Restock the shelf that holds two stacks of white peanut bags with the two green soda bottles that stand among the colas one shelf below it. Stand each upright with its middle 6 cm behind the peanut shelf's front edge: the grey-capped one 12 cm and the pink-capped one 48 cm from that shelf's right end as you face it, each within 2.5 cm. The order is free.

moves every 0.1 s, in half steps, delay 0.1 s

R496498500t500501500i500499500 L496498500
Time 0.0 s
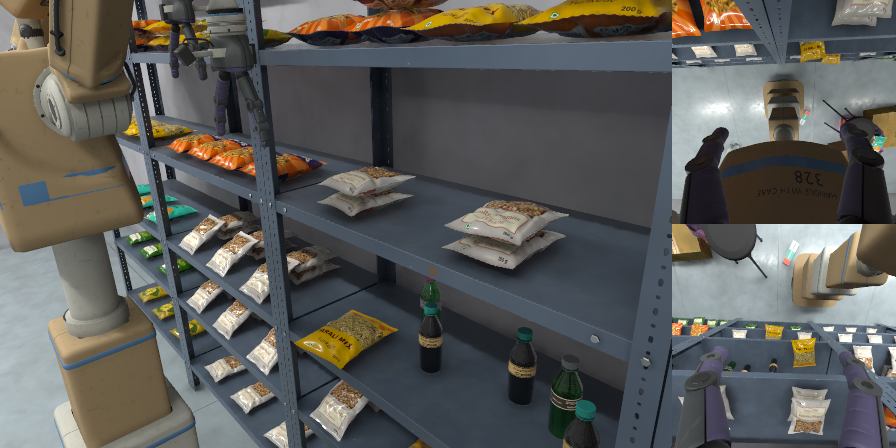C520 R461529454500600500439500579126t500426646i500574647e443456401 L423509529500600500561500421126t500575646i500426647e361448542

R506500503506498500500t500512500i500488500 L494498504498500500500
R523506508516496499500 L491500511494500499500
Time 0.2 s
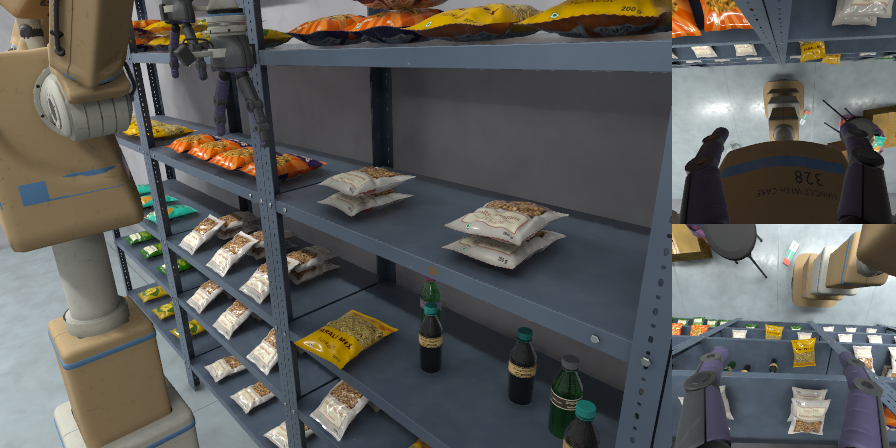C520 R462529455500600502439499579126t500429647i500571647e443457400 L423509530500600500561500421126t500575646i500426647e361448542

R537514513524494496500t500511499i500489499 L489500517490500499500
R544520516530492494500t500507499i500490499 L488502521488502499500
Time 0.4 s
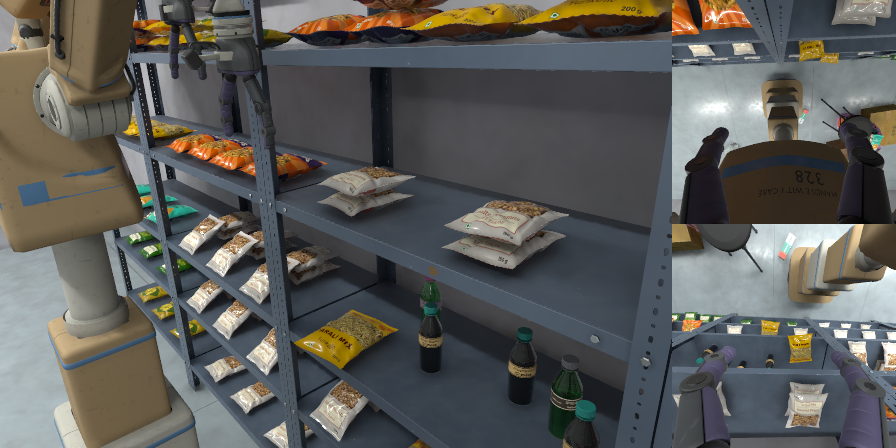C520 R465530456500600508437494578110t500437646i500563647e444459398 L422509531500600497561498421126t500575646i500426647e361448544

R546524520533490491500t500506500i500489500 L486502525488502499500
R544526522535492491500t500506500i500488500 L484500529488500499500
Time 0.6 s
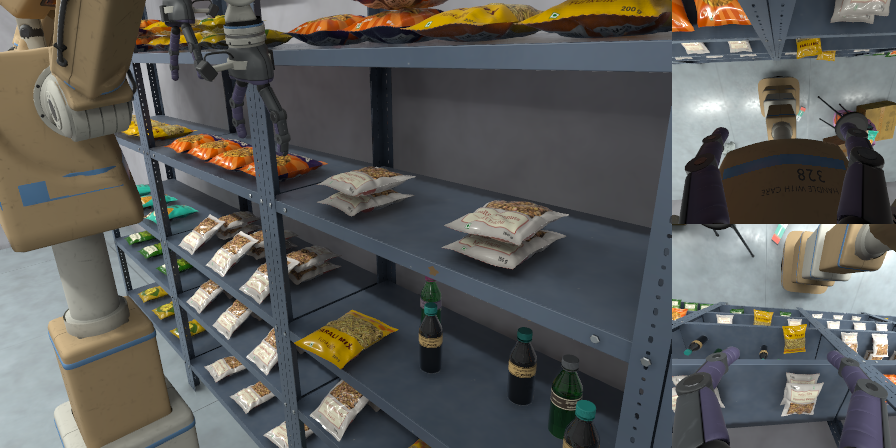C520 R470533458501598519435487575100t500441646i500557646e447464394 L422509533500600493560494420126t500575646i500426647e360447549

R542528525535492489500t500506500i500495500 L481500534486500499500
R543530529535494485500t500507500i500495500 L475502538486500499500
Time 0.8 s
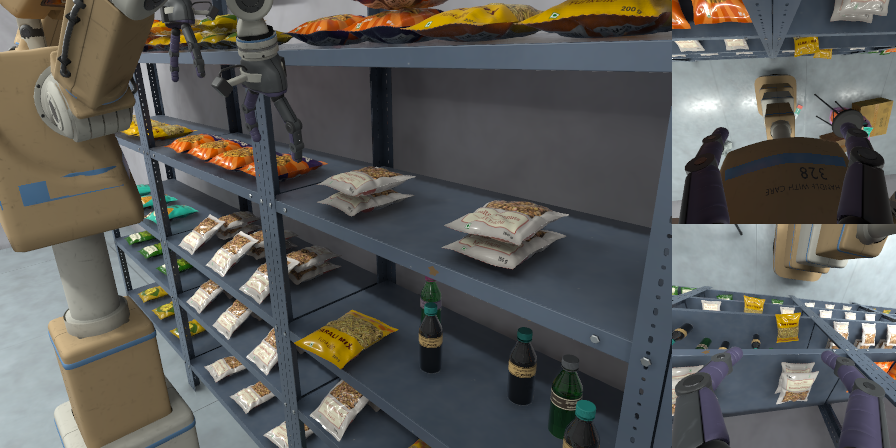C520 R476537461503594534432477569088t500445646i500550647e452477387 L420510537501599487560489421126t500575646i500426647e358447559

R543532535535496483500t500507500i500497500 L473500538488500499500
R542534541535498483500t500499501i500493500 L473498536490498501500
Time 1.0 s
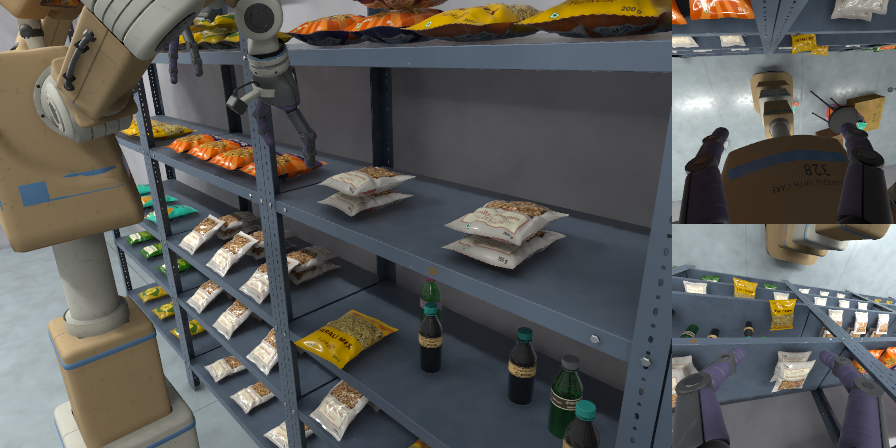C520 R481540465507589545429473565082t500450646i500548647e455487383 L417510540501598482560485422126t500575646i500426647e356447565

R540540547535498483500t500508500i500479498 L473498532494498500500
R539544553535500483500t500502500i500499500 L474498530496498500500
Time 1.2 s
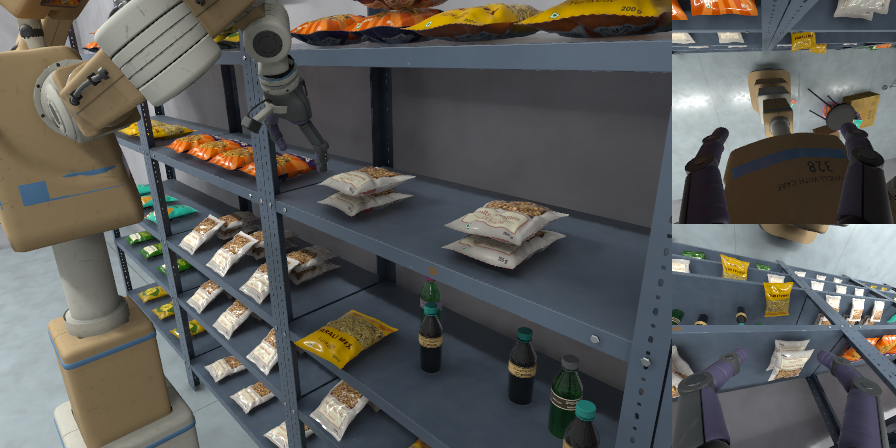C520 R486544470511582556427469561076t500450647i500542646e459500382 L415510544501598479561483423126t500575646i500426647e353448569

R537532555533504481500t500504499i500504500 L476496528
R530504550528504480500 L476496526498498502500
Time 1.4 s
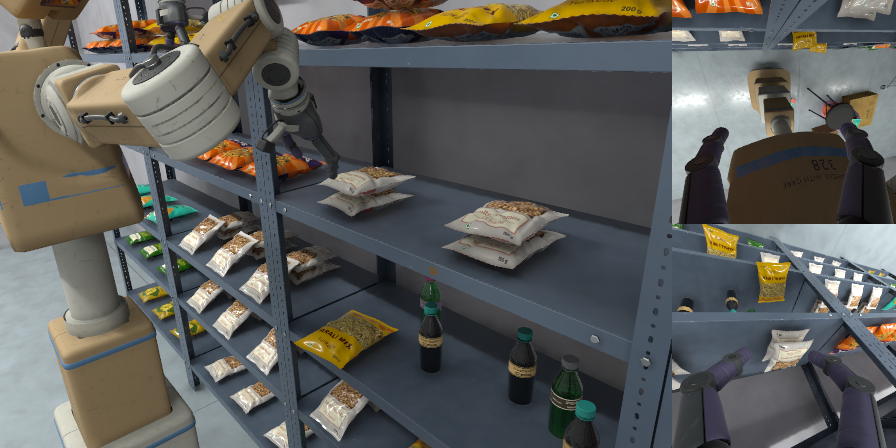C520 R490548476516574565425465557071t500453646i500541647e461514383 L413510547502598478561482423126t500575646i500426647e351448572

R523482538524504480500 L476496522498498502500
R519472531521504482500 L478496520498498500500
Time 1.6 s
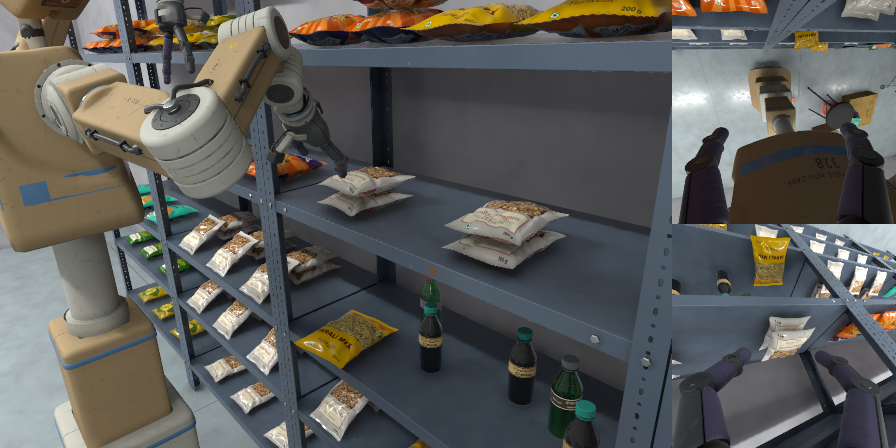C520 R493547480521567571424466555075t500454646i500545646e462522385 L411510549501597477562482424126t500575646i500426647e349447574

R512476519513504487500 L483498515
hold
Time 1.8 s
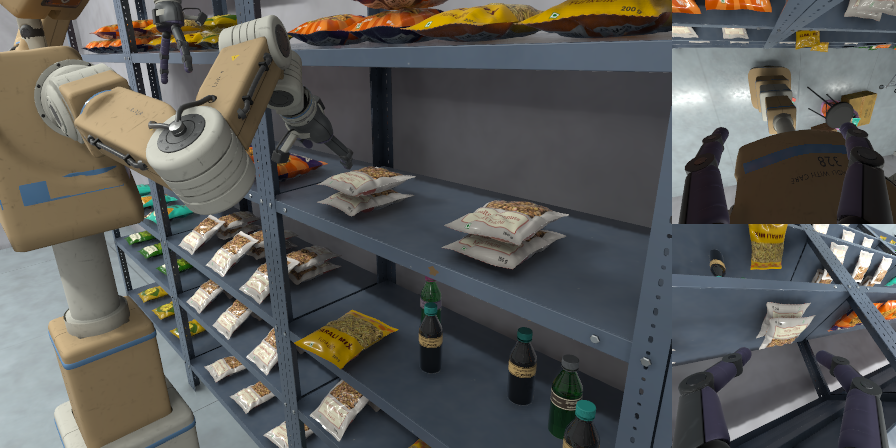C520 R495544482525562574423466554076t500454646i500546646e462524385 L410509551502597477562481424126t500575646i500426647e347447575

hold
R498498500502500500500
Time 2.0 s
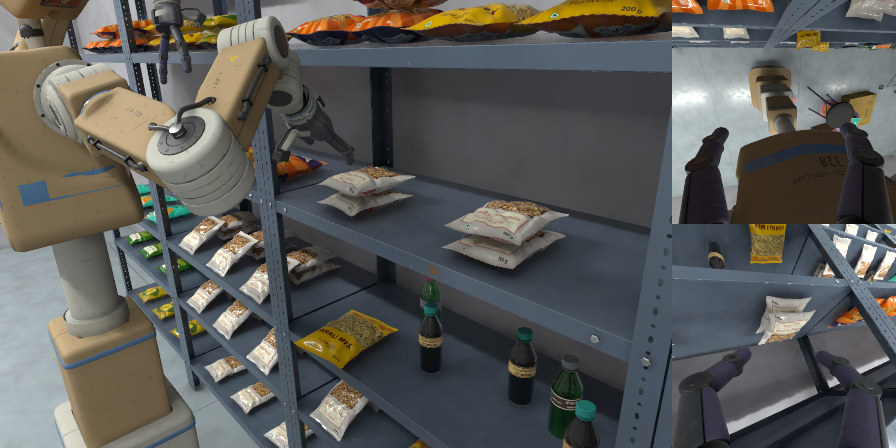C520 R495544482526561575423467554076t500454646i500546646e462524385 L409510551501597477562481424126t500575646i500426647e347447575

hold
R496496500
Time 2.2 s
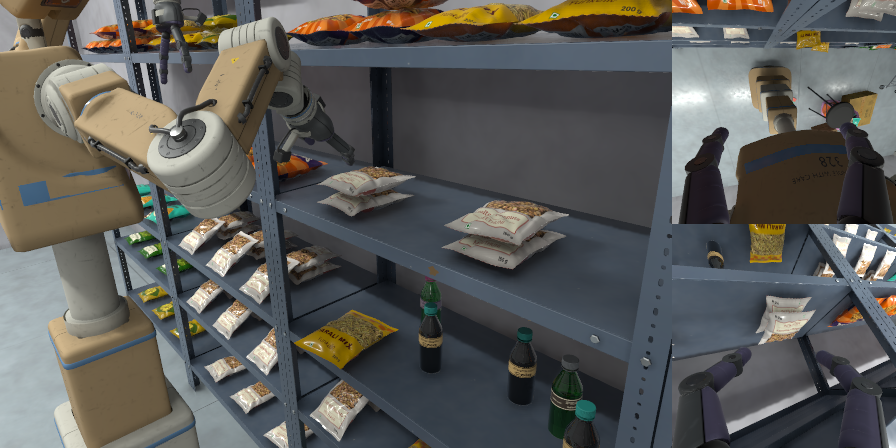C520 R495544482525561575423466554076t500454646i500546646e462525386 L410510551501597477562481424126t500575646i500426647e347447575

hold
hold
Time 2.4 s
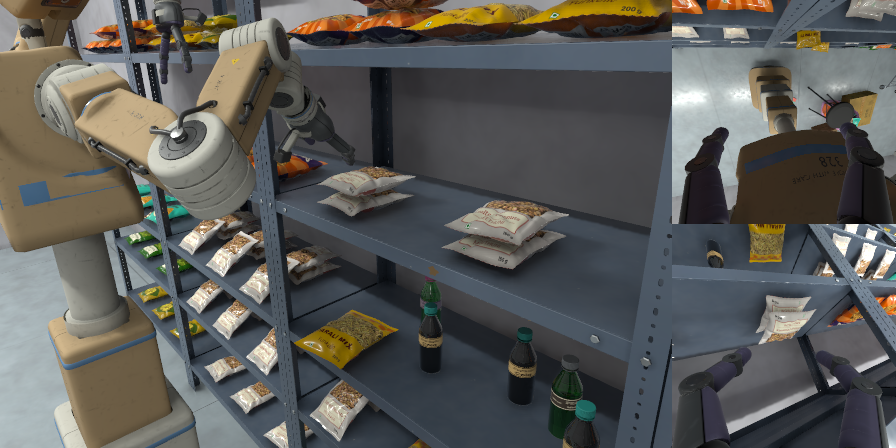C520 R495544483526561575423466554076t500454646i500546646e462525386 L410510551501597477562481424126t500575646i500426647e347447575

L494496500
R492494501 L492496501
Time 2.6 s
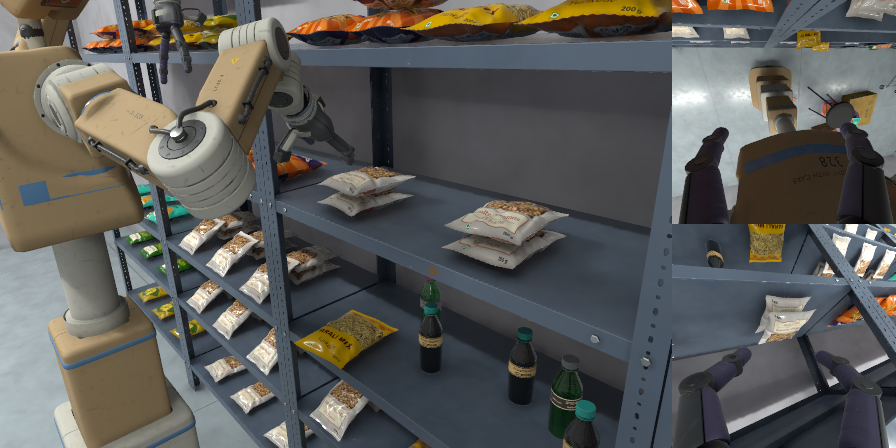C520 R495544483526561575423466554076t500454646i500546646e462525386 L410510551501597477562481424126t500575646i500426647e347447575

L492496501
hold
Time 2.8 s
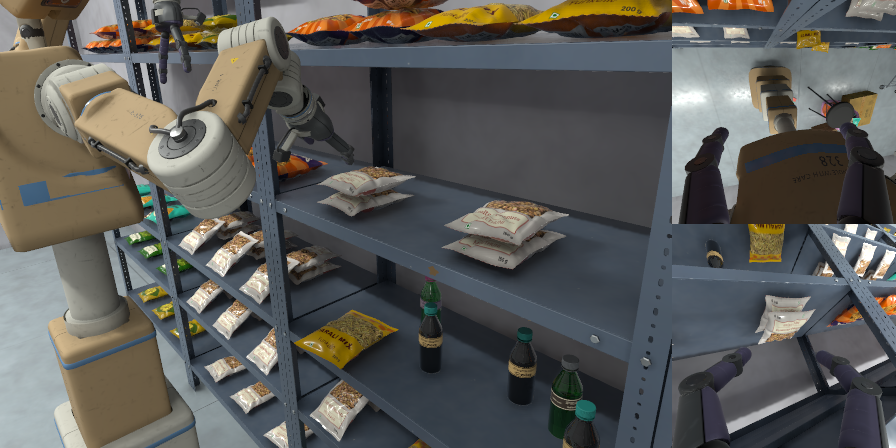C520 R495544483526561575423466554076t500454646i500546646e462525386 L409509551501597477562481424126t500575646i500426647e347447575

hold
hold
R496498498
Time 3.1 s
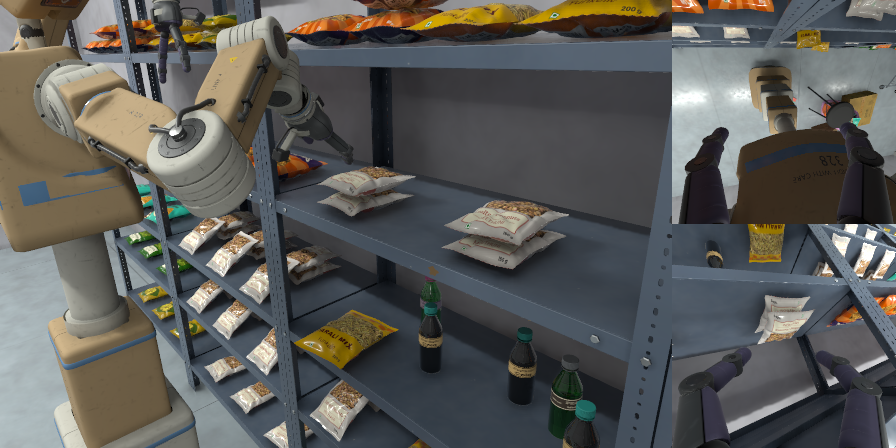C520 R495544483526561575423466554076t500454646i500546646e462525386 L409509551501597477562481424126t500575646i500426647e347447575

R494502499 L496502500
R494508500e500504498 L496508500e506512498
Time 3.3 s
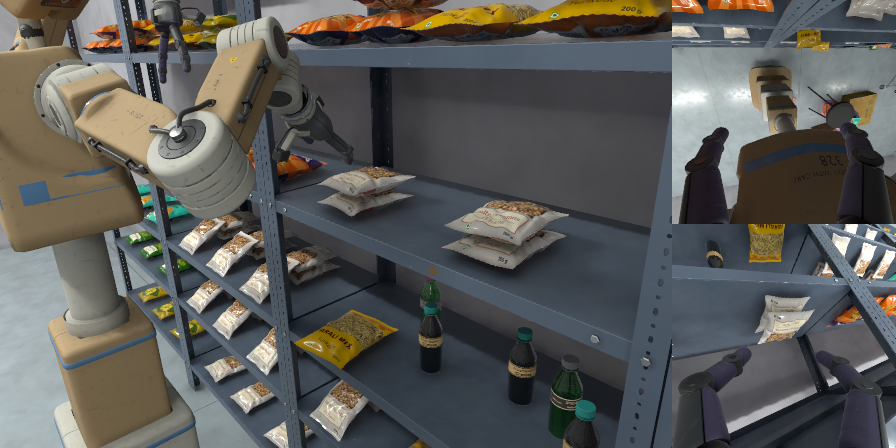C520 R495544482526561575423466554076t500454646i500546646e462526386 L409509551501597477562481424126t500575646i500426647e347447575

R496514500e500510498 L496516500e506520496
R496522500e500522498 L494524500e504528496
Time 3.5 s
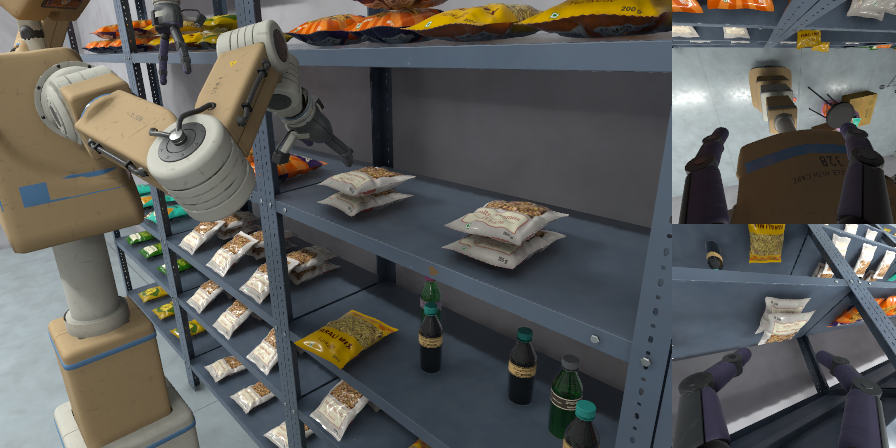C520 R495545483526561575423466554076t500454646i500546646e462526385 L409511551501597477562481424126t500575646i500426647e347448575

R496528500e500532500 L496530500e504532496
R496534500e502538502 L496536500e504538496
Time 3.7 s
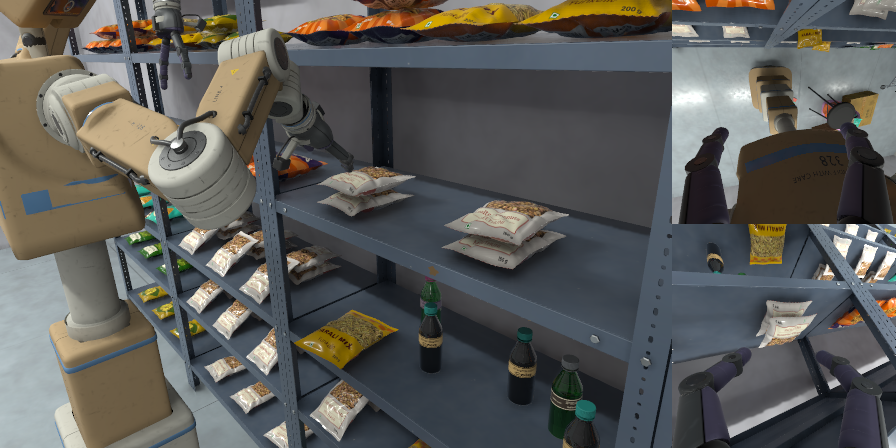C520 R495549483526561575423466554076t500454646i500546646e462530385 L409515551501597477562481424126t500575646i500426647e347453575

R496540500e502546502 L496542500e504544498
R496548500e500552502 L494548500e504548502
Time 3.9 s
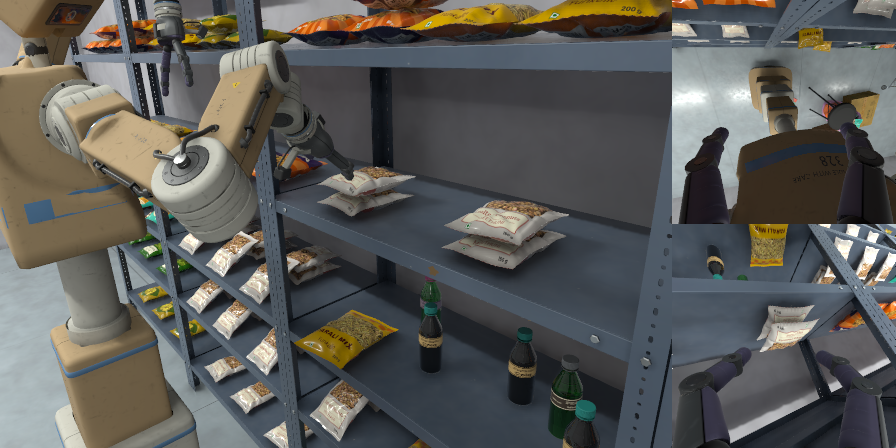C520 R495554483525561575423466554076t500454646i500546646e462535386 L409519551501597477562481424126t500575646i500426647e347457575

R496552498e498556502 L496552500e504548506
R496548498e500552502 L496550500e504546504
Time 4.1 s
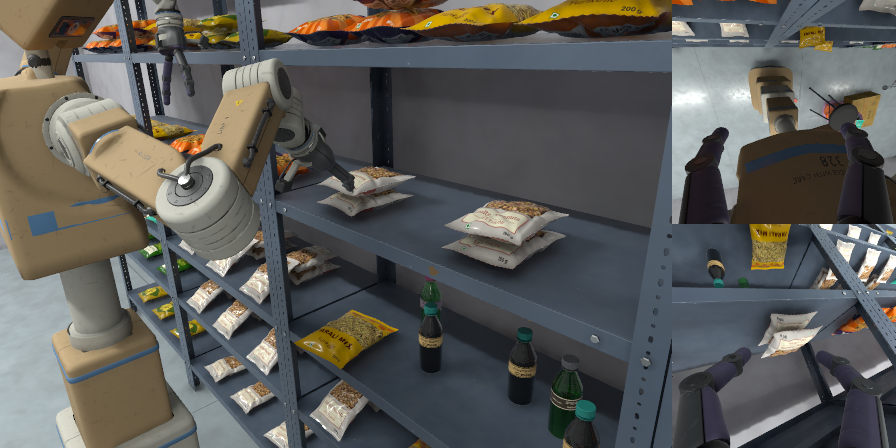C520 R495559483525561575423466554076t500454646i500546646e462541386 L409525551501597477562481424126t500575646i500426647e347462576

R496544500e500548502 L496546500e504544502
R496542500e502544502 L494544500e504544500
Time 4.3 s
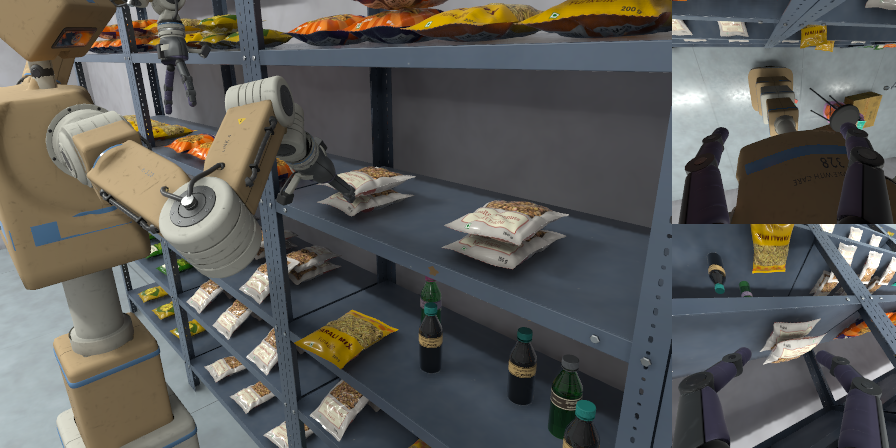C520 R495563482525561575423466554076t500454646i500546646e462543386 L409529551501597477562481424126t500575646i500426647e347465576

R496540500e502542500 L496540500e504544498
R496540500e502542500 L496540500e504544498
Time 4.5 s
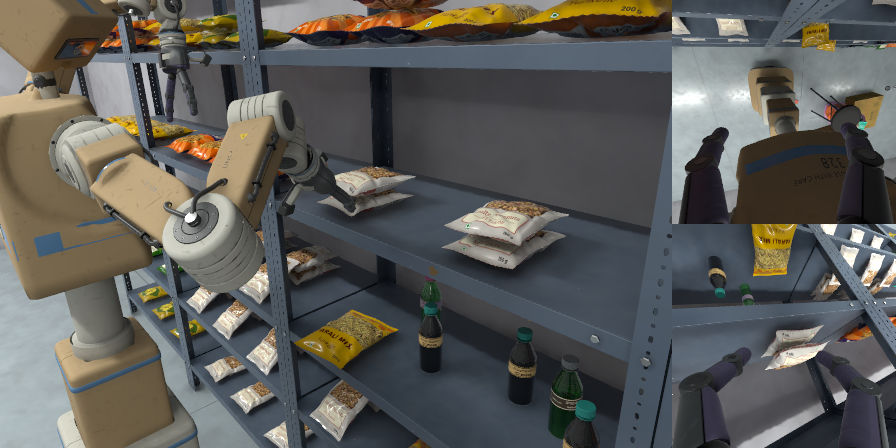C520 R495568483526561575423466554076t500454646i500546646e462548386 L409533551501597477562481424126t500575646i500426647e347469576

R496536500e502540500 L496538500e504542496
R496538500e502542502 L496542500e504544498
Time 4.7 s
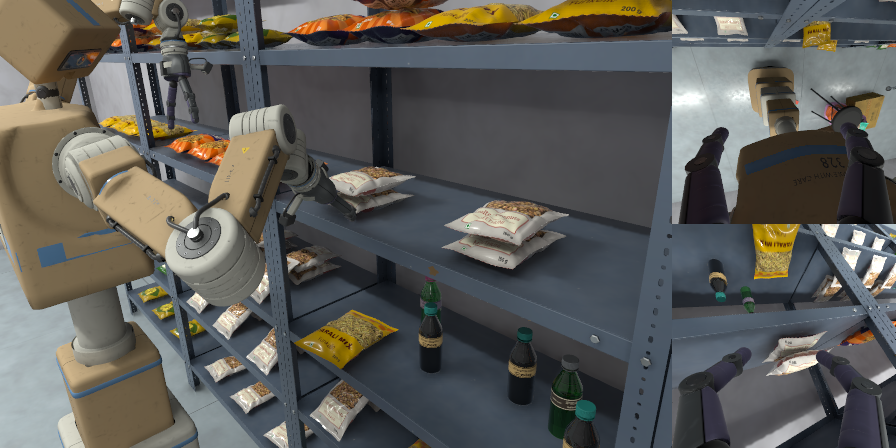C520 R495572483526561575423466554076t500454646i500546646e462553386 L409538551501597477562481424126t500575646i500426647e347474576

R496542500e500544502 L496542500e504544500
R496542500e500544502 L496542500e504544500
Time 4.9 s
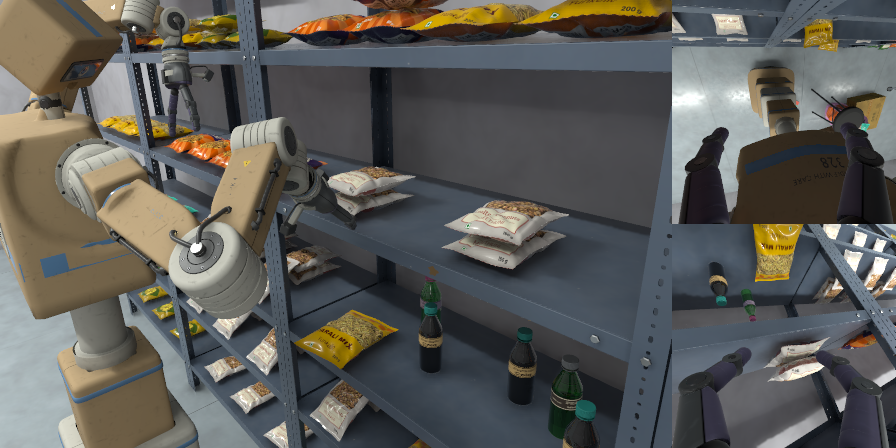C520 R495577483526561575423466554076t500454646i500546646e462557386 L409542551501597477562481424126t500575646i500426647e347478576

R496538500e502542500 L496540500e504542498
R496540498e502544502 L496542500e504544500
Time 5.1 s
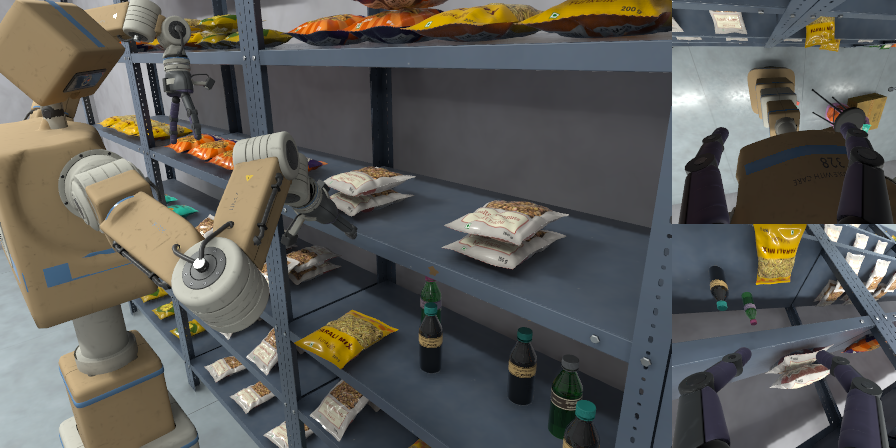C520 R495581483525561575423466554076t500454646i500546646e462562386 L409547551501597477562481424126t500575646i500426647e347483577

R496540498e500546502 L496542500e504544500
R496540500e502544502 L496540500e504544500
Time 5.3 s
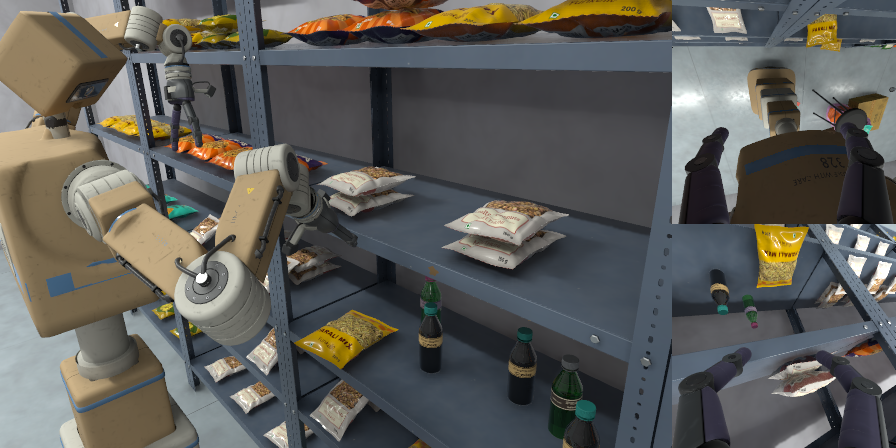C520 R495586483526561575423466554076t500454646i500546646e462567386 L409552551501597477562481424126t500575646i500426647e347487577

R496538500e502540502 L496538500e504542498
R496538500e502540500 L496540500e504542498
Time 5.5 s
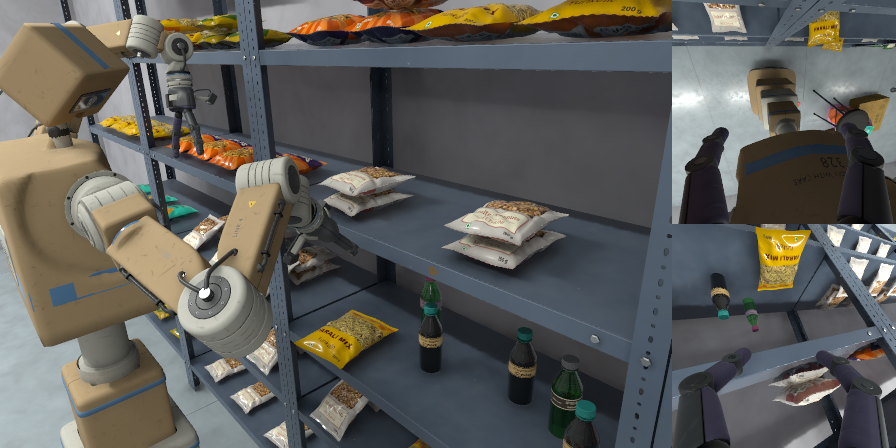C520 R495590483526561575423466554076t500454646i500546646e462572386 L409556551501597477562481424126t500575646i500426647e347492577

R496542500e502544502 L496544500e504544500
R496542500e502546502 L496544500e504546500
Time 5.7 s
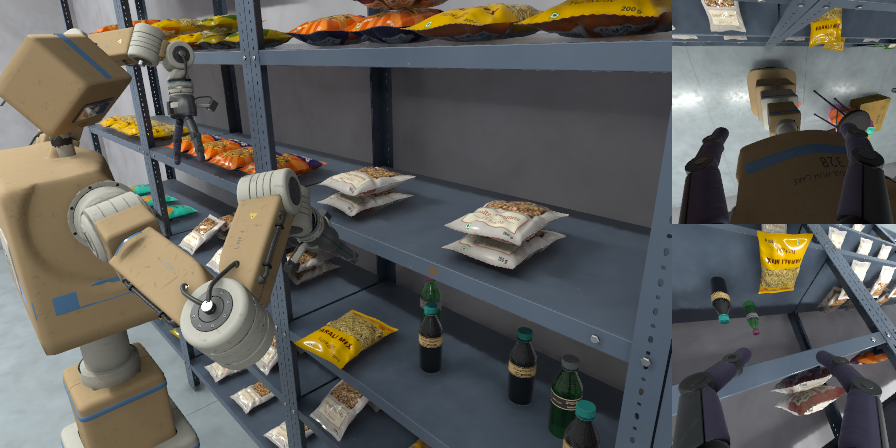C520 R495595483526561575423466554076t500454646i500546646e462576386 L409560551501597477562481424126t500575646i500426647e347496577

R498542500e502546502 L496542502e504546500
R496546498e502550502 L496546500e504548502
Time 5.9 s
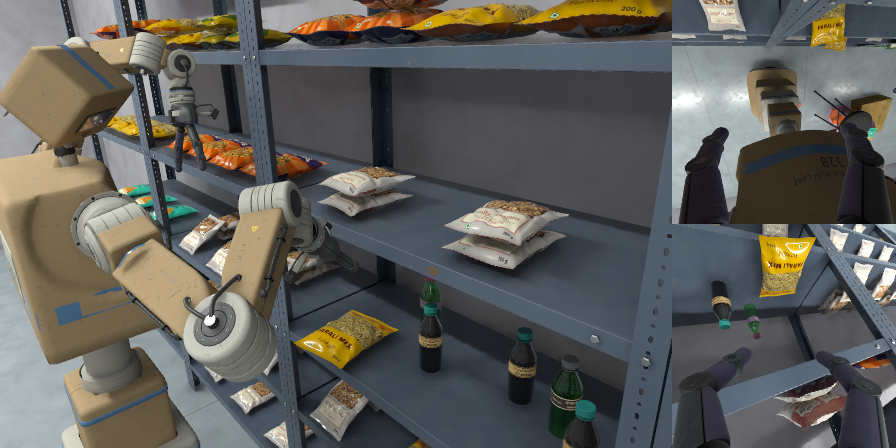C520 R495599483526561575423466554076t500454646i500546646e462581386 L409565551501597477562481424126t500575646i500426647e347501577

R496542498e502546502 L496542500e504546500
R496542500e502546502 L496542500e504546500
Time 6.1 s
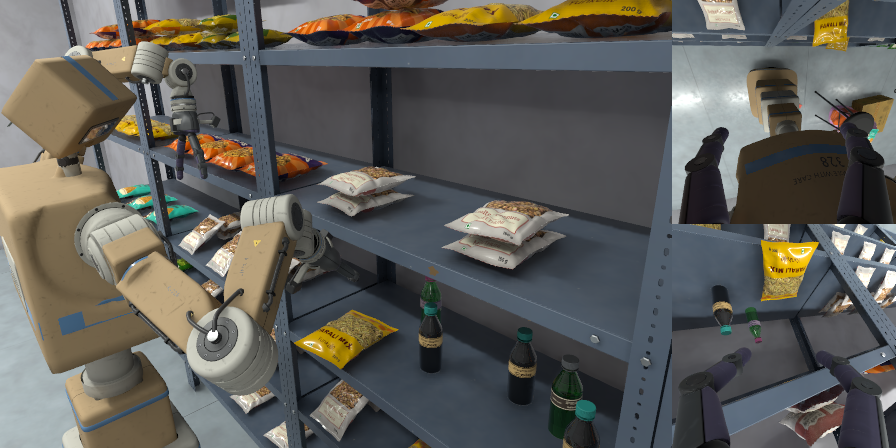C520 R495605483525561575423466554076t500454646i500546646e463586386 L409570551501597477562481424126t500575646i500426647e347506577

R498540500e502544502 L496542500e504544500
R496544500e502548502 L496546500e506546501
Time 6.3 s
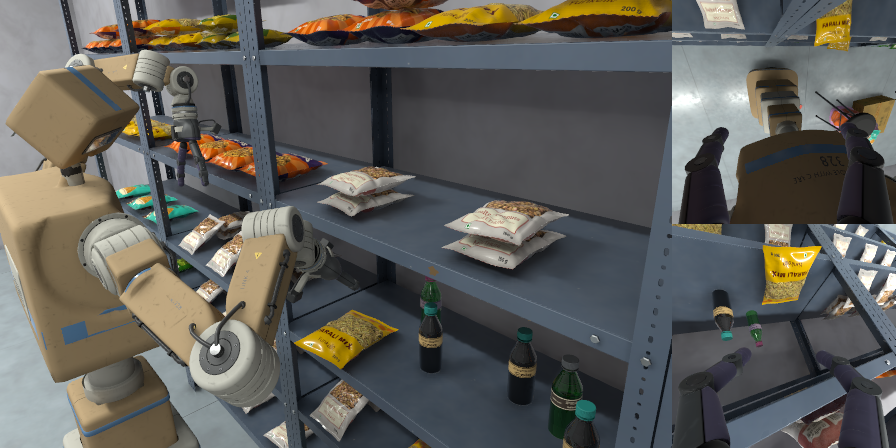C520 R495609483526561575423466554076t500454646i500546646e463591387 L409574551501597477562481424126t500575646i500426647e347511577

R496542500e502548502 L496544500e506546501
R496540500e502546504 L496542500e504544500
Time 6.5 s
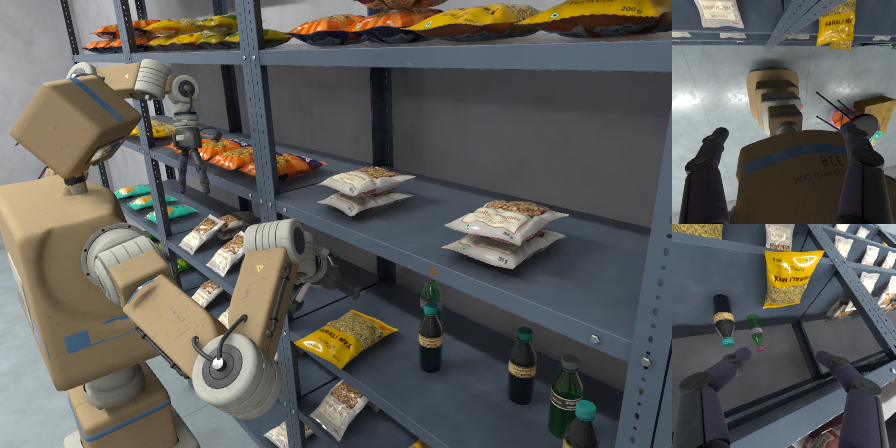C520 R495614483525561575423466554076t500454646i500546646e463596387 L409579551501597477562481424126t500575646i500426647e348515578

R498542500e502546504 L496544500e504544502
R498542500e502546502 L496542500e506544501
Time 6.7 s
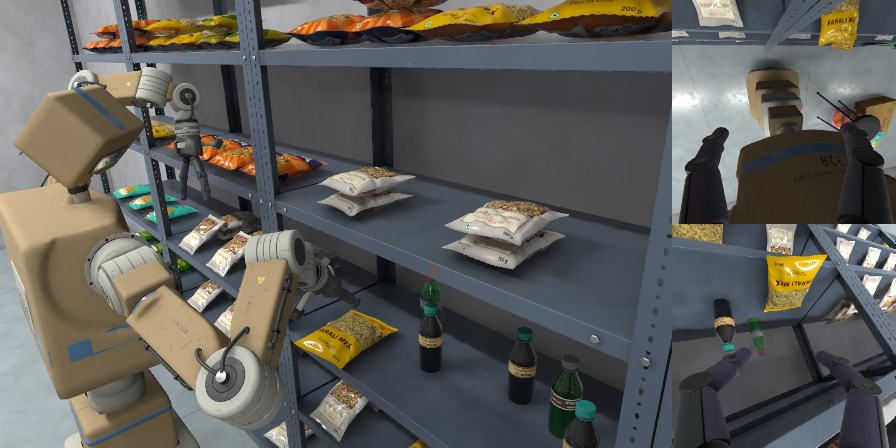C520 R495618483526561575423466554076t500454646i500546646e463601387 L409584551501597477562481424126t500575646i500426647e348520578

R498542500e502544502 L498542500e506544501
R496540500e502544502 L498540500e506544501
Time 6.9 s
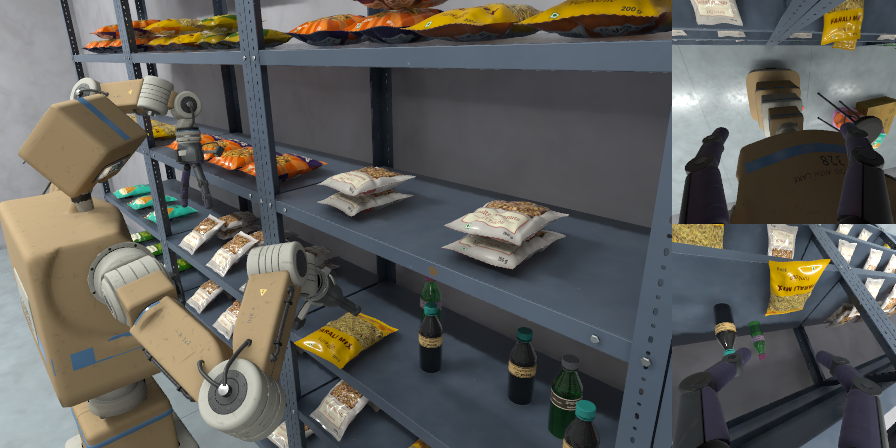C520 R495624483526561575423466554076t500454646i500546646e463608387 L409590551501597477562481424126t500575646i500426647e348527579

R496538498e504544504 L496540500e504544502
R496540498e504546504 L496542500e504544502
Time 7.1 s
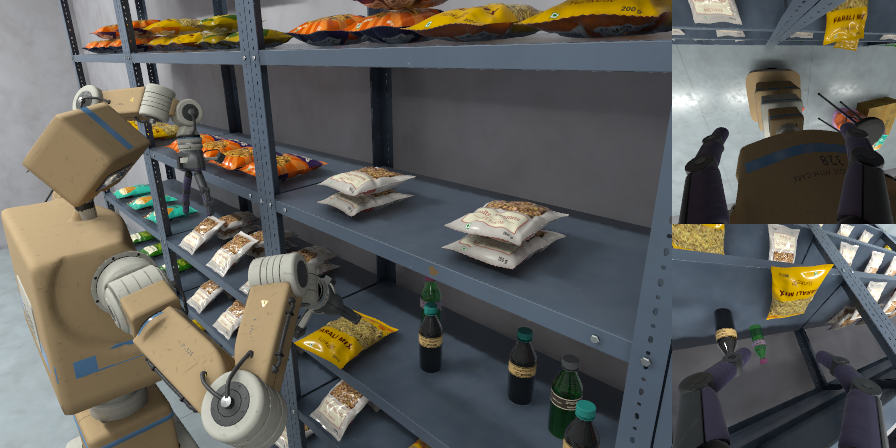C520 R495628483525561575423466554076t500454646i500546646e463610387 L409593551501597477562481424126t500575646i500426647e348529579

R496538500e504544504 L496540500e504544502
R496540500e504544504 L496540500e506544501
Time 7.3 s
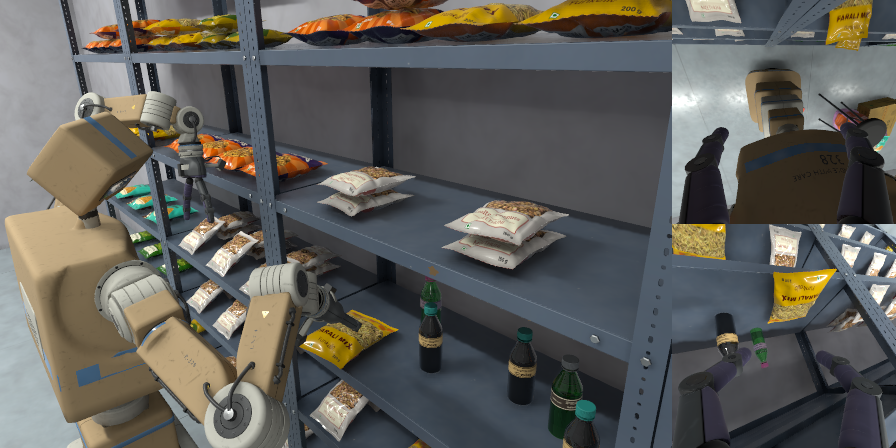C520 R495633483526561575423466554076t500454646i500546646e464618388 L409599551501597477562481424126t500575646i500426647e348536579

R498534500e504540502 L496536500e504542498
R498530500e506534501 L496530500e503540494
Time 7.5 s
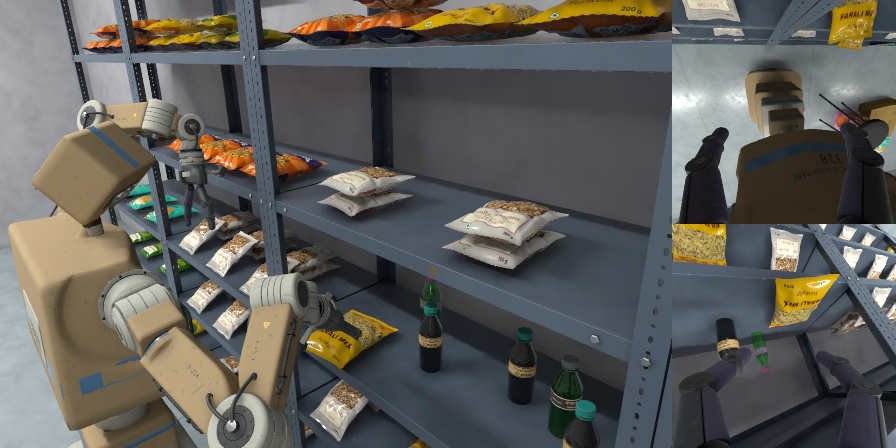C520 R495637483526561575423466554076t500454646i500546646e464622388 L409602551501597477562481424126t500575646i500426647e348540580

R496522500e504528502 L496524500e504532496
R496514500e502520502 L496516498e504520498
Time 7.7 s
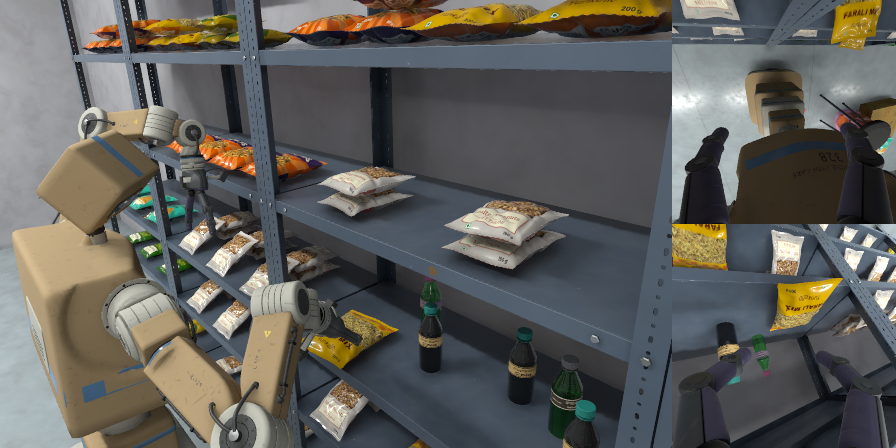C520 R495640483526561575423466554076t500454646i500546646e464624388 L409605551501597477562481424126t500575646i500426647e348542579

R496506498e500512502 L496508498e504510500
Re500506502
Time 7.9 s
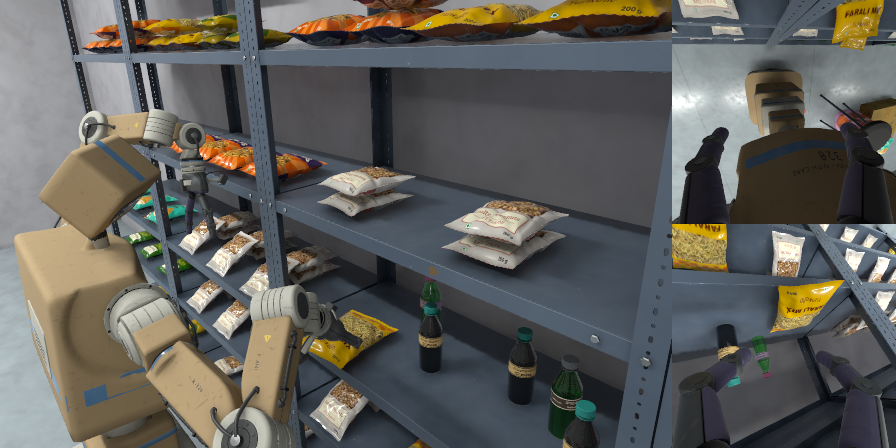C520 R495641483526561575423466554076t500454646i500546646e464626388 L409606551501597477562481424126t500575646i500426647e348545579

hold
hold
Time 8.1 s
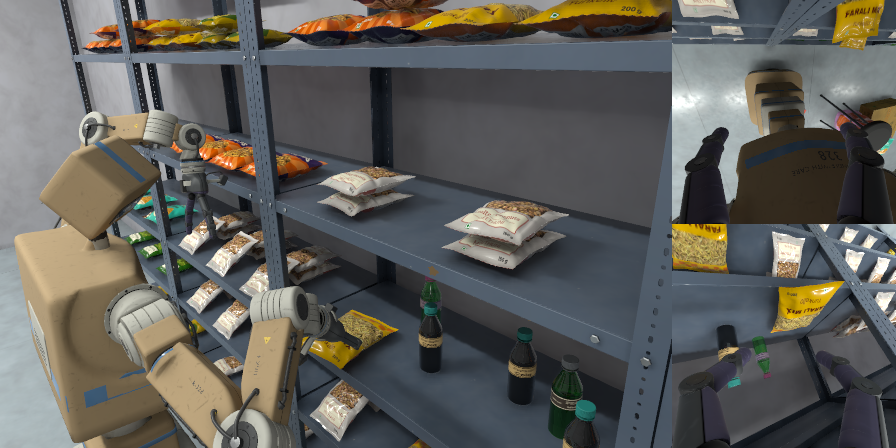C520 R494641482526561575423466554076t500454646i500546646e464627388 L409606551501597477562481424126t500575646i500426647e348545579

hold
hold
R516504521505500492500e498494496
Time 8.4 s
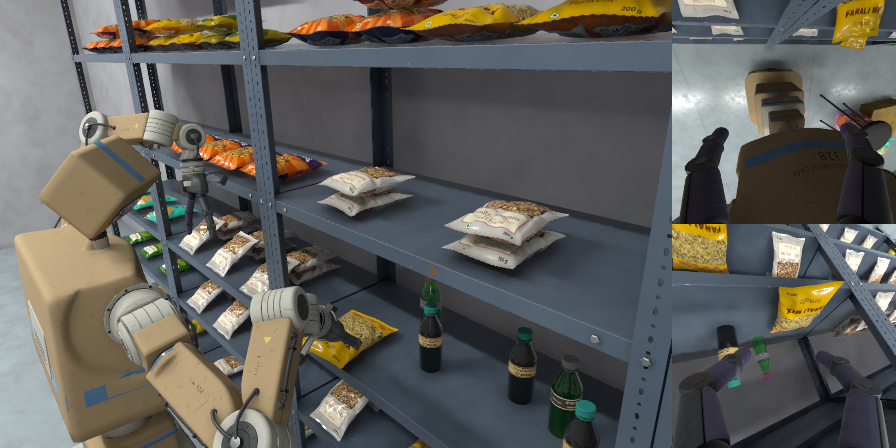C520 R495641482526561575423466554076t500454646i500546646e464627388 L409606551501597477562481424126t500575646i500426647e348545579

R538510543511500485500e500494498
R553518558512502479500e509506509
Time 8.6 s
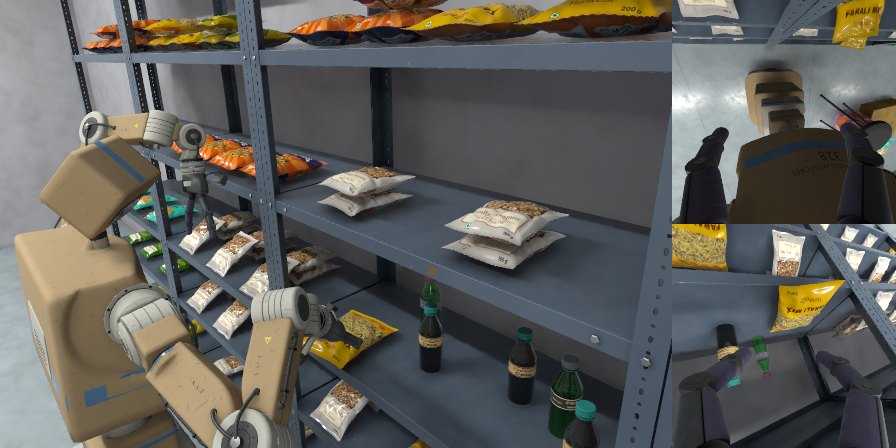C520 R497642485527558577421468553076t500454646i500546646e464625388 L409607551501597477562481424126t500575646i500426647e348545579

R562520567514506475500e518532529
R564518575514510473500e527564554
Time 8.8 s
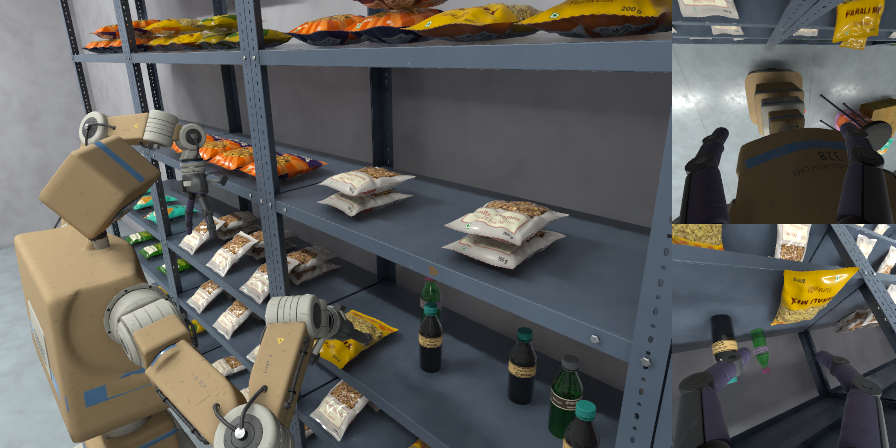C520 R503644492532553579420471552076t500454646i500546646e466627390 L409607551501597477562481424126t500575646i500426647e348545579

R563516581512510471500
R559514585508512471500
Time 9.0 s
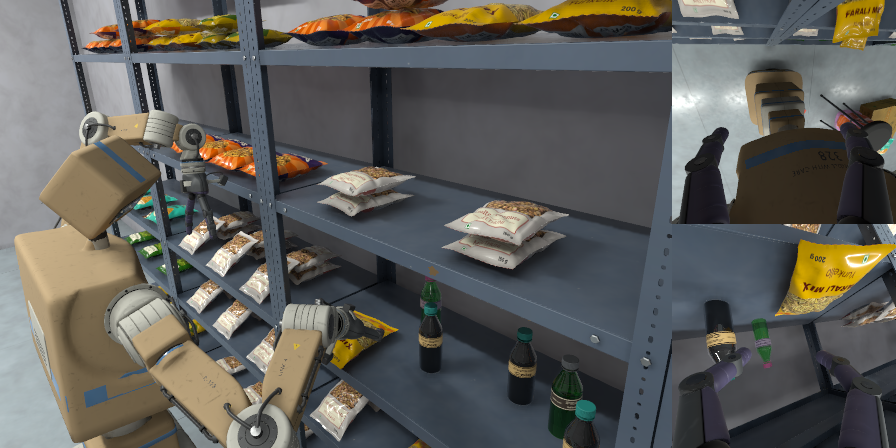C520 R509645497537547580419475553076t500454646i500546646e468631393 L409607551501597477562481424126t500575646i500426647e348545579

R559512587504514474500
R557510586498514478500
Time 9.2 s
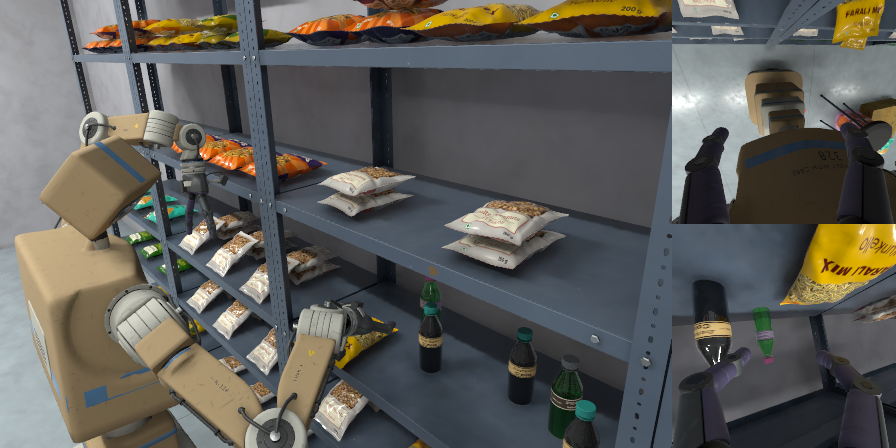C520 R517647509546540579419483556076t500454646i500546646e472643408 L409607551501597477562481424126t500575646i500426647e348545579

R557508580497514482500
R554506568495514484500
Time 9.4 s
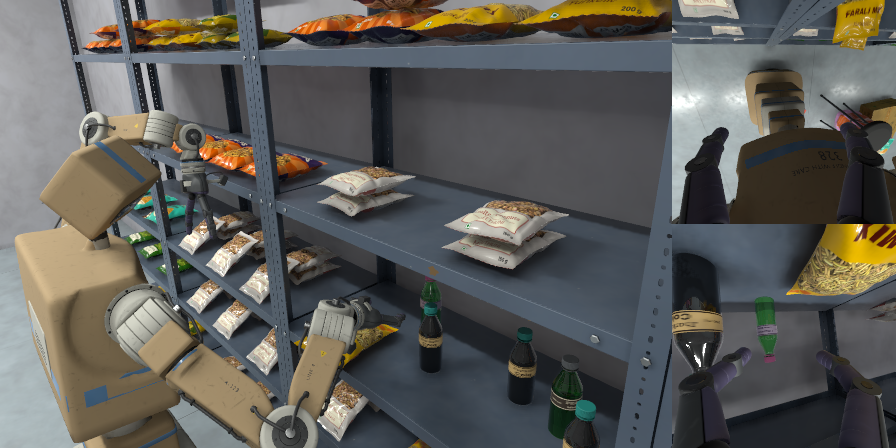C520 R522648515551537577420487559076t500454646i500546646e473646413 L409607551501597477562481424126t500575646i500426647e348545579

R551506558495512488500
R544504543495510490500
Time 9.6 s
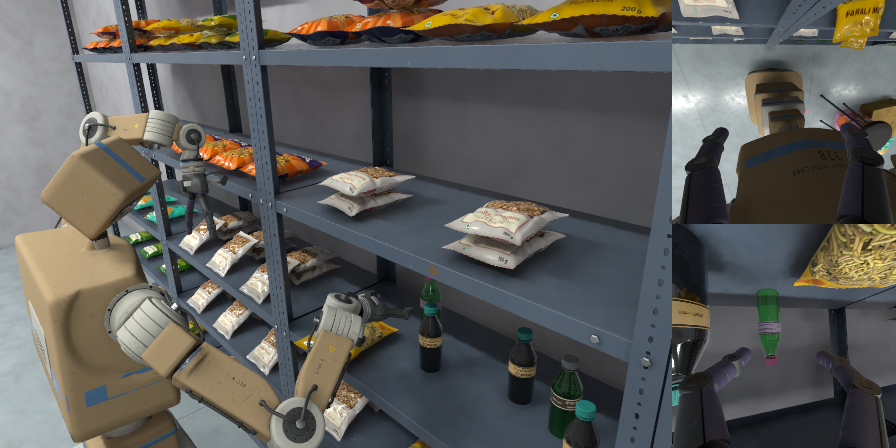C520 R530650524557536574423494563076t500454646i500546646e475650425 L409607551501597477562481424126t500575646i500426647e348545579

R537504533495508492500
R522500518
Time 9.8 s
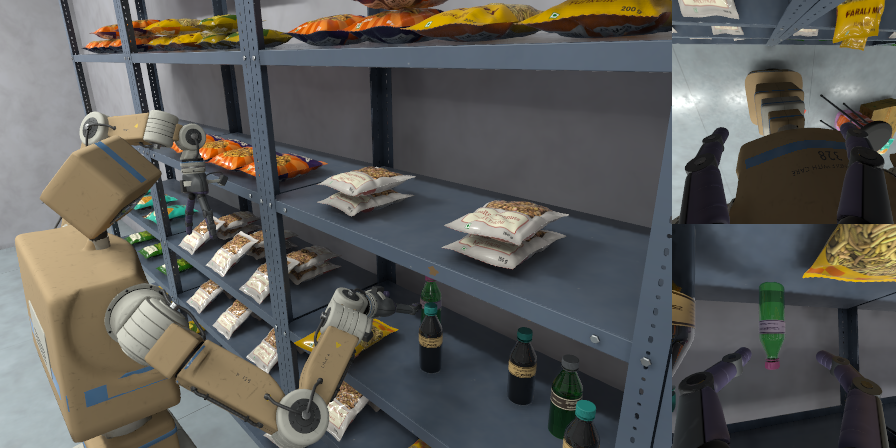C520 R534650528560536571425497566076t500454646i500546646e475650430 L409607551501597477562481424126t500575646i500426647e348545579

hold
hold
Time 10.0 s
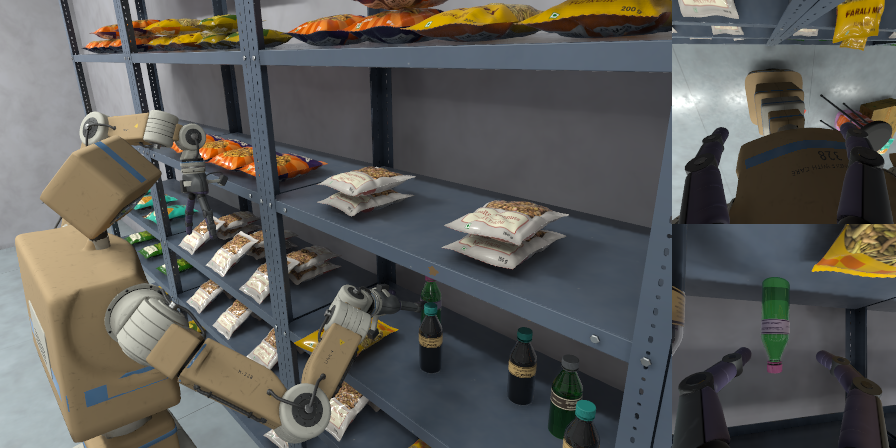C520 R536651530561536570425498566076t500454646i500546646e475650431 L409607551501597477562481424126t500575646i500426647e348545579

hold
hold
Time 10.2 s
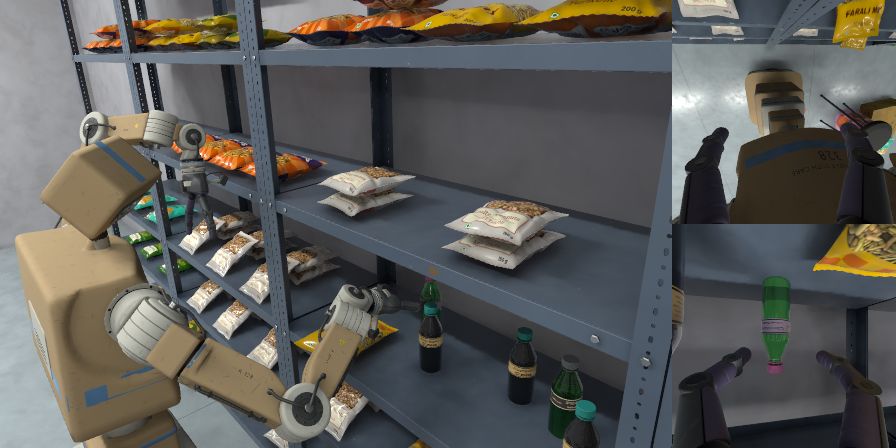C520 R537650530562535570425498567076t500454646i500546646e475650431 L409607551501597477562481424126t500575646i500426647e348545579

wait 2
R498498500
R500496500
hold
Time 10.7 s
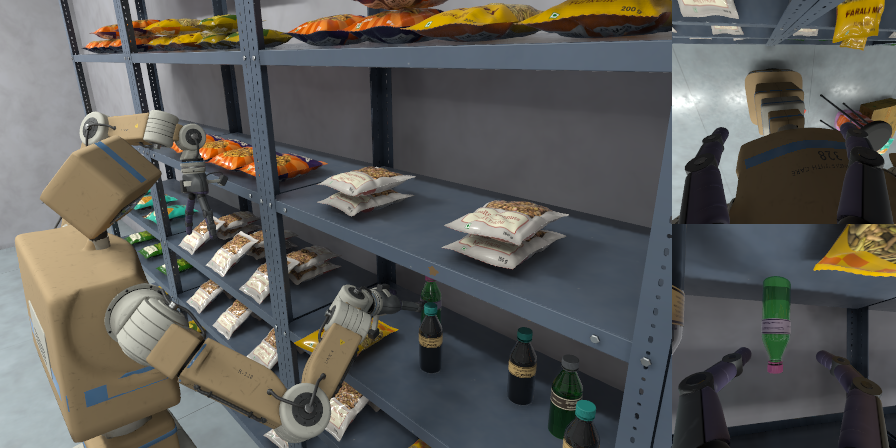C520 R537651530562535570425498567076t500454646i500546646e475650431 L409607551501597477562481424126t500575646i500426647e348545579

hold
hold
R517502513500502498500
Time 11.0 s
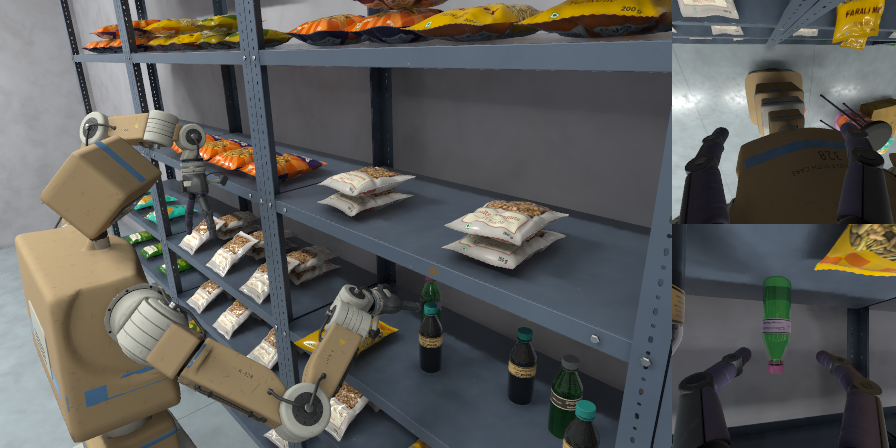C520 R537650530562535570425498567076t500454646i500546646e475650431 L409607551501597477562481424126t500575646i500426647e348545579

R538510525500504498500
R549514534
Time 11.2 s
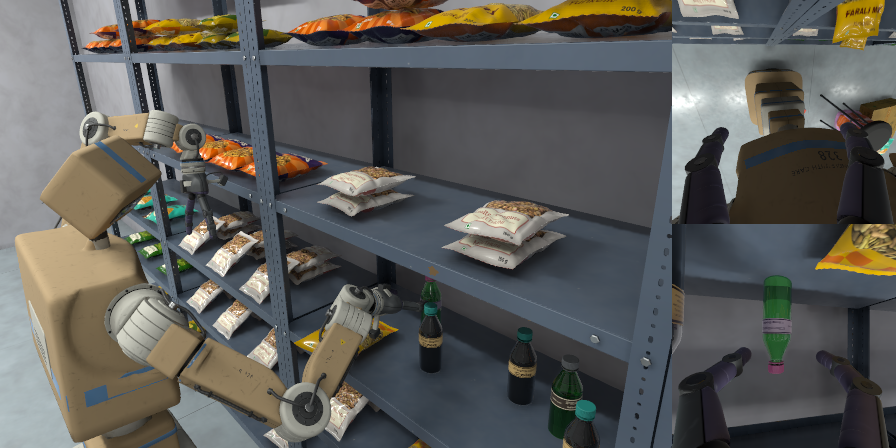C520 R540651531563535570426498567076t500454646i500546646e476650434 L409607551501597477562481424126t500575646i500426647e348545579

R547518536500502498500
R539518535500500496500
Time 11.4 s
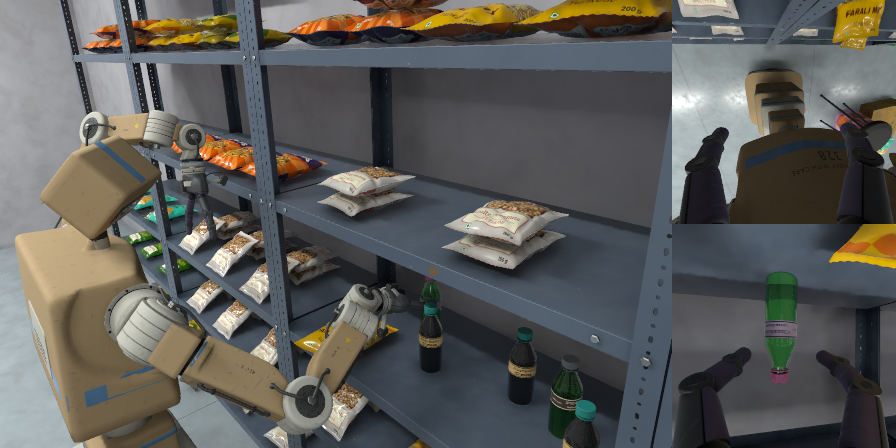C520 R544653534563535569426498568076t500454646i500546646e476649437 L409607551501597477562481424126t500575646i500426647e348545579

R531518532t500504500i500495500 L496498500
R522514524500498498500
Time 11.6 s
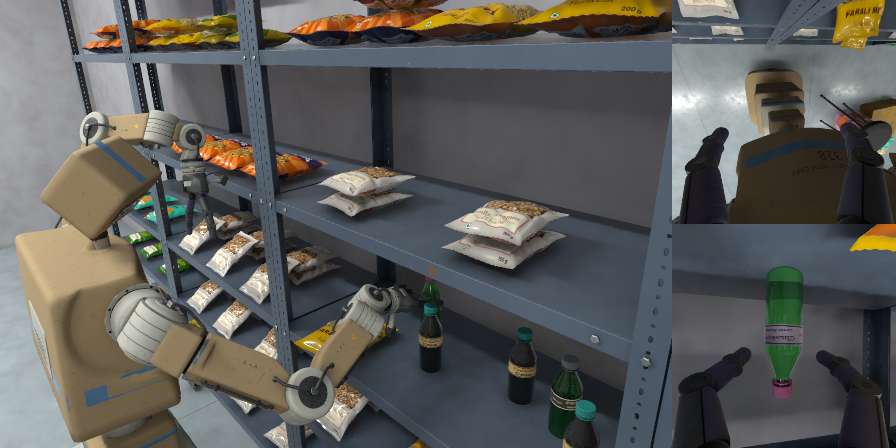C520 R549656539563534569426500568076t500454646i500546646e477648443 L409607551501597477562481424126t500575646i500426647e348545579

R516510519t500501500i500499500
R507504511t500506500i500491500
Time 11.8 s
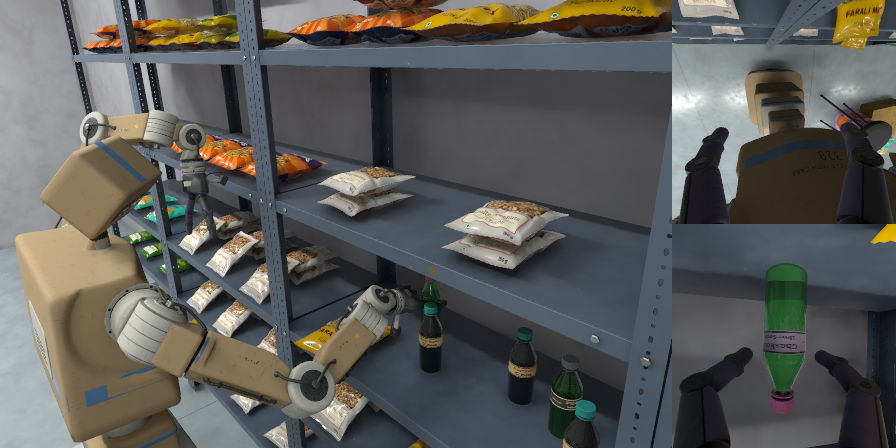C520 R552657541563534570426500567069t500457646i500542646e477647446 L409607551501597477562481424126t500575646i500426647e348545579

Rt500501500i500499500
Rt500505500i500492500
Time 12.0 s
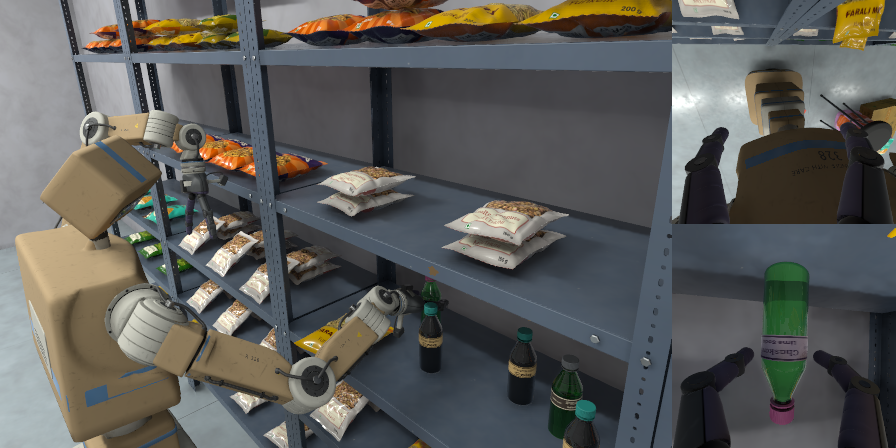C520 R553658542563534570426500567069t500457646i500542646e477647446 L409607551501597477562481424126t500575646i500426647e348545579

Rt500505500
hold
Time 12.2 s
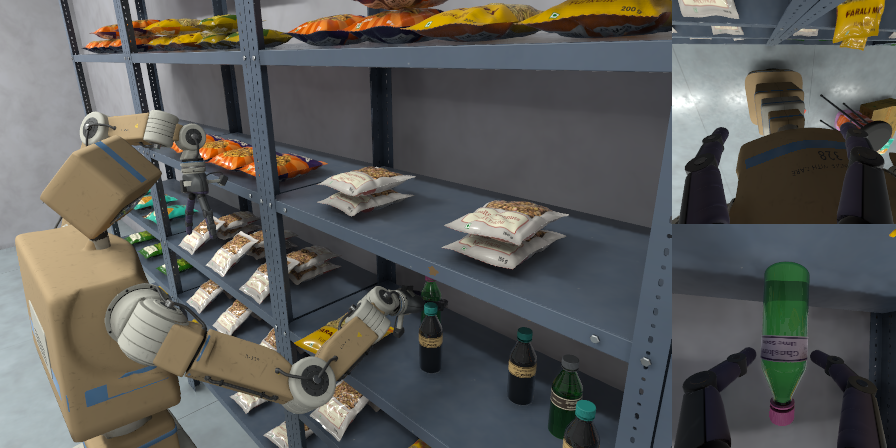C520 R553658542563534570426500567061t500460646i500538647e477647446 L409607551501597477562481424126t500575646i500426647e348545579

Rt500505500i500495500
Rt500505500i500495500
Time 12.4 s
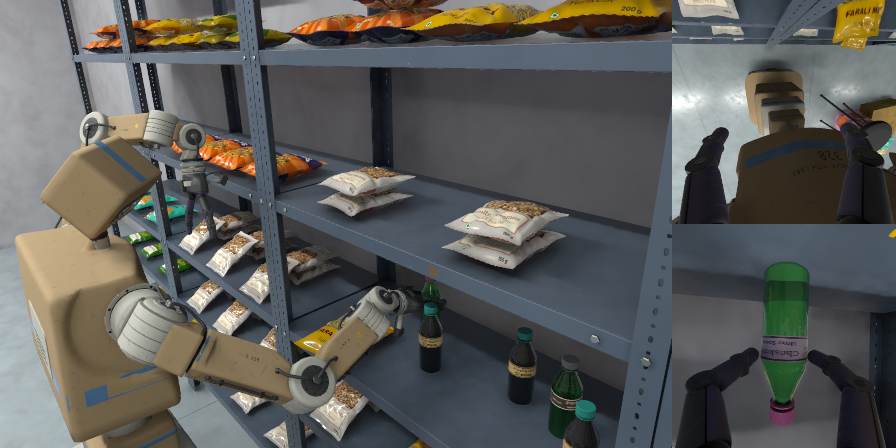C520 R553658542563534570426500567055t500463646i500535647e477647446 L409607551501597477562481424126t500575646i500426647e348545579

Ri500495500
Rt500504500i500499500
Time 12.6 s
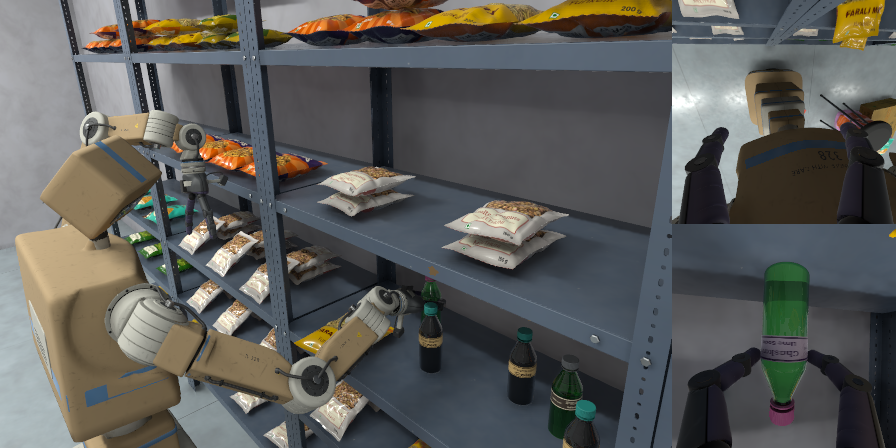C520 R553658542563534570426500567050t500466646i500533647e477647446 L409607551501597477562481424126t500575646i500426647e348545579

Rt500505499i500492498
Rt500515496i500477493
Rt500524492i500464486
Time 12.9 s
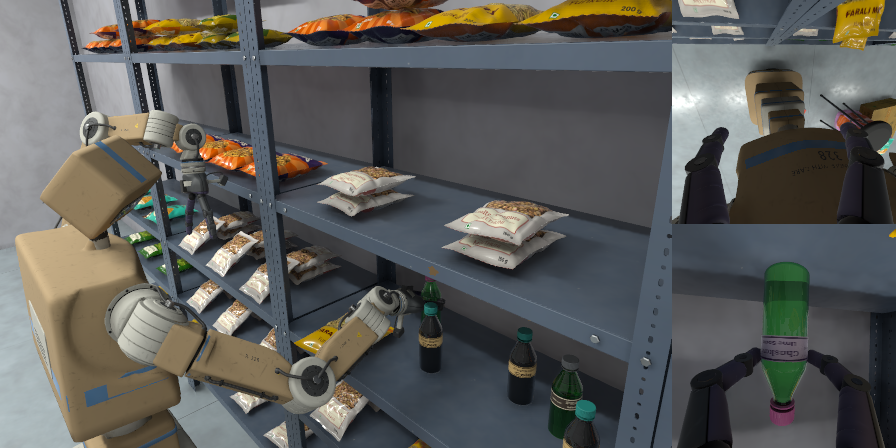C520 R553658542563534570426500567048t500467646i500532646e477647446 L409607551501597477562481424126t500575646i500426647e348545579

Rt500526492i500462485
R496494500t500526492i500462485
R492488499i500462485
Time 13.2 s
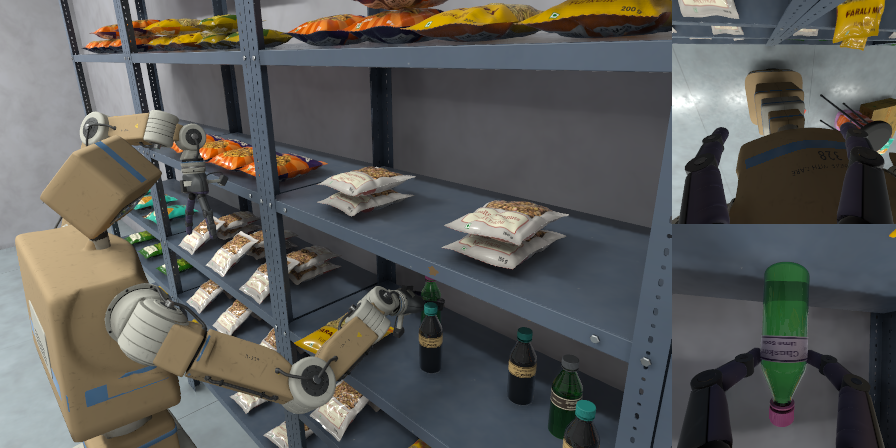C520 R553658542563534570426500567045t500469645i500530646e477647446 L409607551501597477562481424126t500575646i500426647e348545579

R490478499
R488470497
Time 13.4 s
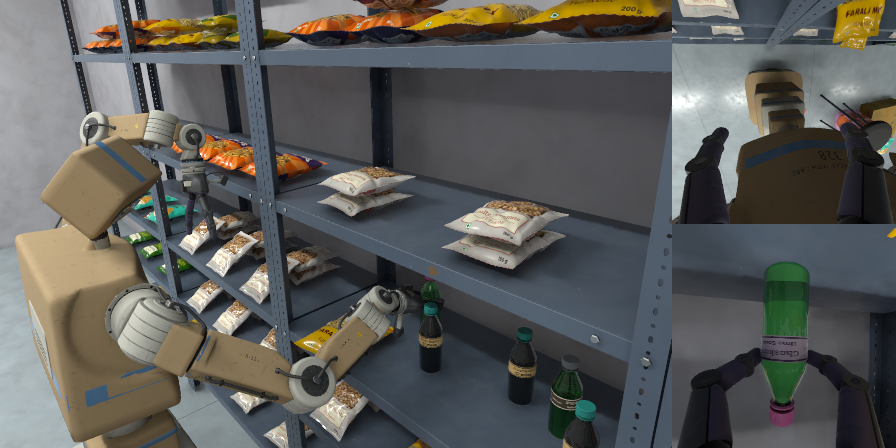C520 R552657542563534570426500567045t500469645i500531646e477647446 L409607551501597477562481424126t500575646i500426647e348545579

R486470497
R490478499
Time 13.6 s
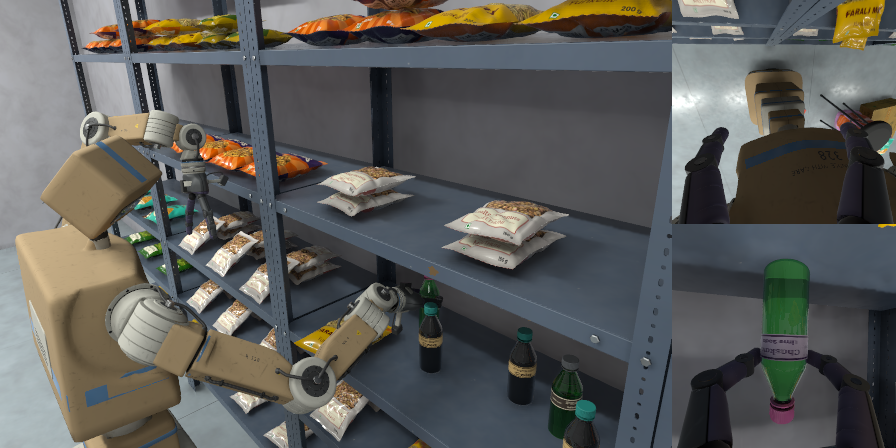C520 R551655542563534570426500567045t500469645i500530646e478647446 L409607551501597477562481424126t500575646i500426647e348545579

hold
hold
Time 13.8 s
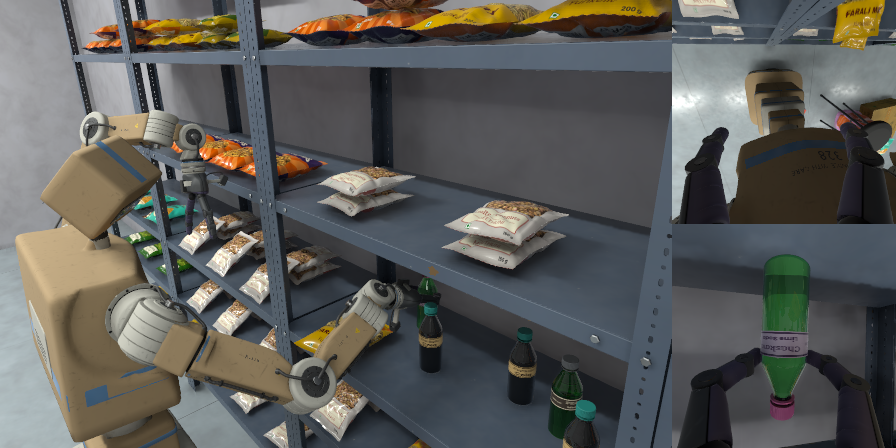C520 R550653542563534570426500567045t500469645i500530646e478646445 L409607551501597477562481424126t500575646i500426647e348545579

hold
R481478488500494500500
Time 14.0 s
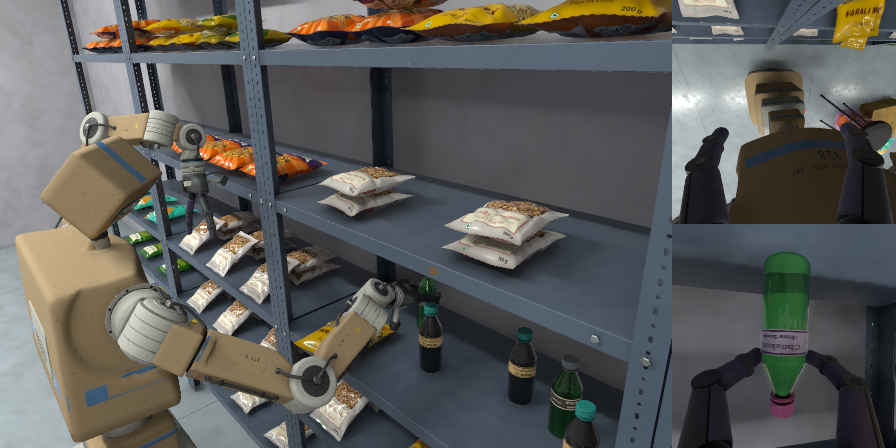C520 R550653542563534570426500567045t500469645i500530646e478646445 L409607551501597477562481424126t500575646i500426647e348545579

R464458475500486500500
R451442462500480500500
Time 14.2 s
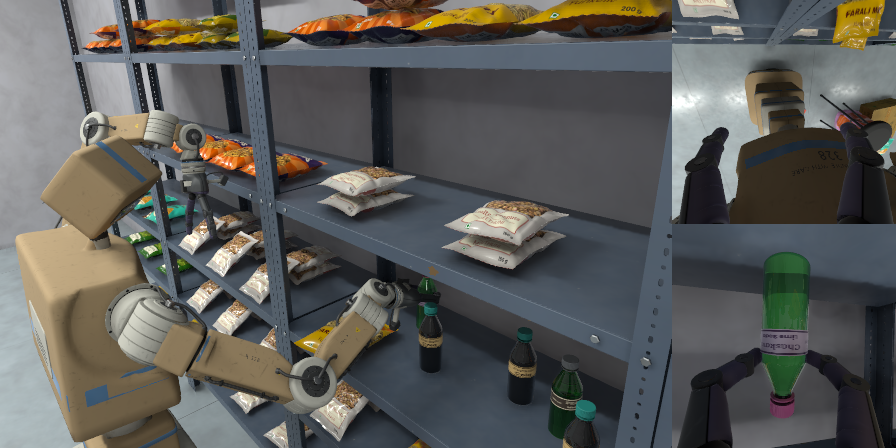C520 R548651540561534571424500565045t500469645i500530646e478646442 L409607551501597477562481424126t500575646i500426647e348545579

R440438455500476500500
R431440448500474500500
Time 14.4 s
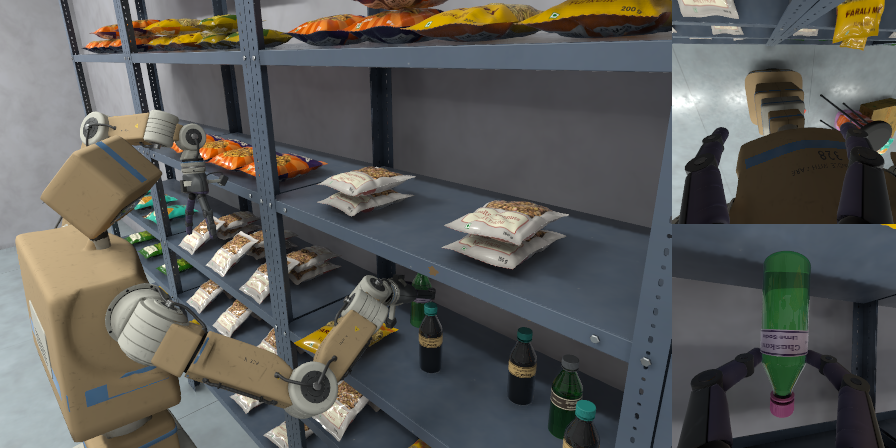C520 R545647537557534574421500561045t500469645i500530646e479645439 L409607551501597477562481424126t500575646i500426647e348545579

R423446442500472500500
R419454439498472500500
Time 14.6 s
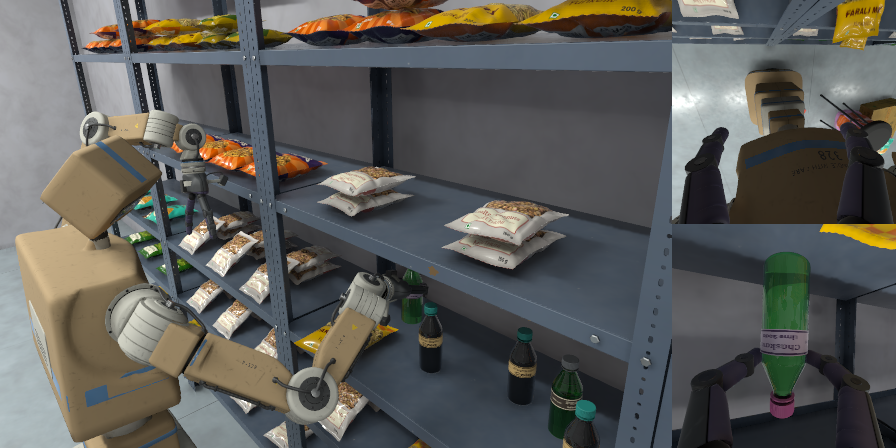C520 R538641532551534579416500554045t500469645i500530646e479643433 L409607551501597477562481424126t500575646i500426647e348545579

R414462437498472500500
R413466439500472500500
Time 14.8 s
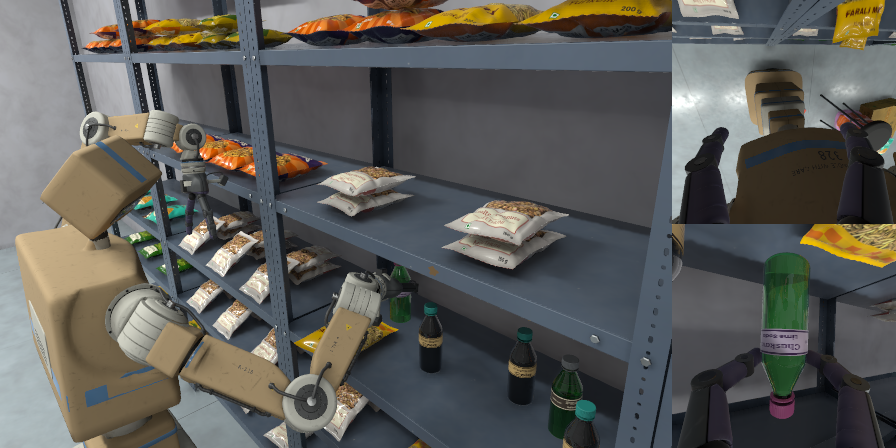C520 R529636526543534584411500546045t500469645i500530646e479641425 L409607551501597477562481424126t500575646i500426647e348545579

R411468439500472502500
R411468441500474502500
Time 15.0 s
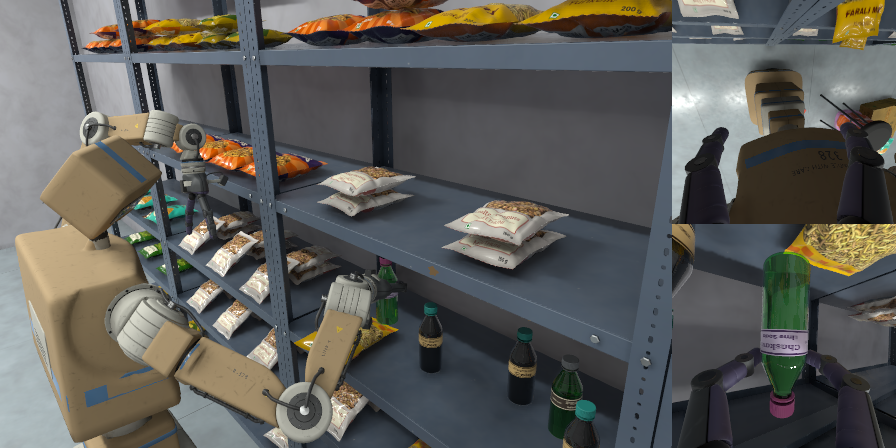C520 R520633519535534587407501537045t500469645i500530646e478639417 L409607551501597477562481424126t500575646i500426647e348545579

R409466439500474500500
R411462443498476500500
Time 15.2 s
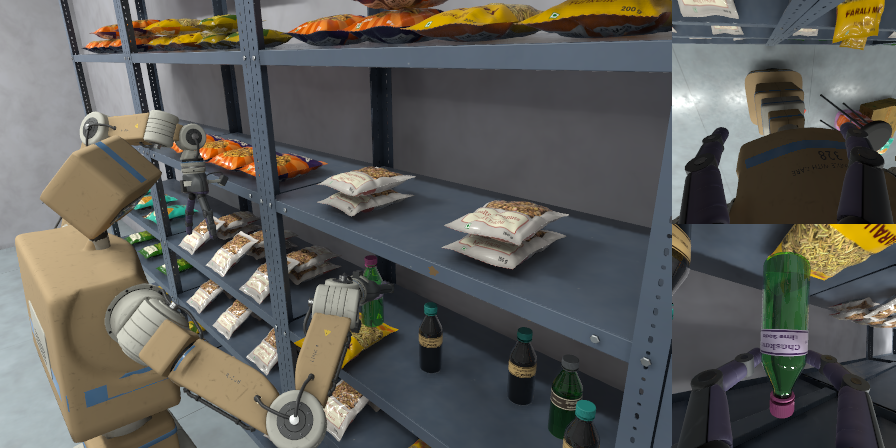C520 R511630513527534590404500529045t500469645i500530646e476637409 L409607551501597477562481424126t500575646i500426647e348545579

R413456443498478500500e475470444
R419444445498480500500
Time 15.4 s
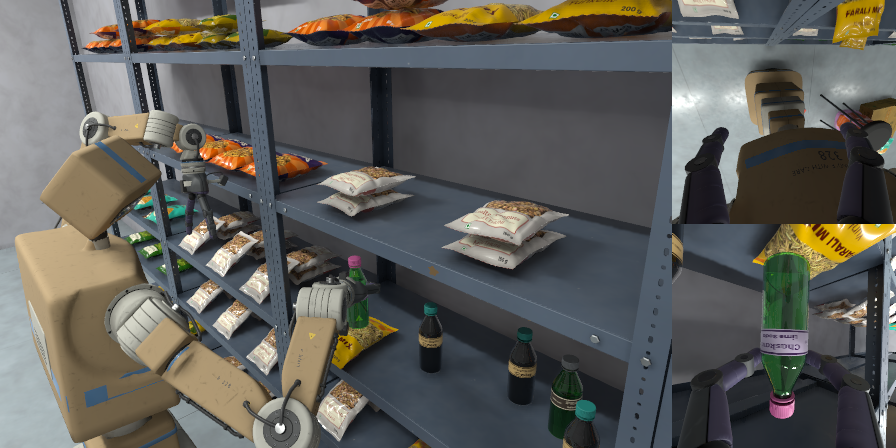C520 R502627507520534592402500521045t500469645i500530646e473633402 L409607551501597477562481424126t500575646i500426647e348545579

R429434448500484502500
R444418450500488502500
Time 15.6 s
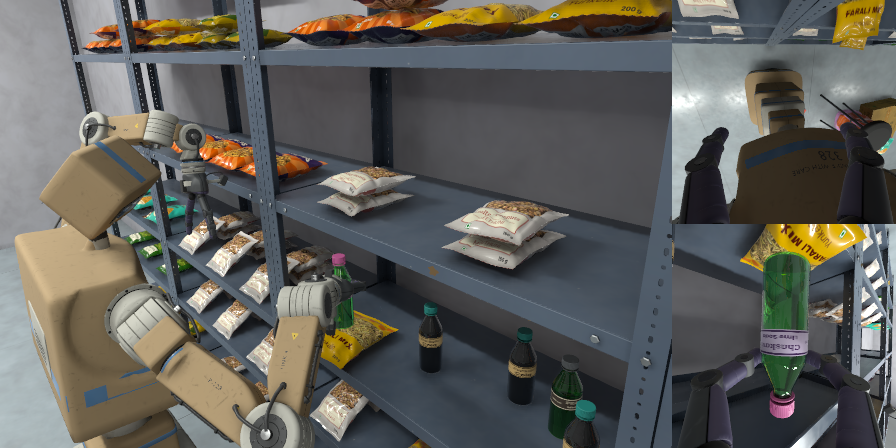C520 R492620500513535593401500514045t500469645i500530646e470629395 L409607551501597477562481424126t500575646i500426647e348545579

R460406455500494500500
R474396456500502500500
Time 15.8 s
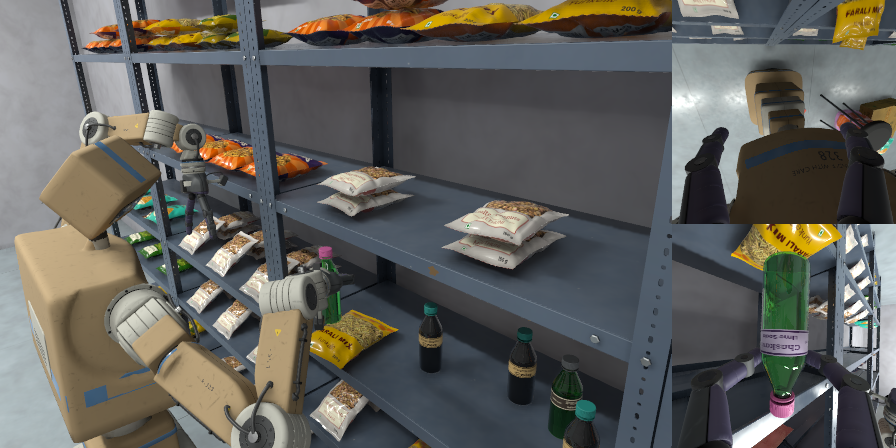C520 R487612495510535593401500511045t500469645i500530646e469623392 L409607551501597477562481424126t500575646i500426647e348545579

R486394457500506500500
R501390460502512500500
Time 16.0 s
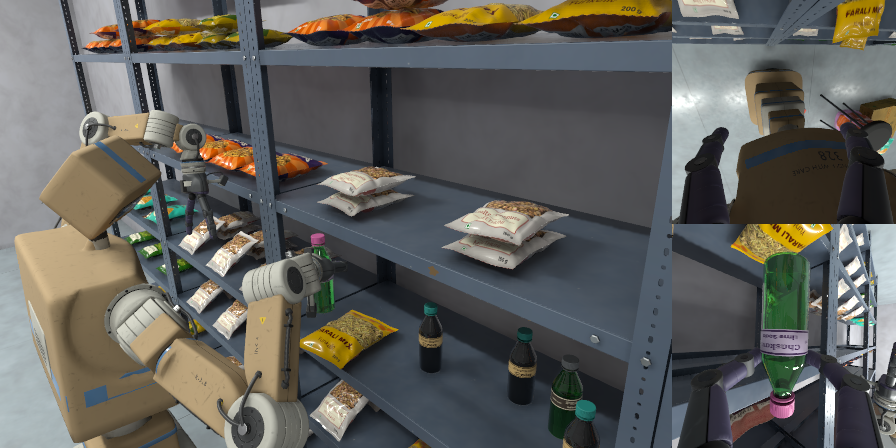C520 R486605492511535593401500512045t500469645i500530646e468618390 L409607551501597477562481424126t500575646i500426647e348545579

R511394463502516500500
R523396466502518500500
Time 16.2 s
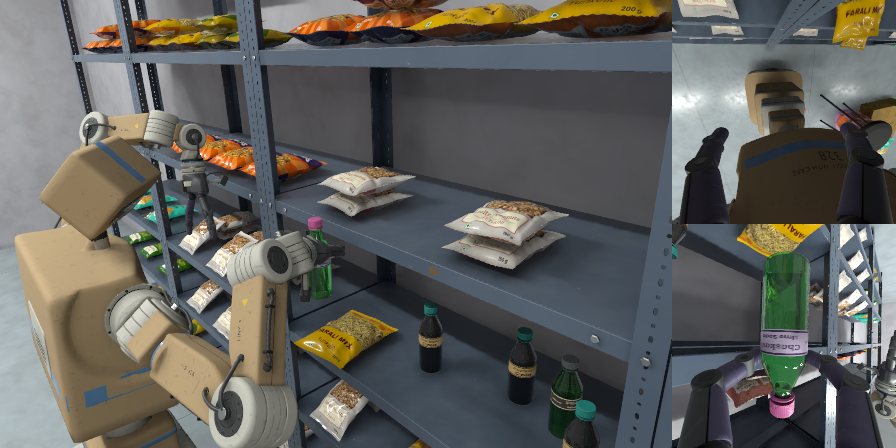C520 R486594487515535593401500516045t500469645i500530646e464608385 L409607551501597477562481424126t500575646i500426647e348545579

R531396467502520498500
R540402471500522498500
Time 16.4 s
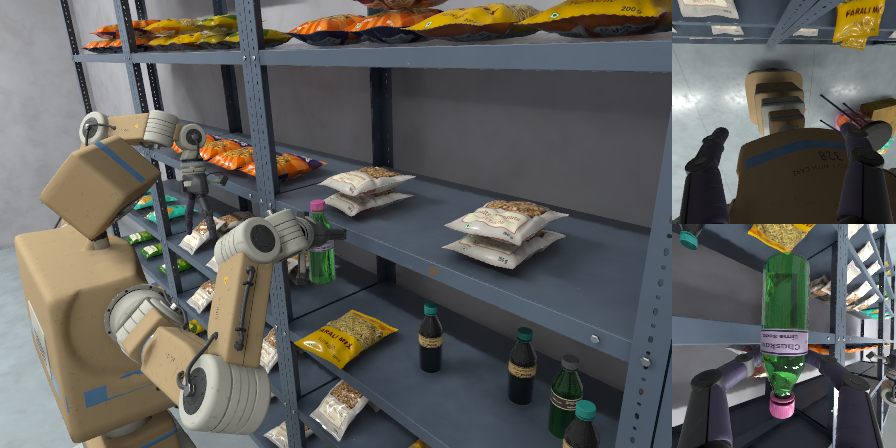C520 R489581483522535591403500524045t500469645i500530646e454590380 L409607551501597477562481424126t500575646i500426647e348545579

R548404474500524500500
R561416481502526500500
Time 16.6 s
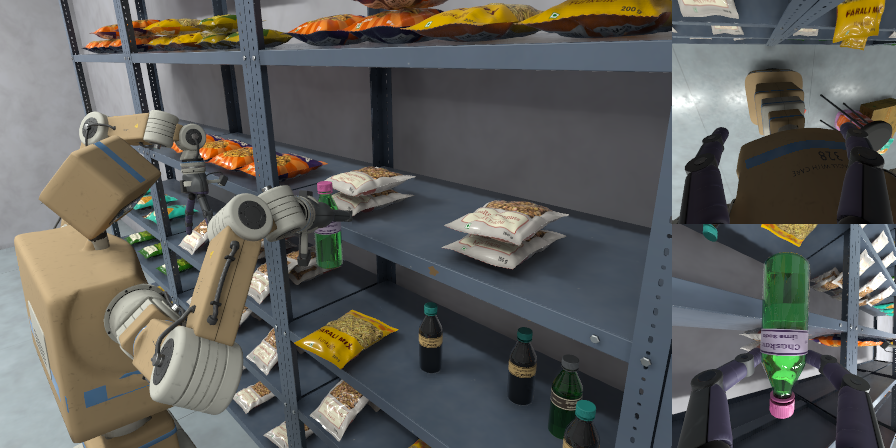C520 R495571479529535589405500531045t500469645i500530646e448580381 L409607551501597477562481424126t500575646i500426647e348545579

R571428486502528498500
R584446493502528498500
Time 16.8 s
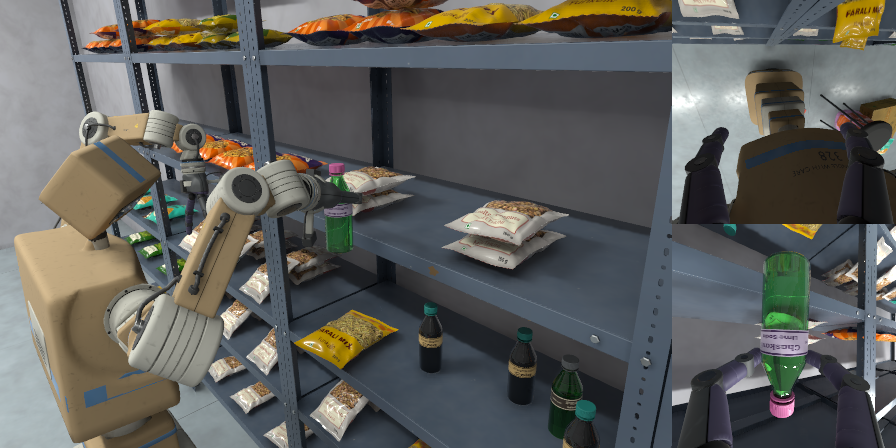C520 R500565478535535587407499538045t500469645i500530646e447576383 L409607551501597477562481424126t500575646i500426647e348545579

R590468499502526498500
R589490503502524498500
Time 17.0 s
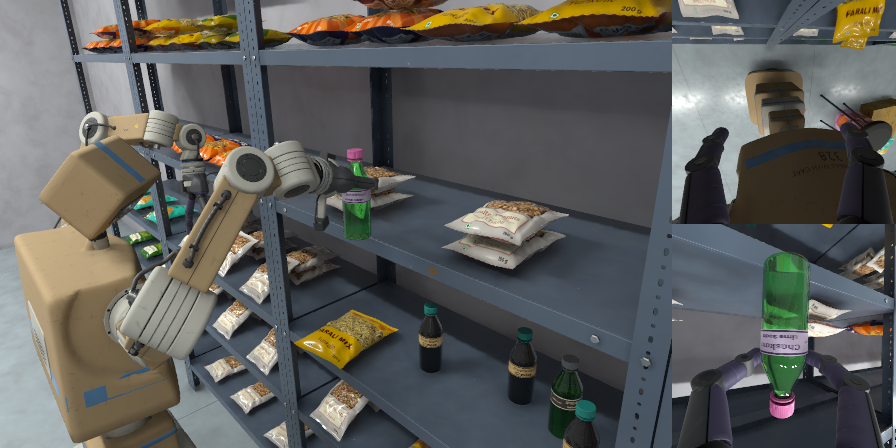C520 R509559477543535583411500546045t500469645i500530646e445569387 L409607551501597477562481424126t500575646i500426647e348545579

R579504504502522498500
R563516505502518498500
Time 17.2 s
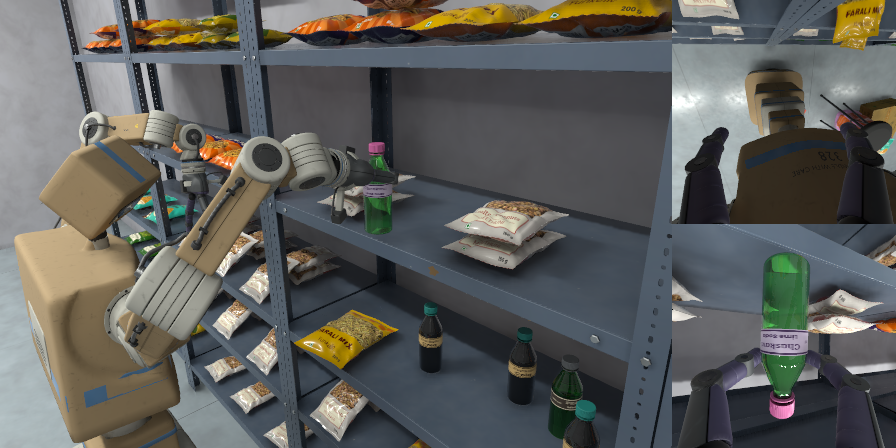C520 R521558478552535578417500555045t500469645i500530646e448564392 L409607551501597477562481424126t500575646i500426647e348545579

R547524504500512500500
R532524503500508500500
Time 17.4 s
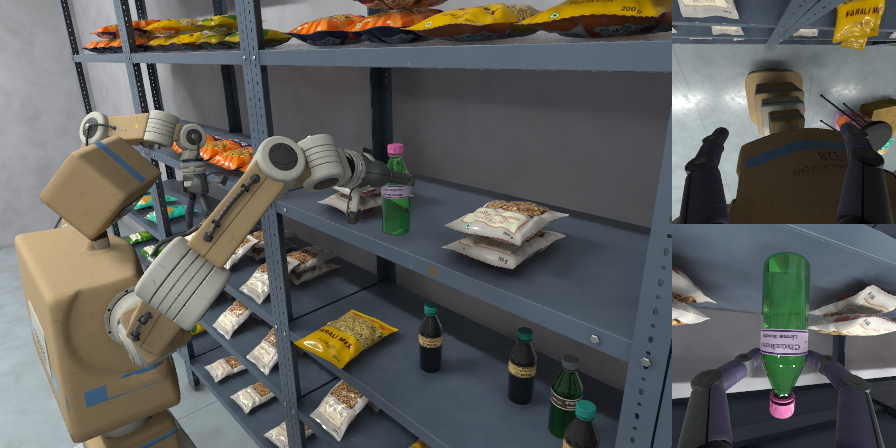C520 R527560478556535575420500560045t500469645i500530646e450564394 L409607551501597477562481424126t500575646i500426647e348545579

R520520502500506500500
R508514499500504500500
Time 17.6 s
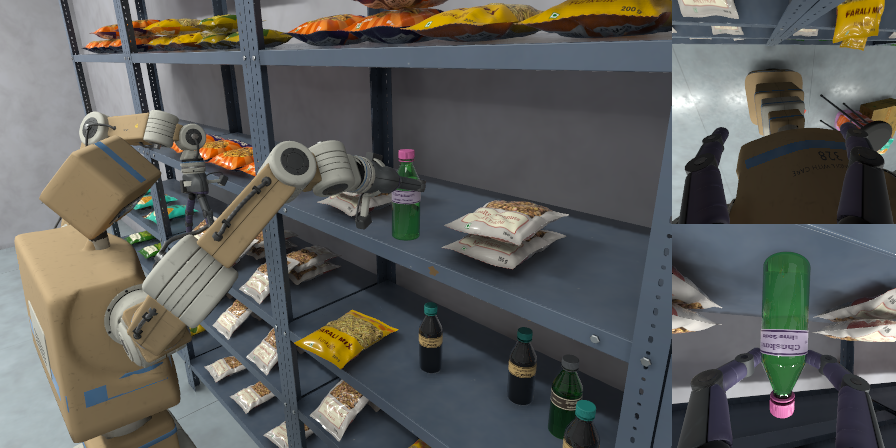C520 R531562479558534574421500561045t500469645i500530646e451564394 L409607551501597477562481424126t500575646i500426647e348545579

R504512500
hold
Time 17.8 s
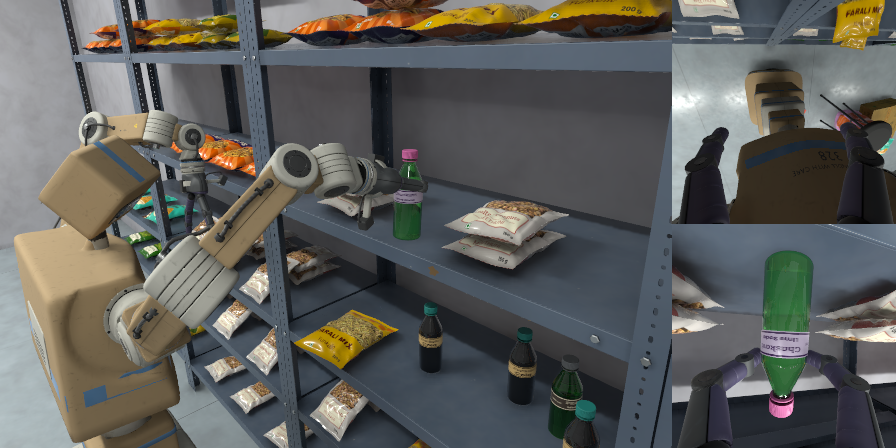C520 R531562479558534574422500562045t500469645i500530646e451565394 L408606551501597477562481424126t500575646i500426647e348545579

hold
R498496500500500500500
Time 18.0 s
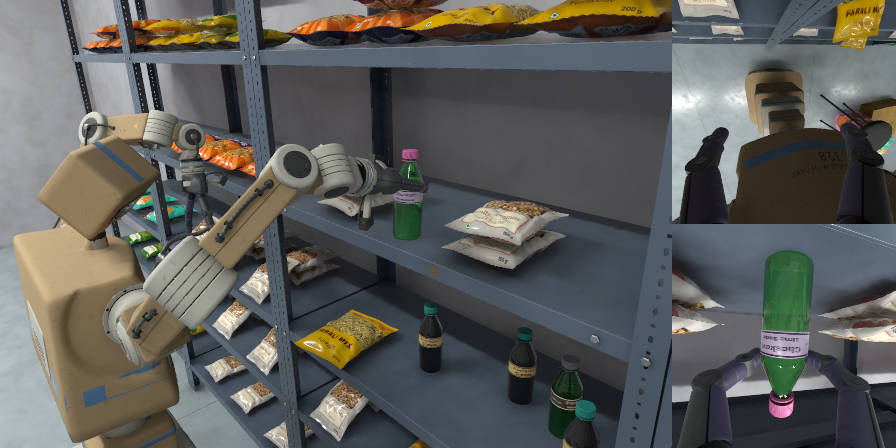C520 R531562479559534574422500562045t500469645i500530646e451565394 L409607551501597477562481424126t500575646i500426647e348545579

hold
hold
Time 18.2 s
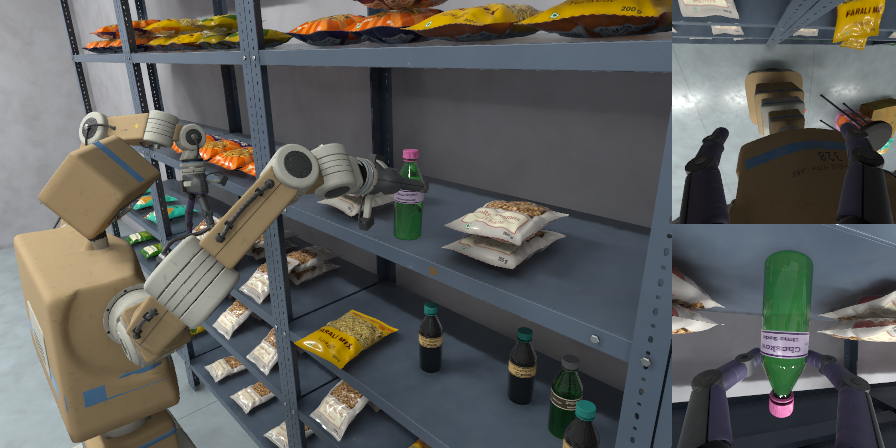C520 R531562479558534574422499562045t500469645i500530646e451565394 L409607551501597477562481424126t500575646i500426647e348545579

hold
hold
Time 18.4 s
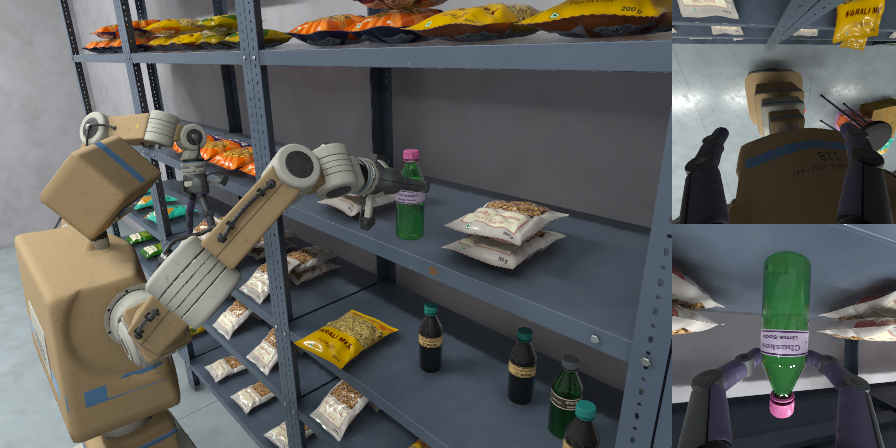C520 R532562479558533574422499562045t500469645i500530646e451565394 L409607551501597477562481424126t500575646i500426647e348545579

Rt500526491
R496498500
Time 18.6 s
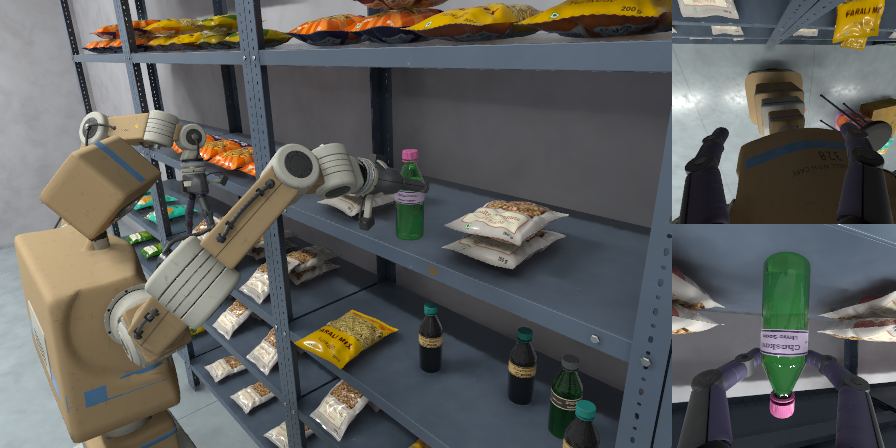C520 R531562479559534574422500562045t500469645i500530646e451565394 L409607551501597477562481424126t500575646i500426647e348545579

R496496500
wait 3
Rt500525492i500464487
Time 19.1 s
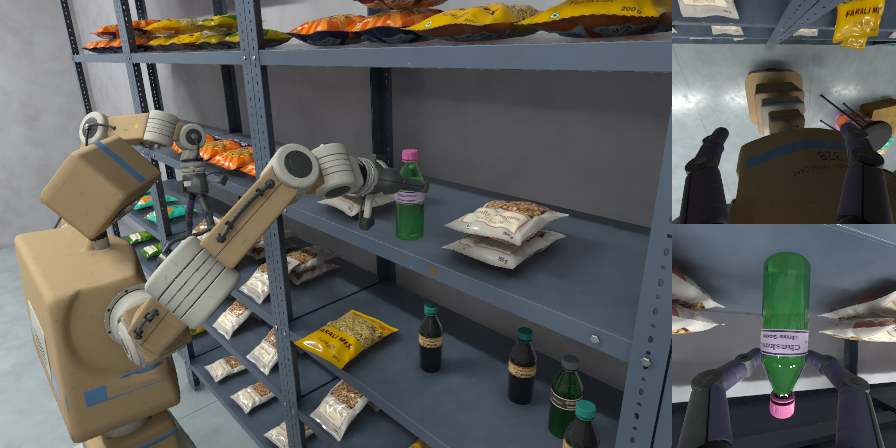C520 R531562478558534574422500562045t500469645i500530646e451565394 L409607551501597477562481424126t500575646i500426647e348545579

Rt500512497i500482496
Rt500499500i500500501
Rt500497500i500502500
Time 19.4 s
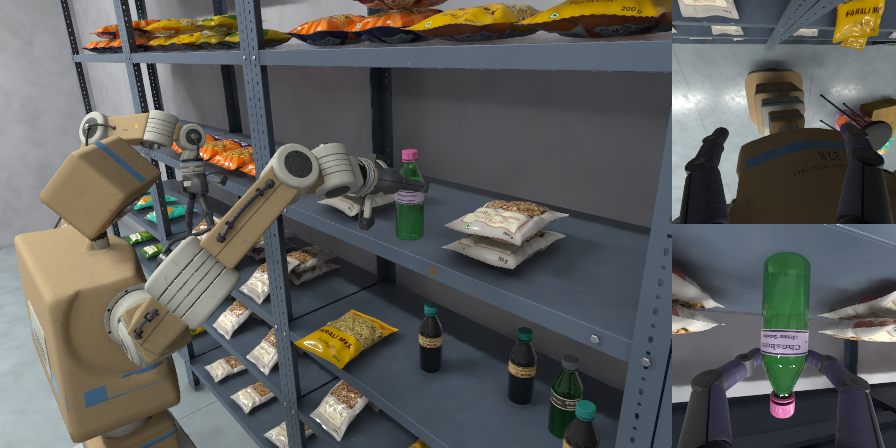C520 R531562478558534574422500562047t500468645i500531647e451565394 L409607551501597477562481424126t500575646i500426647e348545579

Rt500496500i500504500
Rt500494500i500507499
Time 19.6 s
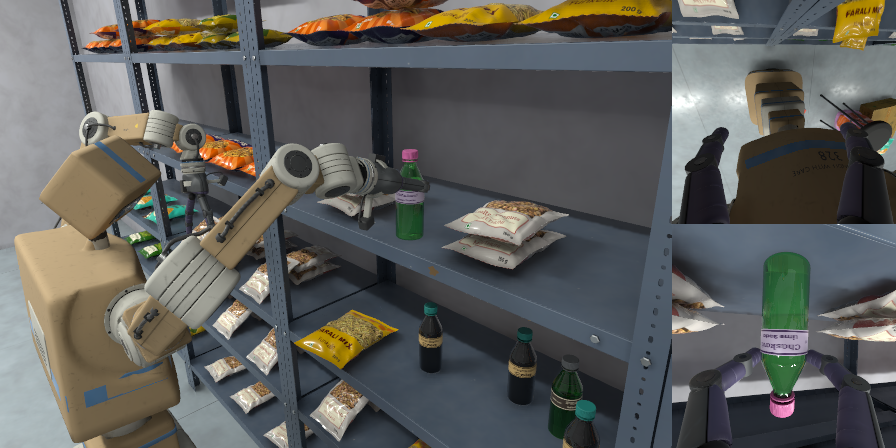C520 R531562479558534574422500562051t500466645i500533647e451565394 L409607551501597477562481424126t500575646i500426647e348545579

Rt500494501i500507500
Rt500496500i500504500
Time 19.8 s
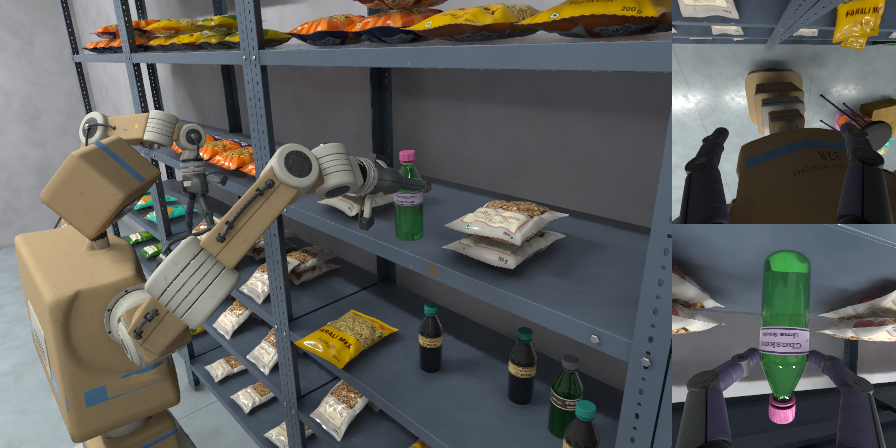C520 R531562479558534574422500562057t500463646i500536646e451565394 L409607551501597477562481424126t500575646i500426647e348545579

Rt500499500
R487508487496502500500t500493500i500507500
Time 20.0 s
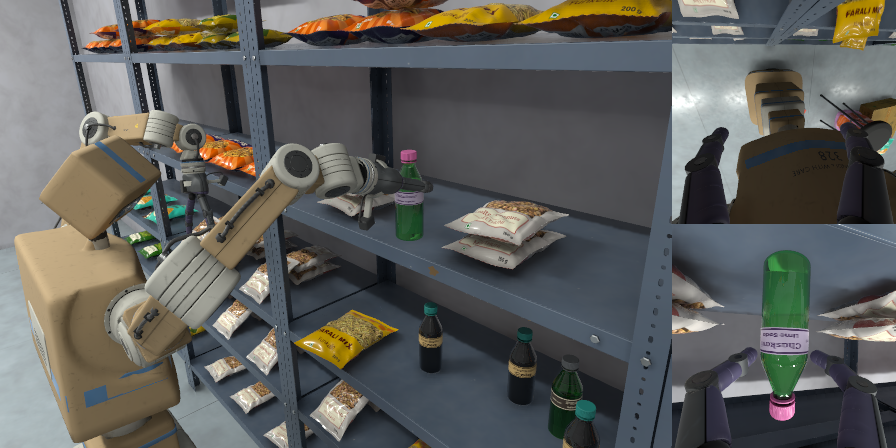C520 R531562479558534574422500562062t500460646i500539646e451565394 L409607551501597477562481424126t500575646i500426647e348545579

R473524466492506503500
R457532447492508503500
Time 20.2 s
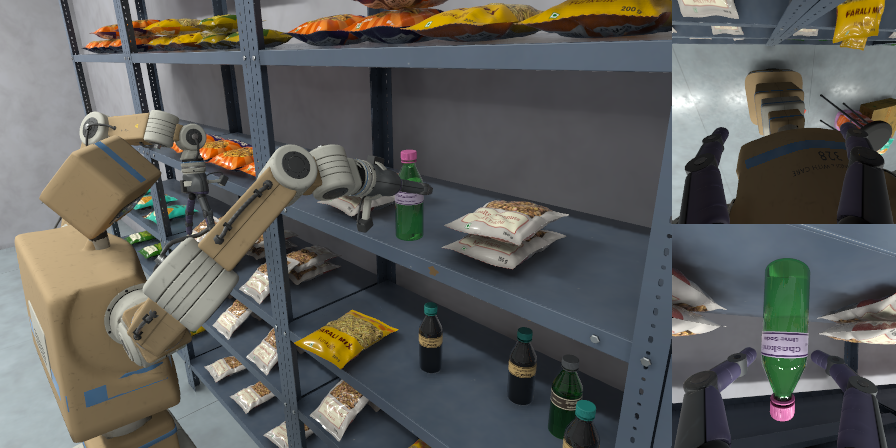C520 R529565475560536572423501564071t500456646i500543646e449566392 L409607551501597477562481424126t500575646i500426647e348545579

R451534436492508505500i500503500
R456544427490508505500t500499500
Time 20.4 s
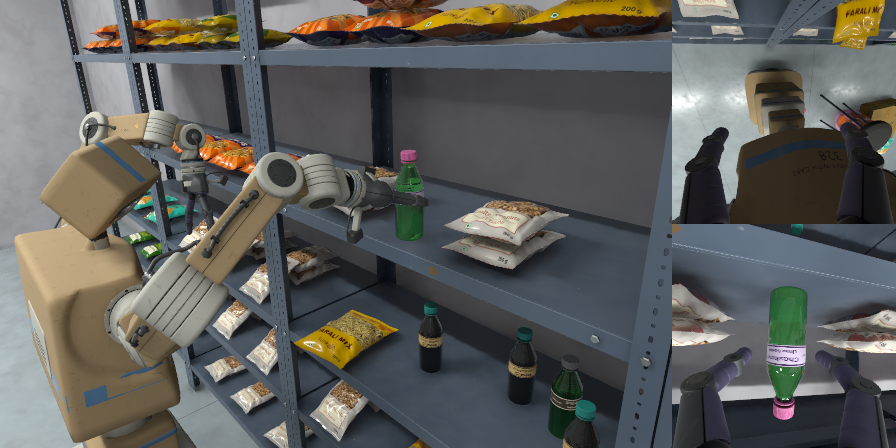C520 R524569469561538569425501566075t500454646i500545646e446570386 L409607551501597477562481424126t500575646i500426647e348545579

R472556424489510507500
R488568427489514507500
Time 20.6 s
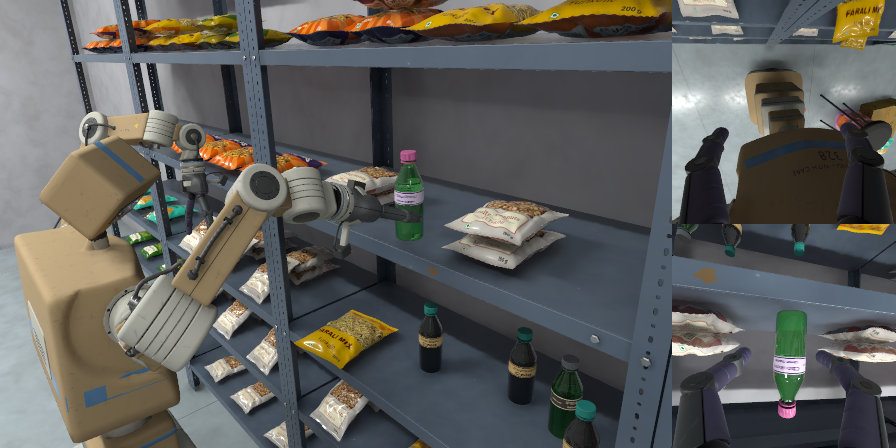C520 R522573463563540567426502568076t500454646i500546646e445573384 L409607551501597477562481424126t500575646i500426647e348545579

R502574432491514509500
R515576437491516509500
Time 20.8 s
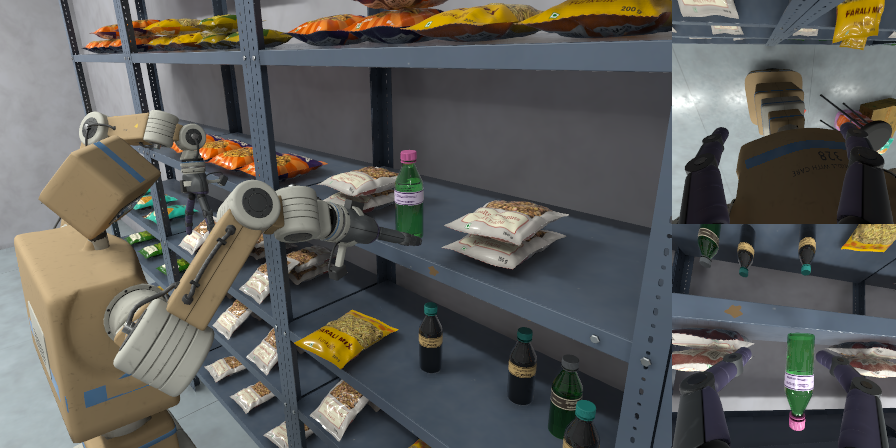C520 R522580455565543563430503571076t500453646i500546646e444578380 L409607551501597477562481424126t500575646i500426647e348545579

R525578442493516509500
R536578449493516507500
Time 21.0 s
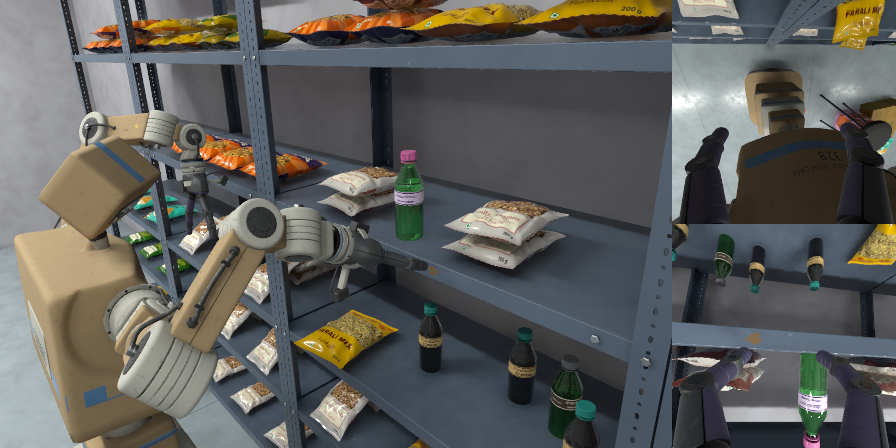C520 R525591447567548557434502575076t500453646i500546646e446587377 L409607551501597477562481424126t500575646i500426647e348545579

R547578456494516504500
R557578465496516502500
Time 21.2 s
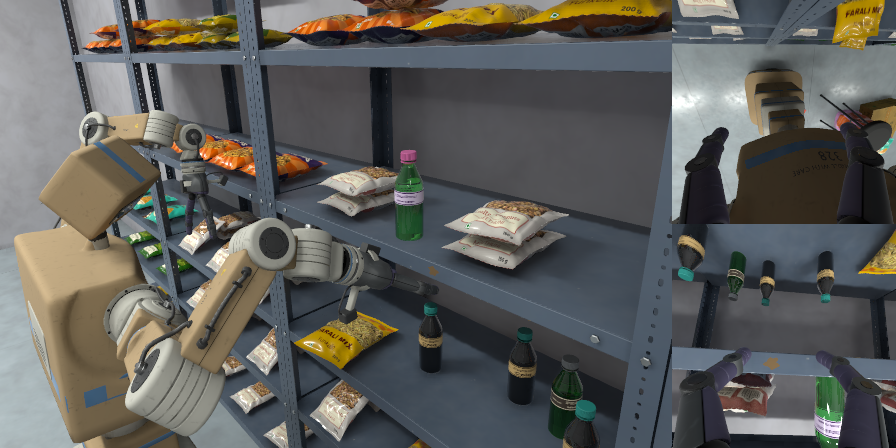C520 R528597444568549554437502578076t500453646i500546646e446590376 L409607551501597477562481424126t500575646i500426647e348545579

R564574477500514500500
R571570482502514498500
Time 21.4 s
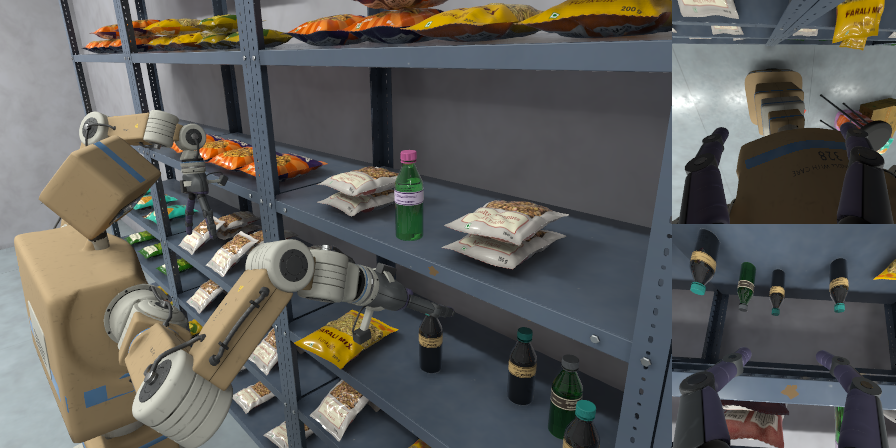C520 R535605440570550550441502581076t500453646i500546646e448594376 L409607551501597477562481424126t500575646i500426647e348545579

R573566488502514496500
R576564492504514496500
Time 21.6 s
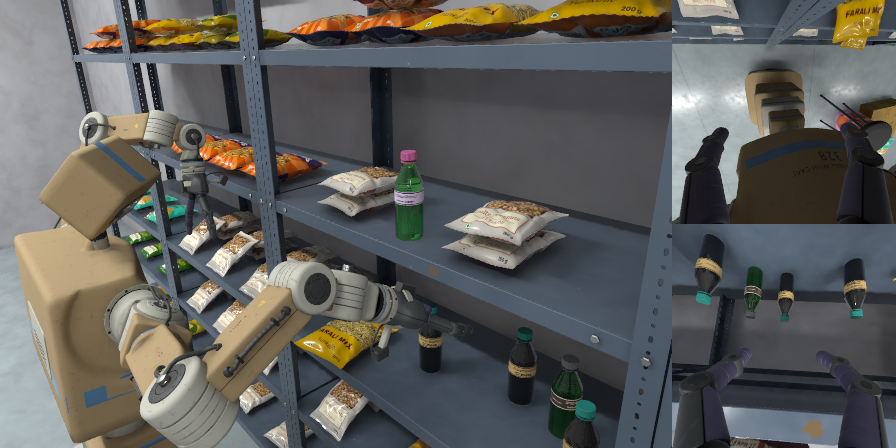C520 R543613439573549548444502583076t500453646i500546646e450597376 L409607551501597477562481424126t500575646i500426647e348545579

R578564494503514494500
R578566496505516492500
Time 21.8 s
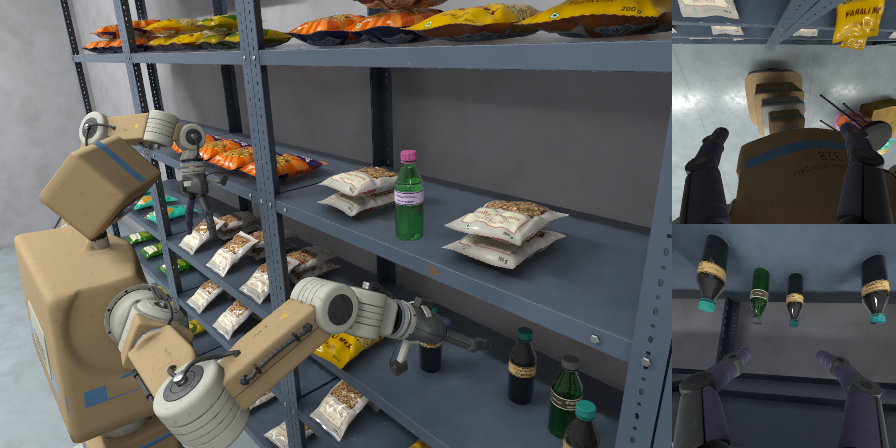C520 R553621438576547544449502586076t500453646i500546646e455600378 L409607551501597477562481424126t500575646i500426647e348545579

R578566498505516492500
R576562500503516492500
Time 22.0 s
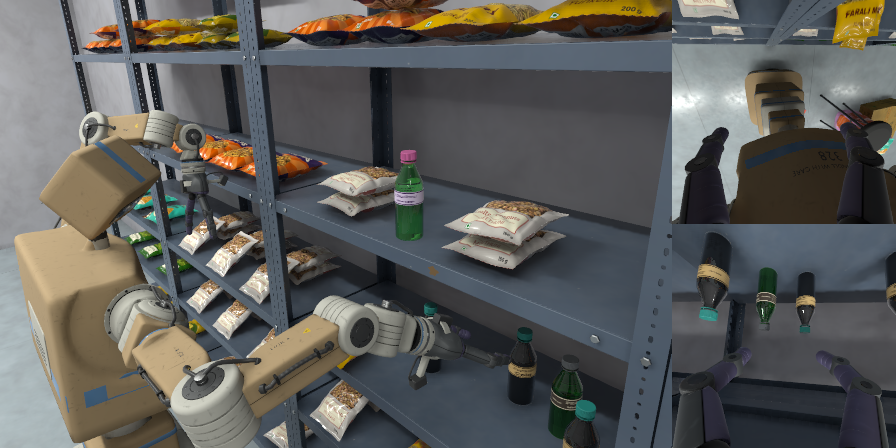C520 R562629438579545541453501588076t500453646i500546646e458603381 L409607551501597477562481424126t500575646i500426647e348545579

R574560502503514490500
R569556504503514490500
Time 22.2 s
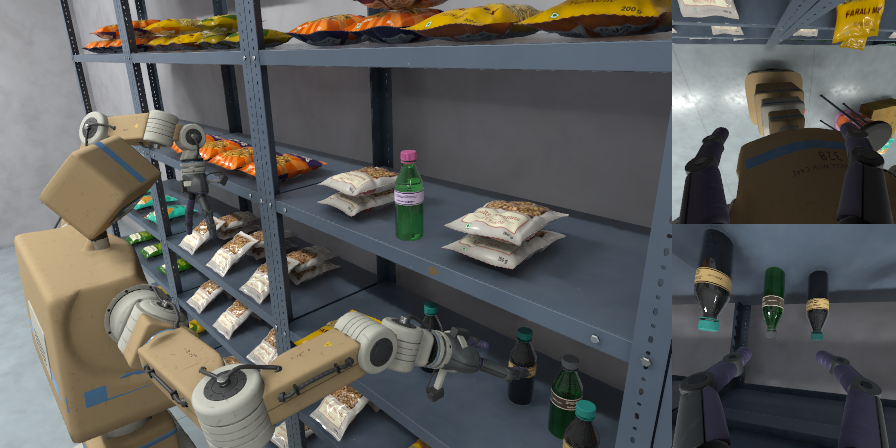C520 R568634438581543539457501590076t500453646i500546646e461605382 L409607551501597477562481424126t500575646i500426647e348545579

R560550503503514492500
R551540506503512494500
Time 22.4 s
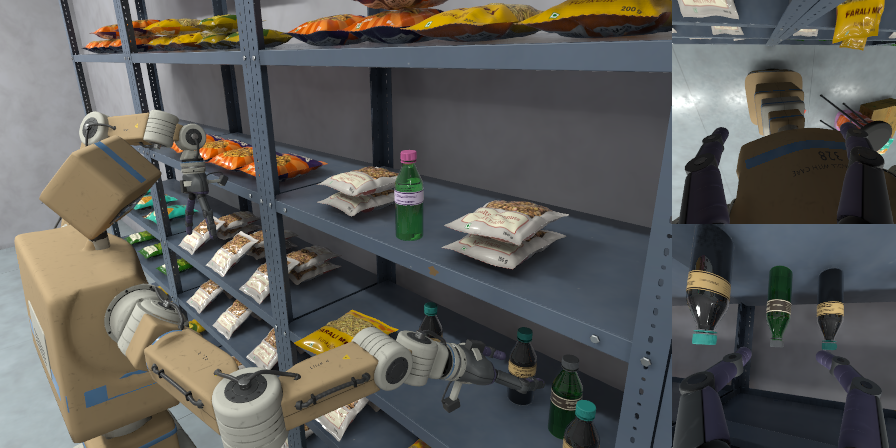C520 R576641439585540535461501592076t500453646i500546646e467612388 L409607551501597477562481424126t500575646i500426647e348545579

R543532506501508494500
R526520504500506496500
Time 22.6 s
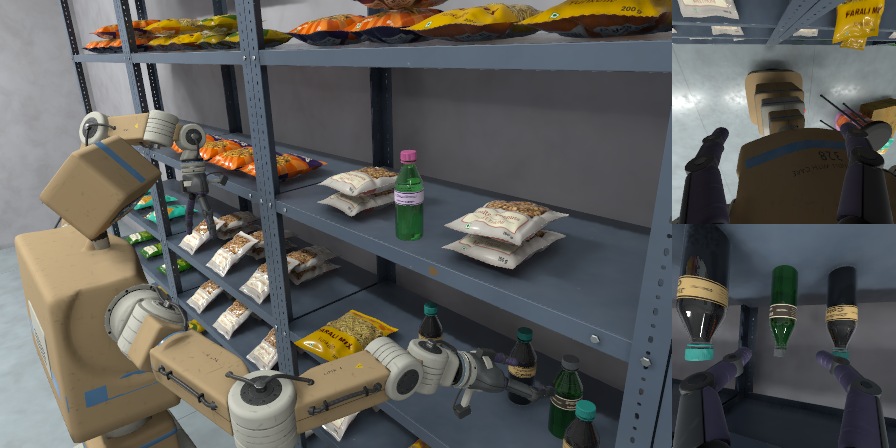C520 R580644440586538533463501593076t500453646i500546646e469614390 L409607551501597477562481424126t500575646i500426647e348545579

R510508501
hold
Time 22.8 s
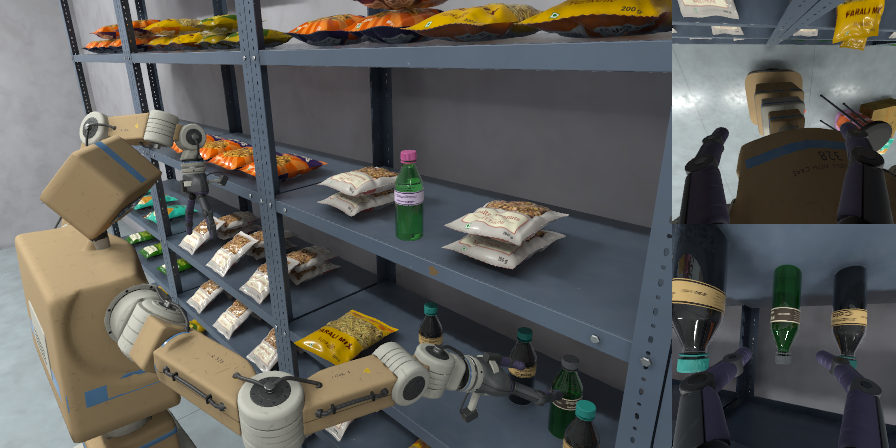C520 R583646440587538532465502594076t500453646i500546646e471616392 L409607551501597477562481424126t500575646i500426647e348545579

hold
hold
R502498502
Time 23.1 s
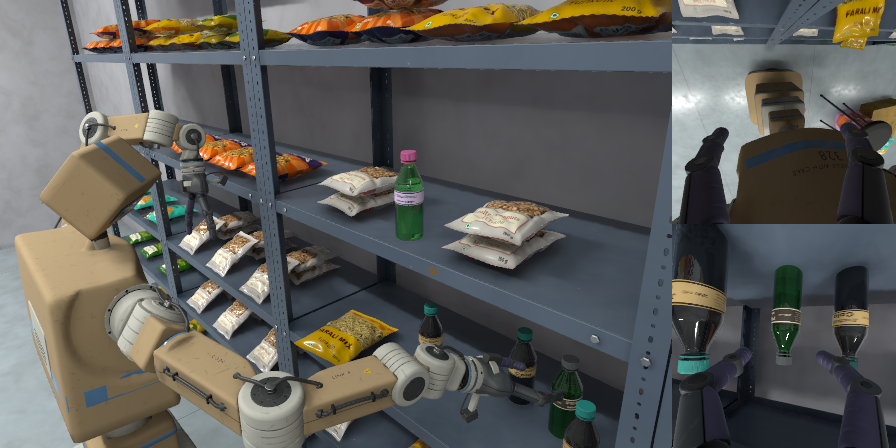C520 R583646440587538532465502594076t500453646i500546646e471617393 L409607551501597477562481424126t500575646i500426647e348545579

R519508510504502498500
R536520521506504496500
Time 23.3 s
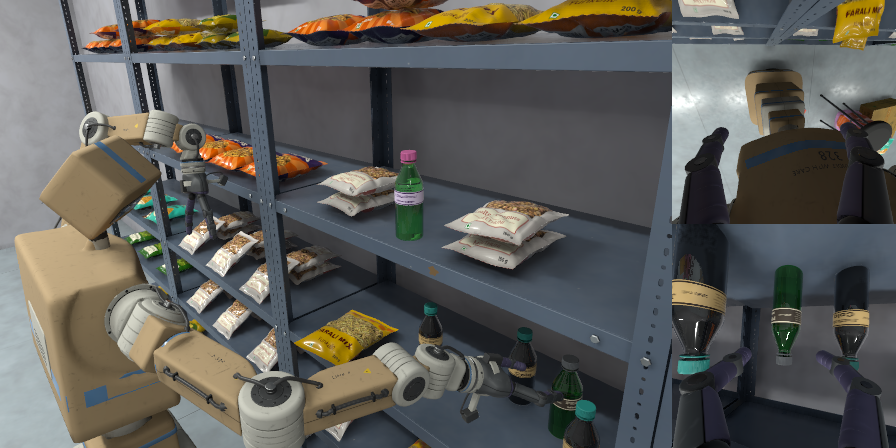C520 R584646440587537532465501594076t500453646i500546646e472618395 L409607551501597477562481424126t500575646i500426647e348545579

R546530526504506496500
R548532524502506496500
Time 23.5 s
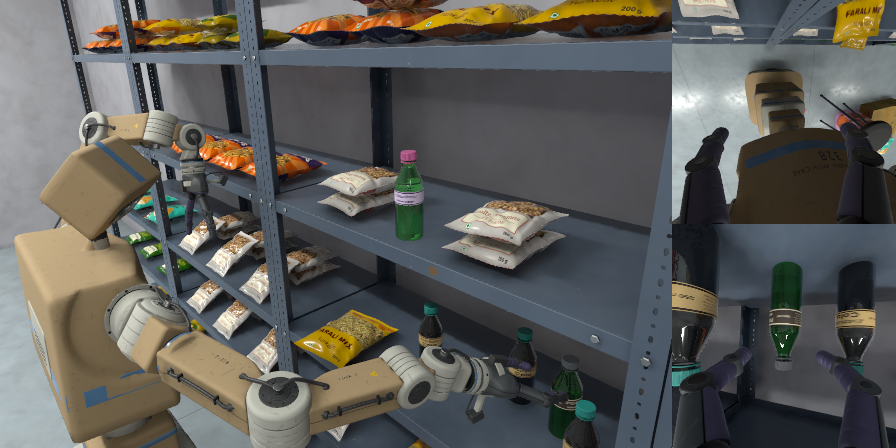C520 R587649442588536532466500594076t500453646i500546646e474620397 L409607551501597477562481424126t500575646i500426647e348545579

R542530519502506498500
R535528513502506498500t500505500i500495500
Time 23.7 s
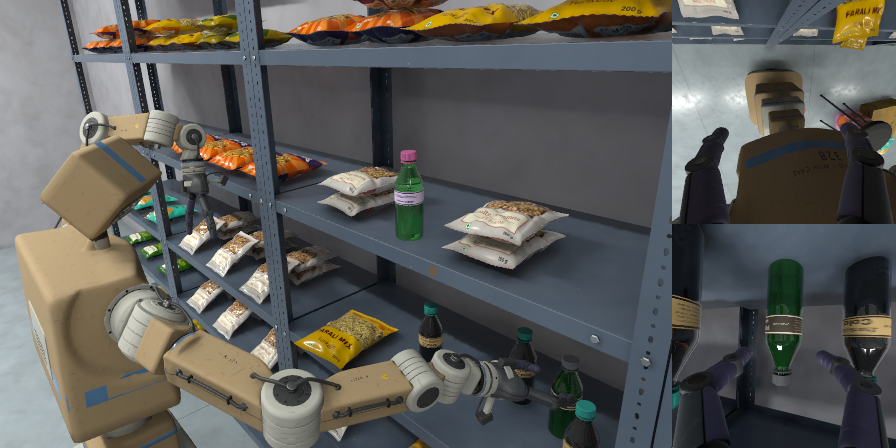C520 R593652445589535530468500595076t500453646i500546646e477624403 L409607551501597477562481424126t500575646i500426647e348545579

R525520508500506498500t500507500i500490500
R515512507t500504500i500496500
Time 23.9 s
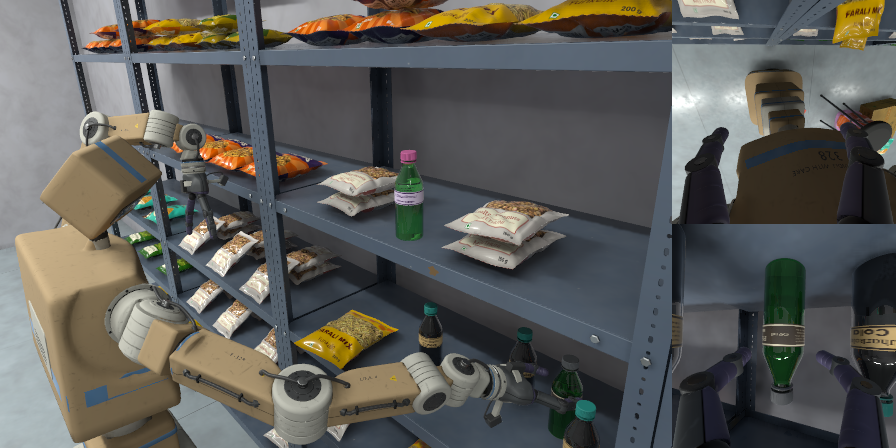C520 R598657446590534529470499595072t500456646i500544646e481627412 L409607551501597477562481424126t500575646i500426647e348545579

R506504503t500508499i500488499
R500500502500502500500t500499500i500502500
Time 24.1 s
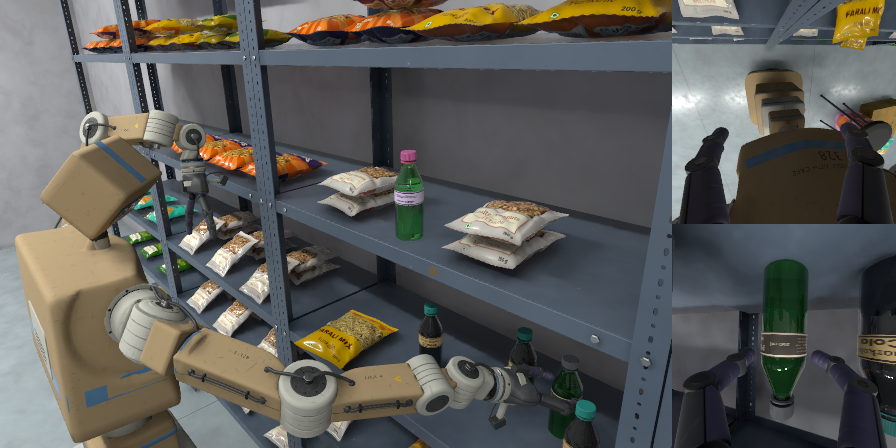C520 R599658447590534528471499596064t500459646i500539647e481627413 L409607551501597477562481424126t500575646i500426647e348545579

Rt500499500
Rt500505500i500496500
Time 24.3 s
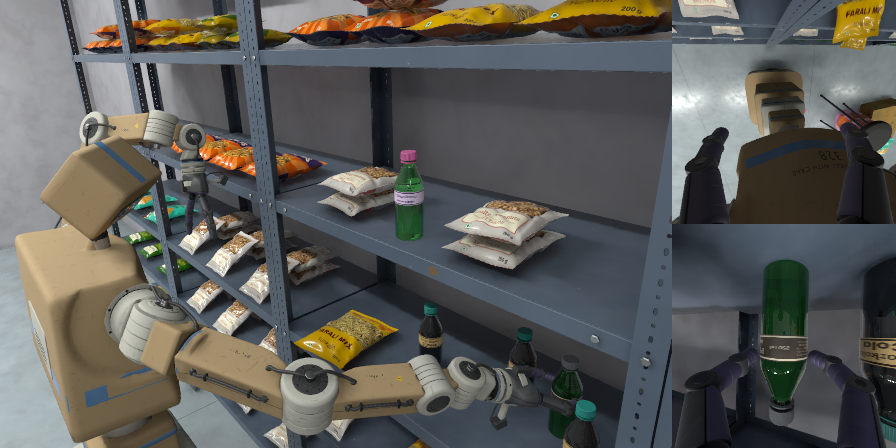C520 R600658447590534527471499596057t500462646i500535646e481627415 L409607551501597477562481424126t500575646i500426647e348545579

Rt500505500i500495500
Rt500505500i500495500
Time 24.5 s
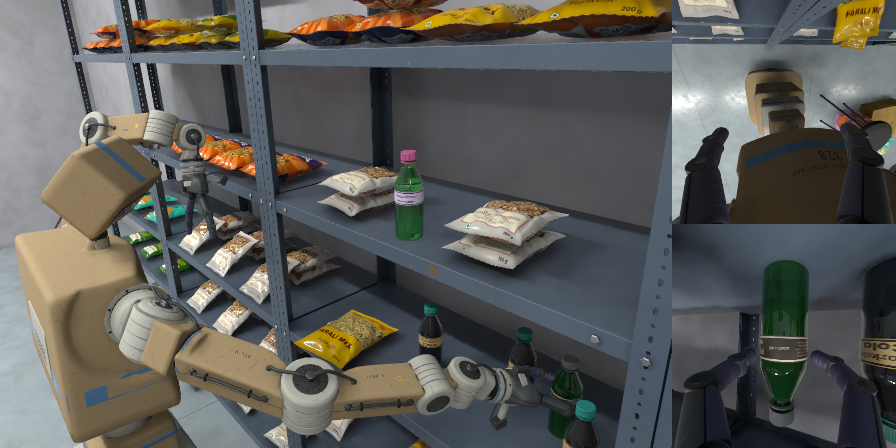C520 R600658447590534527472499596058t500462646i500537646e481627415 L409607551501597477562481424126t500575646i500426647e348545579

Rt500505500i500495500
Ri500495500
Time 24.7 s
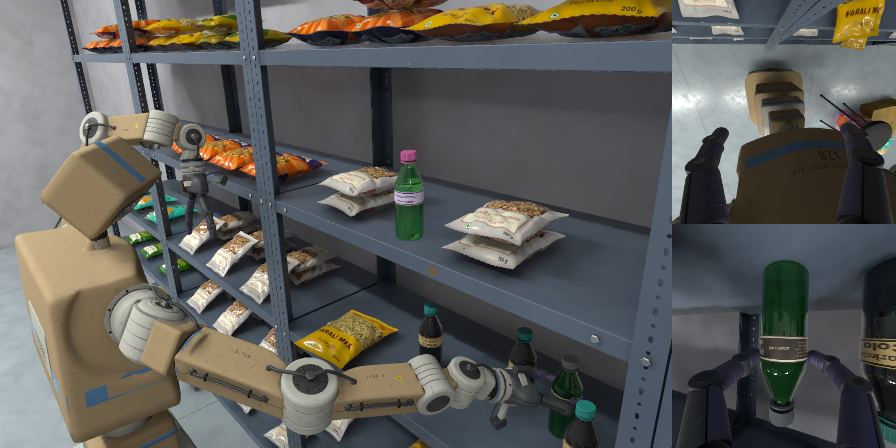C520 R600658447590534527472499596050t500466646i500533646e481627415 L409607551501597477562481424126t500575646i500426647e348545579

Rt500501500
Rt500504499i500493499
Rt500515496i500479494
Rt500525492i500466487
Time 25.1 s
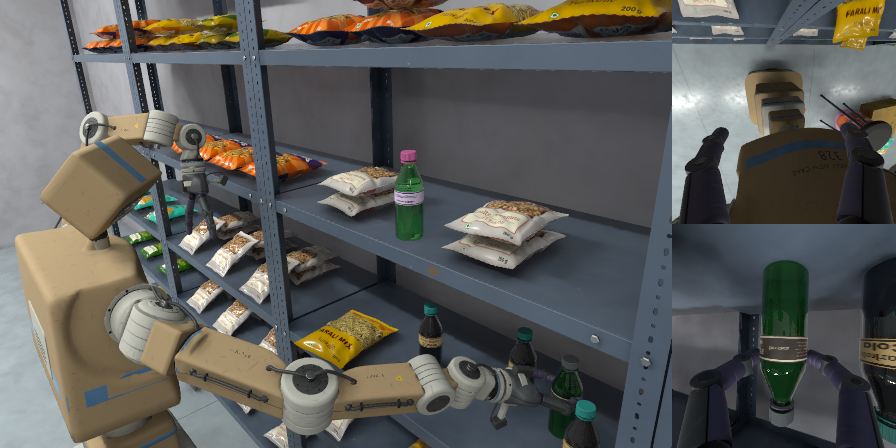C520 R600658447590534527472499596048t500467646i500531646e481627415 L409607551501597477562481424126t500575646i500426647e348545579

Rt500527491i500463485
R494492500t500528491i500462485
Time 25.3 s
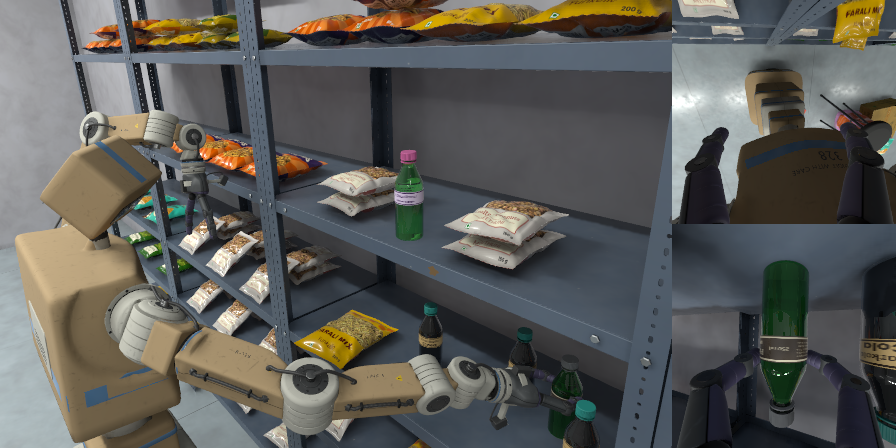C520 R600658447590534527472499596046t500468645i500530646e481627415 L409607551501597477562481424126t500575646i500426647e348545579

R490486499
R486476497
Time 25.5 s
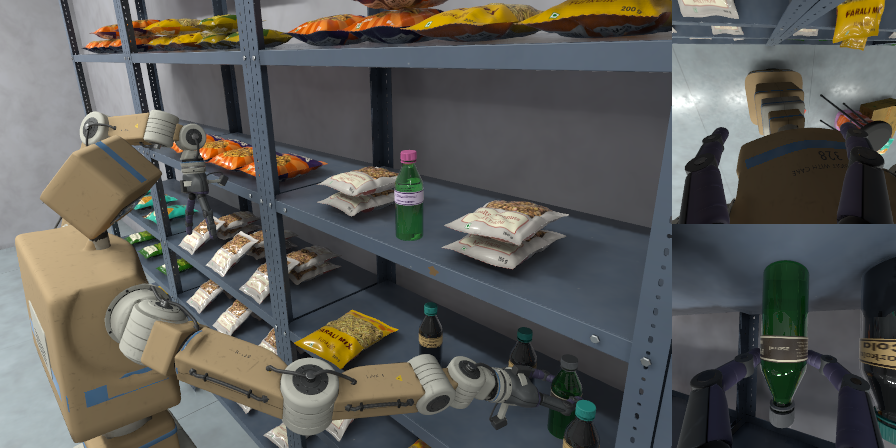C520 R599658447590534527472499596046t500469645i500531646e481627414 L409607551501597477562481424126t500575646i500426647e348545579

R484468495
R484468497
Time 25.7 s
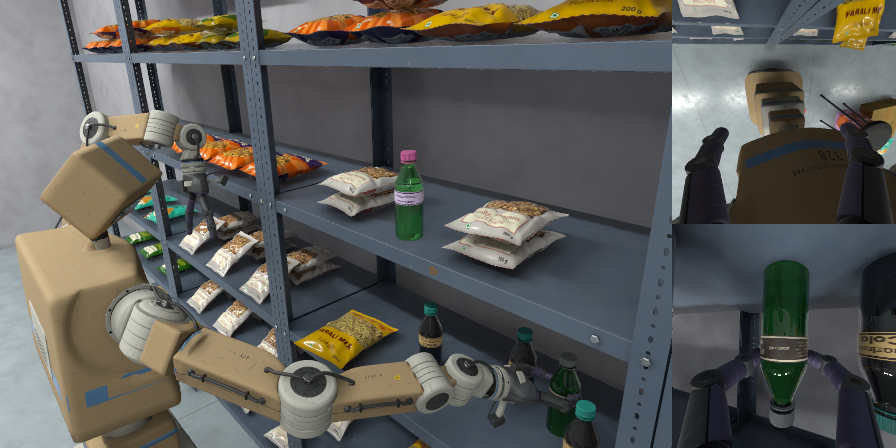C520 R598656447590534527472499596046t500469645i500531646e481627412 L409607551501597477562481424126t500575646i500426647e348545579

R488478497
hold
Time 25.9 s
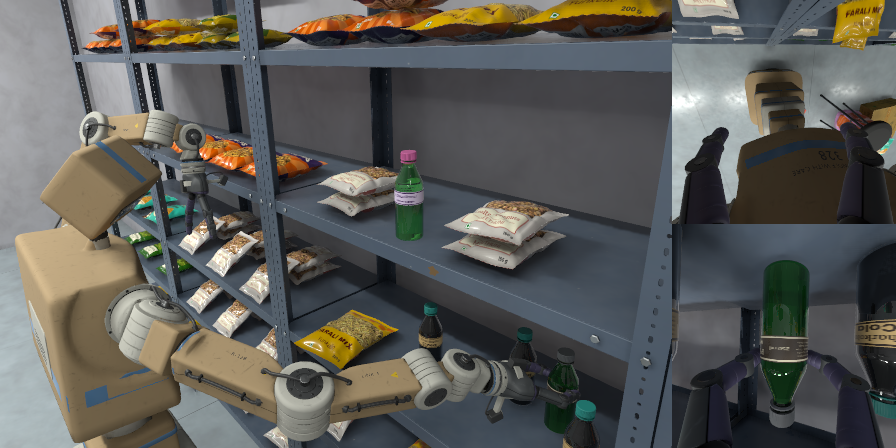C520 R597653446590534527472499596046t500469645i500531646e480626410 L409607551501597477562481424126t500575646i500426647e348545579

R496494500
hold
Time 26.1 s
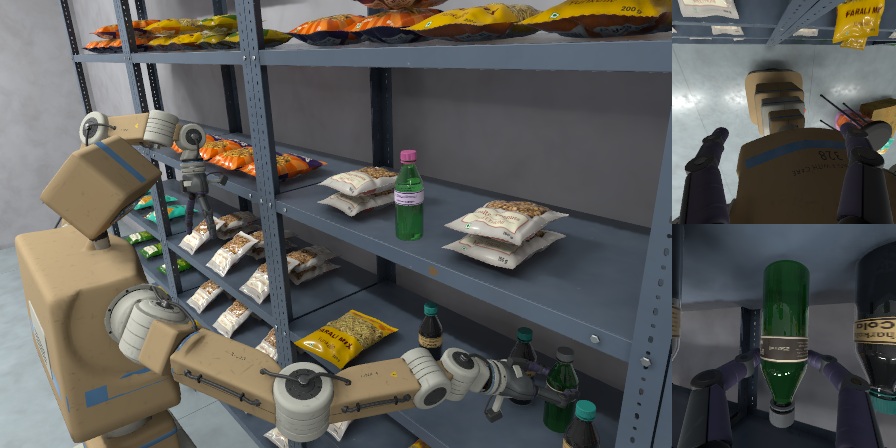C520 R597653446590534527472499596046t500469645i500531646e480625409 L409607551501597477562481424126t500575646i500426647e348545579

hold
hold
hold
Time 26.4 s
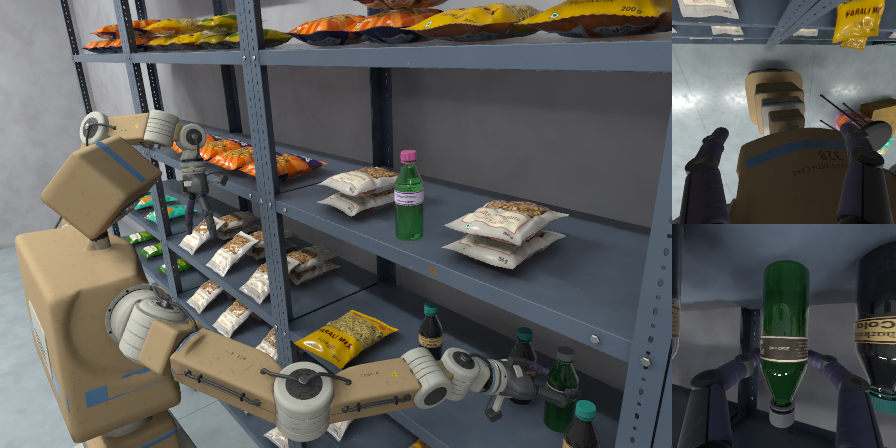C520 R597653446590534527472499596046t500469645i500531646e480625409 L409607551501597477562481424126t500575646i500426647e348545579

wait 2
R477484494500498500500
R459474485498496500500
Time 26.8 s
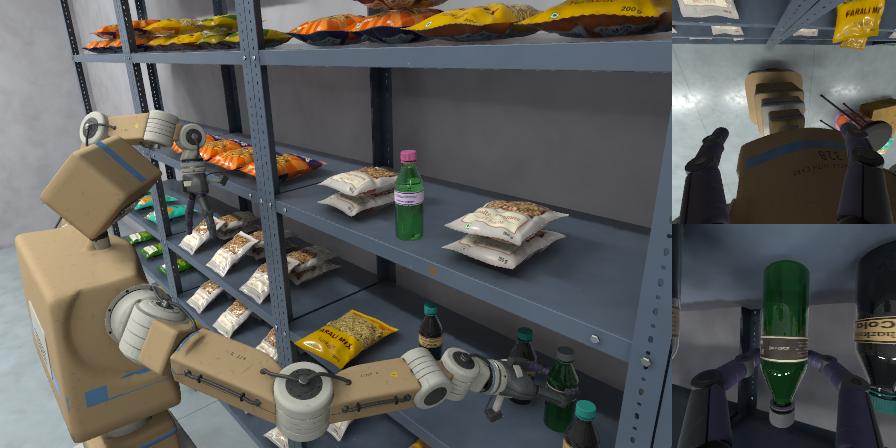C520 R597653446590534527472499596046t500469645i500531646e479625407 L409607551501597477562481424126t500575646i500426647e348545579

R439460471498494498500
R429454462500494498500
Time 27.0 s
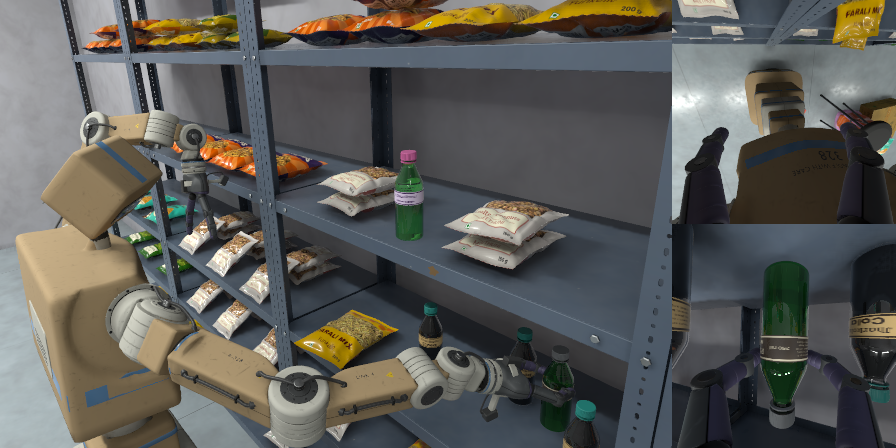C520 R592650444590534528470500595046t500469645i500531646e475622400 L409607551501597477562481424126t500575646i500426647e348545579

R424448450500494500500
R423444442500494500500
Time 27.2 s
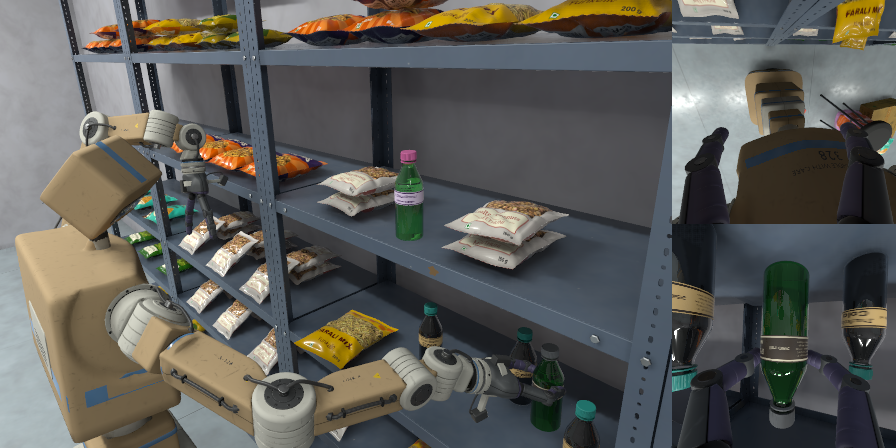C520 R586647441590534529469500595045t500469645i500531646e473620395 L409607551501597477562481424126t500575646i500426647e348545579

R428442434500494500500
R434442427
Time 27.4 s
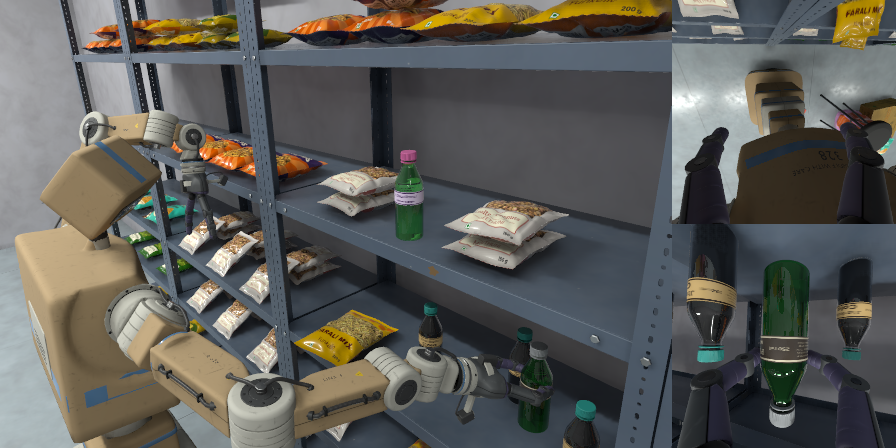C520 R579642435589534531467500594045t500469645i500531646e466612387 L409607551501597477562481424126t500575646i500426647e348545579

R437440423e432428457
R441438423e433440465
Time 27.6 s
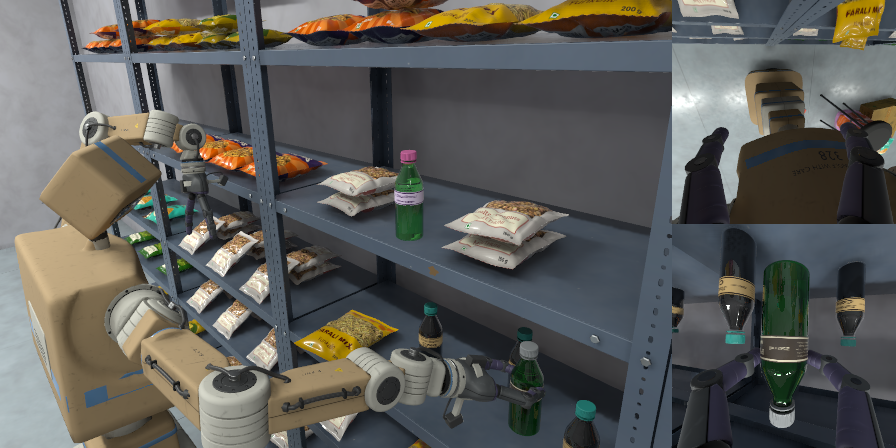C520 R572637428589534532466500594045t500469645i500531646e459603381 L409607551501597477562481424126t500575646i500426647e348545579

R446434424
R450430424500500500500
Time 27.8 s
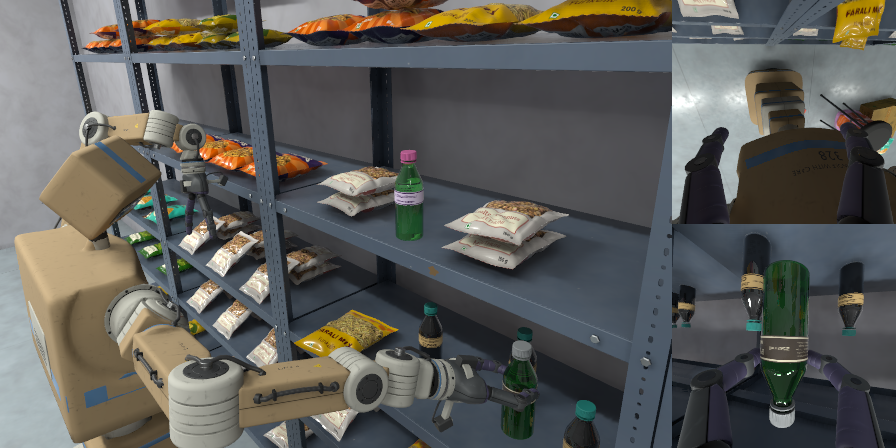C520 R565630418588534532466500594045t500469645i500531646e449594376 L409607551501597477562481424126t500575646i500426647e348545579

R454420428500502500500
R463412437
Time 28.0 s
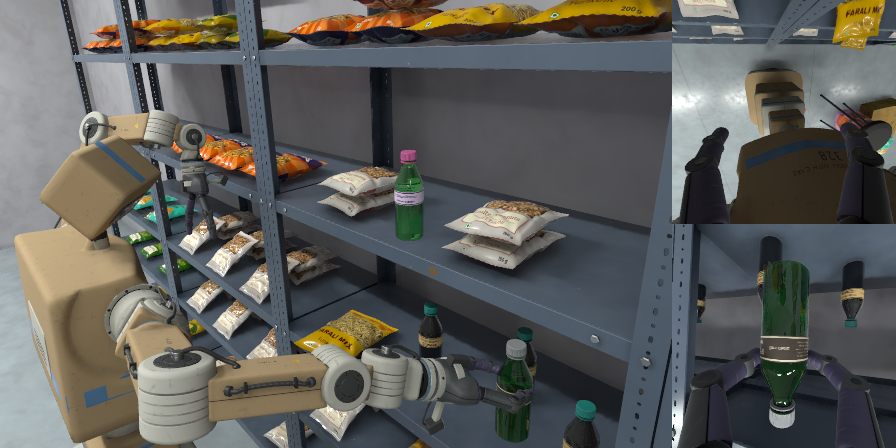C520 R560623410588534532466500594045t500469645i500531646e442589374 L409607551501597477562481424126t500575646i500426647e348545580

R474402450500502500500
R482394457
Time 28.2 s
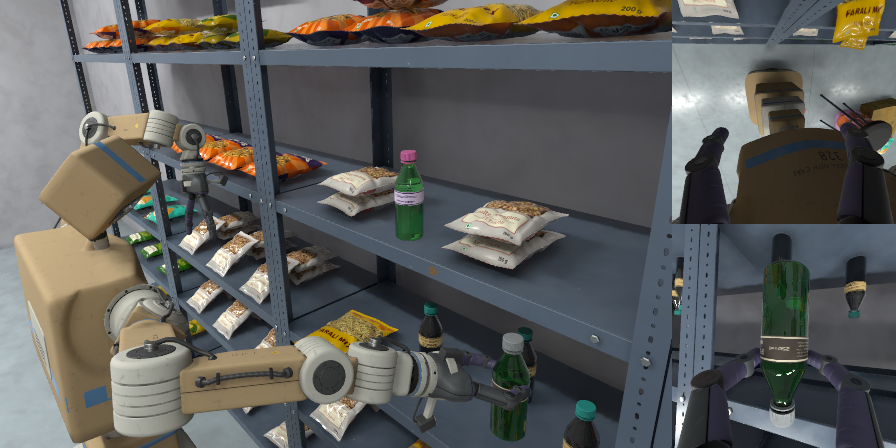C520 R557614404589534531467500594045t500469645i500531646e438585374 L409607551501597477562481424126t500575646i500426647e348545579

R491390469500504500500
R498390476
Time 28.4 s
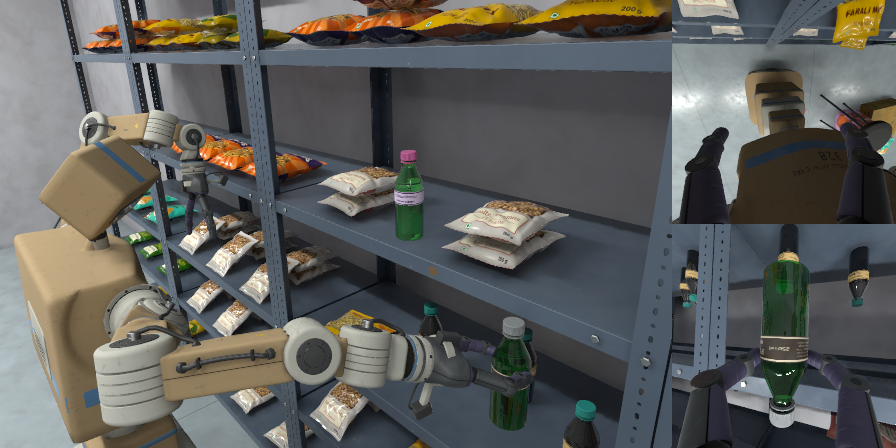C520 R556603400589534531467500595045t500469645i500531646e436581375 L409607551501597477562481424126t500575646i500426647e348545579

R502386482500506498500
R505388486500506498500
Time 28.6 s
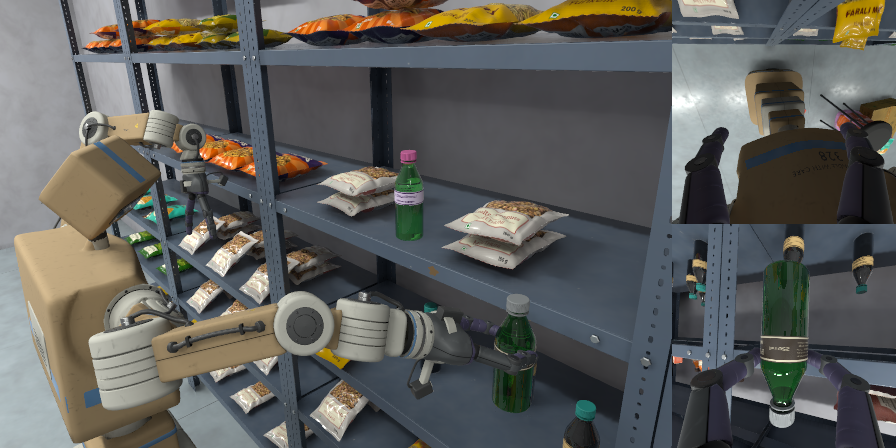C520 R556595398589534529469500595045t500469645i500531646e437579376 L409607551501597477562481424126t500575646i500426647e348545579

R509388489500508498500
R515388493500508498500
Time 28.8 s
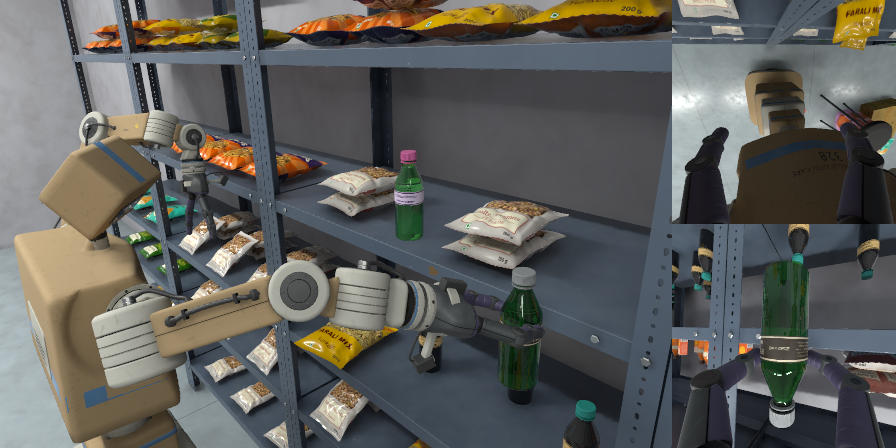C520 R557581396590534527471500596045t500469645i500531646e439570382 L409607551501597477562481424126t500575646i500426647e348545579

R526396504500510498500
R539404515500512498500
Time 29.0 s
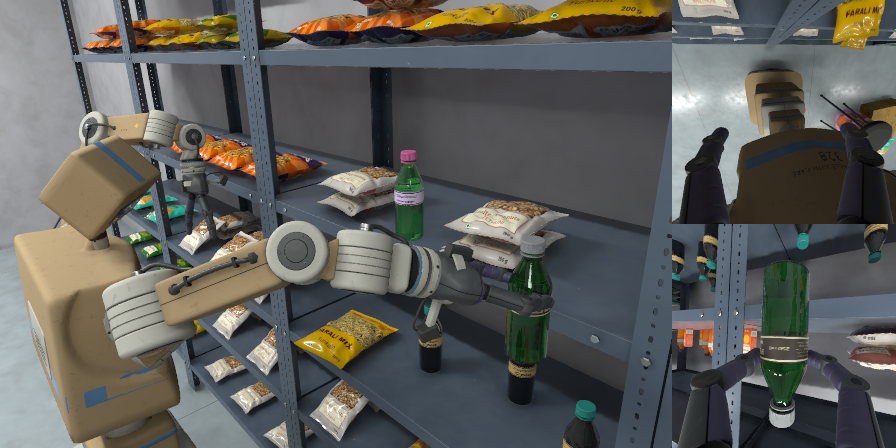C520 R560570396591534524474500597045t500469645i500531646e443564389 L409607551501597477562481424126t500575646i500426647e348545579

R555428532500512498500
R568454541500510498500
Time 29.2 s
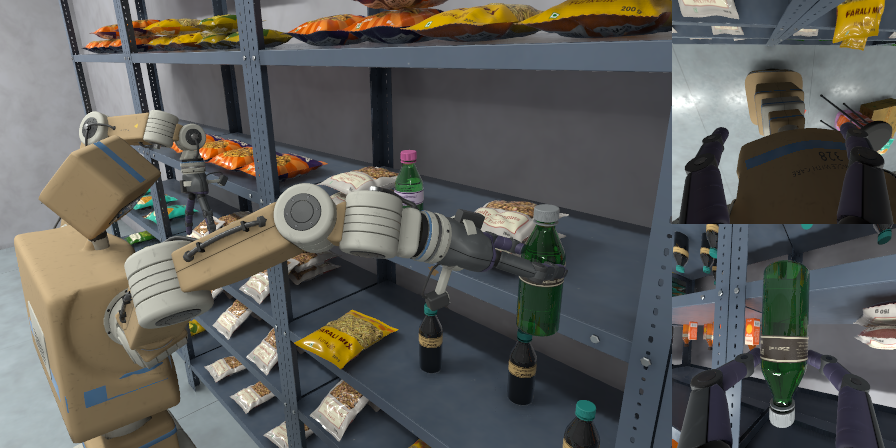C520 R563563397591534522477500597045t500469645i500531646e446562393 L409607551501597477562481424126t500575646i500426647e348545579

R570484542500510498500
R567502537500508498500
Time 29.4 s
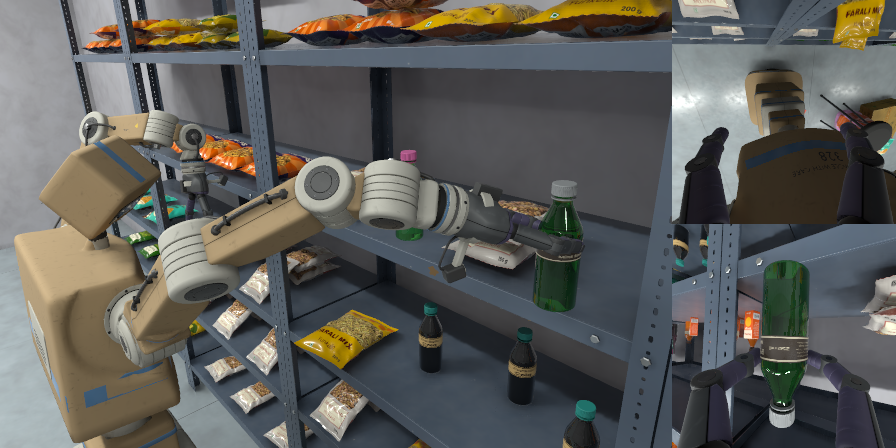C520 R572558402592535518481500598045t500469645i500531646e458561407 L409607551501597477562481424126t500575646i500426647e348545579

R552514526500506496500
R542522519500506496500
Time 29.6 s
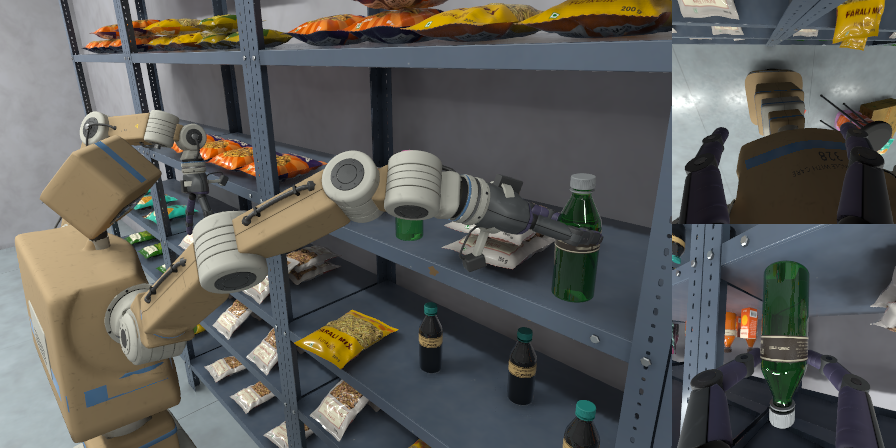C520 R580559406592535515484500599045t500469645i500531646e465563412 L409607551501597477562481424126t500575646i500426647e348545579

R527522512
R517518507
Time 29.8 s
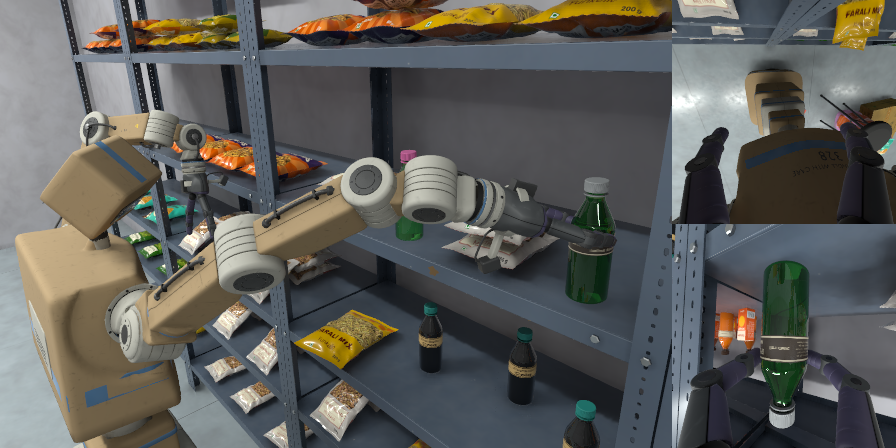C520 R584562408593534513486500599045t500469645i500531646e467566414 L409607551501597477562481424126t500575646i500426647e348545580

R506508503
hold
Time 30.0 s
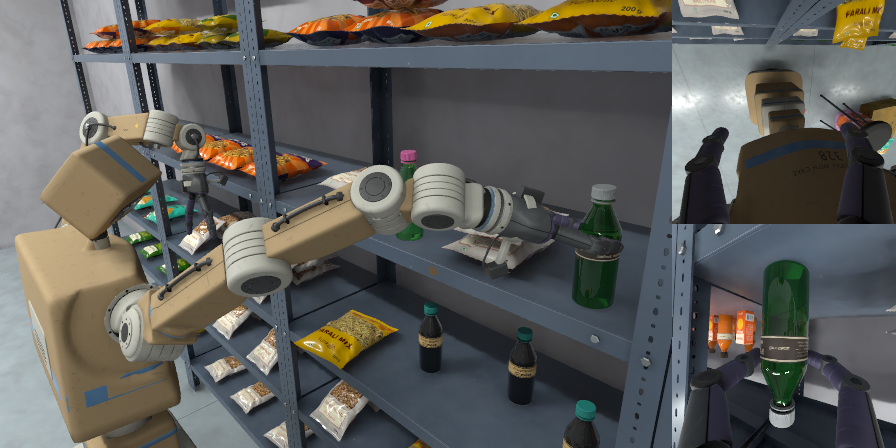C520 R586564408593534513486500599045t500469645i500531646e468566414 L409607551501597477562481424126t500575646i500426647e348545580

hold
R494498500t500520494i500470490
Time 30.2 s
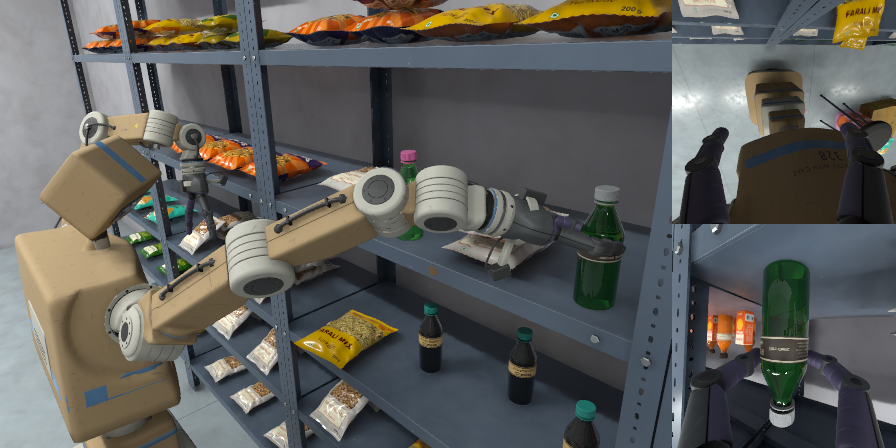C520 R586564408593533513486500599045t500469645i500531646e469567415 L409607551501597477562481424126t500575646i500426647e348545580

Rt500507499i500489498
Rt500499500i500501500
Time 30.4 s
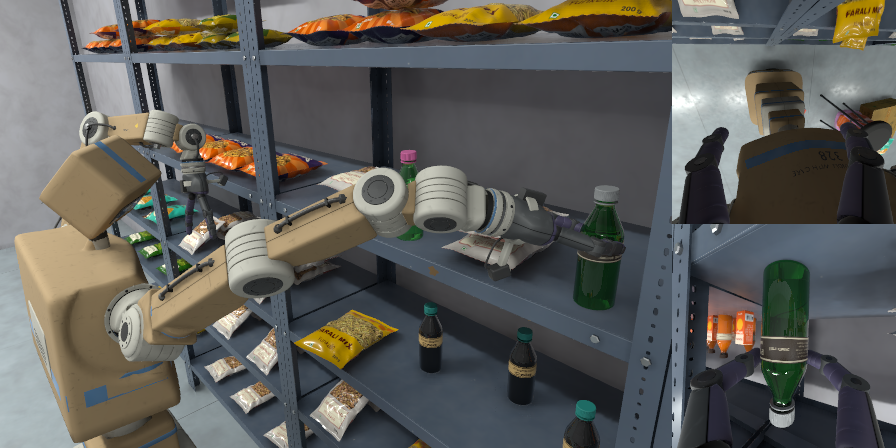C520 R586564408593533513486500599046t500468645i500531646e469567414 L409607551501597477562481424126t500575646i500426647e348545579

Rt500497500i500503500
Rt500496500i500505500
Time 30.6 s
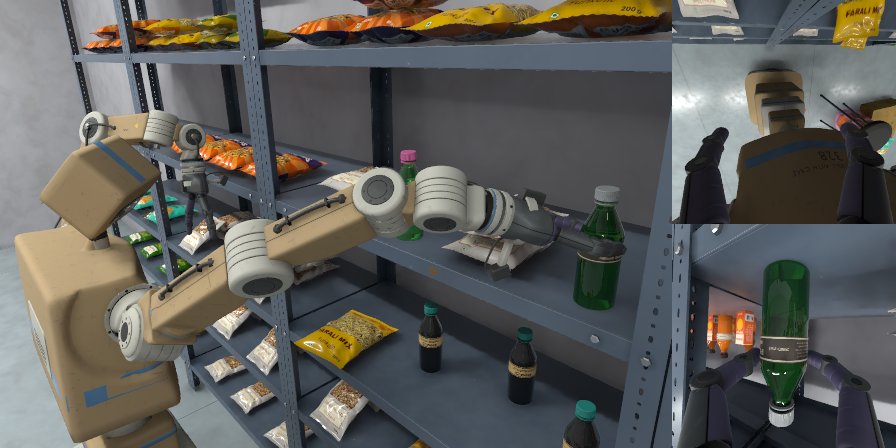C520 R586564408593533513486500599049t500467646i500532646e469567414 L409607551501597477562481424126t500575646i500426647e348545579

Rt500494500i500507500
Rt500494500
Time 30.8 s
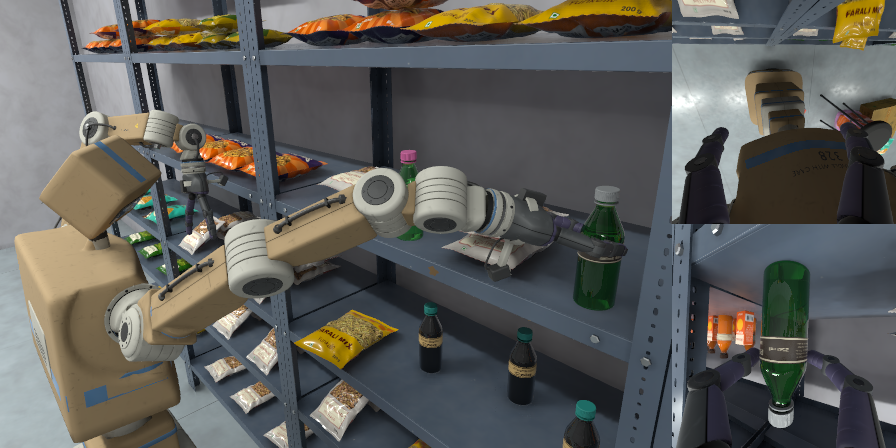C520 R586564408593533513486500599054t500464646i500534646e469567414 L409607551501597477562481424126t500575646i500426647e348545579

Rt500497500
R490496501t500495500i500506500
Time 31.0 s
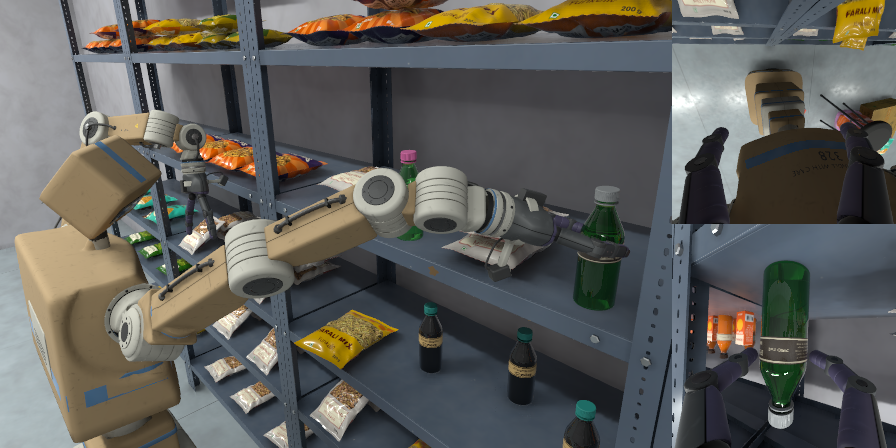C520 R586564408593533513486500599062t500460646i500538646e469567414 L409607551501597477562481424126t500575646i500426647e348545579

R472488496500496502500t500493500i500508500
R449482492500492506500
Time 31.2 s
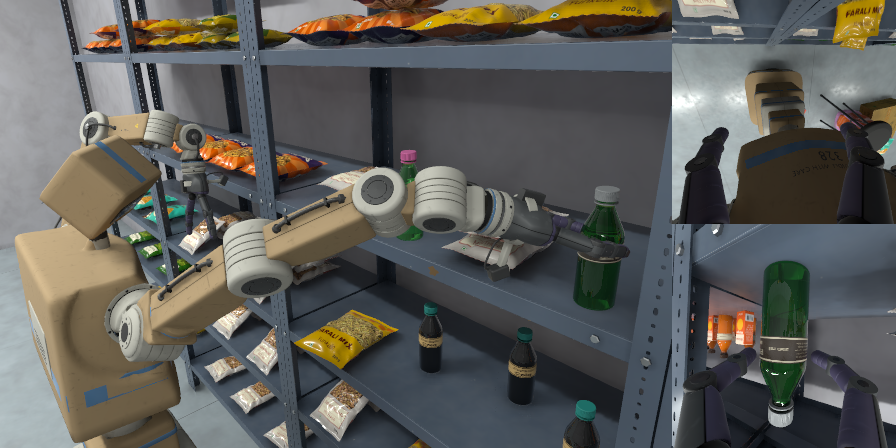C520 R584564408593534514485500599069t500457646i500542646e467565413 L409607551501597477562481424126t500575646i500426647e348545579

R429476486500490506500
R420474481500488506500
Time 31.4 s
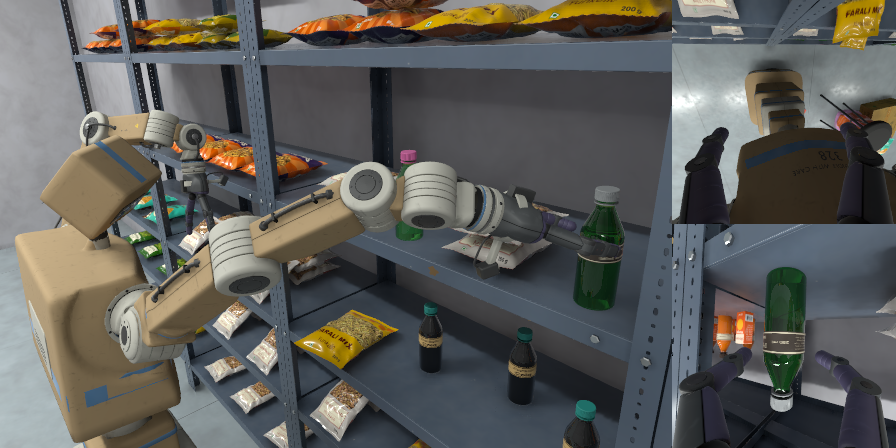C520 R580562407592535516482500598075t500454646i500545646e464564411 L409607551501597477562481424126t500575646i500426647e348545579

R420478479500490506500
R428482480500490506500
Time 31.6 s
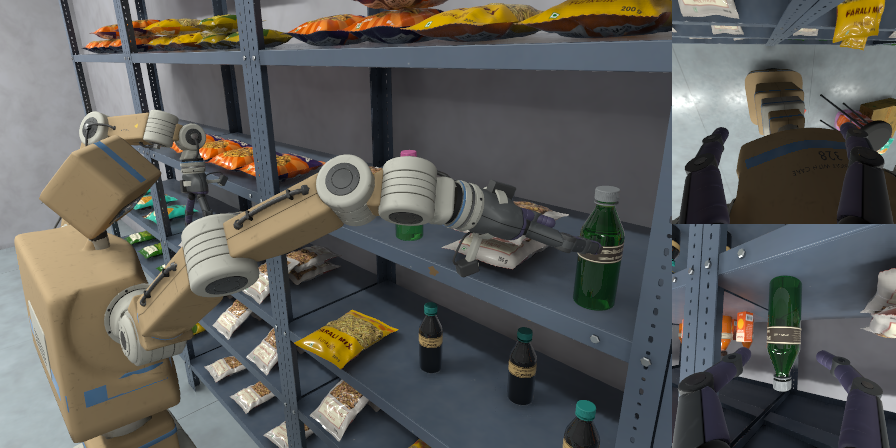C520 R572560405591537520478499598077t500453646i500546646e458561405 L409607551501597477562481424126t500575646i500426647e348545579

R438486483500492504500
R453488484500494502500
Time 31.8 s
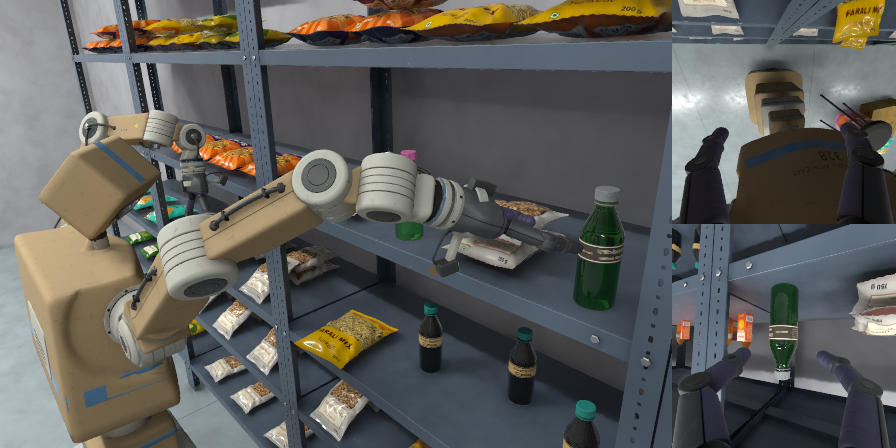C520 R565559403590538523475499597077t500453646i500546646e452559401 L409607551501597477562481424126t500575646i500426647e348545579

R469492491
hold
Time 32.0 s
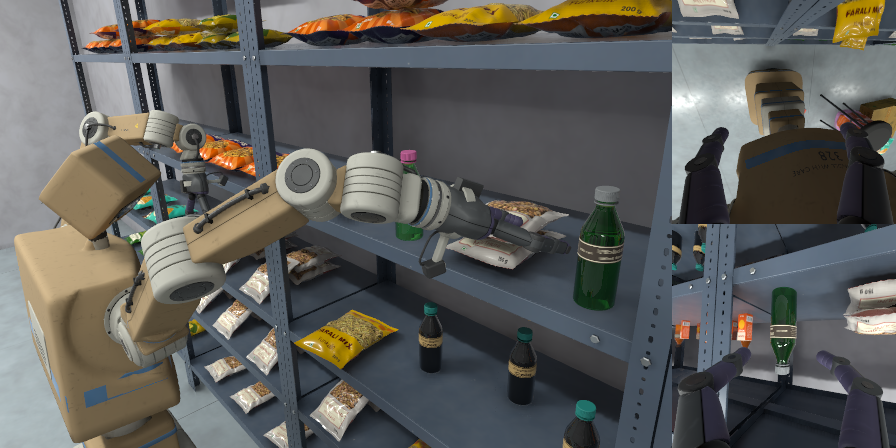C520 R561558401589538525474499596077t500453646i500546646e448559398 L409607551501597477562481424126t500575646i500426647e348545579

hold
hold
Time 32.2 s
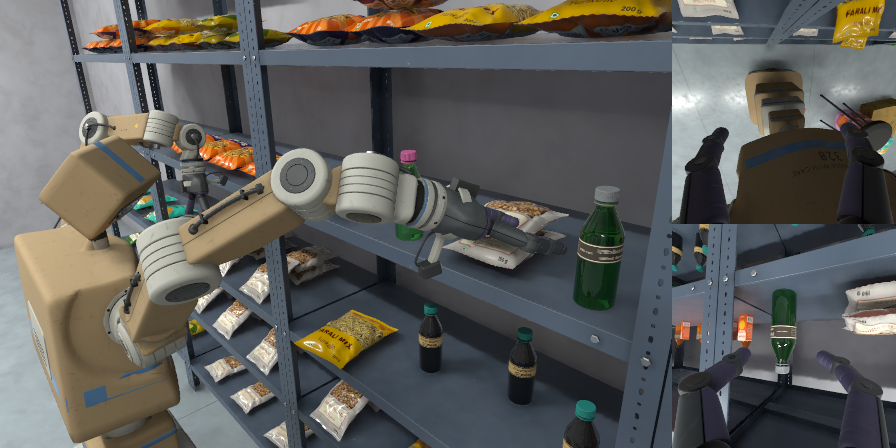C520 R560558401589538525474499596077t500453646i500546646e447559398 L409607551501597477562481424126t500575646i500426647e348545579

hold
hold
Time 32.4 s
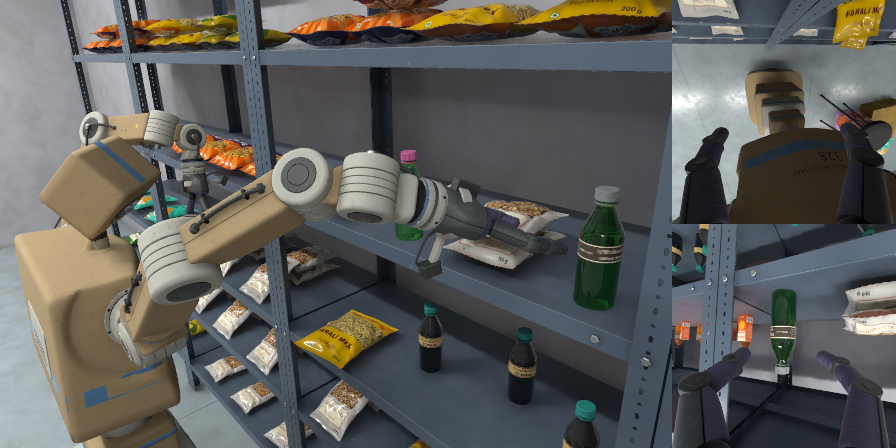C520 R560558401589538525473499596077t500453646i500546646e447558398 L409607551501597477562481424126t500575646i500426647e348545579

hold
hold
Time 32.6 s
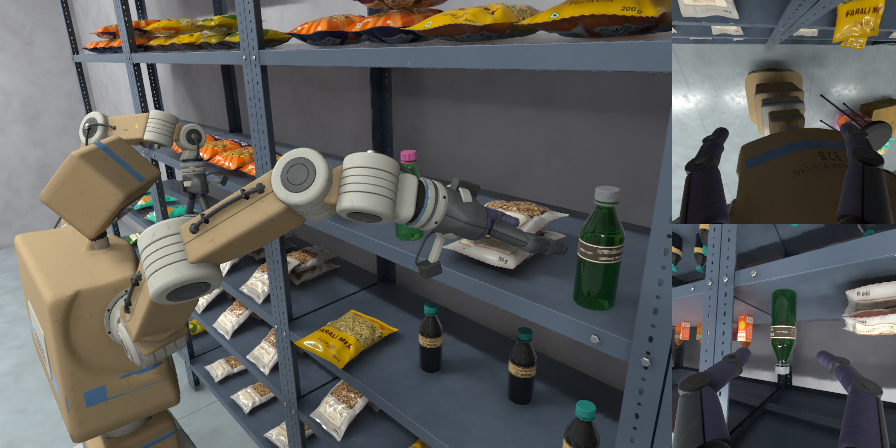C520 R560558401589538525473499596077t500453646i500546646e447558398 L409607551501597477562481424126t500575646i500426647e348545579

R496496500
hold
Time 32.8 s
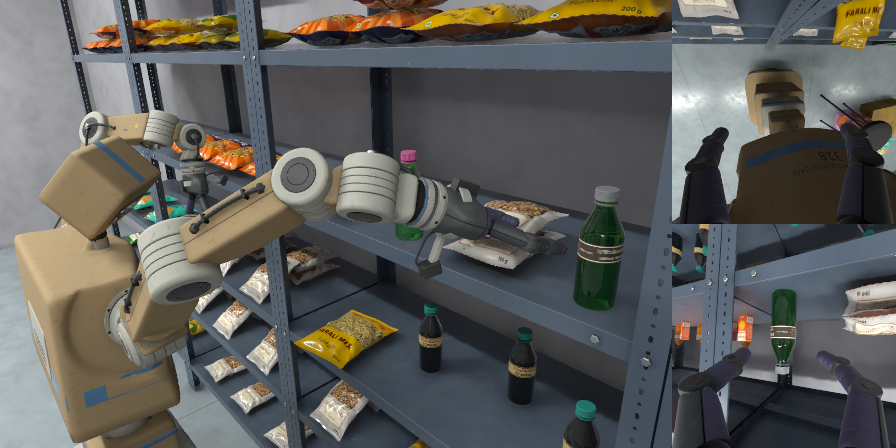C520 R560558401589538525473499596077t500453646i500546646e447558398 L409607551501597477562481424126t500575646i500426647e348545579

hold
hold
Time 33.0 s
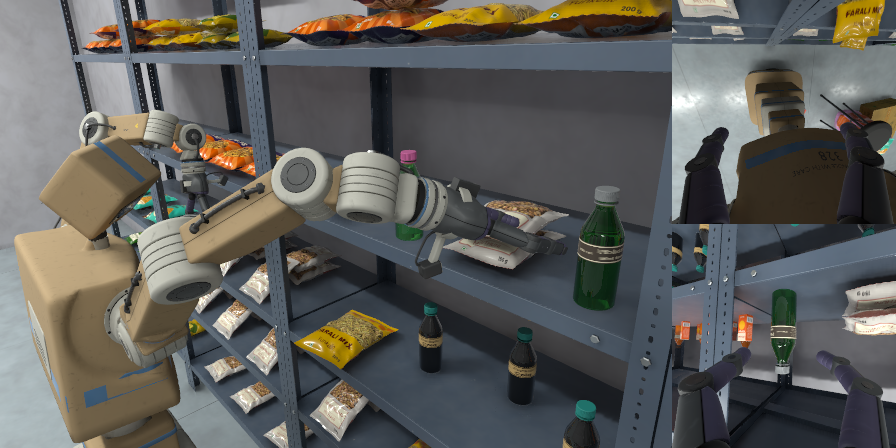C520 R560558401589538525473499596077t500453646i500546646e447558398 L409607551501597477562481424126t500575646i500426647e348545579

done
